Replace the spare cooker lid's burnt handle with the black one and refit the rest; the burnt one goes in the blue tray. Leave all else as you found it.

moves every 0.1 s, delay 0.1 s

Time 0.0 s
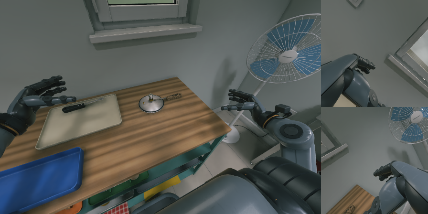C545 R576586339426532559560494579096t517487622i529606624m506607625r482607621e576614216 L420559321569514571570510429096t517513622i529394624m506393625r482393621e405617206 E477545

hold
E510501
E536503
E569506
E596508
E608509
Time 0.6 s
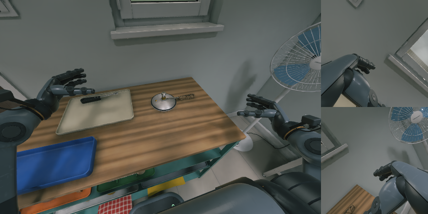C546 R595585324437532571574494567096t517487622i529606624m506607625r482607621e573614202 L439558334581514557556510418096t517513622i529394624m506393625r482393621e403616224 E487546

E600508
E574506
hold
hold
hold
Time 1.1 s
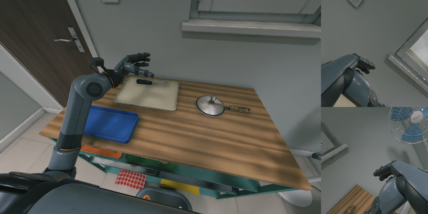C548 R627584275473532591595494530096t517487622i529606624m506607625r482607621e556613174 L489558350597514518517510402096t517513622i529394624m506393625r482393621e411616264 E511548

hold
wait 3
R500498500 L500498500
R500492500e500492500 L500492500e500492500
R500483500e500483500 L500483500e500483500
R500477500e501478500 L500477500e500478501
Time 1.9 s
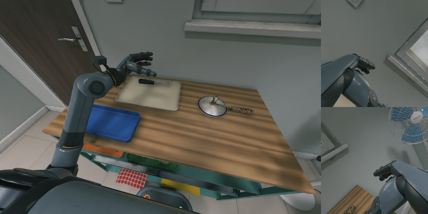C548 R628584274474532591595494529096t517487622i529606624m506607625r482607621e556613173 L490557350597514517516510402096t517513622i529394624m506393625r482393621e412615265 E512548

R500474500e503478499 L500474500e499477504
R500476500e502479499 L500476500e499478502
R500480500e500480500 L500480500e500480500
R500481500e499480500 L500481500e500481499
R500484500e496481501 L500484500e501482496
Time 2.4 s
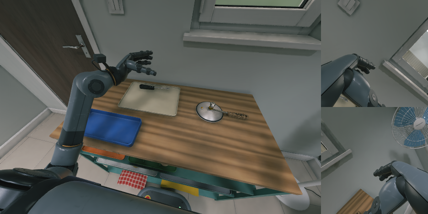C548 R628583274474532591595494529096t517487622i529606624m506607625r482607621e557613173 L490556350597515517516510402096t517513622i529394624m506393625r482393621e411615266 E512548

R500492500e495487502 L500492500e501488494
hold
hold
hold
hold
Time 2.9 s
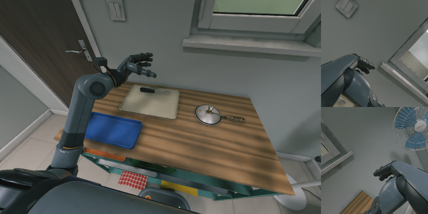C548 R628585274474532591595494529096t517487622i529606624m506607625r482607621e555613174 L490558350597514517516510402096t517513622i529394624m506393625r482393621e412616265 E512548

hold
hold
Rr501485501
Rr504457493
Rr505438466
Rr503450449
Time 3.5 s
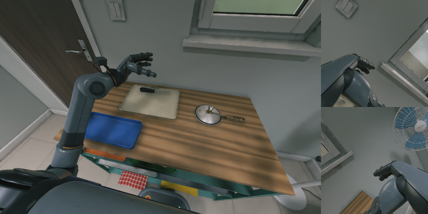C548 R628585274474532591595494529096t517487622i529606624m506607625r485577619e556613174 L490558350597514517516510402096t517513622i529394624m506393625r482393621e412616265 E512548

Rr501476457
hold
Rr500499493
Rr500501496
R499499500501500501500r500501497
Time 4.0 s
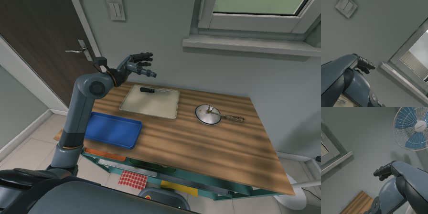C548 R628585274474532591595494529096t517487622i529606624m506607625r487539569e556613174 L490558350597514517516510402096t517513622i529394624m506393625r482393621e412616265 E512548

R499495502503500502500
R498489504507499505500e504500500
R498483506511498509500e506500500
R498478507514498512500e506501502
R497473507518498516500e506501503
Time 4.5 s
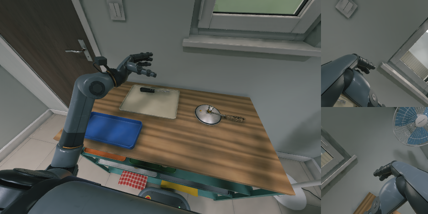C548 R627578276470517594595500531096t517487622i529606624m506607625r487540567e557613174 L490558350597514517516510402096t517513622i529394624m506393625r482393621e412616265 E512548

R498468507521497520500e508503504
R501464505524495524500e511503506
R504462503526493529500e511503506
R508462500527492533500e512503507
R514464497528490538500e513503508
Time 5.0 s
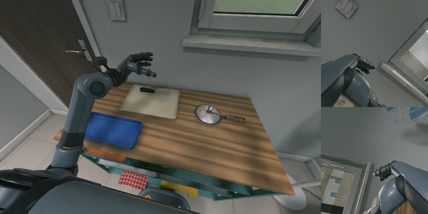C548 R627557279467461586585527545096t517487622i529606623m506607625r487540567e562614176 L490558350597515517516510402096t517513622i529394624m506393625r482393621e412616265 E512548

R520469496529488542500e514503508
R526475497529487546500e514503509
R533484499529484550500e515502510
R537495503528482553500e516501511
R539508510526480557500
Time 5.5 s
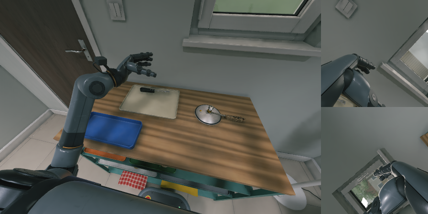C548 R643542276510411544533545583096t517487622i529606623m506607625r487540567e571615180 L490558350597515517516510402096t517513622i529394624m506393625r482393621e412616265 E512548

R538520518524479559500
R535531528522477561500
R529542537519477563500
R519550545516477564500
R508554551513478563500e521497516
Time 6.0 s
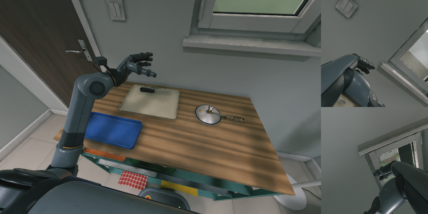C548 R664560290584456532463499593096t517487622i529606623m506607625r487540567e581616188 L490558350597515517516510402096t517513622i529394624m506393625r482393621e412616265 E512548

R496556556509479563500e522497520
R483556559505480561500e524495520
R474552556501482559500e525493521
R468546551497484558500e525490523
R463539545494486555500e525488524
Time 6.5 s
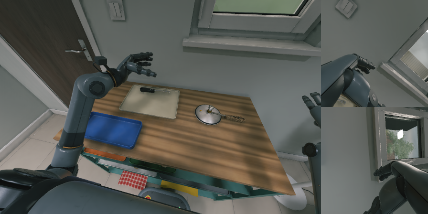C548 R657594321565547560472442576096t517487622i529606623m506607625r487540567e593614199 L490557350597515517516510402096t517513622i529394624m506393625r482393621e412616265 E512548

R461531538491487550500e525486523
R462523530488489547500e524485523
R466514521486492543500e522483522
R470507515485494539500e520483521
R475501509485495535500e519482519
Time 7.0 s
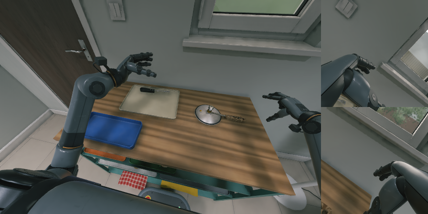C548 R634609338490586550511451586096t517487622i529606623m506607625r487540567e605607212 L490558350597515517516510402096t517513622i529394624m506393625r482393621e412616265 E512548

R480497505485496531500e516483517
R484493502485498527500e514484515
R487490500487499522500e512485513
R490489499489499519500e510486511
R492490498490499515500e508488509
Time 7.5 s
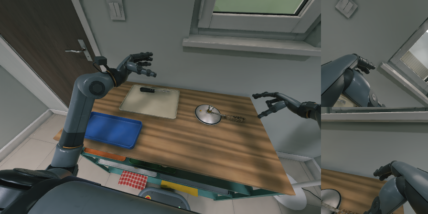C548 R623606339444578527525485596096t517487622i529606623m506607625r487540567e614598220 L490557350597515517516510402096t517513622i529394624m506393625r482393621e412616265 E512548

R494491498492499511500e506491507
R497493499495499507500e504493505
R498496499497500504500
hold
hold
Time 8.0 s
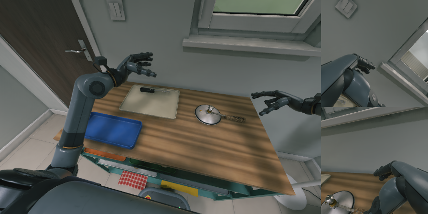C548 R620602337432571518526500597096t517487622i529606623m506607625r487540567e617593224 L490558350597515517516510402096t517513622i529394624m506393625r482393621e412616265 E512548

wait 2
Lr501508501
Lr503537497
Lr505562472
Lr504556453
Lr502529451
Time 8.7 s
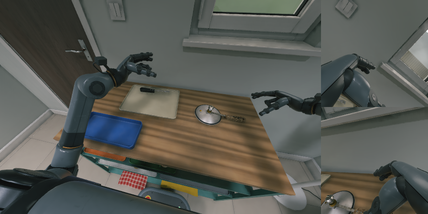C548 R620602338432571518526500596096t517487622i529606623m506607625r487540567e617593223 L490558350597514517516510402096t517513622i529394624m506393625r486445608e412616265 E512548

hold
Lr500500490
Lr500500497
L500499499r500500498
L501498498499501498500
L502495497498502495500e499499500
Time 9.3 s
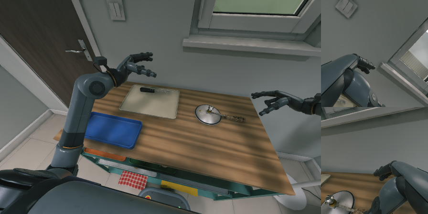C548 R620602337432571518526500596096t517487622i529606623m506607625r487540567e617593223 L490557350597514517516510402096t517513622i529394624m506393625r487460568e412616265 E512548

L502491496496503492500e497498501
L502487494494505488500e496497502
L503484492492507484500e496497502
L502481491489508481500e496497502
L500477491487509479500e496496503
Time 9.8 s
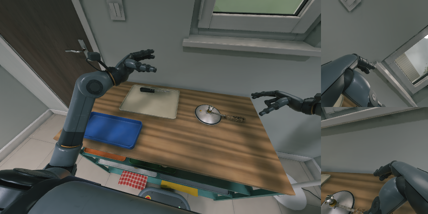C548 R620602338432571518526500596096t517487622i529606623m506607625r487540567e617593223 L492551347600497509509498400096t517513622i529394623m506393625r487460567e410614266 E512548

L498474492485511476500e495495503
L495473493482512473500e494495503
L491472496478514470500e493495504
L487471500475515469500e493494504
L483471504472516467500e494493504
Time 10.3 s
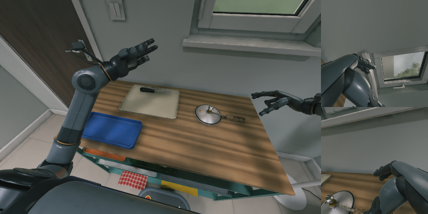C548 R620602338432571518526500596096t517487622i529606623m506607625r487540567e617593224 L489535342588452497480468407096t517513622i529394623m506393625r487460567e407611268 E512548

R500500500 L480474509469517466500e493493504
L477479516467517465500e493493504
L474484523464518464500e492492504
L473490529461519463500e492491504
L473497534459519462500e493491504
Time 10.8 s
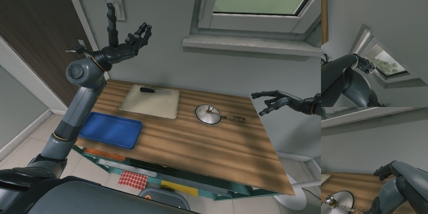C548 R620602338432571518526500596096t517487622i529606623m506607625r487540567e617593224 L476521350542412521427453450096t517513622i529394623m506393625r487460567e402607270 E512548

L475505538457519462500e492491504
L477514541456518462500
L478523544454517461500
L481530543453516461500
L485537541452514461500
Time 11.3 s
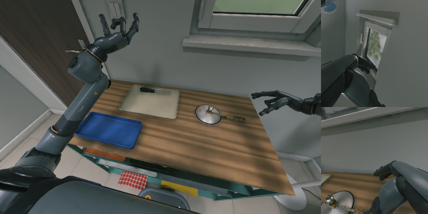C548 R620602338432571518526500596096t517487622i529606623m506607625r487540567e617593224 L461527374502441581400503504096t517513622i529394623m506393625r487460567e398602273 E512548

L489543536453511462500
L492547531453509463500e493488504
L496549524454507464500
L499550517454505466500
L501550511455503467500
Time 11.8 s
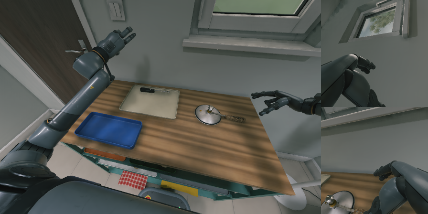C548 R620602338432571518526500596096t517487622i529606623m506607625r487540567e617593223 L456554394509526596429569488096t517513622i529394623m506393625r487460567e394595276 E512548

L503547505457501470500e494488504
L505544499459500473500e493487504
L505539495461498475500e494488503
L505535492464497477500e495489503
L505530490466496480500e495489502
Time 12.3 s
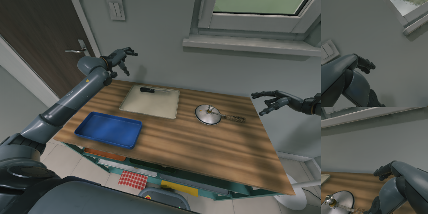C548 R620602338432571518526500596096t517487622i529606623m506607625r487540567e617593223 L459582394541576551470564429096t517513622i529394623m506393625r487460567e391588278 E512548

L505526488469496483500e496490502
L505522488473496486500e497492502
L504518489476496488500e497493502
L504514489480497490500e498494502
L503511491483498492500e498494501
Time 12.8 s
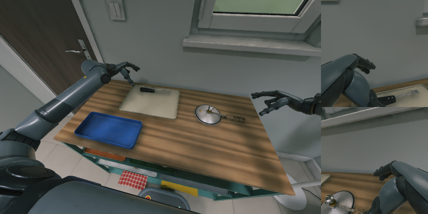C548 R620602338432571518526500596096t517487622i529606623m506607625r487540567e617593224 L463596386563577511491521403096t517513622i529394623m506393625r487460567e389584279 E512548

L502508493487498494500
L501504495492498497500
L501502497496499499500
L500500499
hold
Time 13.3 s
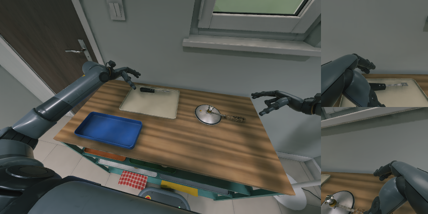C548 R620602338432571518526500596096t517487622i529606623m506607625r487540567e617593224 L464599382570571497496500400096t517513622i529394623m506393625r487460567e389582280 E512548

hold
L500500501t500499500m500501500
L502502504500501501500t500497501i500501500
L503505507500502502500t500488503i500506502m500507501r500500498
L504506508500502502500t500496501i500504501m500505500r500500501
L504506509500502503500t500490502i499507502m500504500r500500499
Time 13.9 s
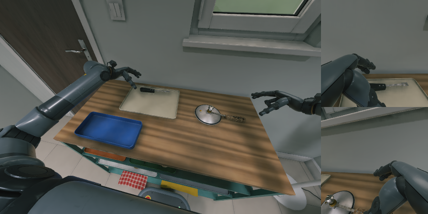C548 R620602338432571518526500596096t517487622i529606623m506607625r487540567e617593224 L464600384569572496495500400096t517509623i529396624m506395625r487460566e390582282 E512548

L503506509501502503500t500479503i499513502m500509501r500499498
L503505509501502503500t500497500i500503500m500503500r500500501
L504505509500502503500i500500499m500504500r500500501
L504505509500502502500t500508499i501495499m500500499
L504506508501502502500t500486501i500507501m500509500r500500498
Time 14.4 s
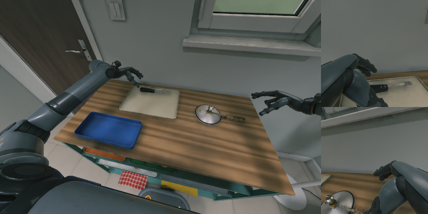C548 R620602338432571518526500596096t517487622i529606623m506607625r487540567e617593224 L466604389565575494490500400077t517497625i528405626m506403625r487460566e394583287 E512548

L503506508501502503500t500500499i500503500m500503500r500500501
L503506509500502503500t500503498i500501499m500504500r500500501
L504505509500502503500t500506498i500500499m500503500
L504505509501502503500t500501499
L503506509501502503500t500497500i500504500m500505500
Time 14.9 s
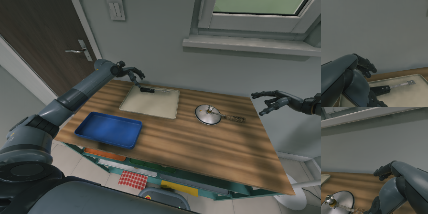C548 R620602338432571518526500596096t517487622i529606623m506607625r487540567e617593223 L468607394561579491486500401075t517499624i528407625m506409625r487460567e399583292 E512548

L503505509500502502500t500496500m500504500
L504505509500502502500t500496500i499506500m500505500
L504506509501502503500i500504500m500504500
L504505508501502503500t500494500i499506500m500505500
L503506508500502503500t500496500m500504500
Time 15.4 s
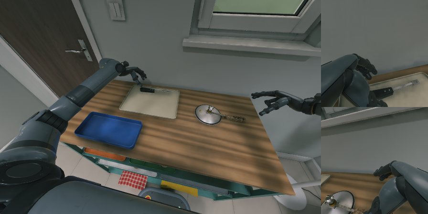C548 R620602338432571518526500596096t517487622i529606623m506607625r487540567e617593223 L470610399557582490482500402063t517494624i527413625m506416625r487460567e404583297 E512548

L503505509500502503500t500494500i499506500m500506500
L504505509501502503500
L503505508t500496500i500504500
L502503505500501501500t500496500i500504500
Lt500496500
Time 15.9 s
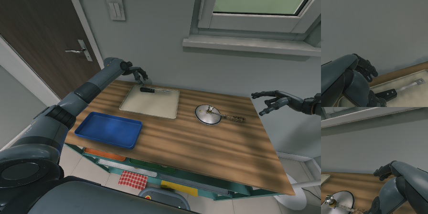C548 R620602338432571518526500596096t517487622i529606623m506607625r487540567e617593223 L472614403553584488478500402049t517488624i527420625m506423625r487460567e409582302 E512548

Lt500496499i500503499m500503499
Lt500489498i500506499m500506498r500500497
Lt500499500i500501500m500499500r500500499
Li500499500m500497500r500500501
L501503500501499501500r500500502
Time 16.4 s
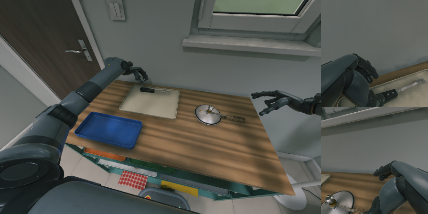C548 R620602338432571518526500596096t517487622i529606623m506607625r487540567e617593224 L472614404552584488477500403035t517479623i526426624m506427624r487460565e410582302 E512548

L502509500501499504500m500499500r500500501
L505517499501500506500
L508524499502500509500
L508527499503499509500m500501500
L506525500502499507500
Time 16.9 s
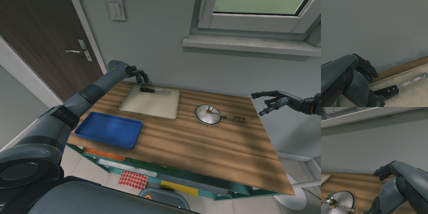C548 R620602338432571518526500596096t517487622i529606623m506607625r487540567e617593224 L474621404544589490478500402043t517483624i526424624m506423624r487460567e412584302 E512548

L503522500501500504500t500497500
L501518500t500493499i500502500m500502500r500500499
L500511500t500498500i500500501m500501500r500500499
L500505499t500501500i500501500r500500501
Lr500500501
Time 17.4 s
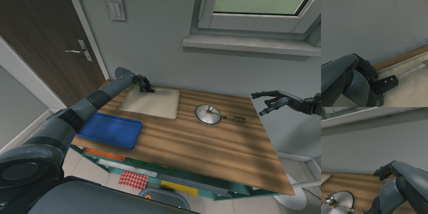C548 R620602338432571518526500596096t517487622i529606623m506607625r487540567e617593223 L475632404538592492479500402037t517478623i526425625m506425624r487460566e414587302 E512548

hold
L500501500t500495500i499505500m500505500
Lt500489500i499511500m500511500
Lt500488500i499511500m500511500
Lt500489500i499511500m500512500
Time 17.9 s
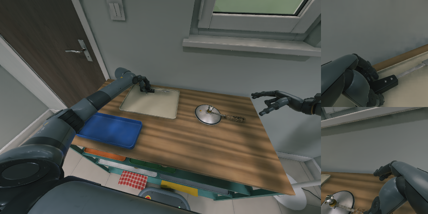C548 R620602338432571518526500596096t517487622i529606623m506607625r487540567e617593224 L475632403538592492479501402031t517477624i526430625m506429624r487460567e414587302 E512548

Lt501494498i500501499m500501499r500500499
Lt502481493i500506497m500506496r500500497
Lt503470487i499511495m500511493
Li499513495m500513494r500500497
Lt503471489i499516495m500516494r500500497
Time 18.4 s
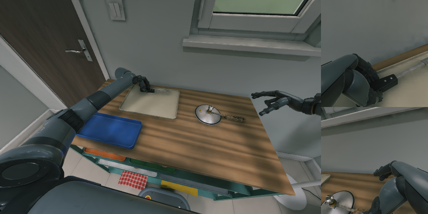C548 R620602338432571518526500596096t517487622i529606623m506607625r487540567e617593224 L475632403538592492479500402022t517471623i525433624m506432624r487460565e414587302 E512548

Lr500500497
Lt503478493i499512497m500513496r500500497
Lt502480494i499511498m500511497r500500497
hold
L500495500r500499497e497495501
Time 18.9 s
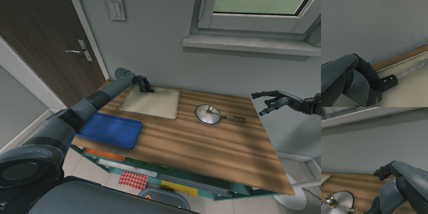C548 R620602338432571518526500596096t517487622i529606623m506607625r487540567e617593224 L475632403538592492479500402022t517472623i525434624m506433624r487460560e414587302 E512548

L500486500
L500472499
L502460497500501500500t503479493r500499499
L509459490500508500500t503476492i499512496m500512495
L520469478500518500500t504473490i499513495m500513494r500499499
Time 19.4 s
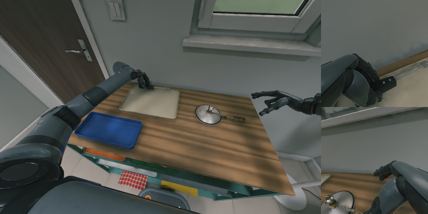C548 R620602337432571518526500596096t517487622i529606623m506607625r487540567e617593223 L476621403538592492478500402022t516472623i525434625m506433624r487459557e412583303 E512548

L529483468500525501500t504470489i499515495m500514494r500499499
L534493463499529501500i499514495
L537498460499532500500
L537500459499533500500
L537500459500532500500
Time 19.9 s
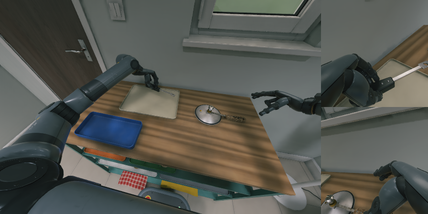C548 R620602338432571518526500596096t517487622i529606623m506607625r487540567e617593223 L491612385530592476437500423021t516471623i525435624m506434624r486457556e413580305 E512548

L538500458500532500500
L538501458499532501500
L539501459499532501500
L539501459499532500500
L538500458499532500500
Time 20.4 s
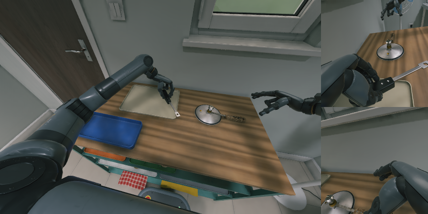C548 R620602338432571518526500596096t517487622i529606623m506607625r487540567e617593224 L511612362510592463404499472020t516471623i525435624m506434624r486457556e424581310 E512548

L537500458500532500500e536495511
L538500458500532500500e539493509
L537500458500531501500
L537500457500531501500
L537502457500530501500
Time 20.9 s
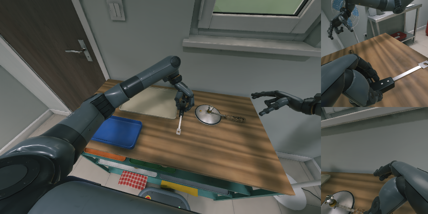C548 R620602338432571518526500596096t517487622i529606623m506607625r487540567e617593223 L530613339487592464406500533020t516471623i525435624m506434624r486457556e445579315 E512548

L536505459500529501500
L532513464500523500500
L525525471500513500500e527497495
L516530481500505500500e514500496
L509525489e508505496
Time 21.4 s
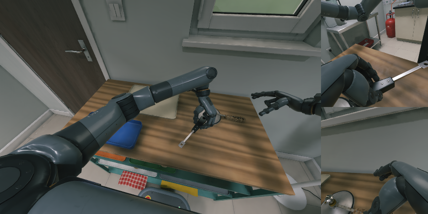C548 R620602338432571518526500596096t517487622i529606623m506607625r487540567e616593224 L547619319471592473430499572020t516471623i525435624m506434624r486457556e468577313 E512548

L504515494500500499500
L501506498
hold
hold
L500507500
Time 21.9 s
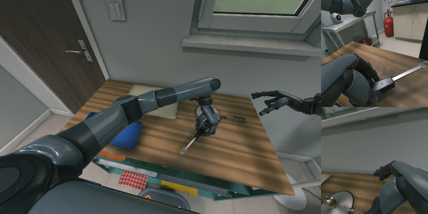C548 R620602338432571518526500596096t517487622i529606623m506607625r487540567e617593224 L550627315471592474431499573020t516471623i525435624m506434624r486457556e470579311 E512548

L500514500
L500515500
L500513500t504478492i499511497m500511496
Lt501492498i500504499m500504499
L499505500t499500500i500499500m500499500
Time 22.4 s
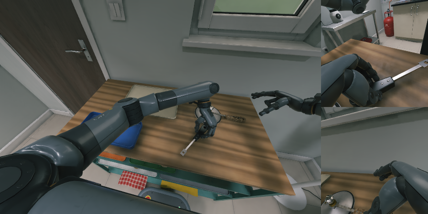C548 R620602338432571518526500596096t517487622i529606623m506607625r487540567e617593224 L551632315472592473431500573021t517472623i525435624m506434624r486457556e471581310 E512548

Lt500501500i500498500m500498500
Lt500501500i500497500m500498500
Lt500501500i500497501m500497501
Lt500506499i501494500m500493501r500501502
Lt500509500i501494501m500489502r500501505
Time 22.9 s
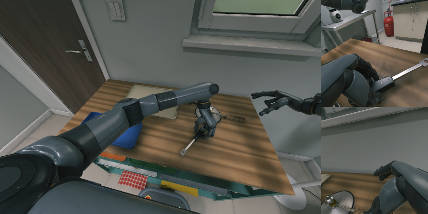C548 R620602338432571518526500596096t517487622i529606623m506607625r487540567e617593224 L551633315472592473431500573026t516475623i525431625m506433623r486457556e471581310 E512548

Lt500507500i500495500m500487502r500501505
Lt500503500i500497500m500487502r500501505
Lm500488502r500501505
Lm500489502r500501505
hold
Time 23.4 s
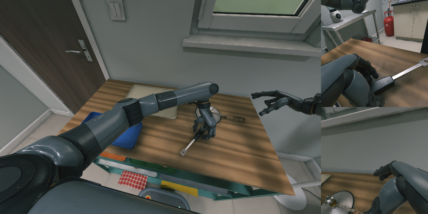C548 R620602338432571518526500596096t517487622i529606623m506607625r487540567e617593224 L550633315472592473431500572041t516482623i526425625m506424623r487459564e471581310 E512548

Lm500492503
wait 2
L500494499t500501501i500498500m500492503
L500484499t500503500i500497500m500490502
L500470500m500499500
L500459500t500504500i500496500m500504498e497481509
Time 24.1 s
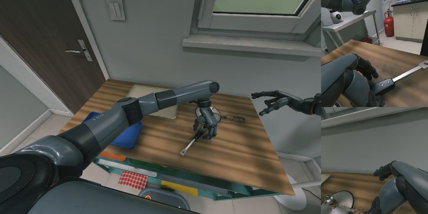C548 R620602338432571518526500596096t517487622i529606623m506607625r487540567e617593223 L550629315472592473431500572047t516483624i526424625m506415626r487460566e470580311 E512548

L500453501499497501500m500506498e494472512
L500453505498492501500t500503500i500496500m500502499e492474511
L500466512496483502500i500498500e488485508
L501482518494475504500t501503500i500497500m500498500e483496504
L501492521493470504500e480501504
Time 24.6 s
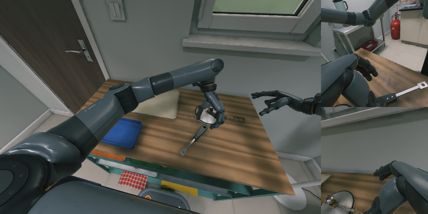C548 R620602338432571518526500596096t517487622i529606623m506607625r487540567e617593224 L551607318474591468422500563052t516487623i527419625m506419624r487460566e466569316 E512548

L501496523493467504500t500502500i500498500m500498500
L500498523494467504500t500502500
L500498522494467504500t500502500i500498500m500498500
L500498521493467504500t500502500m500498500
L500498521493467503500t500502500i500498500m500498500
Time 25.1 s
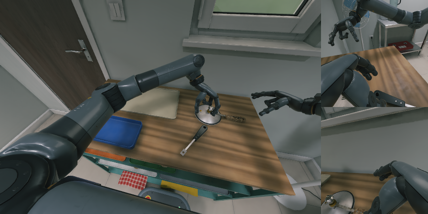C548 R620602338432571518526500596096t517487622i529606623m506607625r487540567e617593223 L552604329493584446400496507057t517490623i527417625m506416624r487460566e454570317 E512548

L500498521493467500500t500502500i500498500m500498500e470502499
L499498521493467497500t500502500i500498500m500498500e468502498
L499497520492467496500t500502500i500498500m500498500
L499498519492467496500t500502500i500498500m500498500
L499498519493467497500t500502500i500498500m500498500
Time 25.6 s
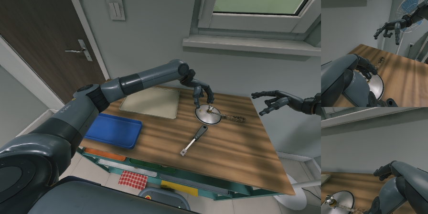C548 R620602338432571518526500596096t517487622i529606623m506607625r487540567e617593224 L553602341529575441415492448063t517493623i527414625m506413624r487460566e438572317 E512548

L500498517493469497500t500502500i500498500m500498500
L500498514494474497500t500502500i500498500m500498500
L500499512495478497500t500502500
L501499509496483498500
L501500506497488498500
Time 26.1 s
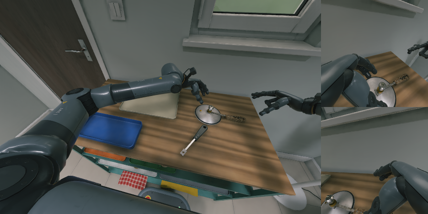C548 R620602338432571518526500596096t517487622i529606623m506607625r487540567e617593224 L554601351561567457453486413068t517495623i527411625m506411624r487460566e430574314 E512548

L501499503499494499500
hold
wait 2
Lt500501500i500499500
Lt500504501i500495501m500511498
Lt500510500i501489500m500533482
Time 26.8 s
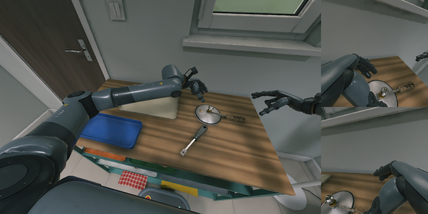C548 R620602338432571518526500596096t517487622i529606623m506607625r487540567e617593224 L555600352566565462463485409070t517497623i528410625m506411624r487460566e430576314 E512548

Lt500514499i501487499m500541464
Lt501512498i501490499m500533459
Lm500514472
hold
Lm500501494
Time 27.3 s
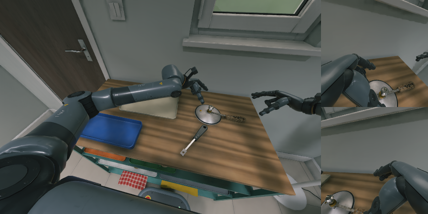C548 R620602338432571518526500596096t517487622i529606623m506607625r487540567e617593224 L555600352566565462463485409070t517512622i529396624m506456581r487460566e430576314 E512548

Lt500501500m500500495
R499501500t500502501i500499500m500499500 L500501500t500499500i500501500
R498503500500500499500t500511503i500495502m500494501r500500498 L501504501t500493502i500507502m500500497r500500499
R497505500t500504501i500496501m500495500r500500499 L502506501t500495501i500502500m500500499r500500501
R497506500500500498500t500502501m500496500 L502506501t500490503i500505501m500500499r500500499
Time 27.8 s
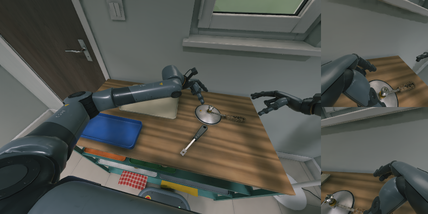C548 R620603338432571518526500596095t517492623i529603624m506604625r487540566e617593223 L555602353566565462463484409064t517509623i528403626m506456575r487459566e430576314 E512548

R497506500t500509502i500494501m500498500 L502505501t499499501i500497499m500500501r500500501
R496505500499499499500t500502500i500498500m500499500r500500501 L503505501t499496501i501500500m500501500
R497505500499500498500t500503500i500496500m500496500 L503505501t500490502i500507501m500500497r500500498
R497505500t500500499m500496500 L502505501t500499499i500497498m500500501r500501500
R497506500500500499500t500502500i500496500m500496500 L502505501t500500499i500495498m500500501r500500501
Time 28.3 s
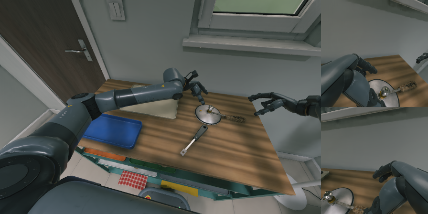C548 R618606338435574518526500597085t517497624i528597625m506599625r487540567e616594223 L556605353566565462463484409050t517500625i527411628m506456573r487459566e432578313 E512548

R497505500500500499500t500503500i500496500m500496500 L502505501i501491497r500500501
R497505500500500498500t500503500i500496500m500496500 L502505502499500500500t500499499i500499497
R496505500i500496500m500495500 L502505502t500497500i500502498
R496505500499500498500t500502500i500496500m500495500 L502505501t500496500
R497506500t500502500i500496500m500495500 L502505500t500496500i500499499
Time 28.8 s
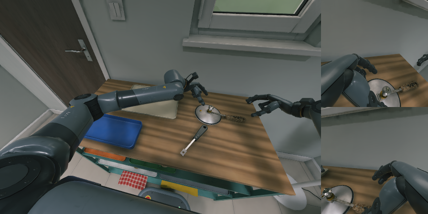C548 R616609338437575517526500597075t517501624i528591625m506593625r487540567e616595222 L558608354566564461463484409050t517500624i527410626m506456575r487460566e433579313 E512548

R497506500500500499500t500508500i500496500m500495500 L502505501i500502500
R497506500500500498500t500502500i500496500m500495500 L502506502t500496500i500503500
R497505500t500506500i500496500m500495500 L502506502t500496500
R497505500499500499500t500502500i500496500m500495500 L503505501i500503500
R497505500499500498500t500508500i500496500m500495500 L503505501t500497500i499508500
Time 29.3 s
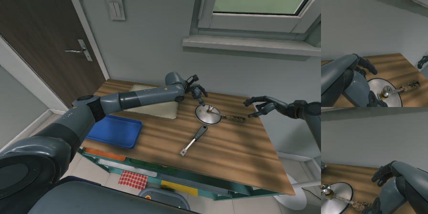C548 R615612338439577517526500597062t517507624i527585625m506585625r487540567e615596221 L559611355566564461463484409043t517494624i527413625m506456575r487460566e435580313 E512548

R497505501i500496500m500495500 L502505501t500497500i500503500
R496505500500500499500t500508500i500496500m500495500 L502505501t500492500i500507500
R496505500500500498500t500502500i500495500m500495500 L502505501t500492500
R498504500t500503500i500495500 L501504501t500498500
Rt500501499i500498499m500498499 Lt500499500i500503500
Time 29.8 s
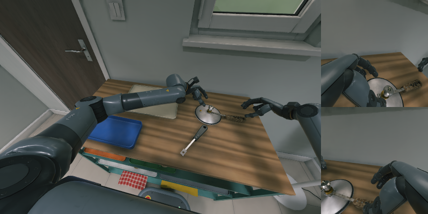C548 R613615338442580516526500597047t517515624i526579625m506578625r487540567e615596221 L560613355566564461463484409031t517486624i526421625m506456575r487460566e437581313 E512548

Rt500512498i500494499m500493498r500500498 Lt500499500
Rt500501500i500499500m500499500r500500499 Lt500497500
Rt499499500m500501500r500500501 Lt500496499i499506499m500500499
R498505501499500498500m500504501r500500501 L503503498t500499500i500502500m500499500
R494513502498500495500i500501500 L508507496i500499500m500500501
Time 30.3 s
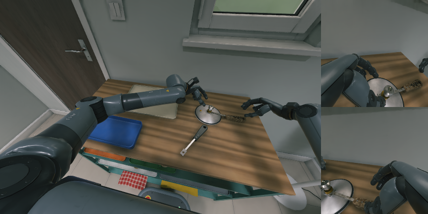C548 R613616338442580516526500597041t517518624i526576625m506575624r487540566e615597221 L560614355566564462463484409026t517483623i526426625m506456574r487460566e437582313 E512548

R491522503498500492500t501500500m500501500 L512511494t499500500i500497500m500500501e510504499
R489531503498500490500t500501500 L516515492e513506498
R491531503498500491500t500503500i500499500m500499500 L517515492t500498500i500501500
R495525502t500507499i500497499m500497499r500500498 L513512493
R499516500t500502500i500499500m500499500r500499500 L508507496
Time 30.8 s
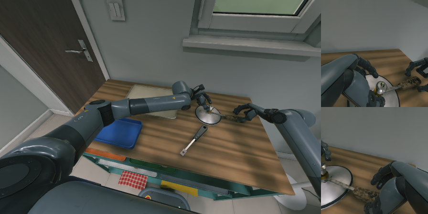C548 R609630339454588512525500597041t517519624i526576625m506576624r487540567e613599221 L568621352566564461463484409026t517483624i526424625m506456575r487460566e443585312 E512548

R500507499t500499500r500500501 L503503498
Rr500500501
hold
Rt500505500i500495500m500495500 Lt500495500i499506500
R500500500t500511500i499489500m500489500 Lt500489500i499512500
Rt500512500i499488500m500488500 Lt500488500i499513500
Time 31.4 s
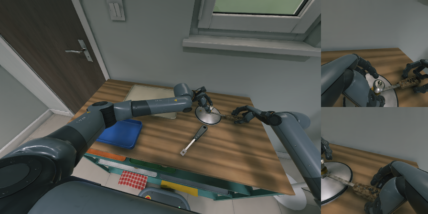C548 R609633339454588512526500597038t517520623i526574625m506575624r487540567e612600221 L569622351566564461463484409024t517481624i526426625m506456575r487460566e445587311 E512548

Rt500511500i499489500m500488500 Lt500489500i499512500
Rt500501499i500500499m500500499 Lt501499499i500504498m500500499
Rt501508497i500499498m500499498r500500497 Lt501494497i499509496m500500497r500500498
Rt502515495i500496498m500497497 Lt502488496i499515494r500500497
Rm500495497r500500497 Lt502485496i499515495m500500497
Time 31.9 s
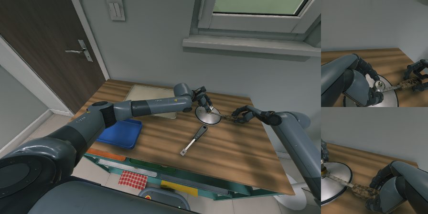C548 R609633339454588512526500597025t517526624i525567624m506568625r487540566e612600221 L569622351566564461463484409012t517474624i525435625m506456574r487460566e444587311 E512548

Ri499492498m500492497r500500497 Li499515495m500500497r500500497
Rt501513497r500500497 Lm500500497r500500497
Rm500492498r500500497 Li499515495m500500497
Rr500500497 Lm500500497r500500497
hold
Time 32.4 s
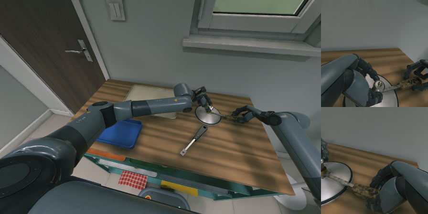C548 R609633339454588512525500597023t517528623i525566624m506567624r487540561e612600221 L569622351566564461463484409011t516473623i525436625m506456569r487460561e445587311 E512548

Rr500501497 Lm500500497r500499497
L500499500
L500495500m500500497r500499498
Rt501514496r500501499 L499491500
L499487500
L498484500t504485496m500499499r500499499
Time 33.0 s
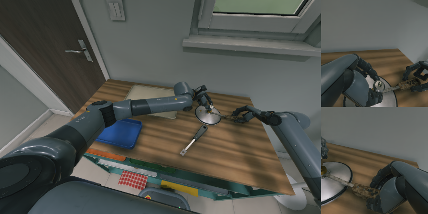C548 R609633339454588512525500597023t517528623i525566624m506567624r487542557e612600221 L569620351566564461463484409011t516473623i525436625m506456564r487458557e444586312 E512548

L489484499
L477487499
L465495500500500499500e466496497
L457504500e460497493
L454508499e459497490
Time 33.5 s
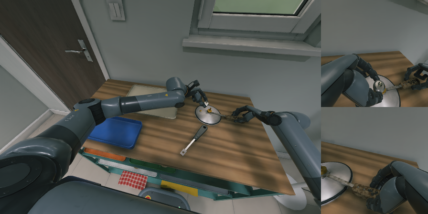C548 R609633339454588512526500597023t517528623i525566624m506567624r487542557e612600221 L557614351567564462463484408011t516473623i525436625m506455564r486457556e435583312 E512548

L454510499
L460517499
L467524500
L481529500
L494530500
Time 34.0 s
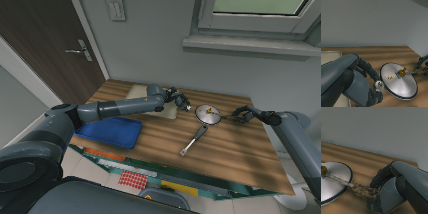C548 R609633339454588512526500597023t516528623i525566624m506567624r487542557e612600221 L536624351567564462463484408011t516473623i525436625m506455564r486457556e415583305 E512548

L499525500
L500516500t503489498i499511497
L499509500t501496499i500504499
Lt500501500i500499500
Lt500501500i500499500
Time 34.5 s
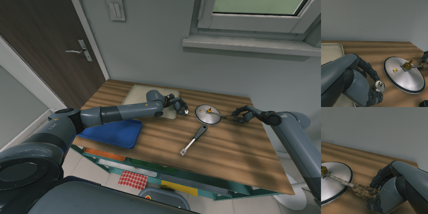C548 R609633339454588512526500597023t516528623i525566624m506567624r487542557e612600221 L536632351567564462462485409012t516474623i525435625m506455564r486458556e416587304 E512548

Lt500502500i500498500
Lt500502500i500498500
Lt500506500i500494500m500500502r500501502
L498506500t501505500i501494500m500501505r500501507
Lm500502507r500501507
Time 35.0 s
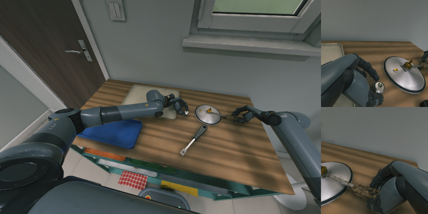C548 R609633339454588512526500597023t516528623i525566624m506567624r487542557e612600221 L536632351566565462462486409019t516478623i526430625m506455565r487459556e416587304 E512548

Lm500501507r500501507
L498504501t500501500i500498500m500500506r500500509
L496498502t500501500r500500509
L493489503t500502500i500498500r500499507
L492478504t500503500i500497500m500500501r500499504e491483504
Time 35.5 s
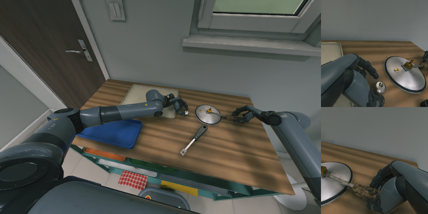C548 R609633339454588512526500597023t516528623i525566624m506567624r487542557e612600221 L535631351566565462463485408023t517481623i526426625m506456574r487460570e415587303 E512548

L492469504m500500501r500500498
L495465502t500504500i500497500r500500496
L497466501
L499473501t500503500i500498500
L500482500r500500499
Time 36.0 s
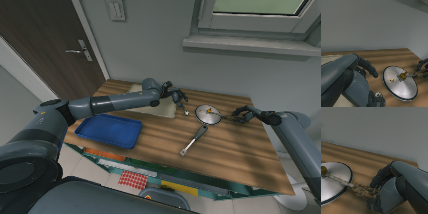C548 R609633339454588512526500597023t516528623i525566624m506567624r487542557e612600221 L532615353567564462463484408030t517485623i526422625m506456575r487459568e411578305 E512548

L500491500
Li500499500
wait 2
Li500498500
Lt500506501i501492501
Lt500516501i501483501
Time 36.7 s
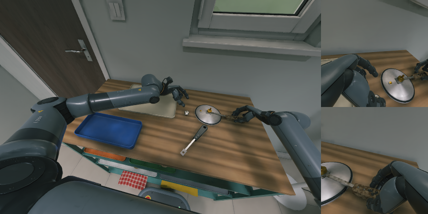C548 R609633339454588512526500597023t516528623i525566624m506567624r487542557e612600221 L532611353567564462463484409032t517487623i527420625m506456575r487459567e411576306 E512548

Lt500522499i502478499
Lt501520498i502482498
hold
hold
hold
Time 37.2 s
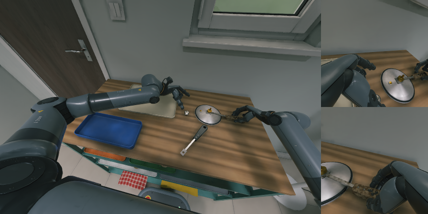C548 R609633339454588512526500597023t516528623i525566624m506567624r487542557e612600221 L532611353567564462463484409069t517512622i529396624m506456575r487459567e411576306 E512548

Lt500501500
Rt503522493i499489497m500489496r500501500 L502499499502502501500t500499500i500499500
Rt504529489i499485496m500485494 L507499499505506503500i500499500
Rt504530489 L511499500507509504500t500496502i500503501
Rt505530488i499485495m500484493 L514498500509512505500t500492502i500507502m500500499r500500499
L515498500510513506500t500496501i500502500m500500501r500501500
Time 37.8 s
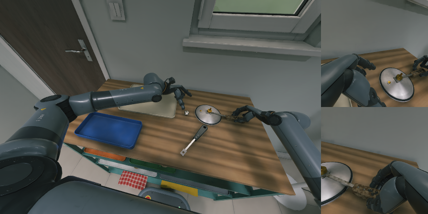C548 R609633339454588512526500597022t516528623i525566624m506567624r486543557e612600221 L535611352561569461456488411068t517511622i529397624m506456575r487459567e414574308 E512548

L515499499511513506500t500497501i500503501m500500501
L515499499511513505500t499489502i499511501m500500498r500500498
L514499499510513505500t499497500i500502500m500500499r500499500
L514498499510513506500t500498499i500501499
L515498499510513506500t500501498i500498498m500500501r500500501
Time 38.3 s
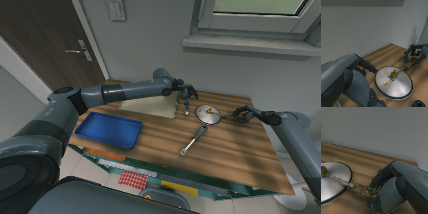C548 R609633339454588512525500597021t517529623i525566624m506567624r486543557e612600221 L542611352544582462435499424051t517500625i528408627m506456574r487460565e423570313 E512548

L516499499510513506500t500498499i500502499
L515499499511512506500t500496500i500504500
L515498498511512505500t500494497i500505498e518490506
L514498498510513505500i500505497
L515499498510513506500t500494493i500506493
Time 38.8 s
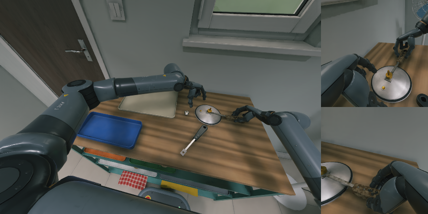C548 R609633339454588512525500597021t517529623i525566624m506567624r486543557e612600221 L550611352526592471418505442048t517498623i528409625m506456575r487460566e434566317 E512548

L515499499510513506500t500494498i500505500
L515499499510513505500t500488499i499512499m500500498r500500498
L515499498511513505500t500498495i500503494m500500501r500500501
L514499498511513506500t500500493i500500493m500500501r500500501
L514499498510513506500i501497493r500500501
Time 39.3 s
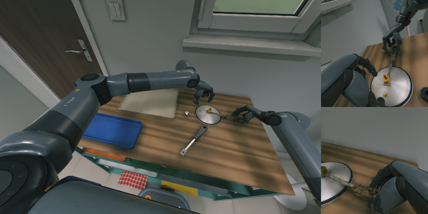C548 R609633339454588512525500597021t517529623i525566624m506567624r486543557e612600221 L558611351510598485406505466030t517486618i527422620m506456574r487460566e446562319 E512548

L516502497509515505500t500499494i500502493
L518505498508520504500t500496495i500504494
L518508499506524503500t500495496i500505496
L518510500503528501500t500495498i500504499
L516515499501525500500t500496499i500505500
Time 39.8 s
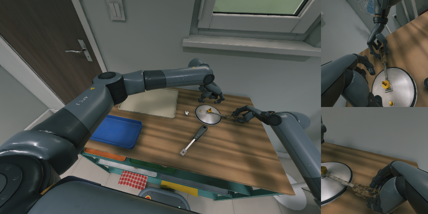C548 R609633339454588512525500597021t517529623i525566624m506567624r486543557e612600221 L567613351500600499400500501029t517485608i527423609m506456575r487460567e461561318 E512548

L511522498500518500500t500495499i500504499m500500499r500500499
L505524499500510500500t501491498i500508497m500500497r500500497
L502520501t500499500i500500501m500500499r500500501
L500515501t500499500i500503500r500500499
L500511500t499503501i500498502m500500502r500500502
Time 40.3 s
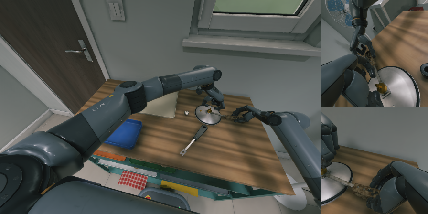C548 R609633339454588512525500597021t517529623i525566624m506567624r486543557e612600221 L572624351500600499405500530016t518476606i526431607m506456573r487460565e476566313 E512548

L500507500
hold
Li500499500
hold
hold
L499504499500501500500t500499500i500501500
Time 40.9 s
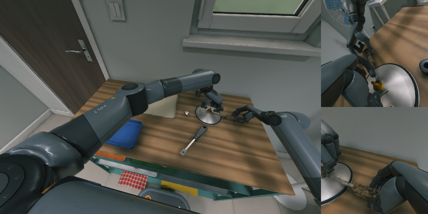C548 R609633339454588512525500597021t517529623i525566624m506567624r486543557e612600221 L572627351500600500404500529020t517479607i526429609m506456575r487460567e477567312 E512548

L499508499500503500500t501496500i500505499m500500498r500500498
L499509498500503500500t500499500i500501500m500500499r500500499
L500507498501502500500t501495499i500505498m500500498r500500498
L499504499t500499500i500501500m500500501r500500501
L499501499500501500500t500494501i500504501
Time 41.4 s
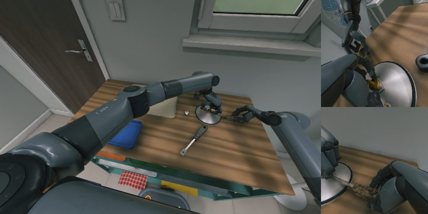C548 R609633339454588512525500597021t517529623i525566624m506567624r486543557e612600221 L572631350500600501406500533015t518476607i526433608m506456573r487460565e478569312 E512548

L500500500t500498501i500503502
Lt500497500i500502500
Lt500498500i500498500
Lt500499499i500504499
Lt500494497i499509496m500500497r500500498
Lt501489495i499514494r500500497
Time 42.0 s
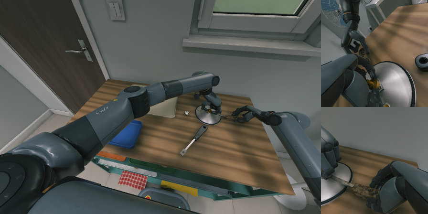C548 R609633339454588512525500597021t517529623i525566624m506567624r486543557e612600221 L572631350500600500406500534010t518472608i526434609m506456575r487460567e478569311 E512548

Lt502487495i499514493m500500497
L499499500500499500500t502486495i499515493m500500497r500500497
L499499500500495500500t502486494m500500497r500500497e491498504
L499499501500489500500i499515492m500500497e485497507
L499499501500483500500t503485493i499516491m500500497r500500497
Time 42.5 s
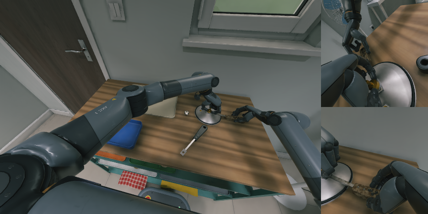C548 R609633339454588512525500597021t517529623i525566624m506567624r486543557e612600221 L572631350500600500404500528008t516471607i525437609m506456570r487460562e477569312 E512548

Rt503530488 L499499501500479500500m500500497
L498498500501473500500m500500497r500499497
L498498499501467500500m500500497
L498498499500464499500e483503504
L499497499500462498500m500499498r500499498
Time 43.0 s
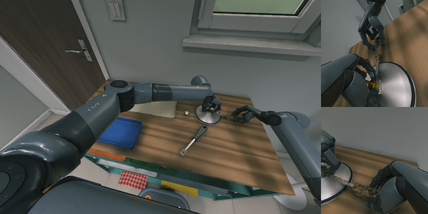C548 R609633339454588512525500597021t517529623i525566624m506567624r486543557e612600221 L571631350499600500402499479008t516470607i525436609m506456565r487459558e465567316 E512548

L499497499500458499500
L498497499500453499500
R501500499500501499500 L499497499501451499500
L499497499501451499500e528509489
L499497498501450500500
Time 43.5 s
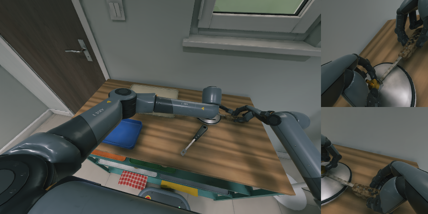C548 R609633339455588512526500597021t517529623i525566624m506567624r486543557e612600221 L571630349500600500451500413008t516470607i525436610m506455564r486458556e467574314 E512548

L499497498501450500500
L499497498500458499500e539500481
L499498498500471500500
L498498499500484500500e517493493
L498498499500494500500t504486494r500499500
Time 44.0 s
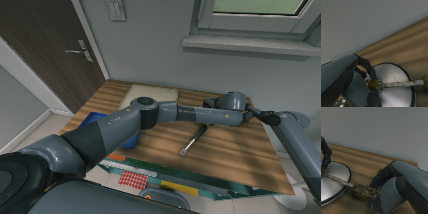C548 R609633339454588512526500597021t516529623i525566624m506567624r486543557e612600221 L570630348500600500523500403008t516470607i525436610m506455564r487458556e486575305 E512548

L499498500
hold
hold
hold
L499502501
L500505503e500497501
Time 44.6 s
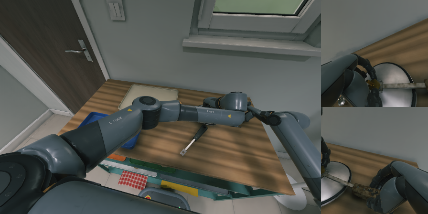C548 R609633339454588512526500597021t516529623i525566624m506567624r486543557e612600221 L570630349500600500526500403009t518471607i525437610m506455564r486457556e488574304 E512548

Le500496502
Lt502487495
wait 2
L499499500500501500500t501493498i499508496
L500499499500504500500t500499500i500500501e496493505
L500499500500514500500t500501500i500499500e485489513
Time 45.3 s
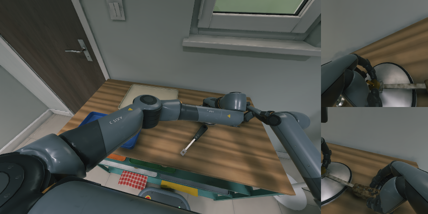C548 R609633339455588512526500597021t516529623i525566624m506567624r486543557e612600220 L571631349500600500526500403009t518471608i525437610m506455564r486457556e488573304 E512548

L499499501500527500500t500502500i500498500
L498499502499542501500t500502499i500498499
L499500502499554501500t500503499i500497499
L499501501499559501500t500507500i501493500m500501504r500502504
L500501500499559501500t500507500m500500506r500503506
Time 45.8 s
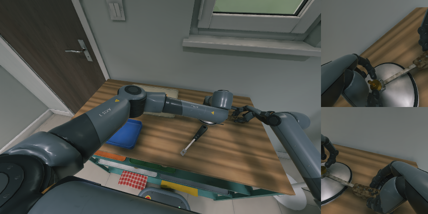C548 R609633339455588512526500596021t516529623i525566624m506567624r486543557e612600220 L571630350499600501468500405014t518474607i526434610m506455564r486457556e473569314 E512548

L501500500499551500500t500503500i501496499m500500506r500503507
L501499499499542499500i500499499m500500506r500501506e490486505
L501500499500539500500i500503499m500501506r500500505
L501500500500537500500t500493500i500505500
L501499499499536500500t500490500
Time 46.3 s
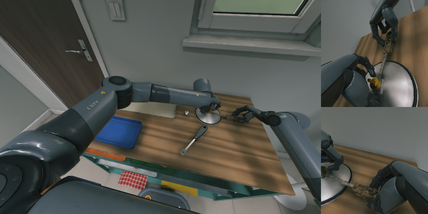C548 R609633339455588512526500596021t516529623i525566624m506567624r486543557e612600220 L571631351499600501406499467021t518479607i526429609m506456573r487460565e464563317 E512548

L501499499499536500500t500493500i500505500
L501500498500533500500t500499500i500500501
L501500498500527500500i500499500
L500501499500519500500t500503500i500502499
L500500499500509500500t500497498i499509497m500500497r500500497
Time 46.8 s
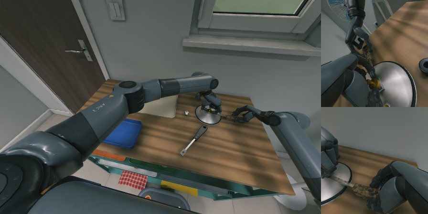C548 R609633339455588512526500596021t516529623i525566624m506567624r486543557e612600220 L571631350500600500404500528012t518473608i526432609m506456575r487460567e476566313 E512548

L500499501500496500500t501491497i499513495
Rt505530488 L499499502500483500500t500496500i500499500m500500501r500500501
L498499502501473500500t500498500i500501500m500500501r500500501
L498499501501468500500t501494498i499506497m500500499r500499499e472487512
L498500500500466499500t501491496i499512495m500500497r500500497
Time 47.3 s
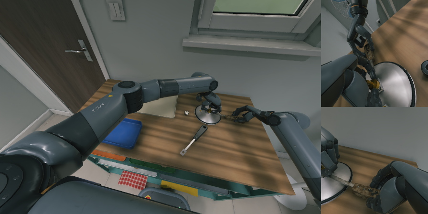C548 R609633339455588512526500596021t517529623i525566624m506567624r486543557e612600220 L571631350499600501401499513009t517471607i526435609m506456574r487460566e471566315 E512548

L498500499500465498500i499511495m500500497r500500497e482494506
L499500499500463498500t502491497i499512495m500500497r500500497
L499500500500463498500i499512494m500500497r500500497
R501499500 L498500500500462499500m500500497r500500497
L499500499500454499500m500500497r500500497
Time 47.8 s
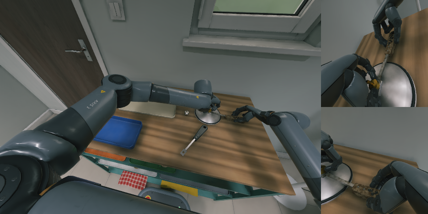C548 R609633339455588512526500597021t517529623i525566624m506567624r486543557e612600220 L571630350500600500414500448008t517470607i526436609m506456569r487459561e464563318 E512548

L499500499500446499500e527512490
L499500498500442499500m500500497r500499498
L500500498501443500500t501493498i499509496m500500498
L500500497501454500500t501498499i500503499m500500501r500500501e543504477
L499500497500469500500t500501500i500499500e532496483
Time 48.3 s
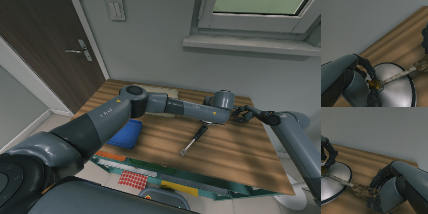C548 R609633339455588512526500597021t517529623i525566624m506567624r486543557e612600221 L571631350501600500496500400008t517471607i525436609m506456565r487459558e480570310 E512548

L498500498500483500500i500498500
L499500499500496501500t500502500i500498500
L500500500500511501500t500503500i500498500
L500500501500524500500t500507500i501494499m500500501r500500501
L499500503500539501500m500500504r500501504e463492522
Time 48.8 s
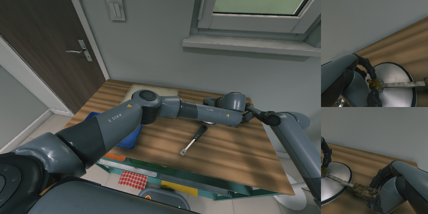C548 R609633339455588512526500597021t517529623i525566624m506567624r486543557e612600221 L571631349500600500518500402012t517473607i526433610m506456567r487459559e486569307 E512548

L499499503500552501500m500500506r500501505
L499499502499557501500i500499500r500500505
L499499501499557501500m500500504e465488513
L500499501500550500500r500500502
L501498501500542499500
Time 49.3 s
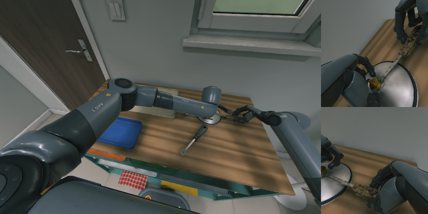C548 R610633339455588512526500597021t517529623i525566624m506567624r486543557e612600220 L570631350499600500432499426020t517479607i526428609m506456573r487460565e466564317 E512548

L501499500499537500500t501499500i500501500r500500501
L501499501499535501500t501496500i500507500
L502499501500535500500i500505500
L502499500500535500500t500496500i499505500
L501500499500533501500i500499500
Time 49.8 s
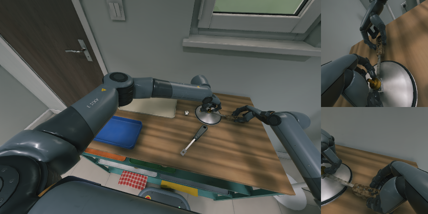C548 R609633339455588512526500597021t517529623i525566624m506567624r486543557e612600221 L571631351500600501401500490015t517476607i526433609m506456575r487460566e466561317 E512548

L501500498499530501500
L500500498499523500500t500498501i500499500
L500500499500511500500t500497500
L500500501501498500500t500497500
L499499501501485500500t500499500
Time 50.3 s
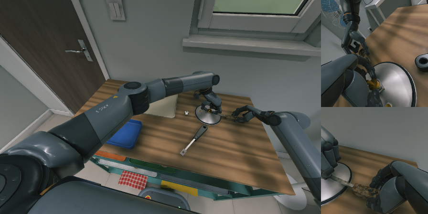C548 R609633339455588512526500597021t517529623i525566624m506567624r486543557e612600221 L571631350500600500406500535012t517473608i526432609m506456575r487460566e478565312 E512548

L498499501500475500500t500499499i500503499m500500499r500500499e472490513
L499499501500469499500t501495498i500507497m500500497r500500497
L499500500500467499500t501491496i499511495
L498500499500467499500t501491497m500500497r500500497e485490506
L499499499500466499500t501491497i499510496m500500497r500500497
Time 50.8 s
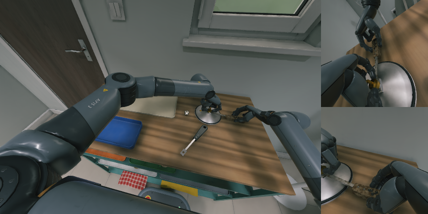C548 R609633339455588512526500597021t517529623i525566624m506567624r486543557e612600221 L571631351499600500401499489008t517470607i526435608m506456572r487460564e467559317 E512548

L499499500500465498500t502491497m500500497
L499499500500465498500m500500497r500500497
L499500499500458499500m500500497r500500497
L499500499500448499500i499511495m500500497
L500500498500443499500m500500497r500499498e534511487
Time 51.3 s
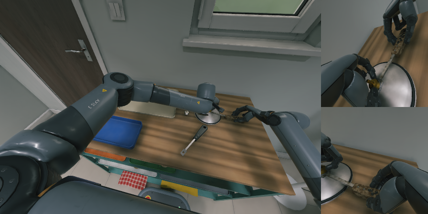C548 R609633339455588512526500597021t517529623i525566624m506567624r486543557e612600220 L571631350500600500430500428007t516469607i526435609m506456568r487460560e466562317 E512548

L500500498500441499500
L500500498501450499500m500499498r500499498
L500500498501463500500e536504479
Rt503529489 L499500498500477501500
Lm500500499r500499499
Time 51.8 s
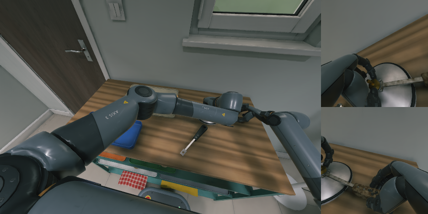C548 R609633339455588512526500597021t517529623i525566624m506567624r486543557e612600221 L571631350501600501518500402008t516469607i526435609m506455564r487458557e486567308 E512548

hold
L499500499500500500500
hold
Li499510495
L499500500500501500500t501496499i499505498
L499500500500502500500t500501500i500500501
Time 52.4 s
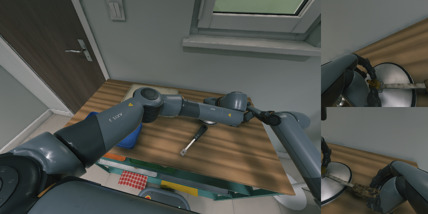C548 R609633339455588512526500597021t517529623i525566624m506567624r486543557e612600220 L571630349500600500526501403008t516470607i526435609m506455563r486457556e489567306 E512548

L499500501500509500500i500499500
L499500501500520500500t500502500i500498500
L499500502500535500500t500502500i500498499
L499500503499549501500t499504501i500496499e456491522
L499500502499558501500t500507501i500495500m500501505r500501504
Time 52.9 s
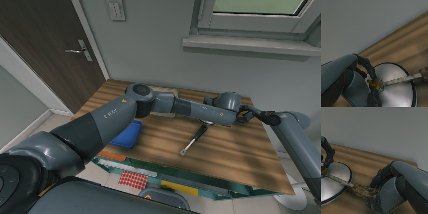C548 R609633339455588512526500597021t516529623i525566624m506567624r486543557e612600221 L571630350500600501496501400011t516472607i526433609m506455563r486457556e480566311 E512548

L500500501499560501500m500500506r500502506e462487514
L500500500500553500500t501504500m500499507r500502508e477484510
L501498500500541499500m500500506
L501498500499535500500m500500505r500500504e498486502
L501499501499533500500t501497500i500503500m500501504r500500503
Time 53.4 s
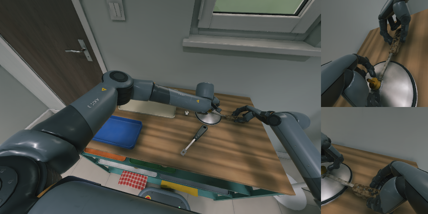C548 R609633339455588512526500596021t516529623i525566624m506567624r486543557e612600220 L571631350499600501415500447021t517479608i526428609m506455571r487460564e465559318 E512548

L501499501500533500500t500495500i499505500
L501499500500532500500
L502499499500533501500t500497500i499505500
L501500498500531501500t500498500i500501500e523522489
L500500498500527500500
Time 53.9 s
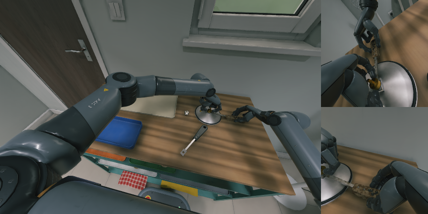C548 R609633339455588512526500596021t516529623i525566624m506567624r486543557e612600220 L571630351500600501400500507013t517475608i526433609m506456575r487460567e470561316 E512548

L499501499500520500500t500498500
L500500499500510501500t500497500
L500499500500497501500t500497500
L500499501501484500500t500500499i500502499
L499500501501475499500t501497498i500506498m500500498r500500498
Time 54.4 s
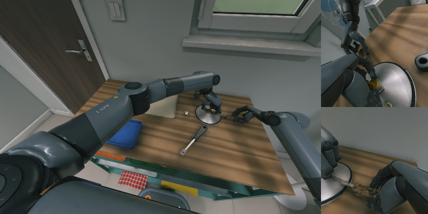C548 R609633339455588512526500597021t516529623i525566624m506567624r486543557e612600221 L571631350500600500405500533011t517472608i526433609m506456575r487460567e478565312 E512548

L498499501500469499500t501493496i499509496m500500497r500500497e472487512
L498499501500467499500t501490496i499511495
L499499500500466499500m500500497r500500497e482490505
L499499499500465498500t502490497i499511495m500500497r500500497
L498499499500465498500m500500497
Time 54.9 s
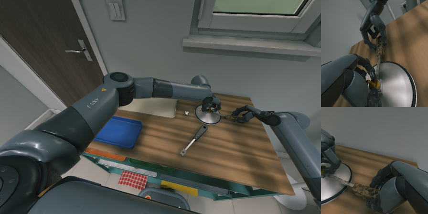C548 R609633339455588512526500597021t517529623i525566624m506567624r486543557e612600220 L571631350499600500403499476008t516470607i526435609m506456572r487460564e465560318 E512548

L498499500500464499500m500500497r500500497
L499500500500457499500i499512494m500500497
L500500499500448499500e524510492
L500500498500443499500m500500497r500499497
L500500498501442499500t502492497i499511495r500499498
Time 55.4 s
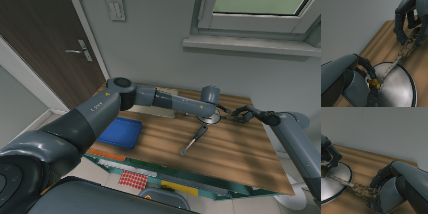C548 R609633339455588512526500597021t517529623i525566624m506567624r486543557e612600220 L571631350500600500449500414008t517470607i526435609m506456567r487460560e469565316 E512548

L500500497500451500500t501496499i500505498m500500499r500500499e544508477
L500500497500463500500t499500500i500499500m500500502r500501502
L499500498500479500500t500501500e523500487
L499500499t500502500i500498500
L499500501500507501500t500503501i500498500e494495505
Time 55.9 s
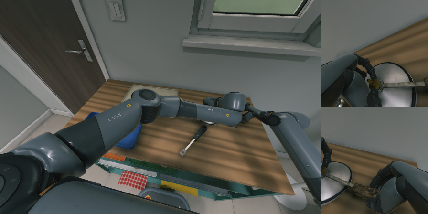C548 R609633339455588512526500597021t517529623i525566624m506567624r486543557e612600221 L571631349500600500524500403009t516471607i526434610m506456567r487460559e487568306 E512548

L500500501500520501500t500504500i500496500
L500499502500535501500t500506501i500495500m500500503r500500503e467491520
L499499502500549501500t501505500m500500505r500500505
L499499502499556501500m500500506r500500505e456488520
L499500501499559501500i500500499r500500504
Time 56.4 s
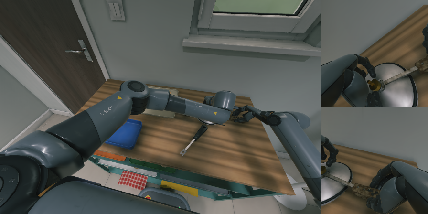C548 R609633339455588512526500597021t516529623i525566624m506567624r486543557e612600221 L570631350499600501476500403018t517477608i526429610m506456570r487460562e475565314 E512548

L501499501500552500500m500500503
L501499500499542499500e488489505
L501499500499536500500r500500501
L501499501500534500500t500495500i500504500
L501499501500534500500
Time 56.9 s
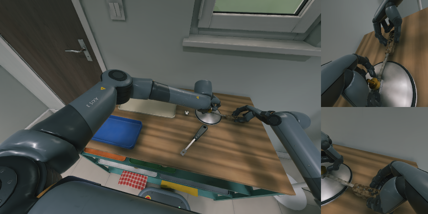C548 R609633339455588512526500597021t516529623i525566624m506567624r486543557e612600221 L571630350499600501409499459020t517479608i526429609m506456575r487460566e465558318 E512548

L501499500499534501500i500505500
L501500499499533501500i499505500
L501500499500531500500t500499500i500500501
L500500498500528500500t500498500i500499500
L500500498500519501500t500497500
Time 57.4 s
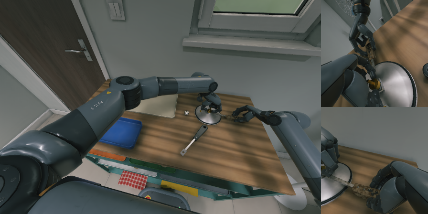C548 R609633339455588512526500597021t516529623i525566624m506567624r486543557e612600220 L571630350500600500402500519012t517473608i526434609m506456575r487460567e473563315 E512548

Lt500497500
L500499501500492500500t501499499i500504499
Rt505530489i499485496 L499499502501479499500t501495497i499508497m500500497r500500497e475493513
L498500501501472499500t501491495i499512495
L498500500500468499500t501491496m500500497r500500497
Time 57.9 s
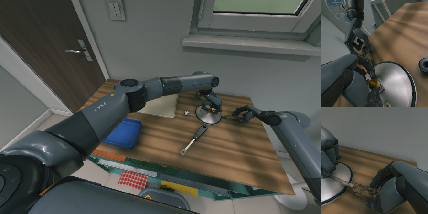C548 R609633339455588512526500597021t517529623i525566624m506567624r486543557e612600220 L571630350500600501402500521009t518471607i526435609m506456574r487460566e473563314 E512548

L498500500500467499500t501490496i499511495m500500497r500500497
L498500500500467499500t502490497m500500497r500500497e484497504
L499499500500464499500m500500497r500500497
L499500500500462499500m500500497r500500497
L499500500501460499500
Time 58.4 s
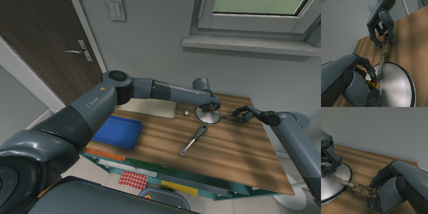C548 R609633339455588512526500597021t517529623i525566625m506567624r486543557e612600221 L571631350499600500409499459008t516470607i526435609m506456569r487460561e464559318 E512548

L499500499501452499500m500500497r500499497
L499500499500444499500
L499500499500442499500
L499500498501446499500t502494498i500508497m500500499e544509479
L499500497501457500500t500499499i500502499m500500501r500500501
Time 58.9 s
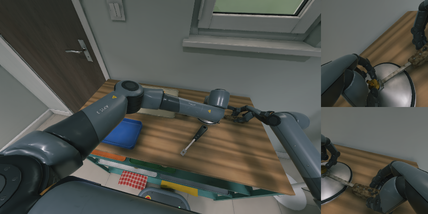C548 R609633339455588512526500597021t517529623i525566625m506567624r486543557e612600221 L571631350501600499479499402008t516470607i526435609m506456565r487459557e476567313 E512548

L499500498500471501500t500501500i500499500
L499500499500486501500t499502500i500498500
L499500499t500502500i500497500
Lt500503500i500497500
L500500500500500500500t500506501i500495499m500500502r500501502
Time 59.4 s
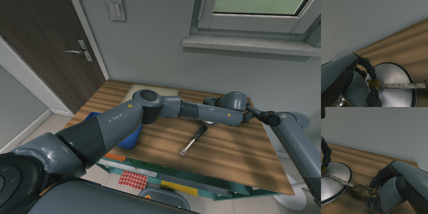C548 R609633339455588512526500597021t517528623i525566625m506567624r486543557e612600221 L571631349500600500525500403011t516472607i526433609m506456566r487459558e488569306 E512548

Lm500500505r500501505
Lt501505500m500500506r500501506
Lm500500506r500500505
Lr500500504
L499500501500508500500
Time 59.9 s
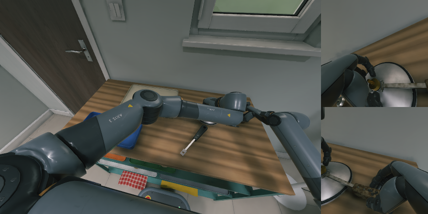C548 R609633339455588512526500597021t517528623i525566625m506567624r486543557e612600221 L571631349500600500525500403020t517478607i526428609m506456572r487460564e488569306 E512548

L499500501500520500500m500500501
L499500502500535501500e467491521
L499499503500549501500
L499499502499556501500
Rt503530488i499485495 L499500501499558501500e461490514
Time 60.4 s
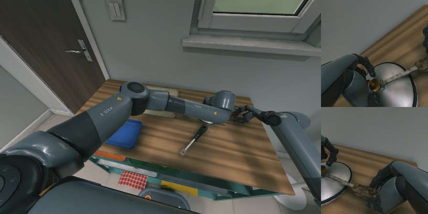C548 R609633339455588512526500597021t517528623i525566625m506567624r486543557e612600221 L570630350499600501476500403020t517479607i526428609m506456575r487460567e475566314 E512548

L500500501500551500500e475485509
L501499501500542499500e490482506
L501499501499536500500
L501498501499534500500t500496500i499504500
L501498501499534500500i499510500
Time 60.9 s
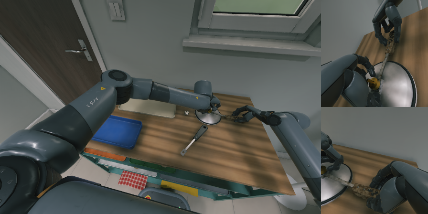C548 R609633339455588512526500596021t516529623i525566625m506567624r486543557e612600221 L571631350499600501409500459020t517479607i526428609m506456575r487460567e464558318 E512548

L501499500500533501500t500496500i499504500
L501500499500533501500i500502500
L501500499500532501500t500498500i500498500
L501501498500529501500t500498500
L500500498500518500500t500497500
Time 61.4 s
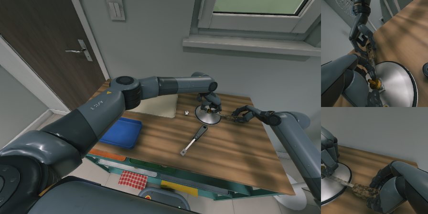C548 R609633339455588512526500596021t516529623i525566625m506567624r486543557e612600220 L571630351500600500402500520013t517474607i526433609m506456575r487460567e473563315 E512548

L500500499t500497500
L499500501500492500500t500501500i500501500
L499499501500480500500t501498499i500504498m500500499r500500499
L499499501501472500500t501494498i499508497m500500497r500500497e473486513
L499499501501469499500t501490496i499511495
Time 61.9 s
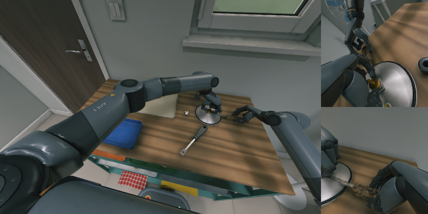C548 R609633339455588512526500596021t516529623i525566625m506567624r486543557e612600220 L571630350500600500402500521011t517472607i526433609m506456574r487460566e474564314 E512548

L498499500500468499500m500500497r500500497
L498500499500467499500t501491497i499510496m500500497r500500497e487491505
L499500499500466498500t502491497m500500497r500500497e488508502
L499500500500464498500m500500497r500500497
L499500500500462499500m500500497r500500497
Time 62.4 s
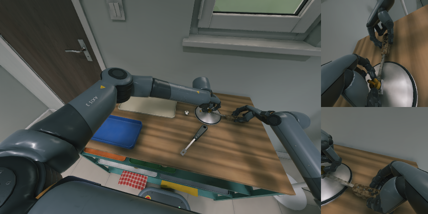C548 R609633339455588512526500596021t516529623i525566625m506567624r486543557e612600221 L571630350499600500408500461008t516470607i526435609m506456570r487460562e464558318 E512548

L499500500500454499500
L500500499500446499500m500500497r500499498e526514490
L500500499500442499500
L500500498501443499500t502493497i500508496e547509479
Rt505530488 L500500498501454500500t501498499i500503499m500500501
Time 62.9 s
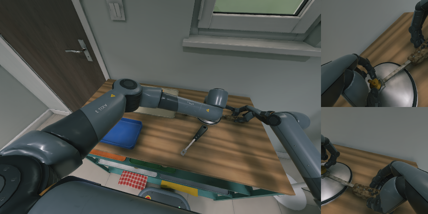C548 R609633339455588512526500596021t516529623i525566625m506567624r486543557e612600221 L570630350501600499474500403008t517470607i526435609m506456565r487459558e474566314 E512548

L500500498500468500500t500501500i500499500r500501501
L499500498500483500500t500501500i500498500
L499500499500497501500t500502500i500498500m500500501
L499500501500511501500t500503500i500498500
L500500501500524501500t500506502i500495500m500500502r500500501e478494515
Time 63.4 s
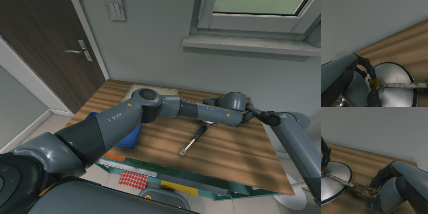C548 R609633339455588512526500596021t517528623i525566625m506567624r486543557e612600221 L570631349500600500524500403010t517471607i526433609m506456566r487460559e487568306 E512548

L500500502500539501500t500506501m500500505r500500504
L499500502499552501500m500500506r500500505
L499500502499557501500i500499500m500500505r500500505e456489518
L499500501499557500500t501501500m500500503r500500504
L501499500500549500500m500500502e481483508
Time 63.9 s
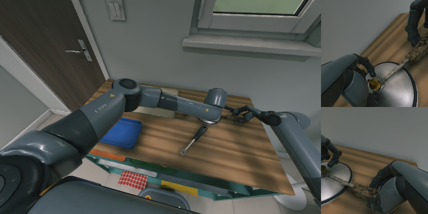C548 R610633339455588512526500596021t517528623i525566625m506567624r486543557e612600220 L570631350499600500449500414019t516478608i526428609m506457573r487460564e470564316 E512548

L501498501500539500500
L501498501499535500500t500499500i500501500r500500501
L500499501499534500500t500495500i500505500
L501499501500533500500
L501500500500533501500i500505500
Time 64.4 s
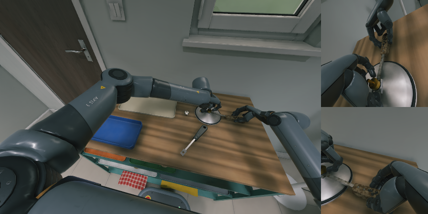C548 R609633339455588512526500597021t517528623i525566625m506567624r486543557e612600221 L571630351499600500403499475018t517477608i526430609m506457574r487460566e465558318 E512548

L501500498500533501500i500505500
L501500498499531500500t500499500i500501500
L500500499499526500500t500498500i500499500
L500500499500515501500t500497500
L500500499501503501500t500497500
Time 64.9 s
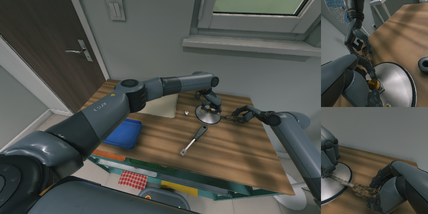C548 R609633339455588512526500597021t517528623i525566625m506567624r486543557e612600220 L571630350500600500405500531011t517473608i526434609m506457574r487460567e477564313 E512548

L499499501501488500500t500499498i500504498
L498500502500476500500t501495497i500509496m500500497r500500498
L498500501500470499500t501491496i499512495r500500497e470495512
L499499500501467499500m500500497
L499499500501466499500t501491497m500500497r500500497e480493506
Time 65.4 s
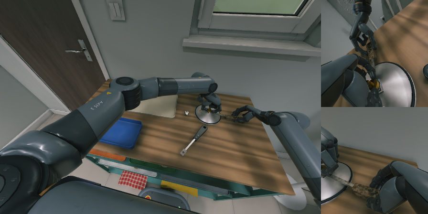C548 R609633339455588512526500597021t517529623i525566625m506567624r486543557e612600220 L571630350499600500400499506008t517471607i526435608m506456572r487460565e470563316 E512548

L498499500500466498500t502490496i499511495m500500497r500500497
L498499500500465498500m500500497
L499500500501463499500m500500497r500500497
L499500500501458500500m500500497
L499500499500449499500
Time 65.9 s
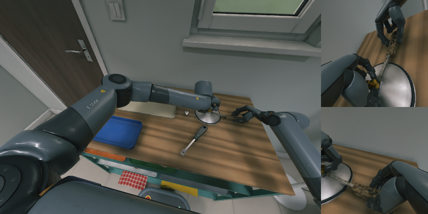C548 R609633339455588512526500597021t517529623i525566625m506567624r486543557e612600220 L571631350500600500418500443008t516470607i526435609m506456568r487460561e464563317 E512548

L499500499500443499500i499512494m500500497r500499498e533510488
L499500499501441499500
L499500499501448500500t501496498i499506497m500500499r500500499
L499500498500461500500t500499500i500499500m500500502r500501501e538503479
L498500498500476500500t500501500m500500502
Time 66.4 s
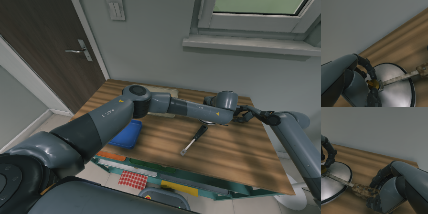C548 R609633339455588512526500597021t517528623i525566625m506567624r486543557e612600221 L571630350501600500504500400008t517470607i526435609m506456564r487459558e482569310 E512548

L498500499501490501500t500502500i500498500e511496494
Lt500503501i500498500
Rt503529488 L500499500500500500500t499503501i500497500
Lt500507501i501494500m500500503r500500503
L501500499i500496500m500500506r500500505
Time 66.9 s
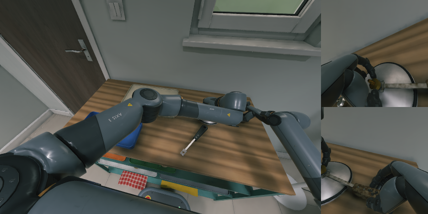C548 R609633339455588512526500597021t517529623i525566625m506567624r486543557e612600221 L570630349500600501526501403013t516473608i526432609m506456566r487460559e488567306 E512548

Lt501504500m500500506r500500505
Lm500500505r500499504
L500500500500507500500m500500503r500499503
L500499501500517500500m500500502
L498499503500531501500
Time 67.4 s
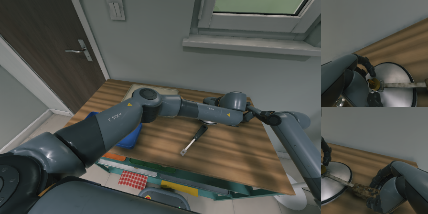C548 R609633339455588512526500596021t517528623i525566625m506567624r486543557e612600221 L571630349500600500521500402020t517479608i526428609m506457574r487460565e487567307 E512548

L499499503500547501500e457492522
L499500503499556501500
L499500502499558501500e460489515
L500500501500553500500e474485511
L501499501500544500500e487481506
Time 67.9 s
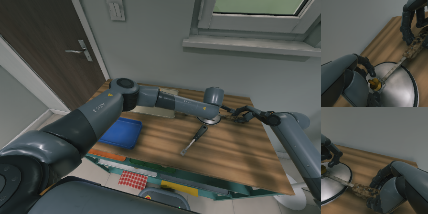C548 R610633339455588512526500596021t516528623i525566625m506567624r486543557e612600220 L571631350499600500440499420020t517479608i526428609m506456574r487459566e468564316 E512548

L501499500499537500500
L500499501499534500500t500497500i500504500
L500499501500533500500t500495500i499506500
L501499500500533501500
L502500499500534501500i499506500
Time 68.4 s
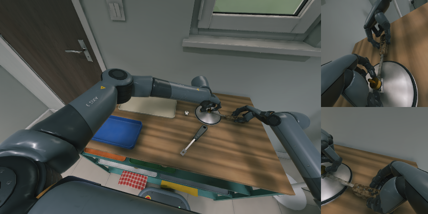C548 R609633339455588512526500596021t516528623i525566625m506567624r486543557e612600221 L571630351500600501402500481016t517477608i526431609m506456574r487459566e466558318 E512548

L501500499499532501500i500500499
L500500499499529501500t500499500
L500500498500521500500t500498499
Lt500497500
L499500501501495500500t500500499i500501500
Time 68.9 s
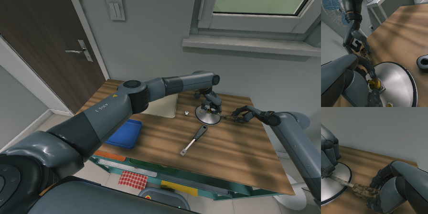C548 R609633339455588512526500597021t516528623i525566625m506567624r486543557e612600220 L572630350500600500406500534012t517473608i526433609m506456574r487459566e479564312 E512548

L499500502501482500500t501498499i500504499m500500499r500500499
L498500501500472500500t501494497i500508497m500500497r500500497e468498512
L498499501500467499500t501490496i499511495
L498499501500465499500t501491497m500500497r500500497
L498499500500465499500t501491497i499510495m500500497r500500497e484495505
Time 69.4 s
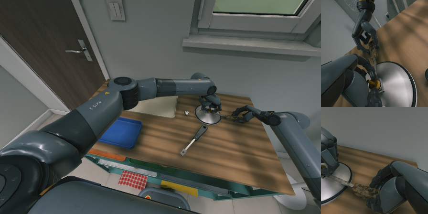C548 R609633339455588512526500596021t516528623i525566625m506567624r486543557e612600220 L571630351499600500400499499008t517470606i526435608m506456572r487459564e468563316 E512548

L499499499501465498500m500500497
L499499500501464498500t502492497i499511495m500500497r500500497
L499499500500461499500m500500497r500500497
L499500499500453499500m500500497
L500499499501445499500m500500497r500499498e528511489
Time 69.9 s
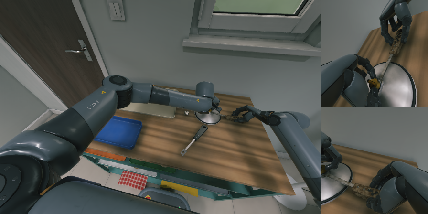C548 R609633339455588512526500596021t517528623i525566625m506567624r486543557e612600220 L570630350499600500424499435007t517469606i526435609m506456568r487459560e465564317 E512548

L500499499501442499500
L500499498501444499500t501494498i499508496e547506479
L500500497500456499500t500498499i500502499m500500501r500501500
L499500497500470500500t500501500i500499500r500501501e530498483
L499499499500485500500i500498500
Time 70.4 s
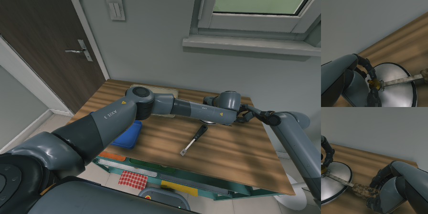C548 R609633339455588512526500596021t517528623i525566625m506567624r486543557e612600221 L570630350501600500512500401008t517470607i526435609m506456565r487459558e484569308 E512548

L499499500500498500500t500502501i500497500
L500500500500512500500t500503501i500497500
L500500501500525501500t500506501i500495500m500500502r500500502
L499500502500541501500t500506501m500500505r500500504e462492522
L499500502500553501500t501505500m500500506r500500506
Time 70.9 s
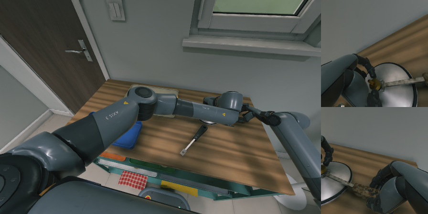C548 R609633339455588512526500596021t517528623i525566625m506567624r486543557e612600220 L570630350500600500506500400014t516474608i526431609m506456566r487459559e482568309 E512548

L499500502499558501500m500500506r500500505
L500500501499557501500m500500504r500500504e466488511
L501499500500548500500
L501499500500540499500
L501500501499536500500t500498500i500502500m500500501
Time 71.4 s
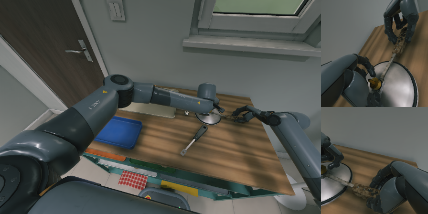C548 R610633339455588512526500596021t516528623i525566625m506567624r486543557e612600220 L570631350499600501420499440020t517479608i526428609m506457574r487460566e465562317 E512548

L501499502499535500500t500495500i500505500
L502498500499534500500
L501499499500533501500i500505500
L501500499500532501500i500505500
L501500499500530500500t500499500i500500499
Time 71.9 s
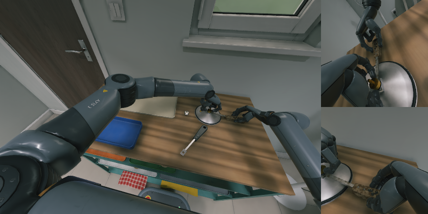C548 R609633339455588512526500596021t516528623i525566625m506567624r486543557e612600220 L571630351499600501400499502014t517475608i526432609m506457575r487460566e469562316 E512548

L500500498500524500500t500498500i500499499
L499500499500513500500t500497500
L500499500500500500500t500497500
L500499501500485500500t500500499i500502500
L499499501501475500500t500496498i499506498m500500498r500500498e472491514
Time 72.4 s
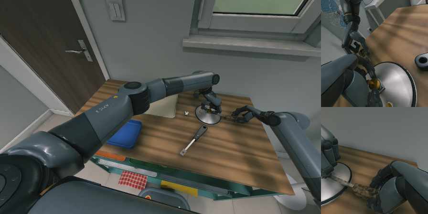C548 R609633339455588512526500597021t516528623i525566625m506567624r486543557e612600220 L571630350500600500406500534011t517472608i526433609m506457575r487460566e478565312 E512548

L498499501501470500500t501492496i499510496m500500497r500500497
L498500501500467499500t501490497i499510496
L498500500500467498500i499510496m500500497r500500497e484488507
L498499499500467498500t502491497m500500497r500500497
L499500500500466499500i499511495m500500497
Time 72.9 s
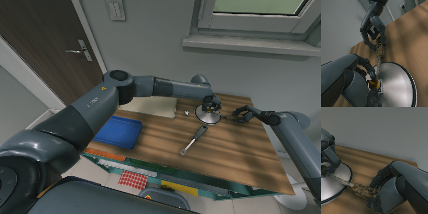C548 R609633339455588513526500596021t517528623i525566625m506567624r486543557e612600221 L571630351499600501402500479008t516470607i526435609m506456572r487460563e466558318 E512548

L499500500500465499500m500500497r500500497
L499500500500461499500m500500497
L499500499500451499500
L499500499500444499500m500500497r500499498e532510489
L500500499500441498500
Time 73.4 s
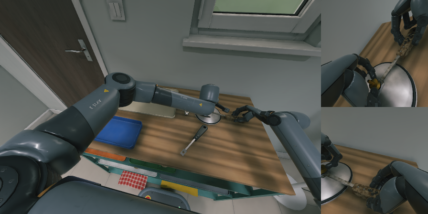C548 R609633339455588512526500596021t517528623i525566625m506567624r486543557e612600221 L570630350499600500443500418007t517469607i526435609m506456567r487459559e468562317 E512548

L500500498501447499500t501495498i499506497m500500499r500500499
L500500497501460500500t500499500i500501500m500500501r500501501
L499500498500475500500t500501500i500499500m500500502
L499500499500489500500t500501500i500498500
Lt500502501i500497500
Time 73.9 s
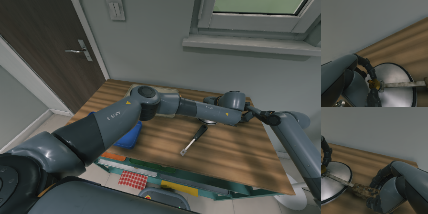C548 R609633339455588512526500596021t517528623i525566625m506567624r486543557e612600221 L570630350500600500523500403009t516471607i526434609m506456566r487460559e487566307 E512548

L500500499500500500500t500503501i500497500
Lt500507501i500495500m500500503r500500503
Lt501507501m500500505r500500505
L500500500t501504500i500498500m500500506r500500506
hold
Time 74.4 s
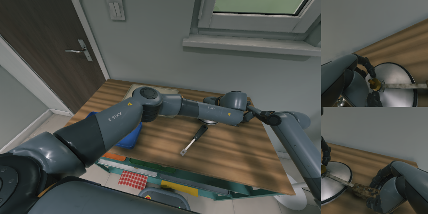C548 R609633339455588512526500596021t517528623i525566625m506567624r486543557e612600220 L570630349500600500526500403018t516477608i526429609m506457570r487460562e488567306 E512548

L500500500500505500500m500500503r500500503e495495504
L500500501500516500500
L499499503500530501500
L499500503500545501500
L499500502499555501500e456489521
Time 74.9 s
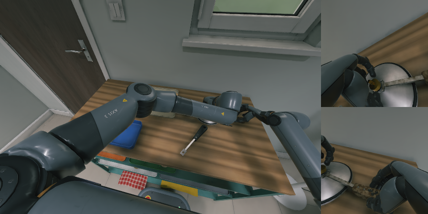C548 R609633339455588512526500596021t517528623i525566625m506567624r486543557e612600221 L570630350499600500501500400020t517479608i526428609m506457574r487460566e481565311 E512548

L499500501499558501500
L500499501500553500500e471487510
L501499500500544499500e486482506
L501498500499537500500
L501499501499534500500t500498500i500503500
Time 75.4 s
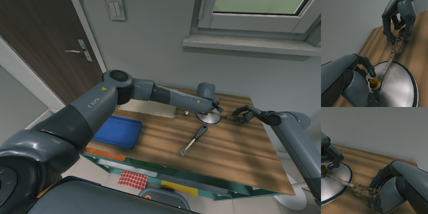C548 R609633339455588512526500596021t516528623i525566625m506567624r486543557e612600220 L570630350499600501418500443020t517479608i526428609m506457574r487460566e465558318 E512548

L501499502500533500500t500495500i499505500
L501499500500532500500i499505500
L501499499500533501500i499505500
L501500499500532501500i500500499
L501500499500530501500t500499500
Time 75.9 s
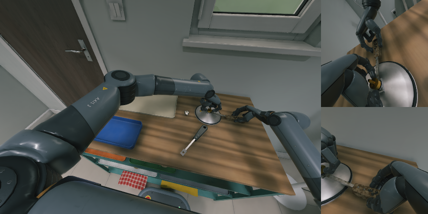C548 R609633339455588512526500596021t516528623i525566625m506567624r486543557e612600220 L571630351500600501400500502013t517474608i526433610m506457574r487460566e469560317 E512548

L500501498500524501500t500498500
L500500498500512500500t500497499
L499499500500499500500t500500499
L499499502500486500500t501498498i500504499m500500499r500500499
L499500502500475500500t501494498i500507498m500500497r500500497e473498511
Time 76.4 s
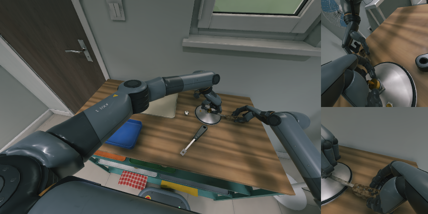C548 R609633339455588512526500596021t516528623i525566625m506567624r486543557e612600221 L571630350500600500406500533011t517472608i526432608m506457574r487460566e478564313 E512548

L498500501500469500500t501490497i499511496
L498499500501467499500m500500497r500500497
L498500500501466499500t501491497i499510496m500500497r500500497e481491506
L499500500500466498500m500500497
L499500499500465498500i499511495m500500497r500500497
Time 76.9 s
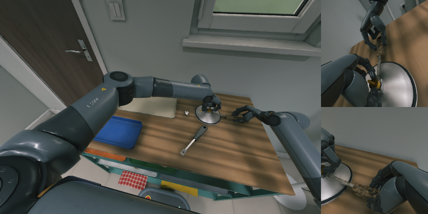C548 R609633339455588512526500596021t517529623i525566625m506567624r486543557e612600221 L571630351499600500403499478007t517469607i526434609m506456570r487460563e465560318 E512548

L499500500500464499500m500500497r500500497
L499500499500458499500
L499500499500449499500m500500497r500499498
L500500499500443498500e534509488
L500500499501441499500r500499499
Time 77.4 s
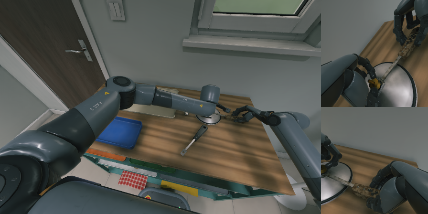C548 R609633339455588512526500596021t517528623i525566625m506567624r486543557e612600220 L570630350500600500446499416007t516469607i526434609m506456566r487460559e468564316 E512548

L500500498501449500500t501496499i499505498
L500500497500462500500t500499500i500499500m500500501r500501501
L499500498500477500500t500501500r500501501
Lt500502500i500498500
L499500500500506500500t500503500i500498500
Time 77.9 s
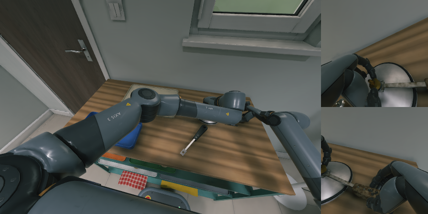C548 R609633339455588512526500596021t517528623i525566625m506567624r486543557e612600221 L570630350500600500524500403009t516470607i526433609m506456565r487459558e487568306 E512548

Rt504529490i499484495 L500500501500519500500t500503501i500496500e482495513
L500500502500533501500t501506501i501495500m500500504r500500503
L499500502500548501500t501506501i500497500m500500506r500500505
L499500501500556501500t501505500m500500506r500501506e453491520
L499500501499559501500m500500505r500500505
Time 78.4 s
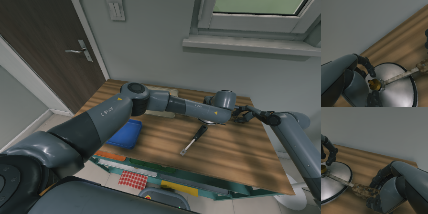C548 R609633339455588512526500596021t517528623i525566625m506567624r486543557e612600221 L570630350499600500478500403017t517476608i526428609m506457569r487460561e475566313 E512548

L501499501499553500500e476484510
L501499501500543499500m500500502
L501498501500537500500r500500501
L500499500499535501500t500496500i500504500
L501499501499534500500t500495500i499505500
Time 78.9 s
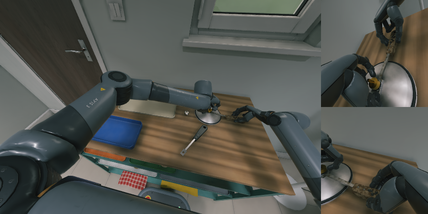C548 R609633339455588512526500596021t517528623i525566625m506567624r486543557e612600220 L570630351499600501409499458020t517479608i526428609m506457574r487460566e464559318 E512548

L502499500500533500500i500505500
L502499499500533501500
L501500499500532501500i500500499
L500500498500529500500t500499500
L500500498500519500500t500498500
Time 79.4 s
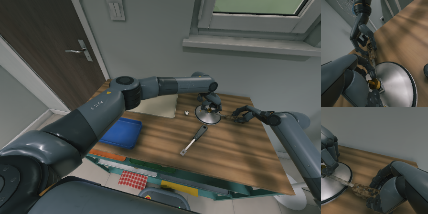C548 R609633339455588512526500597021t517528624i525566625m506567624r486543557e612600220 L571630351500600501402500519012t517474608i526433609m506457574r487460567e473563315 E512548

Lt500497500i500499500
L499499501500494500500t500501500i500501500
L499499501500481500500t500498499i499504499m500500499r500500499e478493511
L499500501500473500500t501494497i500508497m500500497r500500497
L499500501500469499500t501489496i499511496
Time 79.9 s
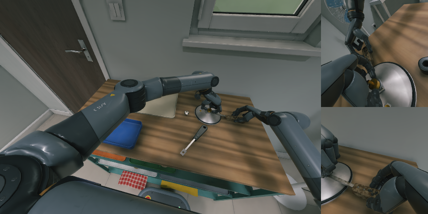C548 R609633339455588512526500597021t517528624i525566625m506566624r486543557e612600220 L571630351500600500403500522011t517472608i526433608m506457574r487460566e474563314 E512548

L498499501501468499500i499509496m500500497r500500497
Rt503530488m500485494 L498500500500468499500i499510496m500500497r500500497e486487505
L498500499500466499500m500500497r500500497e487505502
L498500500500464499500m500500497r500500497
L498500501500462499500i499511495m500500497r500500497
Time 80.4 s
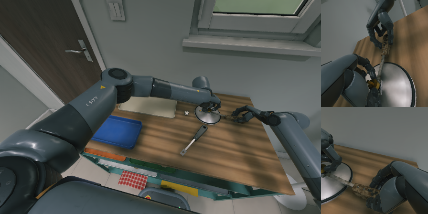C548 R609633339455588512526500597021t517528623i525566625m506566624r486543557e612600221 L571630350499600500407499462007t516469607i526435609m506457569r487460562e464558318 E512548

L499500500501454499500
L499500500501446499500m500500497r500499498e524513491
L499500499500442499500
L499500499500443499500t502493497i499509496e546509480
L499500498501453500500t501497499i500503499m500500501
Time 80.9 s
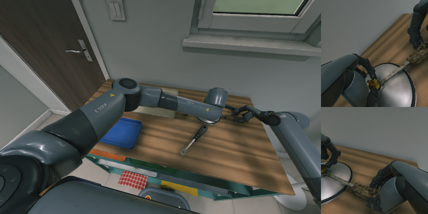C548 R609633339455588512526500597021t517528623i525566625m506567624r486543557e612600221 L571630350500600499473500404008t517470607i526435609m506456565r487459558e474565314 E512548

L499500498501467500500t499500500i500499500r500501501
L499500498500482500500t499501500i500498500
Lt499502500i500497500
Lt500503501i500498500
Lt500505501i500495500m500500501r500500501
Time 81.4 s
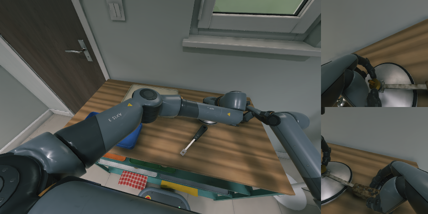C548 R609633339455588512526500597021t517528623i525566625m506567624r486543557e612600221 L570630350500600500526500403010t516471607i526433609m506456566r487460559e488568306 E512548

Lt500507501i500496500m500500505r500500504
Lt501505500m500500506r500500505
L501500500m500500506r500500505
Lm500500504r500500504
Lt500501500m500500503
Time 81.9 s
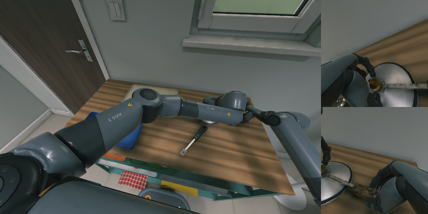C548 R609633339455588512526500596021t517528623i525566625m506567624r486543557e612600221 L570630350500600500525500403019t517478608i526428609m506457572r487460564e488568306 E512548

Lr500500502
hold
hold
L500499500500511500500
L500499502500525501500e475494516
L499500503500540501500
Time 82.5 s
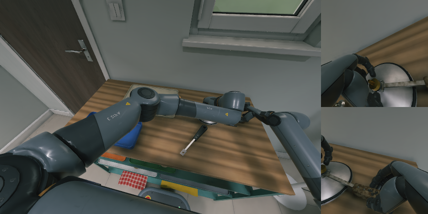C548 R609633339455588512526500596021t517528623i525566625m506567624r486543557e612600221 L571630350500600500513500401020t517479608i526428609m506457575r487460567e486568307 E512548

L499500503500552501500e455491522
L499500502500558501500
L499500501499557500500e465488513
L500499501499548500500e479483508
L501498501500539500500
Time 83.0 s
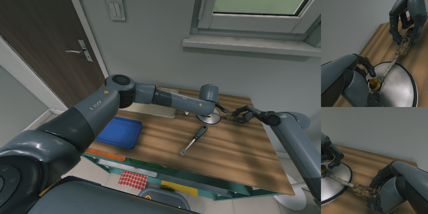C548 R610633339455588512526500596021t516528623i525566625m506567624r486543557e612600220 L571630351499600500426499433020t517479608i526428609m506457575r487460567e467562317 E512548

L501499501500535500500t500499500i500501500
L500499501499534500500t500495500i499505500
L500500501499534501500
L501500500500533501500i499505500
L501500499500533500500i500501500
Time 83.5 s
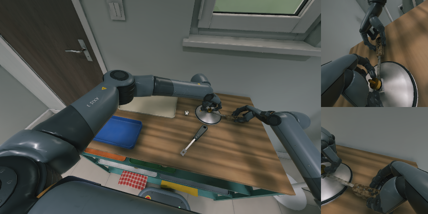C548 R609633339455588512526500596021t516528623i525566625m506567624r486543557e612600220 L571630351499600500400499493014t517475608i526432609m506457575r487460567e467559317 E512548

L501500499500531500500t500499500
L500500498500526501500t500498500
L500500498500515501500t500497500
L500500500500502500500t500497500i500499500
L499499502500488500500t500500499i500502499
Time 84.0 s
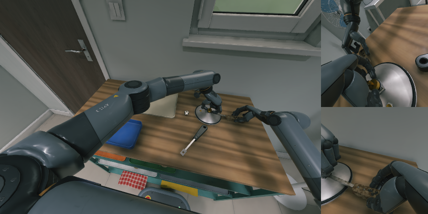C548 R609633339455588512526500596021t516528623i525566625m506567624r486543557e612600221 L572630350500600500406500535011t517472608i526433609m506457575r487460567e479564312 E512548

L498500502501477500500t501497498i500506498m500500498r500500498
L498500501501469500500t501493497i499510496m500500497r500500497e469494512
L498499500500466499500t501491496i499511495
L498500500500465498500m500500497r500500497e479493507
L499499500500464498500t502491497i499511496m500500497r500500497
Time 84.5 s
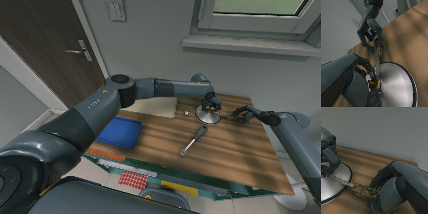C548 R609633339455588512526500596021t517528623i525566625m506567624r486543557e612600220 L571630351499600500401499486008t517470607i526435608m506457572r487460564e467562317 E512548

L499499499500464499500i499511495m500500497
L499499500501464499500m500500497r500500497
L499500499501458499500m500500497
L499500499500448499500
L500500499500443498500m500500497r500499498
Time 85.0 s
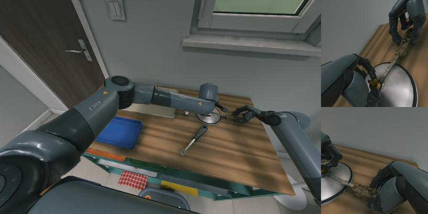C548 R609633339455588512526500596021t517528623i525566625m506567624r486543557e612600220 L571630350500600500438500422008t517470607i526435609m506456567r487460560e466563317 E512548

L500500498501442499500i499510495e545508481
L500500498501450500500t501496499i500505498m500500499r500500499
L500500497500462500500t501500500i500499500m500500502r500501501e537501479
L499500498500477500500t500501500m500500502
L499500499t500502500i500498500
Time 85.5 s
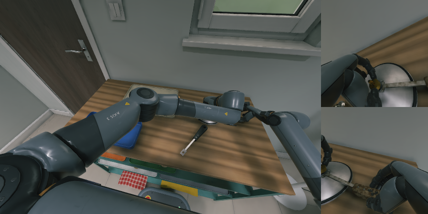C548 R609633339455588512526500596021t517528623i525566625m506567624r486543557e612600221 L570630350500600500522500402009t517471607i526435609m506457566r487460559e485568308 E512548

L500499500500506500500t500502500i500498500
L500500501500518500500t500503501i500497500e482494513
L499500502500533501500t500506500i500495499m500500503r500500503
L499499502500548501500t500506501i500496500m500500506r500500505
L499500502499557501500t500504500m500500506r500500505e454492520
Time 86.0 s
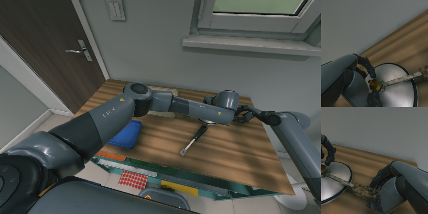C548 R609633339455588512526500596021t517528623i525566625m506567624r486543557e612600221 L570630350499600500488500401016t517476607i526430609m506457568r487460561e480566311 E512548

L500500501499559501500i500499500m500500505r500500504
L501500501500553500500e474488509
L501499501500544500500r500500502
L501498500499538500500
L501499500499537500500t501495500i500505500
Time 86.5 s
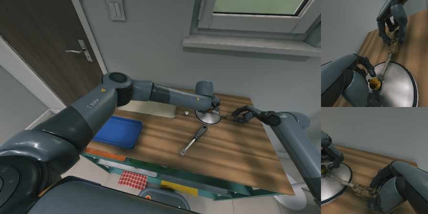C548 R609633339455588512526500596021t516528623i525566625m506567624r486543557e612600220 L571630351499600501412499453020t517479608i526428609m506457574r487460566e464561318 E512548

L501499501499535500500
L501499500500534500500t500496500i499505500
L501500499500534501500t500498500i500505500
L501500499500532501500i500501500
L501500498499527500500t500499500i500499500
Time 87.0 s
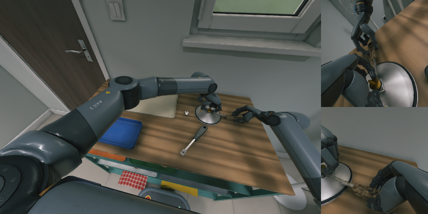C548 R609633339455588512526500596021t516528623i525566625m506567624r486543557e612600220 L571630351500600501401500516012t517474608i526434609m506457574r487460567e471563316 E512548

L500500498499516500500t500497500
L500500499500504500500t500497500i500499500
L499499501501489500500t500500499i500502499
L499499502501478500500t501497498i500506498m500500499r500499498
L499500501500471500500t501493497i499509496m500500497r500500497e473487512
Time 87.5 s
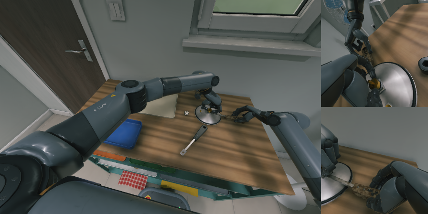C548 R609633339455588512526500596021t516528623i525566625m506567624r486543557e612600221 L571630351500600500403500524011t517472607i526433609m506457574r487460567e476565313 E512548

L499500501500467499500t501490496i499511495
L498499500500466499500m500500497r500500497e479485507
L498499500500466499500m500500497r500500497
L499499500500466499500i499511495m500500497r500500497
L499499500500465499500m500500497r500500497
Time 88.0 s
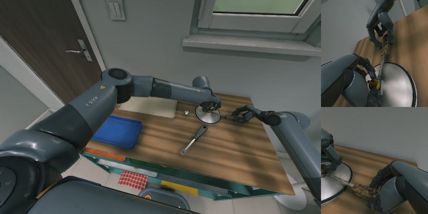C548 R609633339455588512526500596021t517528623i525566625m506567624r486543557e612600220 L571630351499600500407499463008t516470607i526435609m506457570r487460562e465557318 E512548

L499499500500462499500m500500497r500500497
L499500499500453499500
L499500499501445499500m500500497r500499498
L500499498501442499500e541509484
L500499498500445499500t502494498i500507497
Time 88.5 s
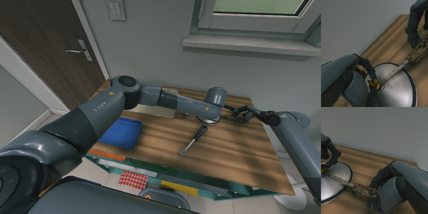C548 R609633339455588512526500596021t517528623i525566625m506567624r486543557e612600220 L571630350500600500468500405008t516470607i526435609m506457566r487459558e471562315 E512548

L500499498500457499500t501498499i500502499m500500501r500501501
L499499498500471500500t500501500i500499500m500500502
L499500498501486500500i500498500
L499500499501496500500t499502501i500497500
Lt500503500i500497500
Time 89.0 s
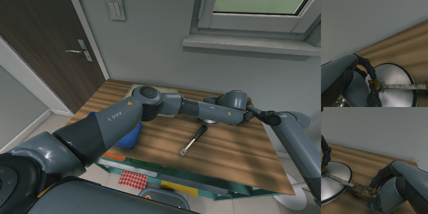C548 R609633339455588512526500596021t517528623i525566625m506567624r486543557e612600221 L571629350500600501525501403010t516472607i526433609m506457567r487460559e488566307 E512548

Lt500507500i500495499m500500502r500500502
Lt501506500m500500505r500500505
Li500497500m500500506r500500505
L500500500500504500500m500500505r500500505
L500499501500514500500m500500503
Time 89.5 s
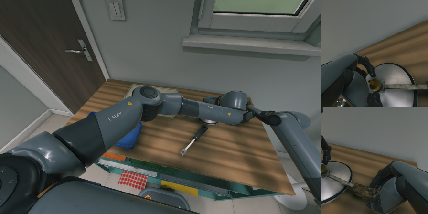C548 R609633339455588512526500596021t517528623i525566625m506567624r486543557e612600221 L571629350500600501525501403020t517479607i526428609m506457572r487460563e488566306 E512548

L500499502499526501500r500500502e475493515
L499500503499542501500m500499501
L499500502500554501500r500500501e455489522
L499501501500559501500
L500500501499556500500e468488511
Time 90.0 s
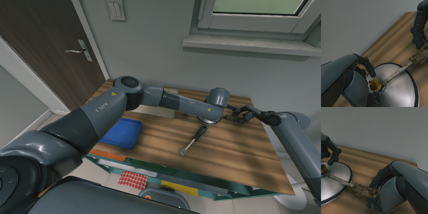C548 R610633339455588512526500596021t516528623i525566625m506567624r486543557e612600220 L571629351499600501455500411020t517479607i526428609m506456574r487460566e473562315 E512548

L501499501499546500500e483484506
L501498500500537500500
L501499500500534500500t500499500i500501500
L500499501499533500500t500495500i499505500
L500500501499532501500
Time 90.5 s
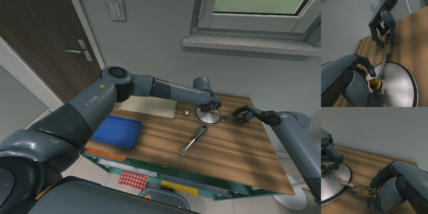C548 R609633339455588512526500596021t516528623i525566625m506567624r486543557e612600221 L571629351499600501405500470020t517478607i526428609m506456574r487460566e465556318 E512548

L502500500500533501500i499505500
L502500499500532500500i500500499e521522491
L500500498500530500500i500499500
L499501498500526501500t500499500
L500500498500515501500t500497500
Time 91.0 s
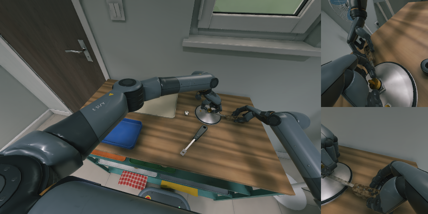C548 R609633339455588512526500596021t516528623i525566625m506567624r486543557e612600220 L571630351500600500404500527013t517474607i526432609m506456574r487460566e474564314 E512548

L500500500500503500500t500496500
L499499502500488500500t500501500i500502499
L499499502501476500500t501498499i500505498m500500499r500499499
L499499501501470499500t501494497i499509496m500500497r500500497
L499500500500467499500t501490496i499510496
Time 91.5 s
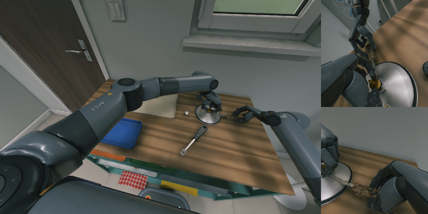C548 R609633339455588512526500596021t516528623i525566625m506567624r486543557e612600220 L571630351499600501401499512010t518471607i526434608m506456574r487460566e473564315 E512548

L498500500500466499500m500500497r500500497
L498499499500466499500t501491497i499509496m500500497r500500497
L499500499500465498500t502491497i499510496m500500497r500500497
L499500500500465498500m500500497r500500497
L499500500500460499500t502491497m500500497r500500497
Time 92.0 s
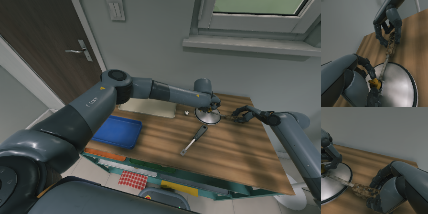C548 R609633339455588512526500596021t517528623i525566625m506567624r486543557e612600221 L571630351500600500414500449008t517469607i526435608m506456569r487460561e464559318 E512548

L500500499500451499500
L500500498500444499500i499511495m500500497r500499498
L501500498500441499500e544509482
L501501498501447499500
L501500497501460500500t502490496m500499498r500499499
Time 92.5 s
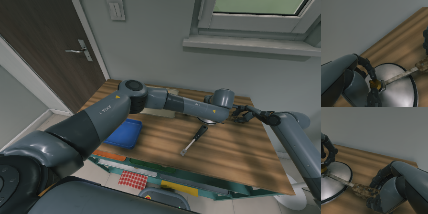C548 R609633339455588512526500596021t517528623i525566625m506567624r486543557e612600221 L571629350501600500493500400008t517470607i526435609m506456565r487459558e477565313 E512548

L500500497500474500500
L499501498500488500500
hold
hold
L500496500
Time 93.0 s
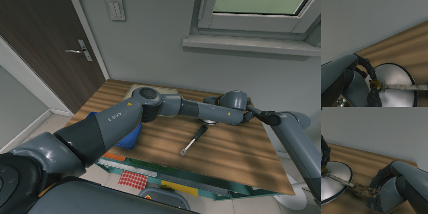C548 R609633339455588512526500596021t517528623i525566625m506567624r486543557e612600220 L571629350500600501526501403008t517470607i526435609m506455563r487458557e488567306 E512548

L500493500
L500494500
hold
hold
hold
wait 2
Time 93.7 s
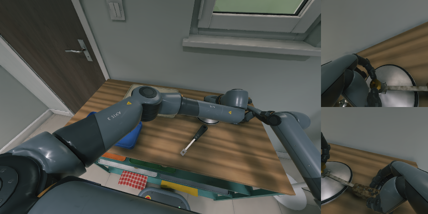C548 R609633339455588512526500596021t517528623i525566625m506567624r486543557e612600220 L571627350500600501525501403008t517470607i526435609m506455563r487458557e488566307 E512548

L499500500
L498500500
hold
hold
Lt502492497i499509496r500499499
L500499500t502496499i500505498
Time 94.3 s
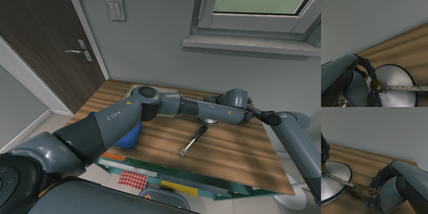C548 R609633339455588512526500596021t517528623i525566625m506567624r486543557e612600220 L570627350500600501525501403008t517470607i526435609m506455563r487458557e487566307 E512548

L500495500t502497499i500504498
L500490500
L499485499
L498483500500501500500t501495498i500505498
L489485509499504500500e485489511
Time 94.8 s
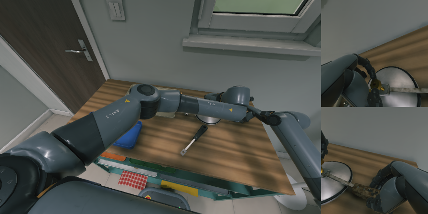C548 R609633339455588512526500596021t517528623i525566625m506567624r486543557e612600220 L570623350500600501525501403009t518471608i526436608m506455563r486457556e487565308 E512548

L477490518499508501500
L467498526500512501500t500494498
L462506530500514500500i499506498
L462514531500514500500t501493497i500507497
L468521527500513500500t501492497i499508496e462504508
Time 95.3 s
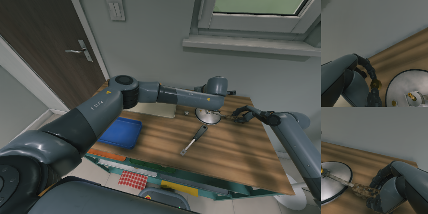C548 R609633339455588512526500596021t516528623i525566625m506567624r486543557e612600220 L555622362500600501506501400009t517470608i526436609m506455563r486457556e470562316 E512548

L480529516500508500500t502490496i500509495e480508503
L492533506500503500500t502489496i499510495e495515498
Rt505529489 L499529501t502489495e503514497
L501519500t501491496i499508496e505507498
L500509500t501497499i500503499e503504499
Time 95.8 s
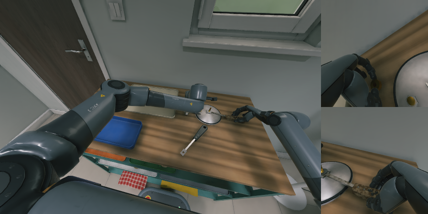C548 R609633339455588512526500596021t517528623i525566625m506567624r486543557e612600220 L548636368500600500495500400009t517470608i526436609m506455563r486457556e461567317 E512548

Lt500501501i500499500
Lt500502501
Lt500503501i500498500
Lt500504501i500498500
Lt500507502i501495500m500501502r500501502
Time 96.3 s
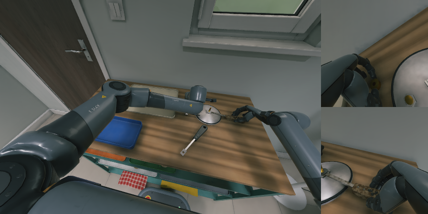C548 R609633339455588512526500597021t517528623i525566625m506567624r486543557e612600220 L548638368500600500496500400012t517472608i526434609m506455563r486457556e461568317 E512548

Lt500506501m500501505r500501505
Lt500504500m500500506r500501505
Lt500501499m500500506r500501505
Lm500500506r500501505
Lm500501505r500501505
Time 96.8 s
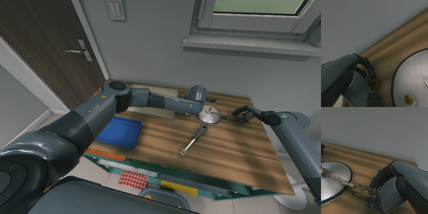C548 R609633339455588512526500597021t517528623i525566625m506567624r486543557e612600220 L548638368500600500496500400020t517478608i526429609m506456570r487459562e461568317 E512548

hold
Lm500500502
hold
L500499500
L500493500
L499486500
L499477499
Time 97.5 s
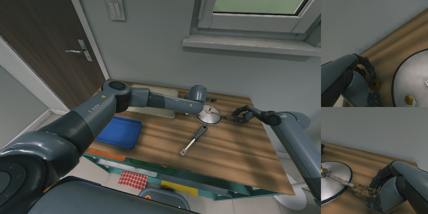C548 R609633339455588512526500597021t517528623i525566625m506567624r486543557e612600220 L548637368500600501496501400020t517478608i526429609m506456575r487460566e461568317 E512548

L501469498
L508466493
L516469487e512483501
Rt503529488i499484494 L526480479
L533492474500501500500
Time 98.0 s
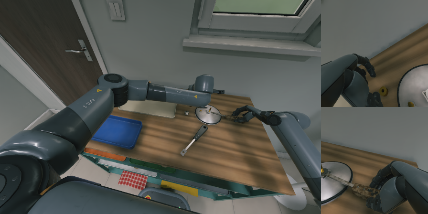C548 R609633339455588512526500597021t517528623i525566625m506567624r486543557e612600220 L552621365500600501496501400020t517478608i526429609m506456575r487460566e462561318 E512548

L535498472
L533500474500501500500
L525508480
L516515487i500501500
L507517494t500499500e508506495
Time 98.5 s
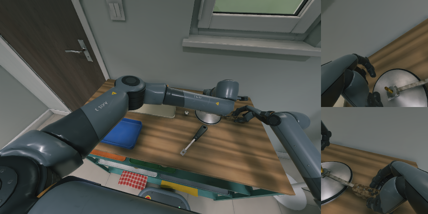C548 R609633339455588512526500596021t517528623i525566624m506566624r486543557e612600221 L568620352500600500494500400020t517478608i526429609m506456575r487460566e476562314 E512548

L502516499e505503498
L500512500t501497499i500502499m500500499e502503499
L500508500t500499500i500501500m500501500e501504499
L500504500e500503499
L499502500m500500501
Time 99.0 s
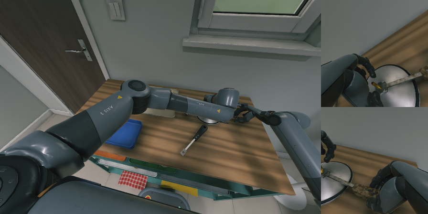C548 R609633339455588512526500596021t517528623i525566624m506567624r486543557e612600220 L570628350500600500494500400016t518476607i526431609m506456574r487460566e479564312 E512548

hold
hold
L500503499
L501507499
L501509499499500500500
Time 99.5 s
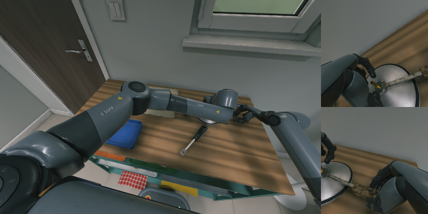C548 R609633339455588512526500596021t517528623i525566624m506567624r486543557e612600220 L570629350500600500494500400017t517477608i526431609m506456575r487460566e479565312 E512548

L500508499
L500505500
hold
hold
Lt500497500i500503500
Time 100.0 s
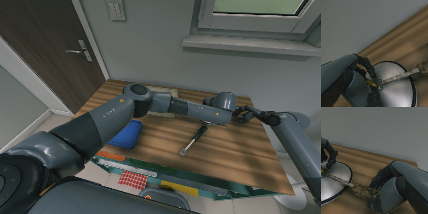C548 R609633339455588512526500596021t517528623i525566624m506567624r486543557e612600220 L571632350500600500494500400017t517477608i526431609m506456575r487460566e480567311 E512548

Lt500495500i500505500
hold
Li500505500
Li500505500
Lt500502499i500501499m500500499
Lt501499498i500503498m500500497r500500498
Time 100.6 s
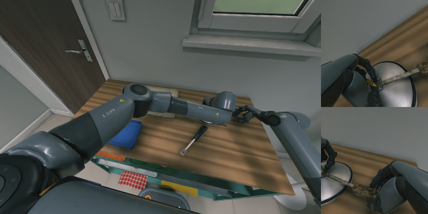C548 R609633339455588512526500596021t517528623i525566624m506567624r486543557e612600220 L571632350500600500494500400010t517473608i525436610m506456575r487460566e480567311 E512548

Lr500500497
Lt501497499i500504499m500500497
Lt500498500m500500497r500500497
Lt500499500i500503499m500500497r500500497
Lm500500497
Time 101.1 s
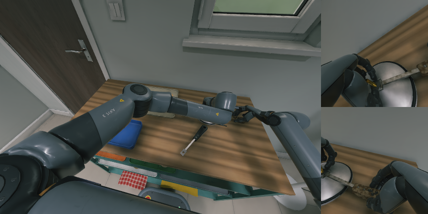C548 R609633339455588512526500596021t517528623i525566624m506567624r486543557e612600221 L571632350500600500494500400010t518473607i525437609m506456571r487459563e480567311 E512548

Lr500499499
hold
L500496500
L500491500
L500488500
L499486500
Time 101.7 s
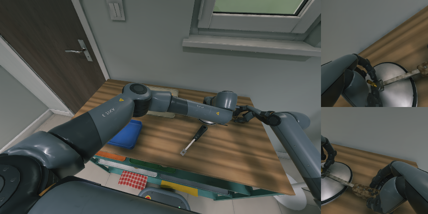C548 R609633339455588512526500596021t516528623i525566624m506567624r486543557e612600220 L571631350500600500494500400010t517473608i525437609m506456569r487459561e480566311 E512548

L499482500
L499478499
L495476500499500497500e488489507
L488477502498500493500e474492511
L478483505496500486500e455499515
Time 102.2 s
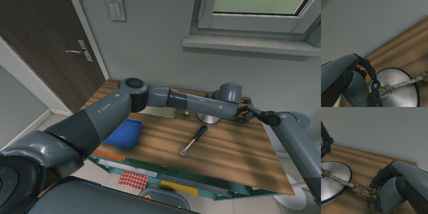C548 R609633339455588512526500596021t516528623i525566624m506567624r486543557e612600221 L570620350502600499494499400010t517473608i525437609m506456569r487459561e476562314 E512548

R499499500 L469490507494500481500
R499493500 L465493508494500478500
R500487500 L465494507494501478500
R500483499 L466494506493501478500t500497499i500504499
R500481499t504529489i500485495m499485494 L466494506493500478500m500500499r500500499e441514489
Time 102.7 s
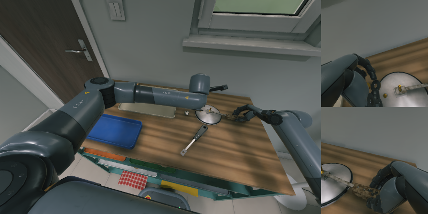C548 R609630339455588512526500596021t516528623i525566624m506567624r486543557e613599220 L556613353536593490492493401010t517473608i525437609m506456569r487459561e446566318 E512548

R500478500500499500500 L470495506494500480500i500505498m500500498r500500498
R500476500 L474496505495500483500t501496499
R500478500 L480497504496500487500m500500498r500499498
R500483500 L485498503498500491500
R501490500 L492499502499500495500t501498499i500503499r500500501
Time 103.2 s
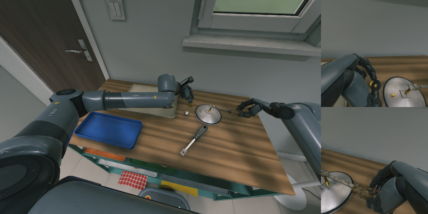C548 R609619339455588512526500597021t516528623i525566624m506567624r486543557e615596221 L542610356565574482489486402010t517473608i525437609m506456567r487458559e421573312 E512548

Lm500500501
R500500500 Lm500500502r500501502
hold
hold
hold
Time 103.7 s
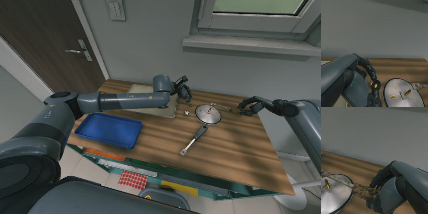C548 R609616339455588512526500597021t516528623i525566624m506567624r486543557e616595222 L539609356568571481489485402010t517473608i525437609m506456568r487459560e418574310 E512548

R490497499 L491498505500498499500
R479494498 L481495512500495499500
R466491496 L471493517500493498500e482494492
R456489496 L466492520500491498500e480491491
R449490496499499500500 L465492522500490498500
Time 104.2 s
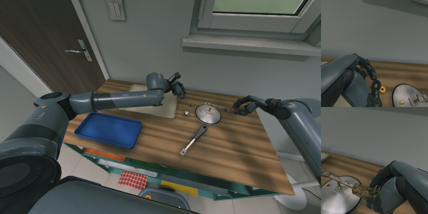C548 R598614338455588512526500597021t516528623i525566624m506567624r486543557e615596221 L530607362571569487496485401010t517473608i525437609m506456568r487459560e413573308 E512548

R446493496 L465491523500490498500
R445496496500498501500 L465491523500490498500
R445497496 L465491523500490498500
R445498496500498501500 L464492523500490498500e485490491
R446499495500497501500 L465492523500490498500
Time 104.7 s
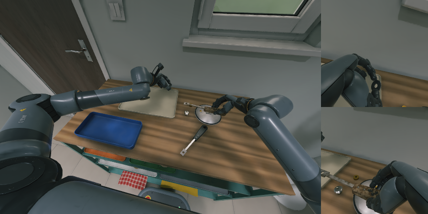C548 R569611337455588511524500597021t516528623i525566624m506567624r486543557e612600225 L511603376575567501515485402010t517473608i525437609m506456568r487459560e403569302 E512548

R445499495 L465492522500490498500
R445499495500498500500 L467492521500490499500
R445499494500497500500 L472493518500492499500
R445499494 L479494514500494499500
R445499493500498501500 L488497508
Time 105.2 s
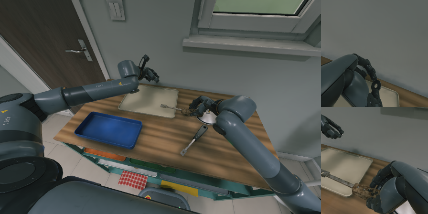C548 R538611334454588509520500598021t516528623i525566624m506567624r486543557e604606236 L494598387575565514531484406010t517473608i525437609m506456568r487459560e397565298 E512548

R445499492500497501500
R446499492
R446500491499498500500
R446500490499497500500
R446499490
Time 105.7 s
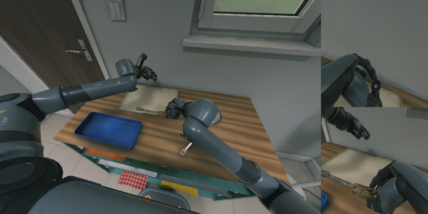C548 R508611330454588507516500599021t516528623i525566624m506567624r486543557e590612250 L492598389575565515532484407010t517473608i525437609m506456568r487459560e397565298 E512548

R446499490500498501500e468501523
R446499490500497501500e467499522
R446500489e464499520
R445500488500498501500e467492524
R445501488500497500500e476480532
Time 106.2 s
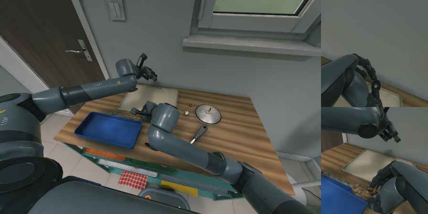C548 R478611325453588506512500599021t516528623i525566624m506567624r486543557e571612262 L492598389575565515532484407010t517473608i525437609m506456568r487459560e397565298 E512548

R447504489500497500500e475478530
R454516491499498501500e474490515
R461528492e476500502
R472536495500499501500
R485538497
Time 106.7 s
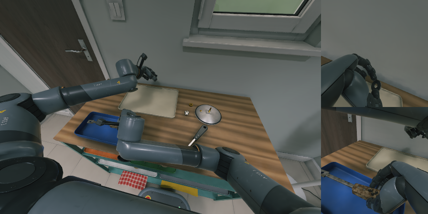C548 R452620320453588504509500600021t516528623i525566624m506567624r486543557e557606273 L492598389575565515532484407010t517473608i525437609m506456568r487459560e397565298 E512548

R494531499
R499521500
R500511500
hold
hold
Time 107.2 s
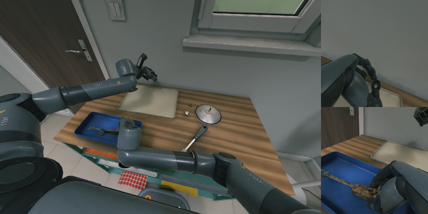C548 R449632320453588504508500600021t516528623i525566624m506567624r486543557e555609270 L492598389575565515532484407010t517473608i525437609m506456568r487459560e397565298 E512548

R501500500
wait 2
Rt502515496i500492498m499492497
Rt501500500i500499500m500499500
Rt500499500i500501500m500501500
Rt500499500i500502500m500502500
Rt500499500i500502500m500503500
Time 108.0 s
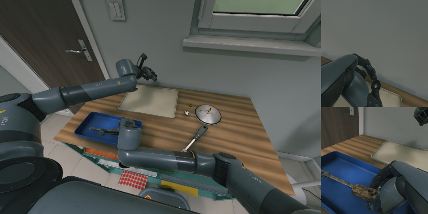C548 R449633320453588504508500600025t517526624i525566625m506567625r486543557e556609270 L492598389575565515532484407010t517473608i525437609m506456568r487459560e397565298 E512548

Rt500498500i500503500m500503500
Rt500493500i501506500m500506500r500499504
Rt500494500m500504500r500499505
Rt500496500r500499505
Rr500499505
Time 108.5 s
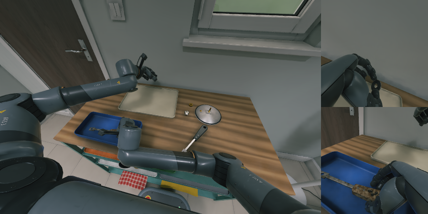C548 R450633320453588504508500600036t517520624i526573625m506574625r487542560e556609270 L492598389575565515532484407010t517473608i525437609m506456568r487459560e397565298 E512548

R500495500i500501500m500501500r500499504
R500486500r500499504e498495506
R501473500t500498500i500502500m500502500e497492509
R503461500e496491510
R513459501500498500500i500502500m500502500e506492508
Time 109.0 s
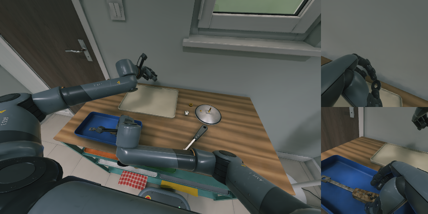C548 R450626320453588504509500600039t516519623i526575625m506575625r487541566e555607272 L492598389575565515532484407010t517473608i525437609m506456568r487459560e397565298 E512548

R530464504500495501500m500501500e524495503
R545476507500493503500e544495500
R552488508500492504500e556496493
R554495509500492504500e557497484
R554497508500491503500
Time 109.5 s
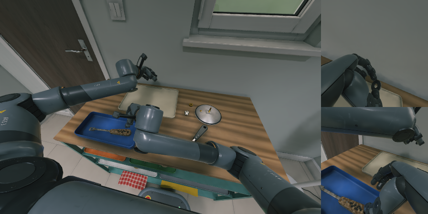C548 R467610322449586499499500600043t516517623i526577625m506577625r487541567e572604272 L492598389575565515532484407010t517473608i525437609m506456568r487459560e397565298 E512548

R555498507500490503500
R555498506500490503500
R554499505500489503500
R554500503500488502500
R554500500500487502500e543470473
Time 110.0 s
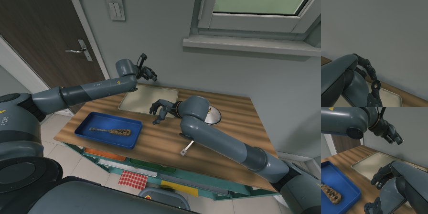C548 R497609325445583488480501598043t516517623i526577625m506577625r487541567e600599258 L492598389575565515532484407010t517473608i525437609m506456568r487459560e397565298 E512548

R554500498499486502500e538467474
R554501497499484501500
R553501495500483500500
R553502493500483500500
R553502492499482500500
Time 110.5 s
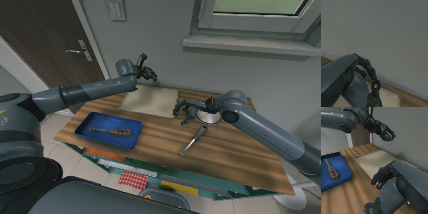C548 R527609323448581473454500589043t516517623i526577625m506577625r487541567e618583243 L492598389575565515532484407010t517473608i525437609m506456568r487459560e397565298 E512548

R550505493499483500500
R546510494499486500500
R537514496499491500500
R524515499
R513513500
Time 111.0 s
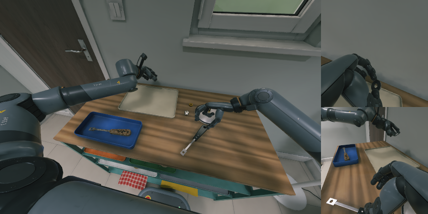C548 R553612318456580460432499573043t516517623i526577625m506577625r487541567e621580237 L492598389575565515532484407010t517473608i525437609m506456568r487459560e397565298 E512548

hold
hold
hold
R499506499502499498500
R497513498504499496500
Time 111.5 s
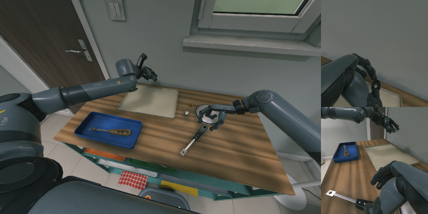C548 R556615318456580459432500573043t516517623i526577625m506577625r487541567e621581236 L492598389575565515532484407010t517473608i525437609m506456568r487459560e397565298 E512548

R495521498505499494500
R495526498506499493500i500499500m500499500
R496526498506499495500
R497524498504499496500t500501500
R498519499t501504500i500499500m500498500
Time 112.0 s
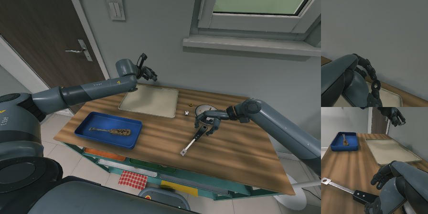C548 R555627317465587465430500571042t516517623i526576625m506576625r487541567e621584235 L492598389575565515532484407010t517473608i525437609m506456568r487459560e397565298 E512548

R499513500501500499500t500501500m500499500
R500507500
Rt500499500
Rm500501500
R501501500t500502500i500498500m500498500
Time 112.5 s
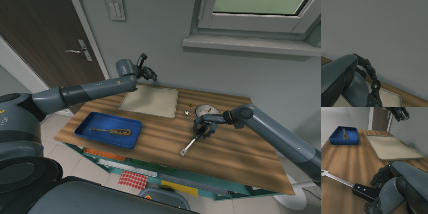C548 R554633317468589467429500571040t517519624i526575625m506574624r487541567e620586234 L492598389575565515532484407010t517473608i525437609m506456568r487459560e397565298 E512548

Rt500508500i499492500m500492500
Rt500512500i499488500m500489500
Rt500511500i499488500m500488500
Rt500505500i500495500m500495500
Rt501510497i500497498m500497498r500500499
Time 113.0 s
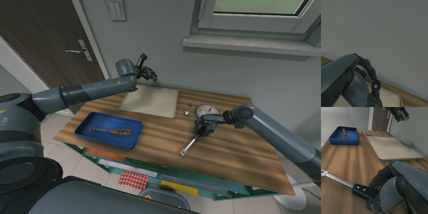C548 R554633317468589467429500571024t516526624i525566625m506567625r487541567e620586234 L492598389575565515532484407010t517473608i525437609m506456568r487459560e397565298 E512548

Rt503523492i499492496m500492495r500500497 L500500500
Rt504531488i499487495m500487494
Rt503528489r500500497
Rt503529489i499483495m500484494r500500497
hold
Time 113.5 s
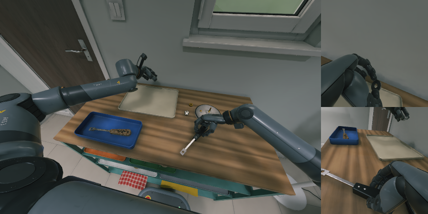C548 R554633317468589467429501571021t517529623i525567624m506568624r487541563e620586234 L492598389575565515532484407010t517473608i525437609m506456568r487459560e397565298 E512548

Rr500500497
hold
R500499500r500500497
R500492500
R500482499t504526490i499485496m500486495r500501498 L502500499
R500469499t503520493i499489497m500489496r500501498 L509502493500502500500
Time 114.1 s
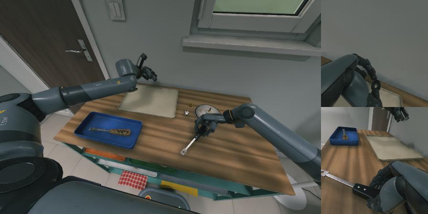C548 R554631317468589467429501571021t516529623i525566624m506567624r487541558e620585234 L492598389575565515532484407010t517473608i525437609m506456568r487459560e397565298 E512548

R502461500500501500500t503522493i499488497m500488496 L517504487500505501500
R514462505500507500500t503525491i499486496m500487495r500501499 L523505484500506501500e506502505
R527469511500513501500t504528489i499485495m500485494 L527506482500507501500e507502506
R538483516499519501500t504530488i499484494r500501500e508482485 L529507480500508502500
R545495518499523501500e507483482 L529507480500508502500
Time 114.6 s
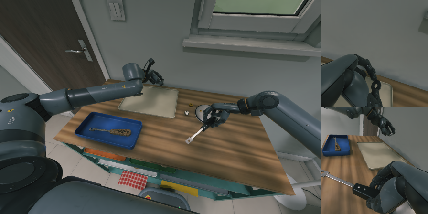C548 R562613320463589472440500580021t517528623i525566625m506567624r486542556e624577232 L503601381575566507523484404010t517473608i525437609m506456568r487459560e399566300 E512548

R548501519500524500500m500485494 L529506480500508501500
R547502519500524500500 L528506480500508501500
R547502520500524500500 L528507480500508502500
R547501520500525500500 L528507481500507502500
R546502519500525500500 L528506481500507501500
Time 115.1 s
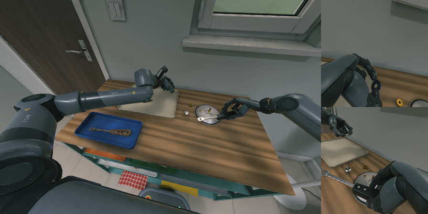C548 R588613332454588491482500598021t516529623i525566624m506567624r486543557e626570223 L519605369573568496509485401010t517473608i525437609m506456568r487459560e405570304 E512548

R545503518500523500500 L528506481500508501500
R540506517500521500500 L528507481500508502500e515503509
R533510514500518500500 L527507481500507502500e516502509
R519514508500510500500 L524505483500506501500e515503507
R505515503 L520504486500506501500
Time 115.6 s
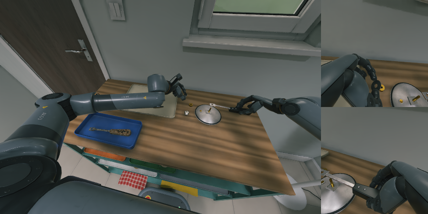C548 R610616341454588509521501598021t516529623i525566624m506567624r486543557e626569222 L534608358570570486495485401010t517473608i525437609m506456568r487459560e414573308 E512548

R499510501 L511502492
hold
hold
hold
R500503499499501499500 L500500499
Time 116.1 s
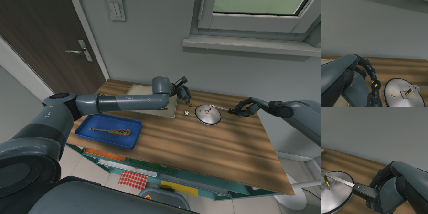C548 R610620341454588510522500598021t516529623i525566624m506567624r486543557e626571222 L538609355569571483491485401010t517473608i525437609m506456568r487459560e417574310 E512548

R501506500498501498500
R501508500
R500509500
R500512500
R501513500500501500500
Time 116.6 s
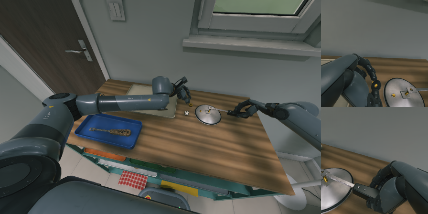C548 R610624341456589509522502597021t516529623i525566624m506567624r486543557e626572223 L538610355569571483491485401010t517473608i525437609m506456568r487459560e417575309 E512548

R501515499
R500515499
R500513500
R500510500
R500505500
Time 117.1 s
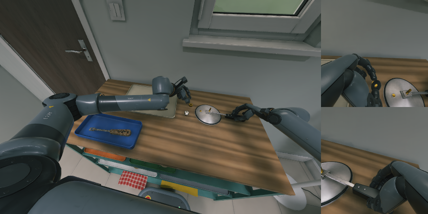C548 R611632341456589509523502597021t516529623i525566624m506567624r486543557e625576223 L538610355569571483491485401010t517473608i525437609m506456568r487459560e417575309 E512548

hold
hold
L507501499501500504500
L514503498502500509500
L523505496503500515500
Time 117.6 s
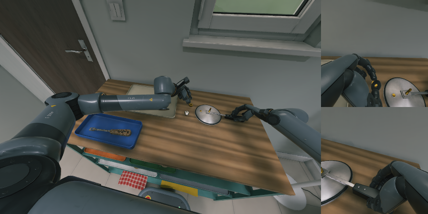C548 R611633341456590509523502597021t516529623i525566624m506567624r486543557e625577224 L541610355566574484492486401010t517473608i525437609m506456568r487459560e419574310 E512548

L529506495505500519500
L534507494506500521500
L537509494506499523500e564482513
L538509494506499524500t501496498m500500501e570479507
L538508493506500524500
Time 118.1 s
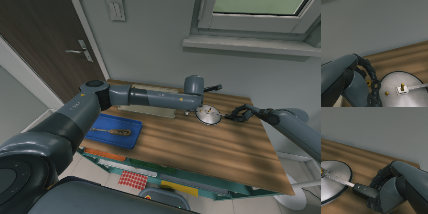C548 R611633341456590509523502597021t516529623i525566624m506567624r486543557e624577224 L556615352533594492496493400010t517473608i525437609m506456568r487459560e445568318 E512548

L534508493505500522500i500504499m500500499r500500499
L528508494505499518500t501496498
L518510496504499512500i500505498m500500498r500499498
L509511498502500506500m500500498
L503508500
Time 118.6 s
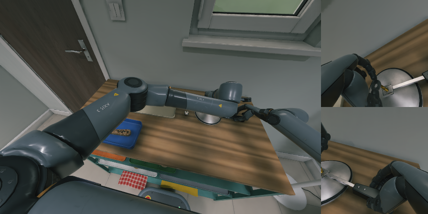C548 R611633341456589509523502597021t516529623i525566624m506567624r486543557e624577224 L570621350500600500498500400009t517472608i525437610m506456567r487458559e477562313 E512548

Lt501498499i500503498m500499500r500500501
Lm500500502
Lr500501502
L500500500
L501503501
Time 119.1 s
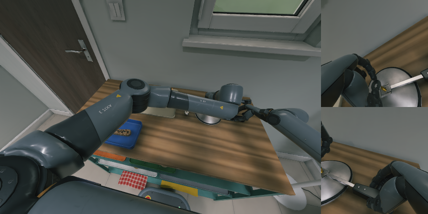C548 R611633341456589509523502597021t516529623i525566624m506567624r486543557e624577224 L570622350500600500497500400010t517472608i525437610m506456568r487458560e479563312 E512548

L501506502
L501508501
L500510501
L500512500
L499513500
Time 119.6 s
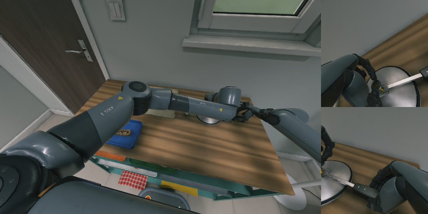C548 R611633341456589509523502597021t516529623i525566624m506567624r486543557e624576224 L571626350500600500497500400010t517472608i525437610m506456568r487459560e480565312 E512548

L499513500e502503499
L500512500i500503499m500500501
Lt500499500i500501500
L500502500t500501500i500499500m500500499
Lt500502500i500498500m500500499
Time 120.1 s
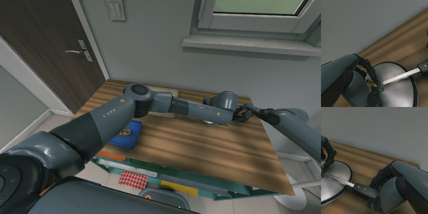C548 R611633341456589509523502597021t516529623i525566624m506567624r486543557e624576224 L571632350500600500497500400010t517472608i525437610m506456568r487459560e481567311 E512548

Lt500503500i500497500
Lt500506500i501493499m500500503r500501503
Lt500504500m500500505r500501504
Lt500502500i500496500m500500506r500501505
Li500499500
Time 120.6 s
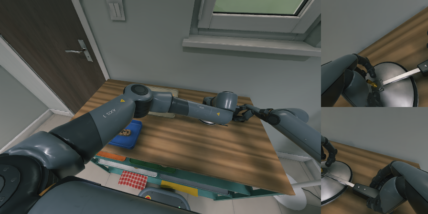C548 R611633341456589509523502597021t516529623i525566624m506567624r486543557e624576224 L571632350500600500497500400018t517478608i526430609m506456571r487460564e481567311 E512548

Lm500500503r500500502
hold
hold
L500493500
L500486499
L499478499
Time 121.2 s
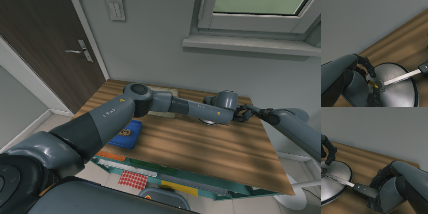C548 R611633341456589509523502597021t516529623i525566624m506567624r486543557e624577224 L571630350500600500497500400018t517478608i526430609m506456575r487460566e481567311 E512548

L497473501
L485477511
L473484522500499500500t500501500i500499500e475490512
L463494530500498500500e467493512
L459503532t500502500i500498500e468499511
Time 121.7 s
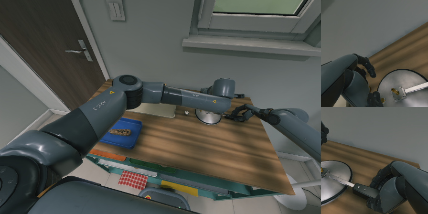C548 R611633341456589509523502597021t516529623i525566624m506567624r486543557e624577224 L563619357500600500498500400019t517478608i526429609m506456575r487460566e473561315 E512548

L464515528500499500500i500499500e472504507
L473523521500499500500t500501500e482510503
L485525512e491511500
L495521503
L500512500
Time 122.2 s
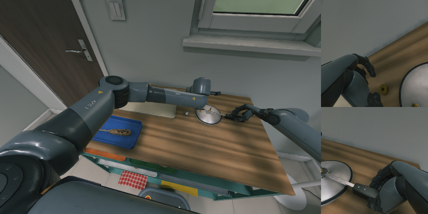C548 R611633341456589509523502597021t516529623i525566624m506567624r486543557e624576223 L548629368500600500500500400021t517479608i526428609m506456575r487460566e461564318 E512548

hold
hold
hold
L500508500
L499516500t500498500i500502500
L499518501i500502499m500500499
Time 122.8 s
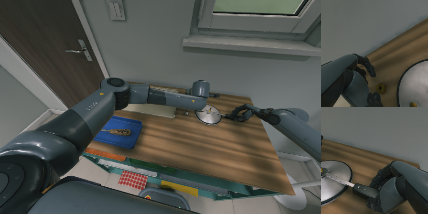C548 R611633341456589509523502597021t516529623i525566624m506567624r486543557e624576224 L548632368500600500500500400021t517479608i526428609m506456575r487460566e462566318 E512548

L500515501500500500500i500502500m500500501
L500509500t500498500i500502500m500500499
Lt500499500i500500501m500500501
hold
Lt500499500i500503500
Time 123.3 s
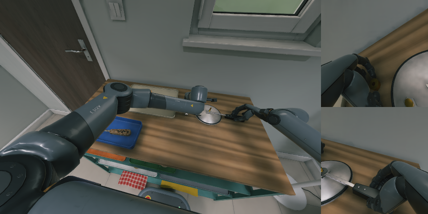C548 R611633341456589509523502597021t516529623i525566624m506567624r486543557e624576224 L548638368500600500500500400017t517477608i526430609m506456575r487460566e462569316 E512548

Lt500496500i500505500
Li500505500
Lt500496500i500505500
Li500505500
Lt500502500i500501500
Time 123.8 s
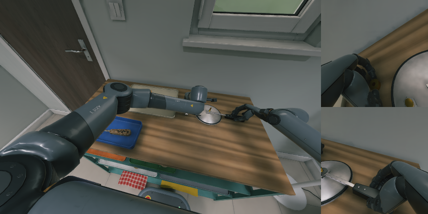C548 R611633341456589509523502597021t516529623i525566624m506567624r486543557e624576224 L548638368500600500500500400011t517473608i526436609m506456575r487460566e462569317 E512548

Lt500500499i500502498m500500498r500500499
Lt501498498i500503497m500501497r500500497
Li500503498
Lt501496499i500503499m500500497r500500497
Li500504499m500500497r500500497
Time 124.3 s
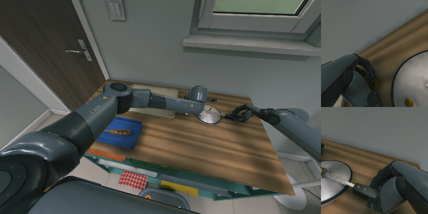C548 R611633341456589509523502597021t516529623i525566624m506567624r486543557e624576224 L548638368500600500500500400009t518473607i525437608m506457573r487460564e462569317 E512548

Lm500500497
Lt500498499m500500497r500500497
L500499500
L500495500m500500497r500499498
L500489500
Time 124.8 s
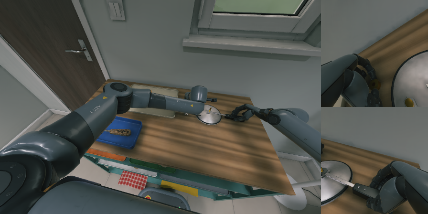C548 R611633341456589509523502597021t516529623i525566624m506567624r486543557e624576224 L548638368500600500500500400009t517472607i525437609m506457568r487460560e462569316 E512548

L500481499
L501474498m500499498r500499499e498484504
L507466494500498500500e504482503
L514464488500494501500e513485499
L527476478500490500500e530492494
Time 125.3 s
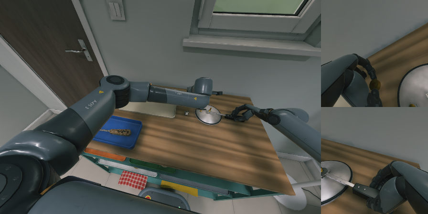C548 R611633341456589509523502597021t516529623i525566624m506567624r486543557e625576223 L550624366500600500502500400010t517472607i525437609m506456565r487458558e462563318 E512548

L536490471500487500500e542499487
L538499468500486500500e548503482
L534501472500487500500e544502479
L524502479500491500500
L514503487500494500500
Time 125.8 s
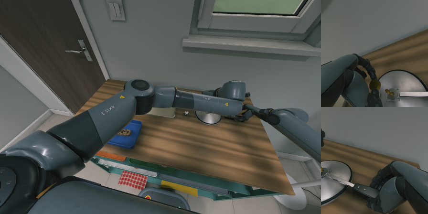C548 R611633341456589509523502597021t516529623i525566624m506567624r486543557e624577224 L568621352500600500525500403010t517472607i525437609m506456565r487458558e483563311 E512548

L506503494
hold
hold
L501504502
L501508503
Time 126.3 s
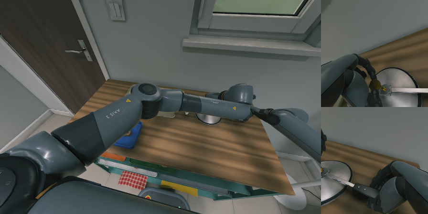C548 R611633341456589509523502597021t516529623i525566624m506567624r486543557e624577224 L570622349500600500529500404010t517472607i525437609m506456565r487458558e488563307 E512548

L501511502e502500498
L500513500e503498499
L500514500e502503498
L500513500500501500500
L500508500500507500500
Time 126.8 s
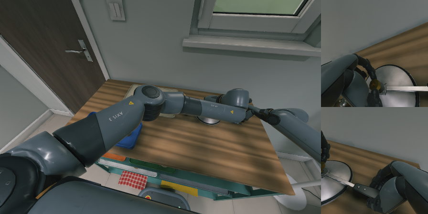C548 R611633341456589509523502597021t516529623i525566624m506567624r486543557e624576224 L571629350500600500529500404010t517472607i525437609m506456565r487458558e490564306 E512548

L499502500500514500500
L499500501500522500500
L499500501500531500500
L500500502500541500500e462492519
L500500502500550500500
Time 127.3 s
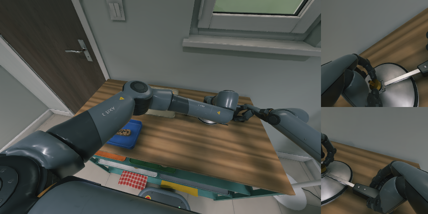C548 R611633341456589509523502597021t516529623i525566624m506567624r486543557e624576224 L571630350500600500487500401010t518472607i525437609m506456565r487458558e480564311 E512548

L499500501500554501500
L499500501499553501500e475489510
L500500501499546500500
L500500501500538500500
L500500501500535500500
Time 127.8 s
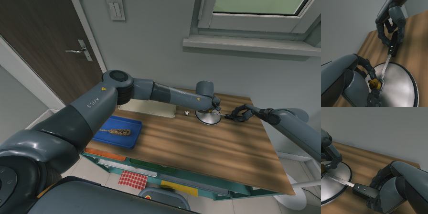C548 R611633341456589509523502597021t516529623i525566624m506567624r486543557e624576224 L571630351500600500413500450010t518472607i525436609m506456565r487458558e465559318 E512548

L500500501499534500500
L501500501500533501500
L501500500500533501500
L500500499499530500500
L500500499499524500500
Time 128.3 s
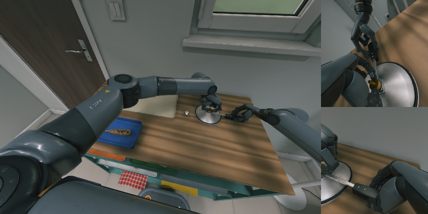C548 R611633341456589509523502597021t516529623i525566624m506567624r486543557e624577224 L572630351500600501401500511010t518472607i525436609m506456565r487458558e470561316 E512548

L500501499499516501500
hold
L499500499500502500500
hold
hold
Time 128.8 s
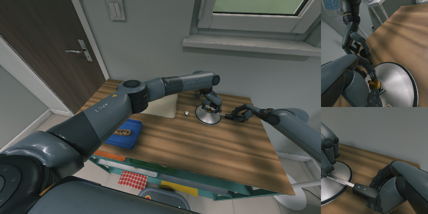C548 R611633341456589509523502597021t516529623i525566624m506567624r486543557e624576224 L572630351501600500405500531010t517472607i525436609m506456565r487458558e478564313 E512548

hold
L500500500500499500500t500499500i500502499
L500500500500496500500t500499500i500501500
L499500501500486500500t500501500i500499500
L499500501500476500500t500502500i500498500
L499500501500470500500t500503500i500497500
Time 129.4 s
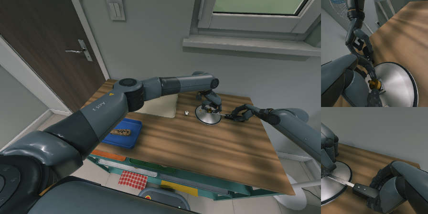C548 R611633341456589509523502597021t516529623i525566624m506567624r486543557e624576224 L572630351500600500401500516011t517473607i526435609m506456565r487458558e474564314 E512548

L499500501500468499500t500503500i500497500
L499500499500467499500t500505500i500494500m500501504r500501503e484497505
Re501497501 L499500498500465498500m500500506r500501505e487511502
L500500499500462498500i500497500m500500506r500502506
L500499500500460499500m500500506r500501505
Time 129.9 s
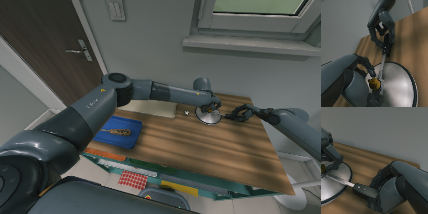C548 R611633341456589509523502597021t516529623i525566624m506567624r486543557e625576224 L571630351500600500411500455020t517478607i526428609m506456569r487459562e464561318 E512548

L500500499500454499500r500500504
L500500499500447499500m500500503
L500500499500442499500t500495500i499505499e539510484
L501499498500441500500
L501499497501451500500i499505500e547502476
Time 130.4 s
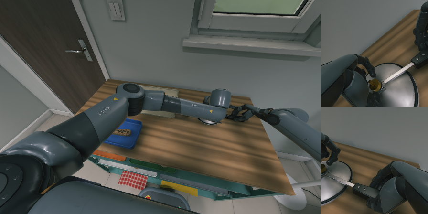C548 R611633341456590509523502597021t516529623i525566624m506567624r486543557e625576224 L571630351501600499485500401017t517477607i526431609m506456575r487459566e474568313 E512548

L500501496501466501500t500502500i499505500e535494480
L499499499500481501500t500504500e521494487
Lt500501500i500501500
L499500499500505500500t501495499i500503498m500500498r500500498
L499500500500517501500t501490497i499507496m500500497r500500497
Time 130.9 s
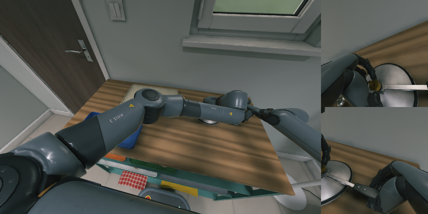C548 R611633341456589509523502597021t516529623i525566624m506567624r486543557e624576224 L571630350500600500528500404015t517477607i526435609m506456575r487459566e490567305 E512548

L500500502500532501500t501489497i499510495e470492520
L500500502500547501500t500494498i499506497m500500497r500500497
L499500502499556501500t501493498i500507497m500500497r500500497
L499500501499559501500m500500497
L500500501500554500500t501490497i499511496m500500497r500500497
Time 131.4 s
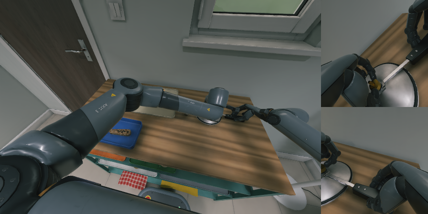C548 R611633341456589509523502597021t516529623i525566624m506567624r486543557e625576224 L571630350499600500452499413009t518472607i525437608m506456570r487459562e473564315 E512548

L500500501500545500500m500500497
L500500501499540500500
L500501501499538501500m500500497r500499498
L500501501500535501500
L500501501500534500500
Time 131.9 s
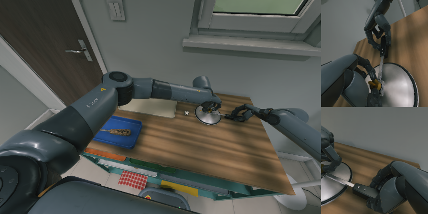C548 R611633341456589509523502597021t516529623i525566624m506567624r486543557e625576224 L572629351499600500403499476009t517472607i525437609m506456566r487459558e465560318 E512548

L500501501499534500500t501494498i499507497
R501500500 L500501500499530501500t500499499i500502499m500500501
L500501499499524501500t500501500i500499500r500500501
L500501499499513500500t500502500i500499500
L500501499500501500500t500503500i500498500
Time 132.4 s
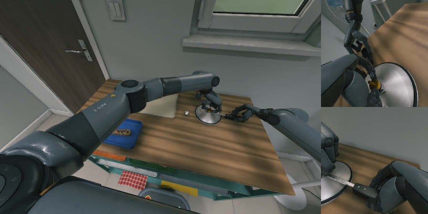C548 R611633341456589509523502597021t517528623i525566624m506567624r486543557e625576224 L572629351500600500404500528010t517472607i526436609m506456566r487458558e476565313 E512548

L499500500500487500500t500503500
L499500501500477500500t500507501i501493500m500500502r500501502e476491510
L499500501500470499500t500504501i501493500m500500505r500501505
L499500500500467499500t500503500m500500506r500501505
L499500499500467499500i500498500m500500506r500501505e482500504
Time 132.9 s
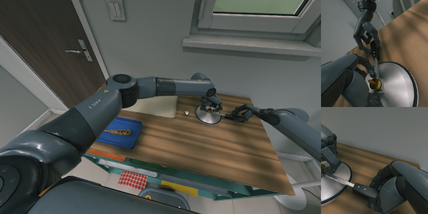C548 R611633341456589509523502597021t517529623i525566624m506567624r486543557e625576224 L571630351499600500400499492020t517479608i526429609m506456569r487459562e469561316 E512548

L500500499500464499500m500500504
L499500499500462499500i500501500m500500503r500500502
L500500499500461499500
L500501499500454498500r500500501
L500500499500446499500t500498500i500502500r500500501
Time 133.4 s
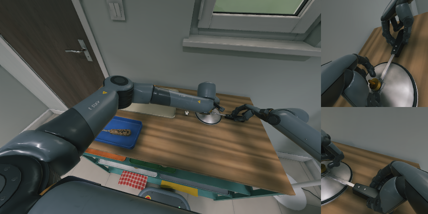C548 R611633341456589509523502597021t517529623i525566624m506567624r486543557e625576224 L571630350500600499429499429020t517479607i526428609m506456575r487460566e465563317 E512548

L500499499500442499500t500495500i499505500
L500500498500442499500e548508478
L500501498501451500500i499505500
L500500497500466501500t500498500i499505500e537499479
L499500498500481501500
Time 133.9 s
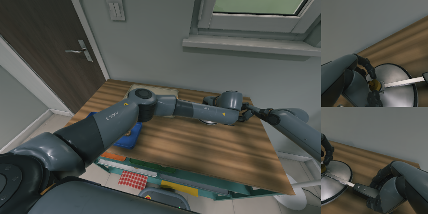C548 R611633341456589509523502597021t517529623i525566624m506567624r486543557e624576224 L571630350501600500519500402013t517474607i526434609m506456575r487460567e484569308 E512548

L499500500500494501500t500498500i500500499e508493496
L499500500500508501500t500497500i500499500
L499500500500520501500t501500499i500502499
L499500502500535501500t501496498i500507497m500500498r500500498e466494521
L500500503499549501500t501492497i499512495m500500497r500500497
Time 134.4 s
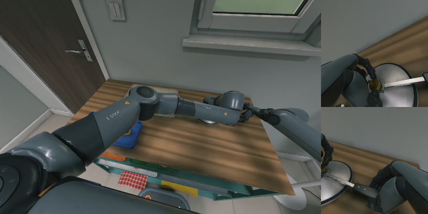C548 R611633341456589509523502597021t516529623i525566624m506567624r486543557e624576224 L571630350500600500508500400011t518473607i526435609m506456575r487460567e485567308 E512548

L499500502499557501500t500490496i499511495
L499500501500559500500t500489496i499511495m500500497r500500497
L499500501500552500500t501489496m500500497r500500497
L499500501499544500500m500500497
L500500502499540501500m500500497r500500497
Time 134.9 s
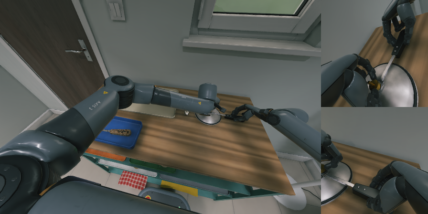C548 R611633341456589509523502597021t516528623i525566624m506567624r486543557e625576224 L571630350500600500420500440009t517472607i525437609m506456570r487460562e466563317 E512548

L500500502500537501500
L500500502500535500500i499511495m500500497r500500497
L500500502499534500500
L500500501499533501500t501495498i500506497m500500499r500500499
L500501499500530501500t500499500i500501500m500500501r500500501
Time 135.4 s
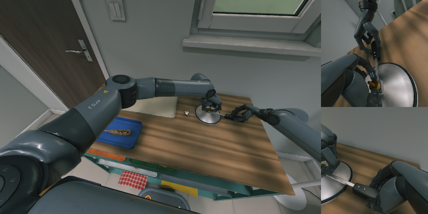C548 R611633341456589509523502597021t517528623i525566624m506567624r486543557e625576224 L572630351500600500400500503009t517472607i525437609m506456566r487460558e468562317 E512548

L500501498500522500500t500501500i500499500m500500502
L500501498499511500500t500502500i500499500
Lt500503500i500498499r500500501
Lt500504501i500497500
Lt500506500i501493500m500500502r500500503
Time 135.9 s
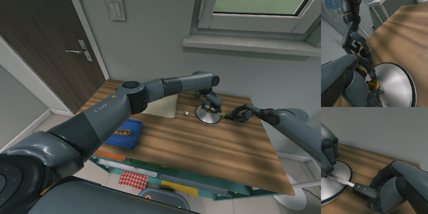C548 R611633341456589509523502597021t517528623i525566624m506567624r486543557e625576224 L572630350500600500404500530013t517474607i526435609m506456568r487460560e477565313 E512548

Lt500504500m500500505r500500504
Lm500500505r500500505
L500499501500495500500m500500504r500500504
L500499501500485500500m500500503
L499500501500476500500e475490510
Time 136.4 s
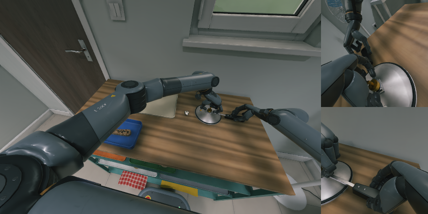C548 R611633341456589509523502597021t517528623i525566624m506567624r486543557e624576224 L572630351500600500403500523020t517479608i526428609m506456573r487460565e476565313 E512548

L499500501500470499500r500500501
L499500500500467499500e481488508
L499500499500466499500e484503504
L499500499500464499500
L499500500500461498500
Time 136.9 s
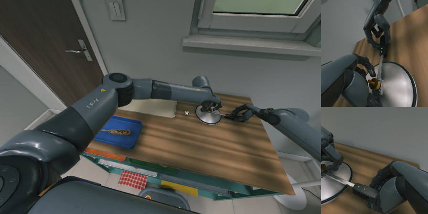C548 R611633341456589509523502597021t517528623i525566624m506567624r486543557e625576224 L571630351499600500406499465020t517479608i526428609m506456575r487460567e465561318 E512548

L500501499500459499500
L500501499500453499500
Ri499485495 L500500499500445499500t501497500i500503500
L500500499500441499500t501495500i500505500e541511482
L500499498501443500500
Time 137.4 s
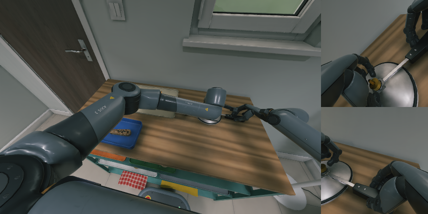C548 R611633341456590509523502597021t517528623i525566624m506567624r486543557e625576224 L571630350501600499469499405018t517478608i526430609m506456575r487460567e471568315 E512548

L500500497501455501500t500497500i500505500
L500501497500470501500i500505500e533496481
L499500499500484500500t500499500
L499499500500496500500t500498500i500499500e505492499
L499500500500510501500
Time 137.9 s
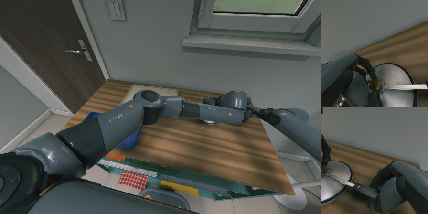C548 R611633341456589509523502597021t517528623i525566624m506567624r486543557e624576224 L571630350501600500529500404011t517474608i526436609m506456575r487460567e489569305 E512548

L499500501500523501500t500497499i500505498m500500499r500500499
L499500502500538501500t500494497i499510496m500500497r500500497
L499500503500552501500t501490496i499513495
L499500502499558501500i499510495m500500497r500500497
L499500501499557501500t501488496i499511495m500500497r500500497
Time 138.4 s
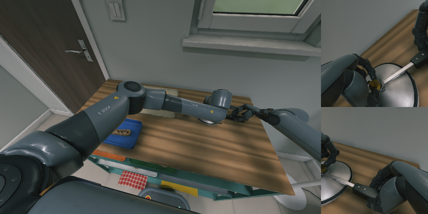C548 R611633341456589509523502597021t517528623i525566624m506567624r486543557e625576224 L571630351500600500464500407009t518473607i525438608m506456572r487460564e475566313 E512548

L500500501500551500500m500500497r500500497e476489509
L500500501500543500500t501489496m500500497r500500497
L500500501499540500500m500500497r500500497
L500500501499537501500
L500500501500535501500t501491496i499510495m500500497r500499498
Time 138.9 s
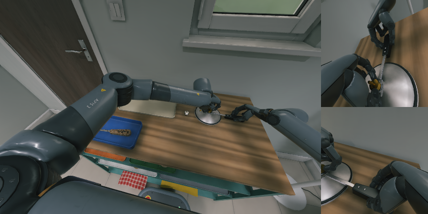C548 R611633341456589509523502597021t517528623i525566624m506567624r486543557e625576224 L571630351500600500405500468009t517472608i525437609m506456568r487460559e465561318 E512548

L500500501500535501500t501492497m500500497
L500501501500532500500t501496499i500505498m500500499
L500501500499529500500t500501500i500501500m500500502r500501501
L499501499499520501500i500499500
Lt500502500i500498500
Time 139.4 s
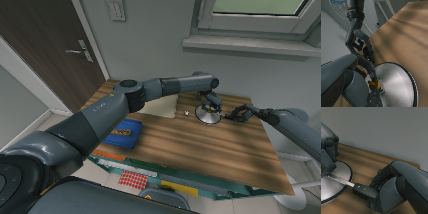C548 R611633341456589509523502597021t517528623i525566624m506567624r486543557e625576224 L572630351500600500403500526010t517473608i525436609m506456566r487460558e475565314 E512548

L500500500500495500500t500502500i500498500
L500499501500484499500t500504501i500497500
L499499501500474499500t500506500i501493499m500500503r500500503
L499500500500468500500t500504500m500500505r500500505e476483510
L499500499500467499500i500496500m500500506r500500505e480489507
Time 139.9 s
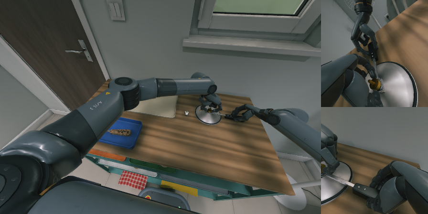C548 R611633341456589509523502597021t517528623i525566624m506567624r486543557e625576224 L572630351500600500400500500018t517478608i526430609m506456569r487460561e470564316 E512548

L499500499500466499500r500500504e484506503
L499501499500464499500m500500503r500500503
L500500500500461498500
L500500500500458498500
L500500499500451499500
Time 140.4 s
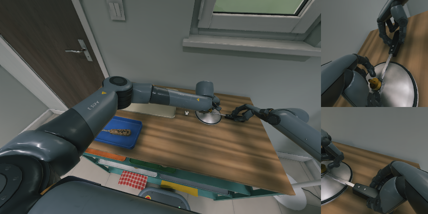C548 R611633341456589509523502597021t517528623i525566624m506567624r486543557e625576224 L571630351500600500423500436020t517479608i526428609m506456575r487460566e464564317 E512548

L500500499500444499500t500496500i500504500e533509488
L501500498500442499500t500495500i499505500
L500500498501445500500i500505500
L499500497500457501500i500505500e543499477
L499500498500473501500i500505500e531490484
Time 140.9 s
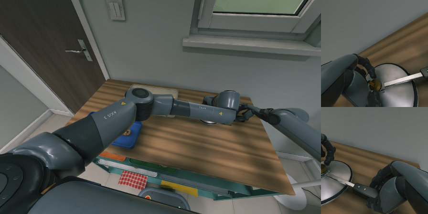C548 R611633341456589509523502597021t517528623i525566624m506567624r486543557e624576224 L571630350501600500512500401014t517475608i526433609m506456575r487460566e482570309 E512548

L499500499500487501500t500499500
L500500499500499501500t500498500i500500499
L500500500500512500500t500496500
L500500502500526500500t500500499i500502499
L499500503500542501500t500497498i499507498m500500498r500499499
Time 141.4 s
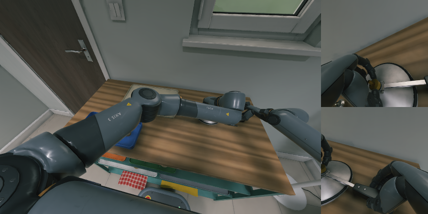C548 R611633341456589509523502597021t517528623i525566624m506567624r486543557e624576224 L571630350500600500516500401010t517472608i526435609m506456575r487460566e487568307 E512548

L499500503500553501500t501492496i499511496m500500497r500500497
L499500502499558501500t501489495i499511495
L499500501499557501500t501489496m500500497r500500497
L499500501500549500500t501489496i499511495m500500497r500500497e477490508
L499500501500542500500t501489496m500500497r500500497
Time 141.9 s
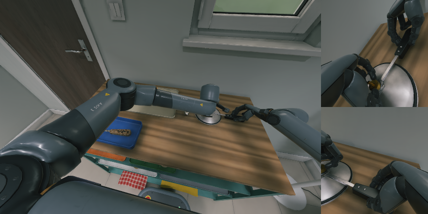C548 R611633341456589509523502597021t517528623i525566624m506567624r486543557e625576224 L571630351499600500426500432009t517472607i525437609m506456571r487460563e467565316 E512548

L500500501500538500500m500500497r500500497
L500500502499537501500
L500500502499535501500m500500497r500499497
L500500501500534501500t501491497i499509496
L500500500500532501500t501496499i500504499m500500499r500500499
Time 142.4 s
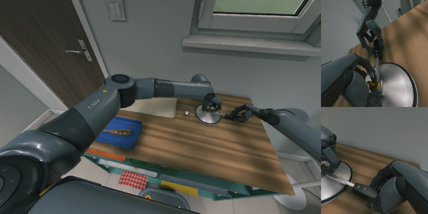C548 R611633341456589509523502597021t517528623i525566624m506566624r486543557e625576224 L572630351500600500400500496009t517472608i525437609m506456567r487459558e467562317 E512548

L500500499499528500500t500501500i500500499m500500502r500501502
L500501499499517500500i500499500
L500501499t500502500i500498500
L500499500500501500500t500503500i500498500
Lt500506501i501495500
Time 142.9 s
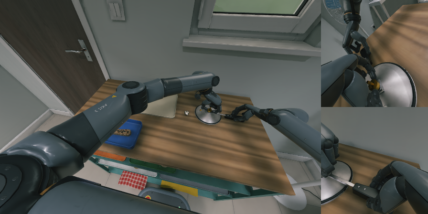C548 R611633341456589509523502597021t517528623i525566624m506567624r486543557e625576224 L572630351500600500404500529012t517474608i526435609m506456568r487460560e477565313 E512548

L500500500t500505500i501494500m500500503r500500503
Lm500500505r500500505
Lm500500505r500500505
L500500500500496500500m500500504r500500504
L500500501500486500500
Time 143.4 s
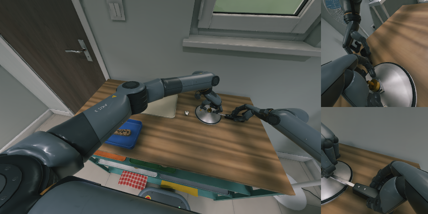C548 R611633341456589509523502597021t517528623i525566624m506567624r486543557e625576224 L572630351500600500404500528020t517479608i526429609m506456573r487460565e477565313 E512548

L499499501500477500500e478491511
L498500501500471500500
L498500500500467499500e480488509
L499501499500465499500e483504504
L500500499500464498500
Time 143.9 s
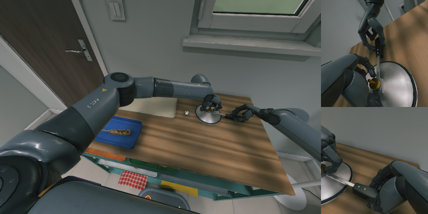C548 R611633341456589509523502597021t517528623i525566624m506567624r486543557e625576224 L571630351499600500402499479020t517479608i526429609m506456575r487460566e467560317 E512548

L500500499500462498500
L499500499500460499500
L500500499500453499500
L500500500500445499500t500497500i500502500
L500500499500442499500t500495500i499505500e540510483
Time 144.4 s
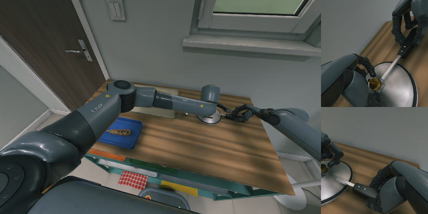C548 R611633341456589509523502597021t517528623i525566624m506567624r486543557e625576224 L571630351500600499447500415020t517479608i526429609m506456575r487460566e467567316 E512548

L500500498500443500500
L500500498501454501500i499505500e546501476
L500501497500468501500t500498500i499505500e535493481
L499500498500482500500
Lt500498500i500500499
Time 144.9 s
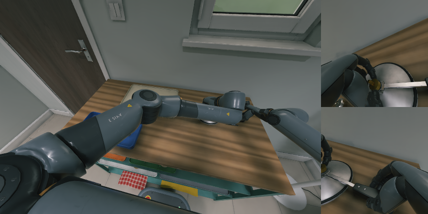C548 R611633341456589509523502597021t517528623i525566624m506567624r486543557e624576224 L571630350501600500527500404012t517474608i526436609m506456575r487460566e488569306 E512548

L499500500500509501500t501500499i500502499
L499500501500522501500t501496498i500506497m500500498r500499498
L499500503500537501500t501492496i499511495m500500497r500500497
L500500502500550501500t501490496i499511495
L500500501500557501500t501489496i499511495m500500497r500500497
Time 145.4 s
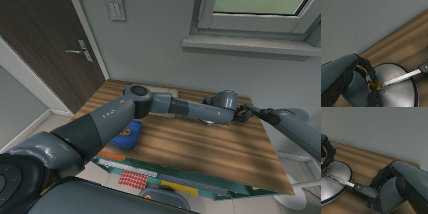C548 R611633341456589509523502597021t517528623i525566624m506567624r486543557e624576224 L571630351500600500487500401010t518473607i525438608m506456572r487460564e480568311 E512548

L500500501499558501500m500500497r500500497e463488515
L500500501499552500500m500500497
L500500501499543500500m500500497r500500497
L500500501500540500500
L500500501500538500500t500491497i499511495m500500497r500499497
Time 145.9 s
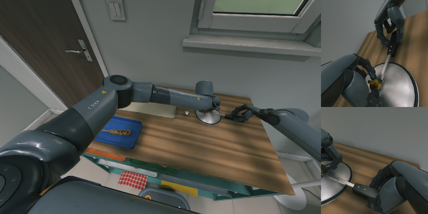C548 R611633341456589509523502597021t517528623i525566624m506567624r486543557e625576224 L571630351500600500411500454009t518472607i525437609m506456568r487460560e465563317 E512548

L500500501499535501500m500500497
L500500501499534501500t500492497m500500497r500499498
L500500500500532501500t501496499i500506498m500500499r500500499
L500500500500529501500t501500500i500501500m500500502r500501501
L500501499499521500500t501501500i500499500
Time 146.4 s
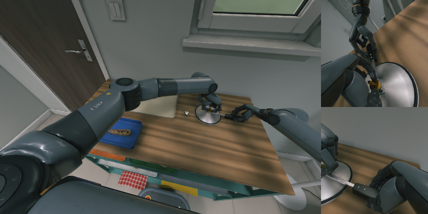C548 R611633341456589509523502597021t517528623i525566624m506567624r486543557e625576224 L572630351500600501401500516009t517472608i525437609m506456565r487459557e471564315 E512548

L500501499499510500500t500502500i500498500
L499500500500496500500t500503499i500498499
L499500501500484500500t500503500i500498500
L499500501500475500500t500506500i501493499m500500503r500500503e475490510
L499499500500469499500t500504500i501493499m500500505r500500505
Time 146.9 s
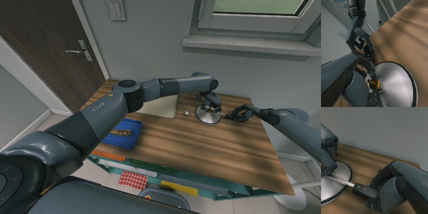C548 R611633341456589509523502597021t517528623i525566624m506567624r486543557e625576224 L572630351500600500401500513015t518476607i526433609m506456567r487460559e473565314 E512548

L499500500500467499500m500500506r500500506
L500500499499466499500i500499500m500500505r500500505e488494504
L500500498499465498500
L499500499500463498500r500500502
L499500499500462499500
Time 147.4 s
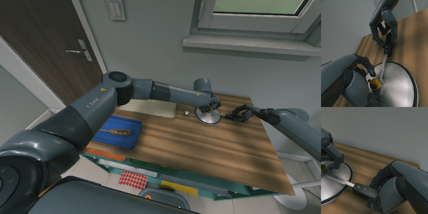C548 R611633341456589509523502597021t517528623i525566624m506567624r486543557e625576224 L571630351500600500413500452021t518479607i526428609m506456574r487460566e465560318 E512548

L500500499500455499500
L501500500500447499500t500498500i500502500e530509490
L501500499500442499500t499493500i499507500
L501500498501442500500t500496501i500501500
L500500497501453500500t500496500i500503499m500500499r500500499
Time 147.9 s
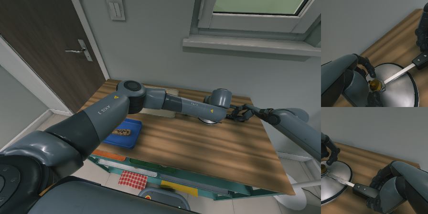C548 R611633341456589509523502597021t517528623i525566624m506567624r486543557e625576224 L571630351501600499488500401015t517476607i526432609m506456574r487460567e475565314 E512548

L500500497500468500500t500504500i499503500m500500501r500499500e533499480
L499500499500483501500r500500501
L499499500500495501500i500504501m500500501r500500501
L499500500500508501500t500499500i500501500
L500501501500521500500t501493499i500505498m500500497r500500498
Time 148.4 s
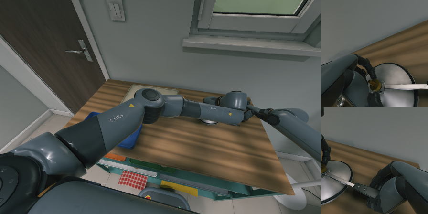C548 R611633341456589509523502597021t517528623i525566624m506567624r486543557e624576224 L571630350500600500527500404016t517478607i526435609m506456575r487460567e490567305 E512548

L500501502500537500500t501488497i499508495r500500497e464492523
L500500502499551501500t501489497i499509496m500500497r500500497
L499499501500558501500t501489497i499509496m500500497r500500497e455489521
L499499501500558501500m500500497r500500497
L500499501500550501500i499510496m500500497r500500497
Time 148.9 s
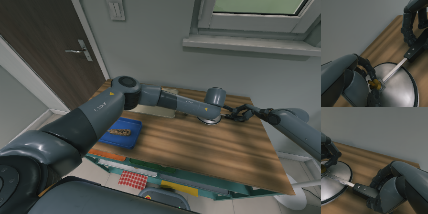C548 R611633341456589509523502597021t517528623i525566624m506567624r486543557e625576224 L571631351500600500446500416009t517472607i525437608m506456571r487460563e471563315 E512548

L500499501499542500500m500500497r500500497
L500500501499537500500i499511495m500500497r500500497
L500500501500535500500
L500500501500534501500m500500497r500499498
L500500501500533501500
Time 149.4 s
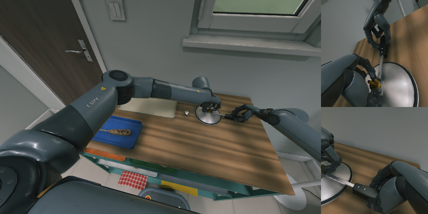C548 R611633341456589509523502597021t517528623i525566624m506567624r486543557e625576224 L571630351500600501403500477009t517472607i525437609m506456567r487460559e465559318 E512548

L500500501499532501500t501494498i499507497
L500500500499530501500t500499499i500502499m500500501r500501501
L500500499499524500500t500501500i500499500m500500502
L500500499499513500500t500502500i500499500
L500500499t500503500i500498500
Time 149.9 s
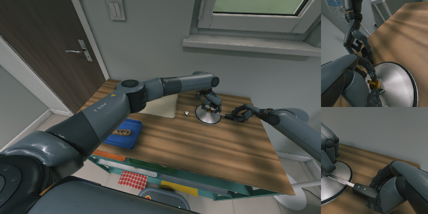C548 R611633341456589509523502597021t517528623i525566624m506567624r486543557e625576224 L572630351500600500404500528010t517472608i526435609m506456566r487460559e476564313 E512548

Li500498500
Lt500506501i500493500m500500502r500500502
Lt500504500m500500505r500500505
Li500496500m500500506r500500505
L500500500500497500500m500500505r500500505
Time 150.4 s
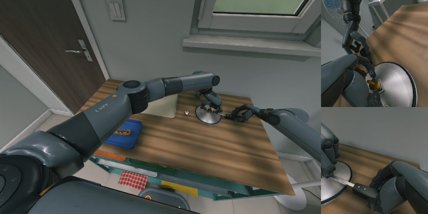C548 R611633341456589509523502597021t517528623i525566624m506567624r486543557e625576224 L572630351500600500404500529020t517479608i526429609m506456570r487460562e478565313 E512548

L500500501500487500500m500500503
L499500501501478500500m500500502r500500502e477489511
L498500501501472499500
L499500500500468499500
L499500499499468498500e486489506
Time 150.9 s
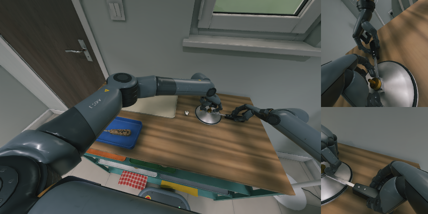C548 R611633341456589509523502597021t517528623i525566624m506567624r486543557e625576224 L571630351499600501400499494020t517479608i526428609m506456574r487460566e470560316 E512548

L499500499500466498500e487505503
L499500499500462499500
L500500499500460499500
L500500499500454499500
L500500499500446499500t501499500i500501500
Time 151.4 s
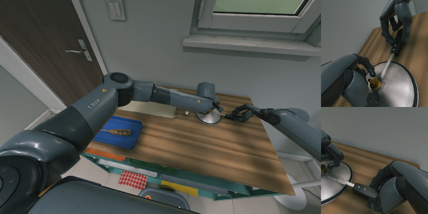C548 R611633341456589509523502597021t517528623i525566624m506567624r486543557e625576224 L571630351500600500428499431020t517479608i526428609m506456574r487460566e465561318 E512548

L500500500500442499500t501495500i500505500e539510485
L501500499500442499500
L500500498501451500500t500496500i500505500
L500500496500464501500t500503500i500505500e536502477
L499500498500479501500t500503500i500501500e524494486
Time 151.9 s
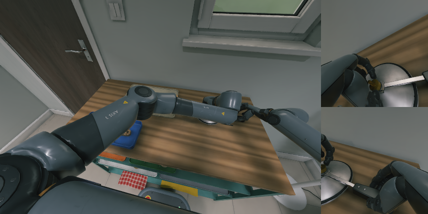C548 R611633341456589509523502597021t517528623i525566624m506567624r486543557e624576224 L571631350501600500517500402013t517474608i526434609m506456574r487460566e484567309 E512548

Lt500498499i500503498m500500499r500500499
L499500500500506500500t501492498i500506497m500500497r500500497
L499500501500518500500t501488496i499510495e482493514
L500500502500534501500m500500497r500500497
L500499502500549501500t501490497i499510496m500500497r500500497
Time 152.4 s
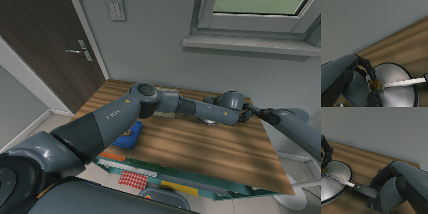C548 R611633341456589509523502597021t517528623i525566624m506567624r486543557e624576224 L571631350500600500510500400010t517473607i525437608m506456572r487460564e486564308 E512548

L499500501499557501500m500500497
L499500501499559501500t501490497m500500497r500500497
L500500501500552500500i499511495m500500497r500500497
L500500501500543500500
L500500501500538500500t502490496m500500497r500499498
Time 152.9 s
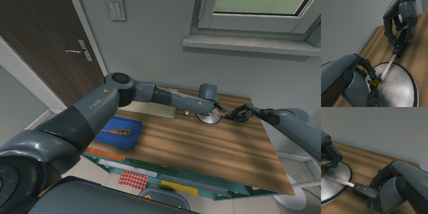C548 R611633341456589509523502597021t517528623i525566624m506567624r486543557e625576224 L571630351500600500422500438009t516472607i525437608m506456567r487460559e466561317 E512548

L500500501500536500500
L500500501500534501500
L500500501500534501500m500499498r500499499
L500500501499533501500t501493497i499509496m500499499
L500501500499530500500t501498499i500503499
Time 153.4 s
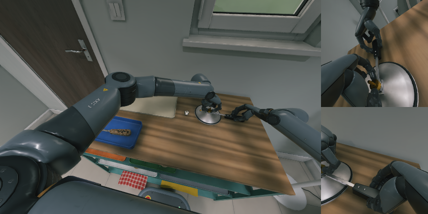C548 R611633341456589509523502597021t517528623i525566624m506567624r486543557e625576224 L572630351500600501400500499009t517471607i525437609m506456564r487459557e468560317 E512548

L500501499499526500500t500501500i500499500m500501501r500501501
L499501499500516500500t500502500
L500500499500503500500t500503500i500499500
L500500500500490500500t500503500i500498499
L499500501500479500500t500506500i500494499m500500502r500500501e478490510
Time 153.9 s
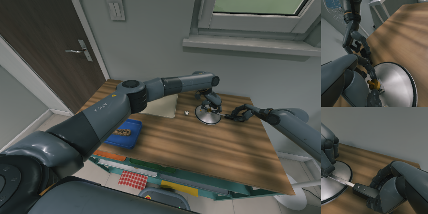C548 R611633341456589509523502597021t517528623i525566624m506567624r486543557e625576224 L572630351500600500404500526012t517474607i526435609m506456565r487459558e477564313 E512548

L498500501500472500500i501493500m500500506r500500505
Rt503530488i499486496m500485494 L499499501500469499500m500500506r500501506
L499500499500468499500i500498501m500500506r500501506e486486506
L499500498499466499500m500500505r500500504e487502503
L500500499499463498500i500501500
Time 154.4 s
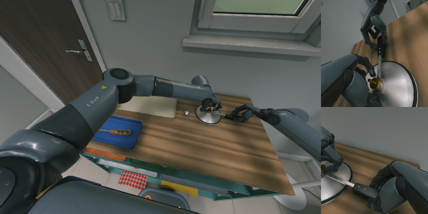C548 R611633341456589509523502597021t516529623i525566624m506567624r486543557e625576224 L571630351499600500404499472021t516479607i526428609m506457572r487460565e467557318 E512548

L500500500500460498500t501500501
L500500500501455499500r500500501
L500501499500448499500
L500500499500443499500t500495500i499505500
L501500499500442499500e546510479
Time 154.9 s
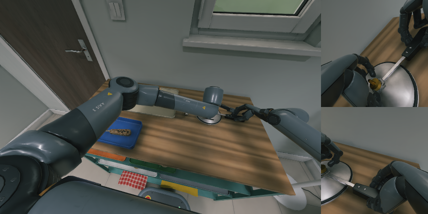C548 R611633341456589509523502597021t516529623i525566624m506567624r486543557e625576224 L571630351501600499459499409020t517479608i526429609m506457574r487460567e469564316 E512548

L500500498501449500500i500505500
L500500497501462501500t500498500i500505500e539502477
L499500497500477501500t500502500i500501500
L499500499500490501500t501499499i500503499m500500499r500500499
L499500500499503500500t501494498i500507497m500500497r500500497e498497503
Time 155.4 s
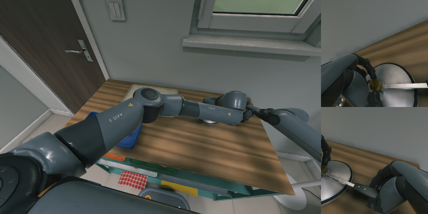C548 R611633341456589509523502597021t516529623i525566624m506567624r486543557e624576224 L571630350500600501528500404013t517475608i526435609m506457574r487460567e489567306 E512548

L500500500500516500500t501488496i499511495e483495512
L500500501500531501500m500500497r500500497
L499500502500546501500t501489497i499510496m500500497r500500497e459491524
L499500502500555501500m500500497r500500497
L499500502499558501500t502490496m500500497r500500497
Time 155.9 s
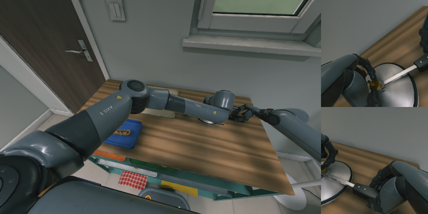C548 R611633341456589509523502597021t516529623i525566624m506567624r486543557e624576224 L571631351500600501474500403009t517472607i525438608m506456570r487460562e478564313 E512548

L499501502499553501500i499511495m500500497r500500497e472489511
L500501501500545500500
L500501501500539500500i499510495m500500497r500499498
L499501501499536501500t502492497r500499498
L499501501499535501500m500499498
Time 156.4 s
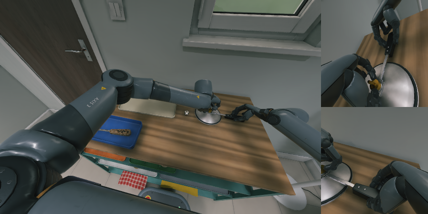C548 R611633341456589509523502597021t516529623i525566624m506567624r486543557e625576224 L571630351500600500409500460008t517472607i525437609m506456566r487459558e465558318 E512548

L500501501500533501500m500499498r500499499
L500501501500533501500t501493497i499508496m500499499
L500501500499531500500t501497499i500504499
L500501500499527500500t500501500i500499500m500501501r500501500
L499501499499517500500
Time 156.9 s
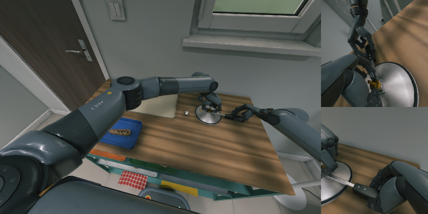C548 R611633341456589509523502597021t516529623i525566625m506567624r486543557e625576224 L572630351500600501402500519009t518472607i525436609m506455564r487458557e472563315 E512548

L499501499499506500500t500502500i500499500
Lt500503500i500498500
L500500500t500505500i501496500m500500501r500500501
Lt500505500i501493499m500500505r500500505
Lm500500506r500501505
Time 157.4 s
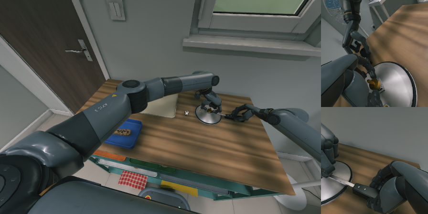C548 R611633341456589509523502597021t516529623i525566625m506567624r486543557e625576224 L572630351500600500404500529016t517476607i526432609m506456565r487459558e477564313 E512548

Li500497500m500500506r500501506
L500500500500492500500m500500505r500500505
L500500501501481500500m500500504r500500504e480491510
L499500501501473500500i500501500
L498499500500470499500
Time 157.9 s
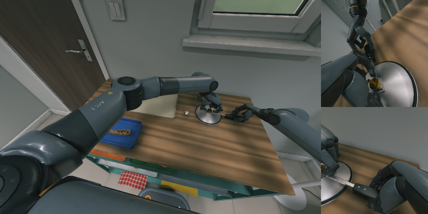C548 R611633341456589509523502597021t516529623i525566625m506567624r486543557e625576224 L572630351499600501401499510020t517479607i526428609m506457574r487460566e473563315 E512548

L498500499500468499500r500500501
L499500499499467499500m500500501e486499503
L500500499499464498500
L500500500500461498500
L500500500500457499500
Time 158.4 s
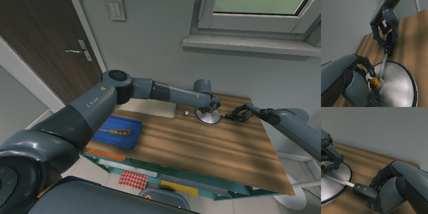C548 R611633341456589509523502597021t516529623i525566625m506567624r486543557e625576224 L571631351500600500414500449020t517479607i526428609m506457575r487460567e465559318 E512548

L500500499500449499500
L500500499500443499500t500496500i500504500
L500500499501441499500t500495500i500505500e545511481
L500500498501445500500
L500500498500459501500i500505500
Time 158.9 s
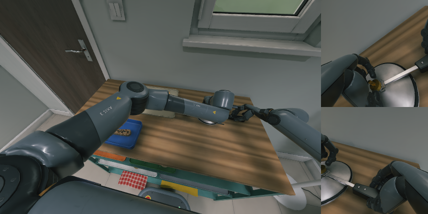C548 R611633341456589509523502597021t516529623i525566625m506567624r486543557e625576224 L571631350501600500496500400015t517475607i526432609m506457575r487460567e477566313 E512548

L500500498500474501500t500503500i500505500e529497482
L499500499500488501500t500501500i500501500
L499500500500501500500t501496499i500505498m500500498r500499498e501494502
L499500500500513500500t501490497i499508495m500500497r500500497e487493511
L499500501500527501500t501489496i499510495r500500497
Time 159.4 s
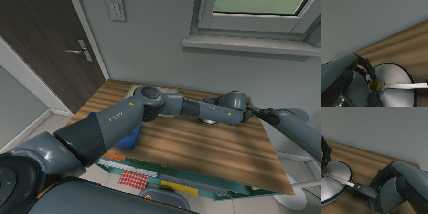C548 R611633341456589509523502597021t516529623i525566625m506567624r486543557e624576224 L571631350500600500524500403011t518474607i525437608m506457574r487460566e489565306 E512548

L500500502499543501500t500490497i499510496m500500497r500500497
L499500502499554501500t501490497m500500497r500500497
Rt505529488i499485495 L499500502500559501500t502489497m500500497r500500497
L499500501500555501500i499510495m500500497r500500497
L499500501500547500500t502490496m500500497r500500497e481490508
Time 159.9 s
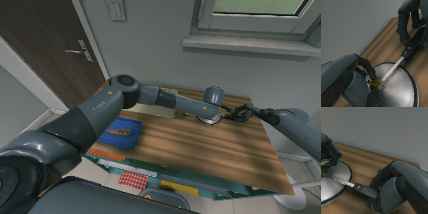C548 R611633341456589509523502597021t517529623i525566624m506567624r486543557e625576224 L571631351499600500439500421009t517472607i525437609m506456569r487460561e470562316 E512548

L500501501499540500500
L500501502499537500500t501491496i499510495m500500497r500499498
L500501502500535500500
L500501501500533501500
L500501501500533501500t502492497i499509496m500499498r500499499
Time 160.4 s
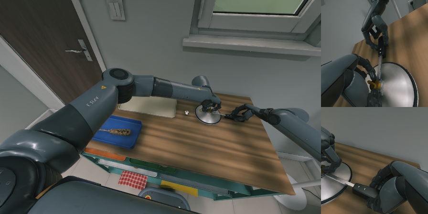C548 R611632341456589509523502597021t517529623i525566624m506567624r486543557e625576224 L572630351500600501402500482008t517472607i525437609m506456565r487459558e466557318 E512548

L500501500500532501500t501496499i500505498m500500499
L500501500499528500500t501500500i500501500m500500501r500501500
L499501499499519500500t500501500i500499500r500501501
L499501499499509500500t500502500i500498500
L500500500500495500500t499503500
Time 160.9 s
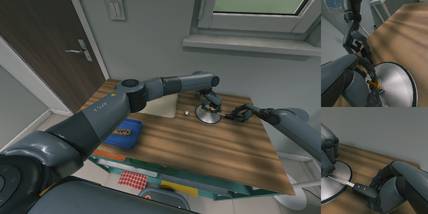C548 R611632341456589509523502597021t517528623i525566624m506566624r486543557e625576224 L572630351500600500404500529010t517472607i526435609m506456566r487459558e476564313 E512548

L500500501500483500500t500504500i500497500e482492508
L499500501500475500500t500506500i501493500m500500504r500501503
L499500501500470499500t501504500i501493500m500500506r500501506
L499500500500468499500m500500506
Rt503529489 L499500499500467499500i500499500m500500505r500500505e486494504
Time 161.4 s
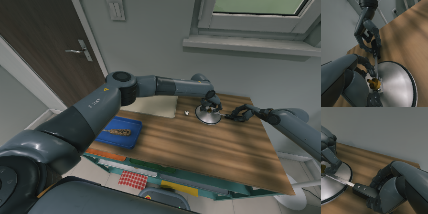C548 R611633341456589509523502597021t517528623i525566624m506567624r486543557e625576224 L571631351499600500401499489020t517479607i526428609m506456570r487460562e469559317 E512548

L499500498500465499500i500501500e490509502
L499500499500462498500m500500502r500500502
L500500500500460498500
L501500499500453499500m500500501r500500501
L500500499500445499500t500497500i500503500e529512489
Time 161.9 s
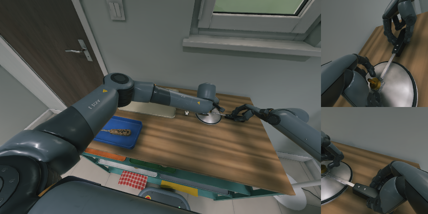C548 R611633341456589509523502597021t517528623i525566624m506566624r486543557e625576224 L571631351500600500432500427020t517479607i526428609m506456574r487460566e465561317 E512548

L500500499500441499500t500495500i500505500
L501500499500443499500e550507477
L500500497500455500500i500505500
L500499497501470501500i500505500
L499500498500484501500t500499500e519498488
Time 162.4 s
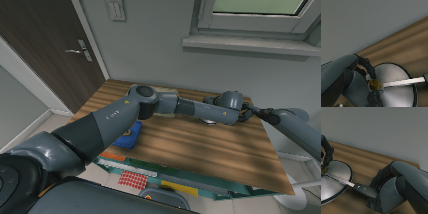C548 R611633341456589509523502597021t517528623i525566624m506567624r486543557e624576224 L571630350501600500521500402012t517474607i526434609m506456575r487460567e485566308 E512548

L499501499500496501500t500498500i500500499
L499500501500510501500t500499500i500501500
L499500501500523501500t500497499i500505498m500500499r500500499
L499500502500539501500t500493497i499509496m500500497r500500497
L499500503499552501500t501489496i499511495e455489524
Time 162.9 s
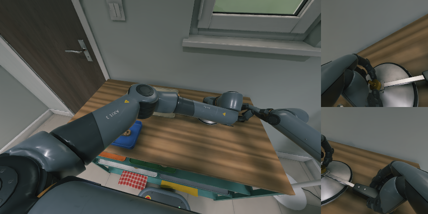C548 R611633341456589509523502597021t517528623i525566624m506567624r486543557e624576224 L571631350500600500505501400010t518473607i525437609m506456574r487460566e485565309 E512548

L499500502499558501500t501490496m500500497r500500497
L499500501500557500500t501489496i499511495m500500497r500500497e463490514
L500500501500550500500m500500497r500500497
L500500501500541500500m500500497r500500497
L500500501499537500500m500500497r500500497
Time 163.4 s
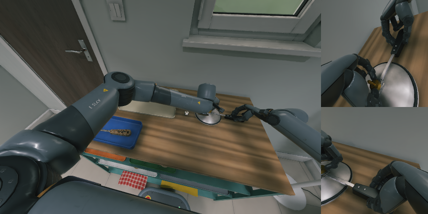C548 R611633341456589509523502597021t517528623i525566624m506567624r486543557e625576224 L571631351500600501419500441009t517472607i525437609m506456569r487460561e466560317 E512548

L500500501499536501500
L500501501500534501500m500500497r500499498
L500501501500532500500
L500501501500532501500t501494498i499508497
L500501500500530501500t500499499i500502499m500500501r500501501
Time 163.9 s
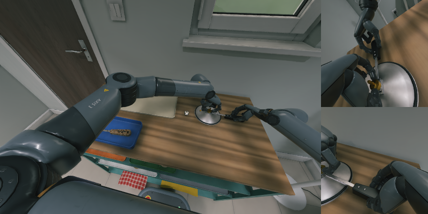C548 R611633341456589509523502597021t517528623i525566624m506567624r486543557e625576224 L572631351500600501400500501009t517472607i525437609m506456565r487459558e469560317 E512548

L499501499499524500500t500501500i500499500m500500502
L499501499499513500500t500502500i500499500
Lt500503500i500498500
Lt500503501i500498500
Lt500506500i501493499m500500502r500500502
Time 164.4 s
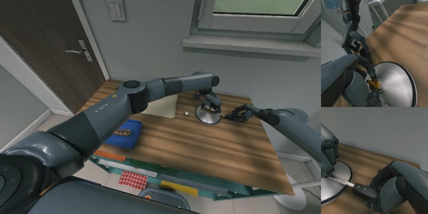C548 R611633341456589509523502597021t517528623i525566624m506567624r486543557e625576224 L572631351500600500404500530013t517474607i526434609m506456567r487460559e477565313 E512548

Lt500504500i501493499m500500505r500500505
Li500496500m500500506r500500505
Lm500500505r500500505
L500500500500497500500
L500499501500487500500m500500502
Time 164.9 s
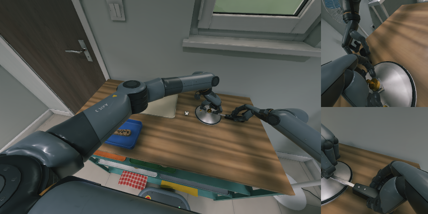C548 R611633341456589509523502597021t517528623i525566624m506567624r486543557e625576224 L572631351500600500404500529020t517479607i526428609m506457573r487460565e477565313 E512548

L500500501500478500500e478489510
L499500500500472499500r500500501
L499500500500469499500
L499500499500468499500e485486505
L499500499500466499500e489504503
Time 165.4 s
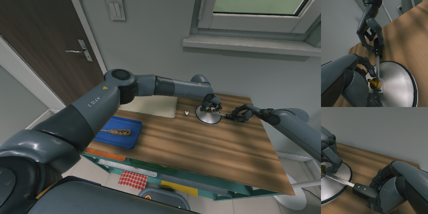C548 R611633341456589509523502597021t517528623i525566624m506567624r486543557e625576224 L571631351499600500402499482020t517479607i526428609m506457575r487460567e468558317 E512548

L499500499500463499500
L500500500500460498500
L500500500500455498500
L500500499500448499500i500501500
L500500499500443499500t500495500i499505500e537510486
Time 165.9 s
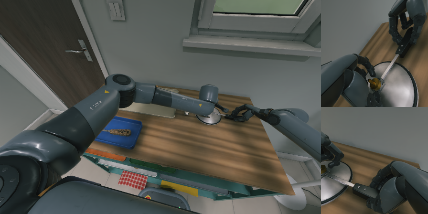C548 R611633341456589509523502597021t517528623i525566624m506567624r486543557e625576224 L571631351500600499442500418020t517479607i526428609m506457575r487460567e467562317 E512548

L501500499500441499500
L500499498501450500500i499505500
L500500497500464501500t500502500i499505500e538502478
L499500498500478501500t501502500i500501499
L499500499t501497499i500504498m500500498r500499498e512494494
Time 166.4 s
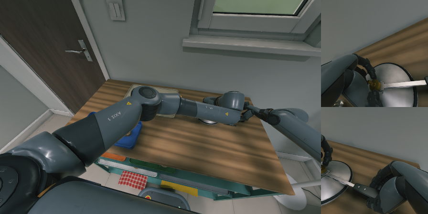C548 R611633341456589509523502597021t517528623i525566624m506567624r486543557e624576224 L571631350501600500525500403013t517476607i526435609m506457575r487460567e487566307 E512548

L500500500500505501500t501491497i499508496m500500497r500500497e497490504
L499500501500517501500t501489497i499511496m500500497r500500497
L499500501500532501500t500493498i499507497m500500497r500500497
L500500502499547501500t500495499i499505498m500500497r500500497
L499501502499556501500t500494498i499506497m500500497r500500497
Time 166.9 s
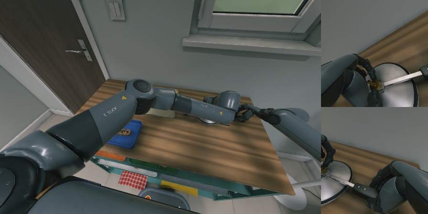C548 R611632341456589509523502597021t517528623i525566624m506567624r486543557e624576224 L571630350500600500494500400009t517473607i525437608m506456571r487460563e483562311 E512548

L499501502500559501500t501493498i499508497m500500497r500500497
L499501501500553500500t501492497i499509496m500500497r500500497
L500501501500544500500t501491497i499510495m500500497
L500501501499539500500i499511495m500500497r500499498e494487502
L500501501499536501500m500500497
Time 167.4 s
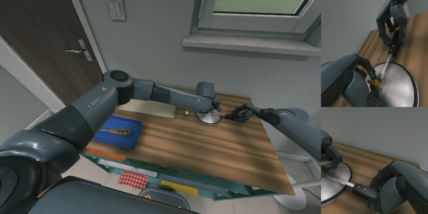C548 R611632341456589509523502597021t517528623i525566624m506567624r486543557e625576224 L571630351500600500414500448009t518472607i525437608m506456566r487460559e465559318 E512548

L500501501500534501500m500499498
L500501501500533501500r500499499
L500501501500532501500t501492497i499509495r500499499
L500501500499530500500t500497499i499504498
L499501500499527500500t500501500i500499500m500501500r500501501
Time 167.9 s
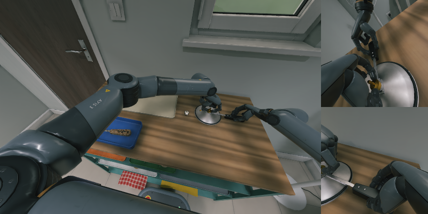C548 R611633341456589509523502597021t517528623i525566624m506567624r486543557e625576224 L572631351500600501400500508009t518472607i525437609m506455564r487458557e470560316 E512548

L499501499499518500500r500501501
Lt500502500i500498500
L499501500500492500500t500503500i500498500
L499500501500480500500t500505500i500495500m500500501
L499500501500474500500t500505500i501493500m500500505r500501504e477485510
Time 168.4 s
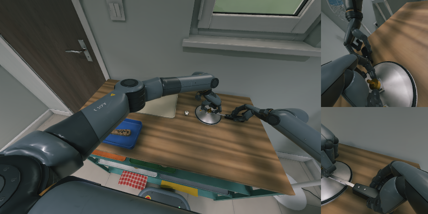C548 R611633341456589509523502597021t516528623i525566624m506566624r486543557e624576224 L572631351500600500402500520013t518475607i526433609m506456564r487459558e475564314 E512548

L500499501500470499500m500501507r500501506
L499499500500469499500i500498500m500501507
L499500498500468499500m500500506r500500505e487497504
L500500498500466499500m500499504e489520501
L499501499500462498500e495526499
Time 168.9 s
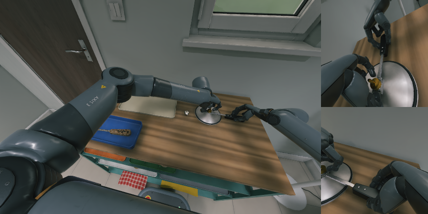C548 R611633341456589509523502597021t516528623i525566624m506567624r486543557e625576224 L571631351499600500407499463020t517479607i526428609m506457573r487460565e466556318 E512548

L499500500500459498500r500500501
L500500500500452499500r500500501
L500500499500444499500t500497500i500503500m500500501
L501500499500441499500t500495500i500505500e544509482
L500500498500444500500
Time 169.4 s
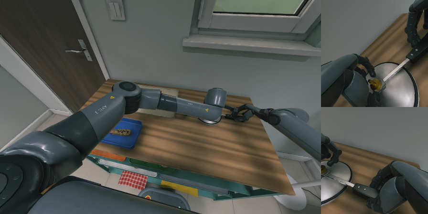C548 R611633341456589509523502597021t516528623i525566624m506567624r486543557e625576224 L571631351501600499472500404018t518478607i526430609m506456575r487460567e471567315 E512548

L500500497500457501500i500505500
L500501497500471501500t500503500i500505500e532499480
L499500499500485501500t500503500i500501500
L499500500501498501500t500498500i500503499m500500499r500500499
L499500500500511500500t501492498i500506497m500500497r500500497
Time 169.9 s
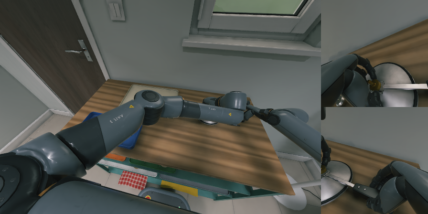C548 R611633341456589509523502597021t516528623i525566624m506567624r486543557e624576224 L571631350500600500529500404014t517477607i526435609m506456575r487460567e489568305 E512548

L499500501500524500500t501488497i499510495
L500500502500540501500t501492497i500507496m500500497r500500497e462492523
L500500502500553501500t500491497i499509496m500500497r500500497
L499500502499558501500t501490497i499510496m500500497r500500497e457489520
L499500501499556501500m500500497r500500497
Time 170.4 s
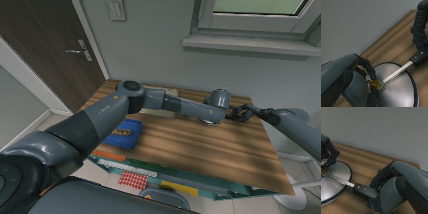C548 R611633341456589509523502597021t516528623i525566624m506567624r486543557e625576224 L571631351500600500462500408009t518472607i525437608m506456571r487460562e475566314 E512548

L499500501500549500500m500500497r500500497
L500501501500542500500m500500497
L500501501500538501500m500500497r500499498
L500501501500536501500
L500501501499534501500m500500497r500499498
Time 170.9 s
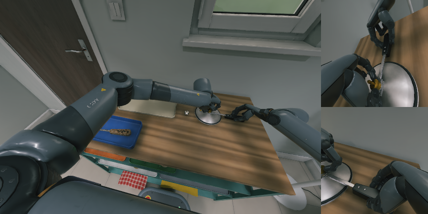C548 R611632341456589509523501597021t516528623i525565624m506567624r486543557e625576224 L571630351499600501405500468009t518472607i525437609m506456566r487459558e465560318 E512548

L499501501499533501500
L499501500499532500500t500496499i499505498m500500499r500499500
L500501500499529500500t499500500i500501500m500500502r500500501
L500501499499521500500t500501500i500499500m500500502
L499501499500510500500t500502500i500499500
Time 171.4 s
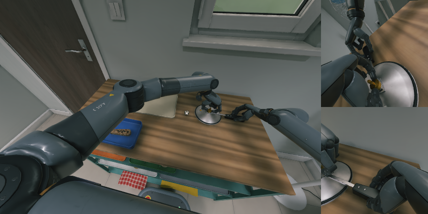C548 R611632341456589509523501597021t516528623i525565624m506566624r486543557e625576224 L572630351500600500403500524010t518472608i526436609m506456565r487458558e474564314 E512548

Lt500503500i500498499
Lt500504500i500498499
Lt500505500i501493499m500500503r500501503
Li501493500m500500506r500501505
Li501495500m500500506r500501506
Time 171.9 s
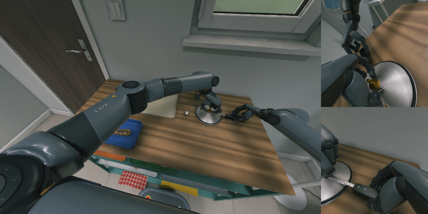C548 R611632341456589509523501597021t516528623i525565624m506566624r486543557e625576224 L572631351500600500404500529018t518477607i526430608m506456567r487459560e477565313 E512548

Li500499500m500500506r500500505
L500499500500494500500r500500504
L500499501500484500500i500501500e484493508
L499500501500476500500
L499500500500471499500
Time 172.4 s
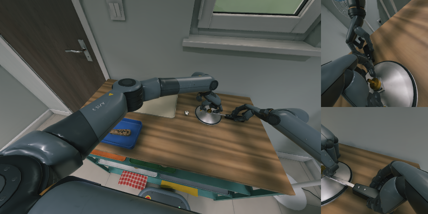C548 R611633341456589509523502597021t516528623i525565624m506566624r486543557e625576224 L572631351500600500401500513020t518479607i526428608m506456574r487460566e473564314 E512548

L499500499500468499500
L499500499500467499500e487494505
L499500499499465499500e489510501
L499500500499462498500
L500499500500458498500
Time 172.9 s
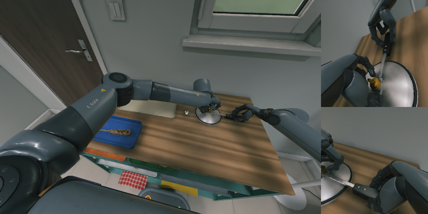C548 R611633341456589509523502597021t516528623i525565624m506567624r486543557e625576224 L571631351499600499412499452020t518479607i526428608m506456574r487460566e464561318 E512548

L500500499500451499500
L500500499501445500500t500498500i500502500e531509489
L500500499501442500500t499496500i499508500
L500500498500443499500t500496500i499510500
L500501497500455500500t500497500i500504500
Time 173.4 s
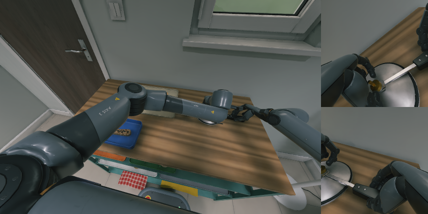C548 R611633341456589509523501597021t516528623i525565624m506566624r486543557e625576224 L571631351501600500491500400016t517477607i526432609m506456574r487460566e476567313 E512548

L499501497500470501500t500501500i500501500e534498481
L499500499500484501500t500500499i500501499
L499500500500496501500t501494498i500507497m500500497r500500497e506492498
L500500500500510501500t501489497i499511496e491491508
L500500501500522500500i499509496m500500497r500500497
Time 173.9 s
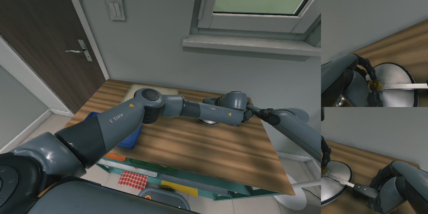C548 R611633341456589509523501597021t516528623i525565624m506566624r486543557e625576224 L571631350500600500526500404010t517474607i525438608m506456573r487460565e489567305 E512548

L499500502500538500500t501490497i499510496m500500497r500500497
L499500502500552501500t501489496i499511495m500500497r500500497
L499501502500559502500m500500497r500500497
L500501501499558501500m500500497r500500497
L501501500499550500500
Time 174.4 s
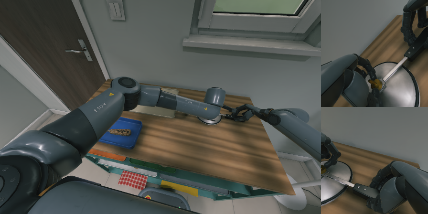C548 R611633341456590509523502597021t516528623i525565624m506566624r486543557e625576224 L571630351499600500445500417009t519472607i525437609m506456568r487460560e471564316 E512548

L501501499500543500500t499491497m500500497r500499498
L501501499500539500500
L501501499500537500500
Rt506530489i500486496m500484493 L501501499500535501500t499494497i499508496m500499498r500499498
L501501500500533501500t501495499i500508497
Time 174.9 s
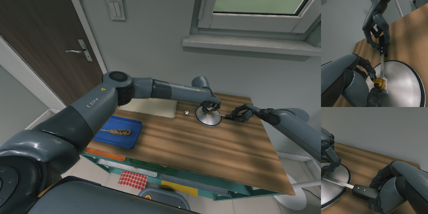C548 R610632341456589509523502597021t515528623i525565624m506567624r486543557e625576224 L571631351500600501402500479004t517469606i525440608m506456565r487459558e465560318 E512548

L500500500499532501500t501498500i500506498r500499499
L499500499499529501500t501500501i500504499
L498501498499522501500t500504502i501496501m500501508r500502507
hold
L498501499500503500500i500496501r500501506
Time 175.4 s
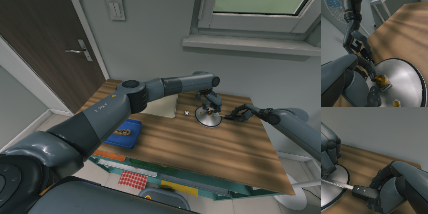C548 R610632341456589509522502597021t515528623i525564624m506567624r486543557e624576224 L572630351500600500404500529003t518468607i525439609m506456567r487459560e477565313 E512548

Li500498500m500500506r500500505
Rt508530489i500487496 Lm500500504
Lt500505500i501495499
Lt500510501i501489500
Li501488500
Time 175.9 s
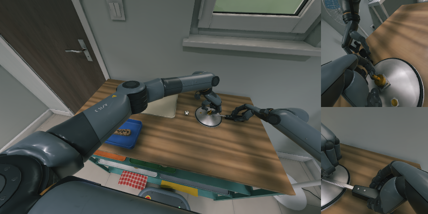C548 R611632341456589509522502597021t515528623i525564624m506567624r486543557e625576224 L572630351501600500404500530010t517472607i526434609m506456575r487460566e477565313 E512548

Lt500506500i501493500
Li500501500
hold
L499500499500497501500
L498500495500493501500
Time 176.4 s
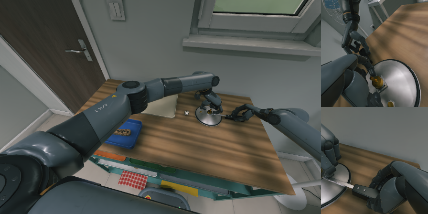C548 R611632341456589509523502597021t516528623i525565624m506567624r486543557e625576224 L572630350500600500404500529021t517480608i526427609m506456575r487460567e477565313 E512548

L497500492500487500500e478492510
L496500492500478500500
L496500493500471499500
L497500495500468499500
L499499497499467499500e487493503
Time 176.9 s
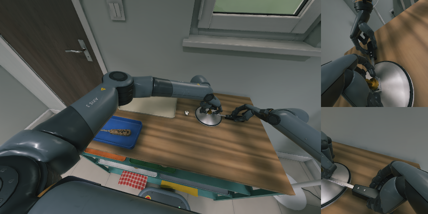C548 R611633341456589509523502597021t516528623i525565624m506567624r486543557e625576224 L570631347499600500400499491021t517480608i526428609m506456575r487460567e466560318 E512548

L500499498500466499500
Rt508530488i500487495 L500500499500462499500
L500500500501458499500
L500500500501453499500e517511495
L500500500501448499500
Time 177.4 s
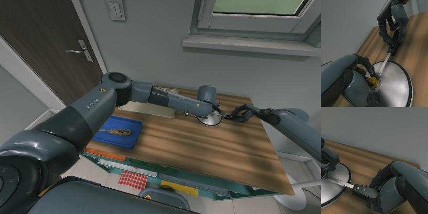C548 R611633341456589509523502597021t516528623i525565624m506567624r486543557e625576224 L569631346499600499431499427021t517480608i526427609m506456575r487460567e464561318 E512548

L499499500501445500500
L499500499501445500500e544510480
L499501498501456500500i500503499
L500501498501471501500
L499501499500484501500
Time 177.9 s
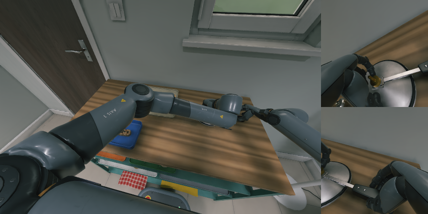C548 R611633341456589509523502597021t517528623i525565624m506566624r486543557e624576224 L569631346500600500514500401022t517480608i526427609m506456575r487460567e482566310 E512548

hold
hold
Li500502500
Lt500499500i500501500
L501500501t500498500i500502500
L502501505500499500500t500495499i499505498m500500497r500500498
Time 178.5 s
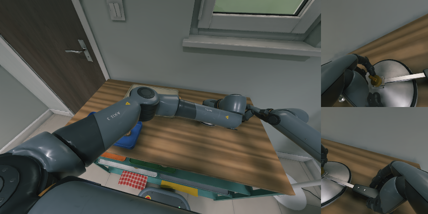C548 R611633341456589509523502597021t517528623i525565624m506566624r486543557e625576224 L569631346500600500523500403021t517480608i526428609m506456575r487460567e486567308 E512548

L503501507t501491498i500509497r500500497
L503501507t501487496i499512495m500500497
L502500505t501491498i500508497m500500497r500500497
Lt501492498i500507497m500500497r500500497
Lm500500497
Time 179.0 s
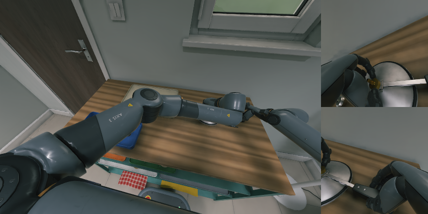C548 R611633341456589509523502597021t517528623i525565624m506566624r486543557e625576224 L570632349499600500524500403009t518471606i526435607m506456571r487460563e488568306 E512548

Lt501489497i499511496m500500497r500500497
L500500500501504500500t501489496i499512495m500500497
L500501500501510500500t501489496i499513495m500500497r500499497
L500501500500515500500t502488495m500500497
L500501500499520500500i499514494m500500497r500499498e481493513
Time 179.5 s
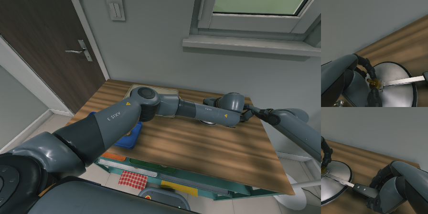C548 R611633341456589509523502597021t517528623i525565624m506566624r486543557e625576224 L571631349500600501515501401008t518470607i526435608m506456566r487459559e486567307 E512548

L500501501500529500500
L500501501500537501500
L500501501499541501500t500488495m500499499r500499499
L500501501499541501500e471492511
L499501501500534500500
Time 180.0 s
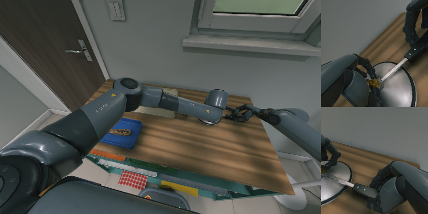C548 R611633341456589509523502597021t517528623i525565624m506566624r486543557e625576224 L571631349499600500454500411009t520470607i526435609m506456563r487458557e472564315 E512548

L498501501500523500500
L499501501500512500500
L499500501
Rt505531488i500487496
hold
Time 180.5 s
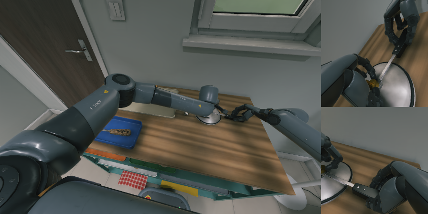C548 R610633341456589509523502597021t517528623i525565624m506566624r486543557e625576224 L571631350500600501431500428009t520470607i526435609m506455563r486458556e466562317 E512548

Rt504528490i500488497m500487495 Lt498490496i499512493
Rt502513497i500495499m500494498 Lt499495498i500506497
Rt501500500i500500499m500499500 Lt500501500i500500501
Rt500499500i500501500m500501500 Li500499500
Rt500499500i500502500m500502500 Lt500502500i500498500
Rt500499499i500502500m500503499 Lt500503500i500497499
Rt500497500i500504500m500504500 Lt500505501i500496500
Rt500492499i501507500m500508500r500498504 Lt499506501i501495500m500501505r500501504
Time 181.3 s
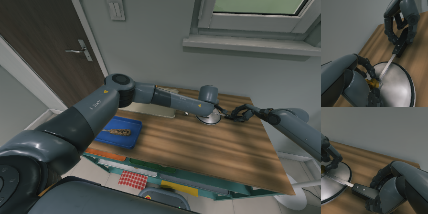C548 R611633341456589509523502597028t518524623i525567624m506568623r486543557e625576224 L571631350500600501430500428012t520473607i526432609m506455563r486458556e466562317 E512548

Rm500505501r500498506 L500500500t498504500i500497500m500500506r500502506
Rt499496500m500504501r500498508 Lt498503500m500499507r500502508
Ri500502501 Lm500500506
R500494500t499501501r500500504 L500496500t499501500m500500505r500500504
R500485499t500500501i500502500m500503500 L500490500m500501504
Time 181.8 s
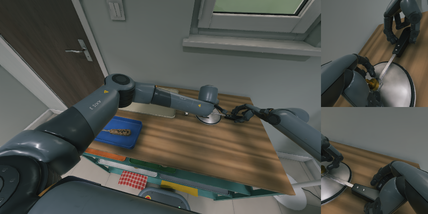C548 R611632341456589509523502597041t517517623i526575625m506575624r487540565e625576224 L571631350500600500430500428020t518478607i526429609m506456572r487460565e466562317 E512548

R506478498502500506500t500499500i500502500 L500482499
R515477496504501514500t500500499i500501500m500501500 L499476499t499502500i500499500r500500501
R520480495505501519500t500497500i500503500m500503500 L498474500e497483503
R521486495506501521500t500499500i500501500m500501500 L497475500i500499500
R518490496506501518500t500497500i500503500m500503500 L494480500t500503500i500497500
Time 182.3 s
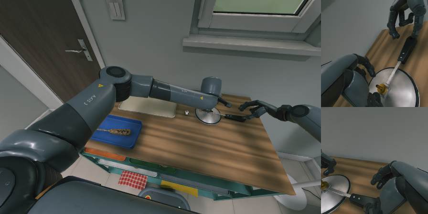C548 R616621339438577515524501597045t517516624i526577625m506578624r487540566e625573221 L570619350500600501430500428021t517480607i526428609m506456574r487460567e464556318 E512548

R512493497504501513500t500498500 L492487500t500501500i500498500
R506496498502500507500i500502500 L490492500t500504500i500496500
R502498499 L491493500
R500499500500500501500 L494496500
hold
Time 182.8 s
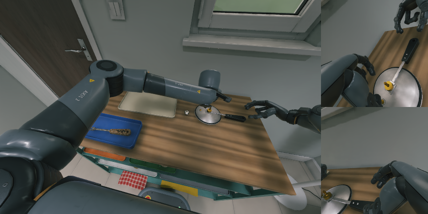C548 R620617338426565520525499597050t516514624i527580625m506580624r487540566e623580220 L566613350500600501430500428027t517484607i527424609m506456574r487460567e460552319 E512548

hold
hold
Lt500501502i500498503
Lt500506509i500491511
L500499500t500516514i501481515
Lt500523513i502476511
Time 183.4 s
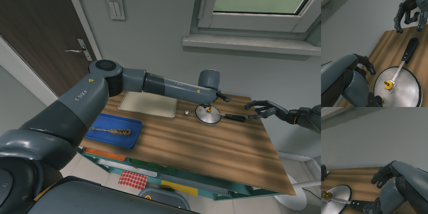C548 R620617338426564520525499597050t516514624i527580625m506580624r487540566e623580220 L566613350500600501430500428034t517487613i527417617m506456574r487460567e459552320 E512548

Lt500522506i501485505
Li501491499
Lt500506498
Li500498499
Li500499500
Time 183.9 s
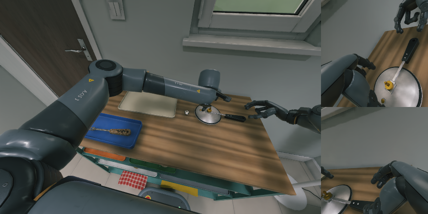C548 R620617338426564520525499597050t516514624i527580625m506580624r487540566e623580220 L566613350500600501430500428070t516512622i529395624m506456574r487460567e459551319 E512548

hold
hold
hold
L493500501497499497500t501498501i500502501
L486500503494497494500t501496502i500503501
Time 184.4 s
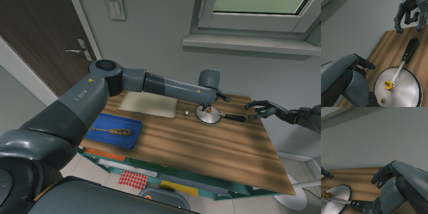C548 R620617338426564520525499597050t516514624i527580625m506580624r487540566e623580220 L566613350500600500430500428071t516513621i529395624m506456574r487460567e459551320 E512548

L482500504492496493500t500496502i499504501
L482500503492495492500t500495501i500501500
L482501502492495492500t500496501i500504501e475503500
L482501503492496492500t500492502i500506502r500500499e473504498
L481501504492496492500t500499500i500504500r500501500e473506497
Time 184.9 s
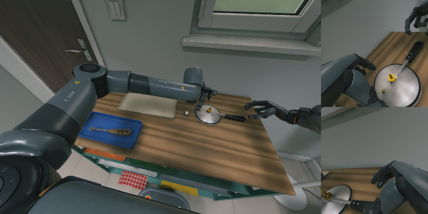C548 R620618338426564520525499597050t516514624i527580625m506580624r487540566e623580220 L556614351515598486437499422063t517507623i529399625m506456574r487460567e446555320 E512548

L481501503492496492500t500499500i500504500r500500501
L481501503492495492500i500501499r500500501
L482500503492495492500t500496500i500501498
L482500503492496492500t500495500i500501499
L482501503491496492500t500497501i500501500m500500499r500500498
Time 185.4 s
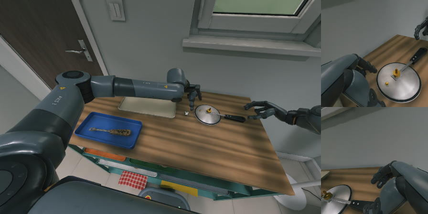C548 R620619338426564520525499597050t516514624i527580625m506580624r487540566e623580220 L547614352532591474444496417054t517502624i528407627m506456574r487460567e432559318 E512548

L481502503491495492500t500501500i501495499m500500501r500500499
L481501503492495492500t500496499i500501499
L482501503492496492500t500493499i500506499m500500501r500500501
L482501503492496492500t500493499i499508499
L482502503492496492500t499493499i499509499
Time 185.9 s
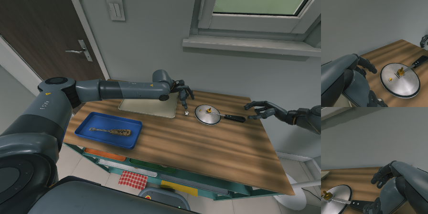C548 R620619338426564520525499597050t516514624i527580625m506580624r487540566e623580220 L537615354548580464450491414046t517496624i527410626m506456575r487460566e421562314 E512548

L482501503492495492500t500497500i500503500m500500499r500500499
L482504502492495492500t499500500i500501500m500500499r500500499e484499492
L484508502493495493500t500496500i499505500m500500499r500500501e486501492
L487515502495495495500t500497500i500504500m500500501r500500501
L491523501497494497500t500495500i499505500m500500501
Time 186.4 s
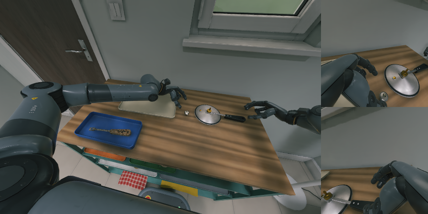C548 R620618338426564520525499597050t516514624i527580625m506580624r487540566e623580220 L529617355562567459457485411037t517491624i527418625m506456574r487460567e411563309 E512548

L496524500498495498500i499505500
L499519499499497499500
L500510499500498500500t500498500
L500503500t500497500
Lt500499500i500502500
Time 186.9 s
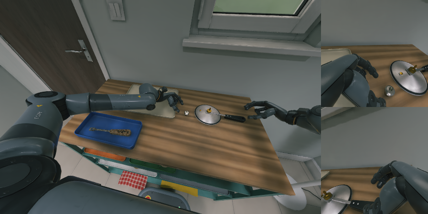C548 R620618338426564520525499597050t516514624i527580625m506580624r487540566e623580220 L527626355566565462463484409030t517487624i526424625m506456575r487460567e410570307 E512548

Lt500493499i499508498m500500498r500500498
L501501500t500499500i500501500m500500499r500500499
L505504497t500499500i500497500
L510508495i500495501m500500501r500500501
L515512492
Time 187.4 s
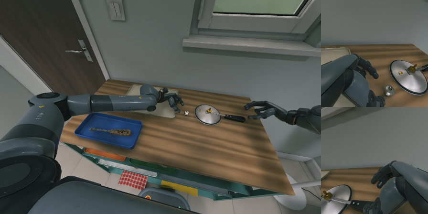C548 R620618338426564520525499597050t516514624i527580625m506580624r487540566e623580220 L529627354566565462463484409027t517484624i526425625m506456574r487460566e410572307 E512548

L518515491500500499500t500499500i500501500
L516514491i500501500
L510512493t500497500i500503500
L505507496t500491500i499508500
Lt500488500i499512500
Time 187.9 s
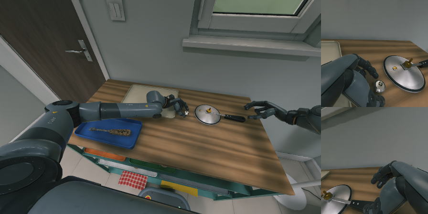C548 R620618338426564520525499597050t516514624i527580625m506580624r487540566e623580220 L536633350566564462463485409024t517482624i526426625m506456575r487460567e415580307 E512548

Lt500489500i499512500
Lt500489500i499508500
Lt501498499i500503499
Lt501493497i499509496m500500498r500500498
Lt502487495i499515494m500500497r500500497
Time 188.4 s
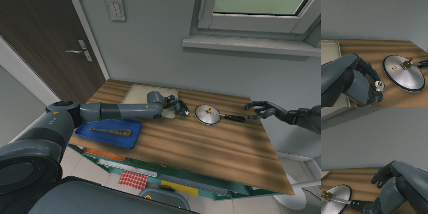C548 R620618338426564520525499597050t516514624i527580625m506580624r487540566e623580221 L536633350567564462463485409012t516473624i525434626m506456575r487460567e416581306 E512548

Lt502486496i499515495
Lt503484496m500500497r500500497
Lm500500497r500500497
Li499514495m500500497
Li499515495m500500497r500500497
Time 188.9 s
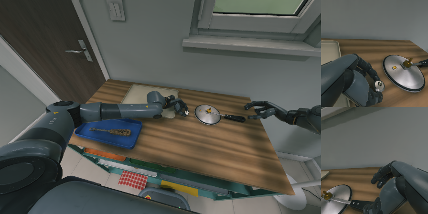C548 R620618338426564520525499597050t516514624i527580625m506580624r487540566e623580220 L536633350566564462463484409011t516473623i525435625m506456570r487460562e416581306 E512548

L499499500
L499492500m500500497r500500497
L500483500t503487497i499512496m500500497r500499497
L501470500t502492498i499508498m500500497e497482506
L505462500t502494499i499506499m500499498
L519465500t503492498i500508498m500499498r500499499
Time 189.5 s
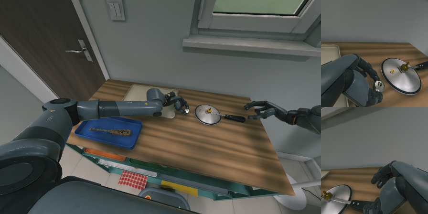C548 R620618338426564520525499597050t516514624i527580625m506580624r487540566e623580220 L536626350567564462463484409011t516473623i525435625m506456565r487459558e415577307 E512548

L534473501t503490498i499510497
L544486502t503489497i499512496r500499499
L548496501t502487497i499513496
L545500501t503485496i499514495e542506510
L539501501i499515495e537503507
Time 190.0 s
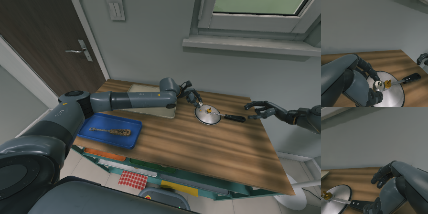C548 R620618338426564520525499597050t516514624i527580625m506580624r487540566e623580220 L555615351566564461462484409011t516473623i525436625m506455563r486458556e429576314 E512548

L528503501
L518504501
L508503500
hold
hold
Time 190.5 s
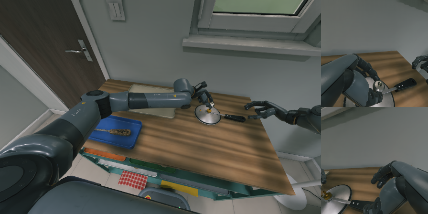C548 R620618338426564520525499597050t516514624i527580625m506580624r487540566e623580220 L569616351566564461462484409011t516473623i525436625m506455563r486457556e442577315 E512548

hold
L501502500
L502506500
L501508500
L500507500
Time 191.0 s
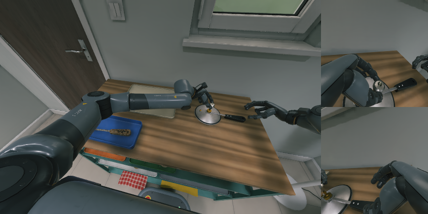C548 R620618338426564520525499597050t516514624i527580625m506580624r487540566e623580220 L569617351566564462463484409011t516473623i525436625m506455563r486457556e443578315 E512548

hold
L500501500
hold
hold
L500502500
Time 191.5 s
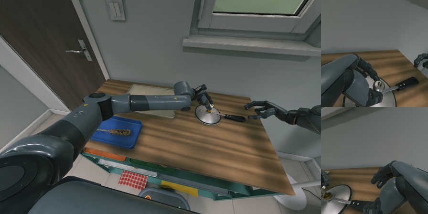C548 R620618338426564520525499597050t516514624i527580625m506580624r487540566e623580220 L569619351567564462463484409011t516473623i525436625m506455563r486457556e443579315 E512548

L500506500
L499507500
L499506500t503489498i499511497
L500504500t501496499i500504499
Lt500501500i500499500
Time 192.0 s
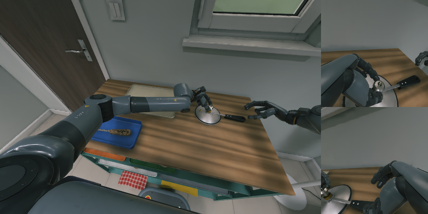C548 R620618338426564520525499597050t516514624i527580625m506580624r487540566e623580220 L569622351567564462463484409011t516473623i525436625m506455563r486457556e444580314 E512548

Lt500501500i500499500
Lt500502500i500498500
Lt500502500i500498500
Lt500506500i501494500m500500502r500501502
Lm500501506r500501505
Lt501504500m500502507r500500506
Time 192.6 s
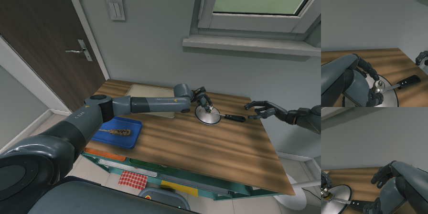C548 R620618338426564520525499597050t516514624i527580625m506580624r487540566e623580220 L569623351567564462463484409017t516477623i525432625m506455564r486458557e444581314 E512548

Lt501501500i500498500m500501507r500501505
Lm500500506r500501505
Lr500501504
hold
Lr500500502
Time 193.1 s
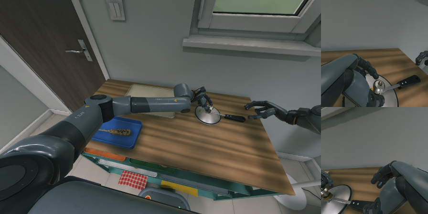C548 R620618338426564520525499597050t516514624i527580625m506580624r487540566e623580220 L569623351567564462463484409022t517480623i526427625m506457574r487459565e444581314 E512548

hold
R500499500t500499500i500501500m500501500 L499499500t500502500i500498500
R502494499 L494494503
R505488498t500497500i500502500m500502500 L489487506t500503500i500497500
R506483498i500502500m500502500 L484481509t500503500i500497500
R506481498i500502500m500502500 L481477510
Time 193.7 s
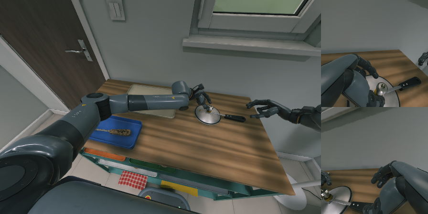C548 R622615338426564520525499597053t516512624i527581625m506581624r487540566e624579220 L566619353567564462463484409026t517483623i526425625m506456574r487459567e441579315 E512548

R506480498t500498500i500503500m500502500 L480475511t500504500i500496500e484478505
R507481498t500498500m500502500 L480475511t500502500i500498500
R507483499t500498500i500502500m500502500 L480474511t500506500i500495500
R505486499 L481475511t500502500i500498500
R503492499m500501500 L484480509t500505500i500495500
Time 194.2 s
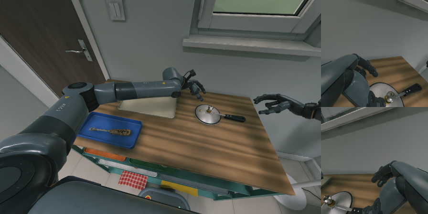C548 R625605337426564520525499597058t516509624i527584625m506584624r487540566e625575220 L555605359567564462463484408033t517488623i527420625m506456574r487459567e432569316 E512548

L489485506
R500500500 L494491503
L498497501
hold
hold
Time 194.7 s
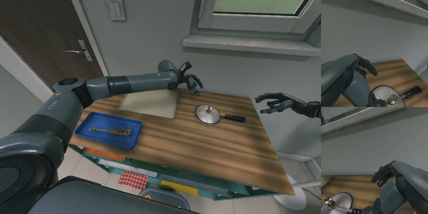C548 R626603337426564520525499597059t516509624i527584625m506585624r487540566e625574220 L551600362567564462463484409039t516491623i527416625m506456574r487459567e428564316 E512548

hold
hold
hold
hold
hold
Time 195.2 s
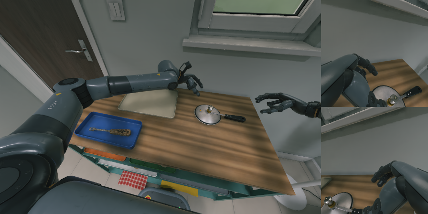C548 R626604337426564520525499597059t516509624i527584625m506585624r487540566e625574220 L551600362567564462463484409039t516491623i527416625m506456574r487459567e428564316 E512548

hold
hold
hold
hold
hold
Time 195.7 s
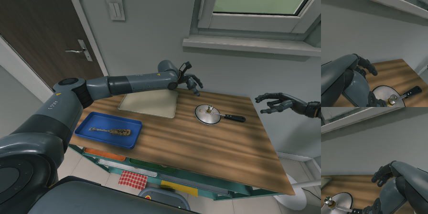C548 R626604337426564520525499597059t516509624i527584625m506585624r487540566e625574220 L551600362567564462463484409039t516491623i527416625m506456574r487459567e428564316 E512548

done
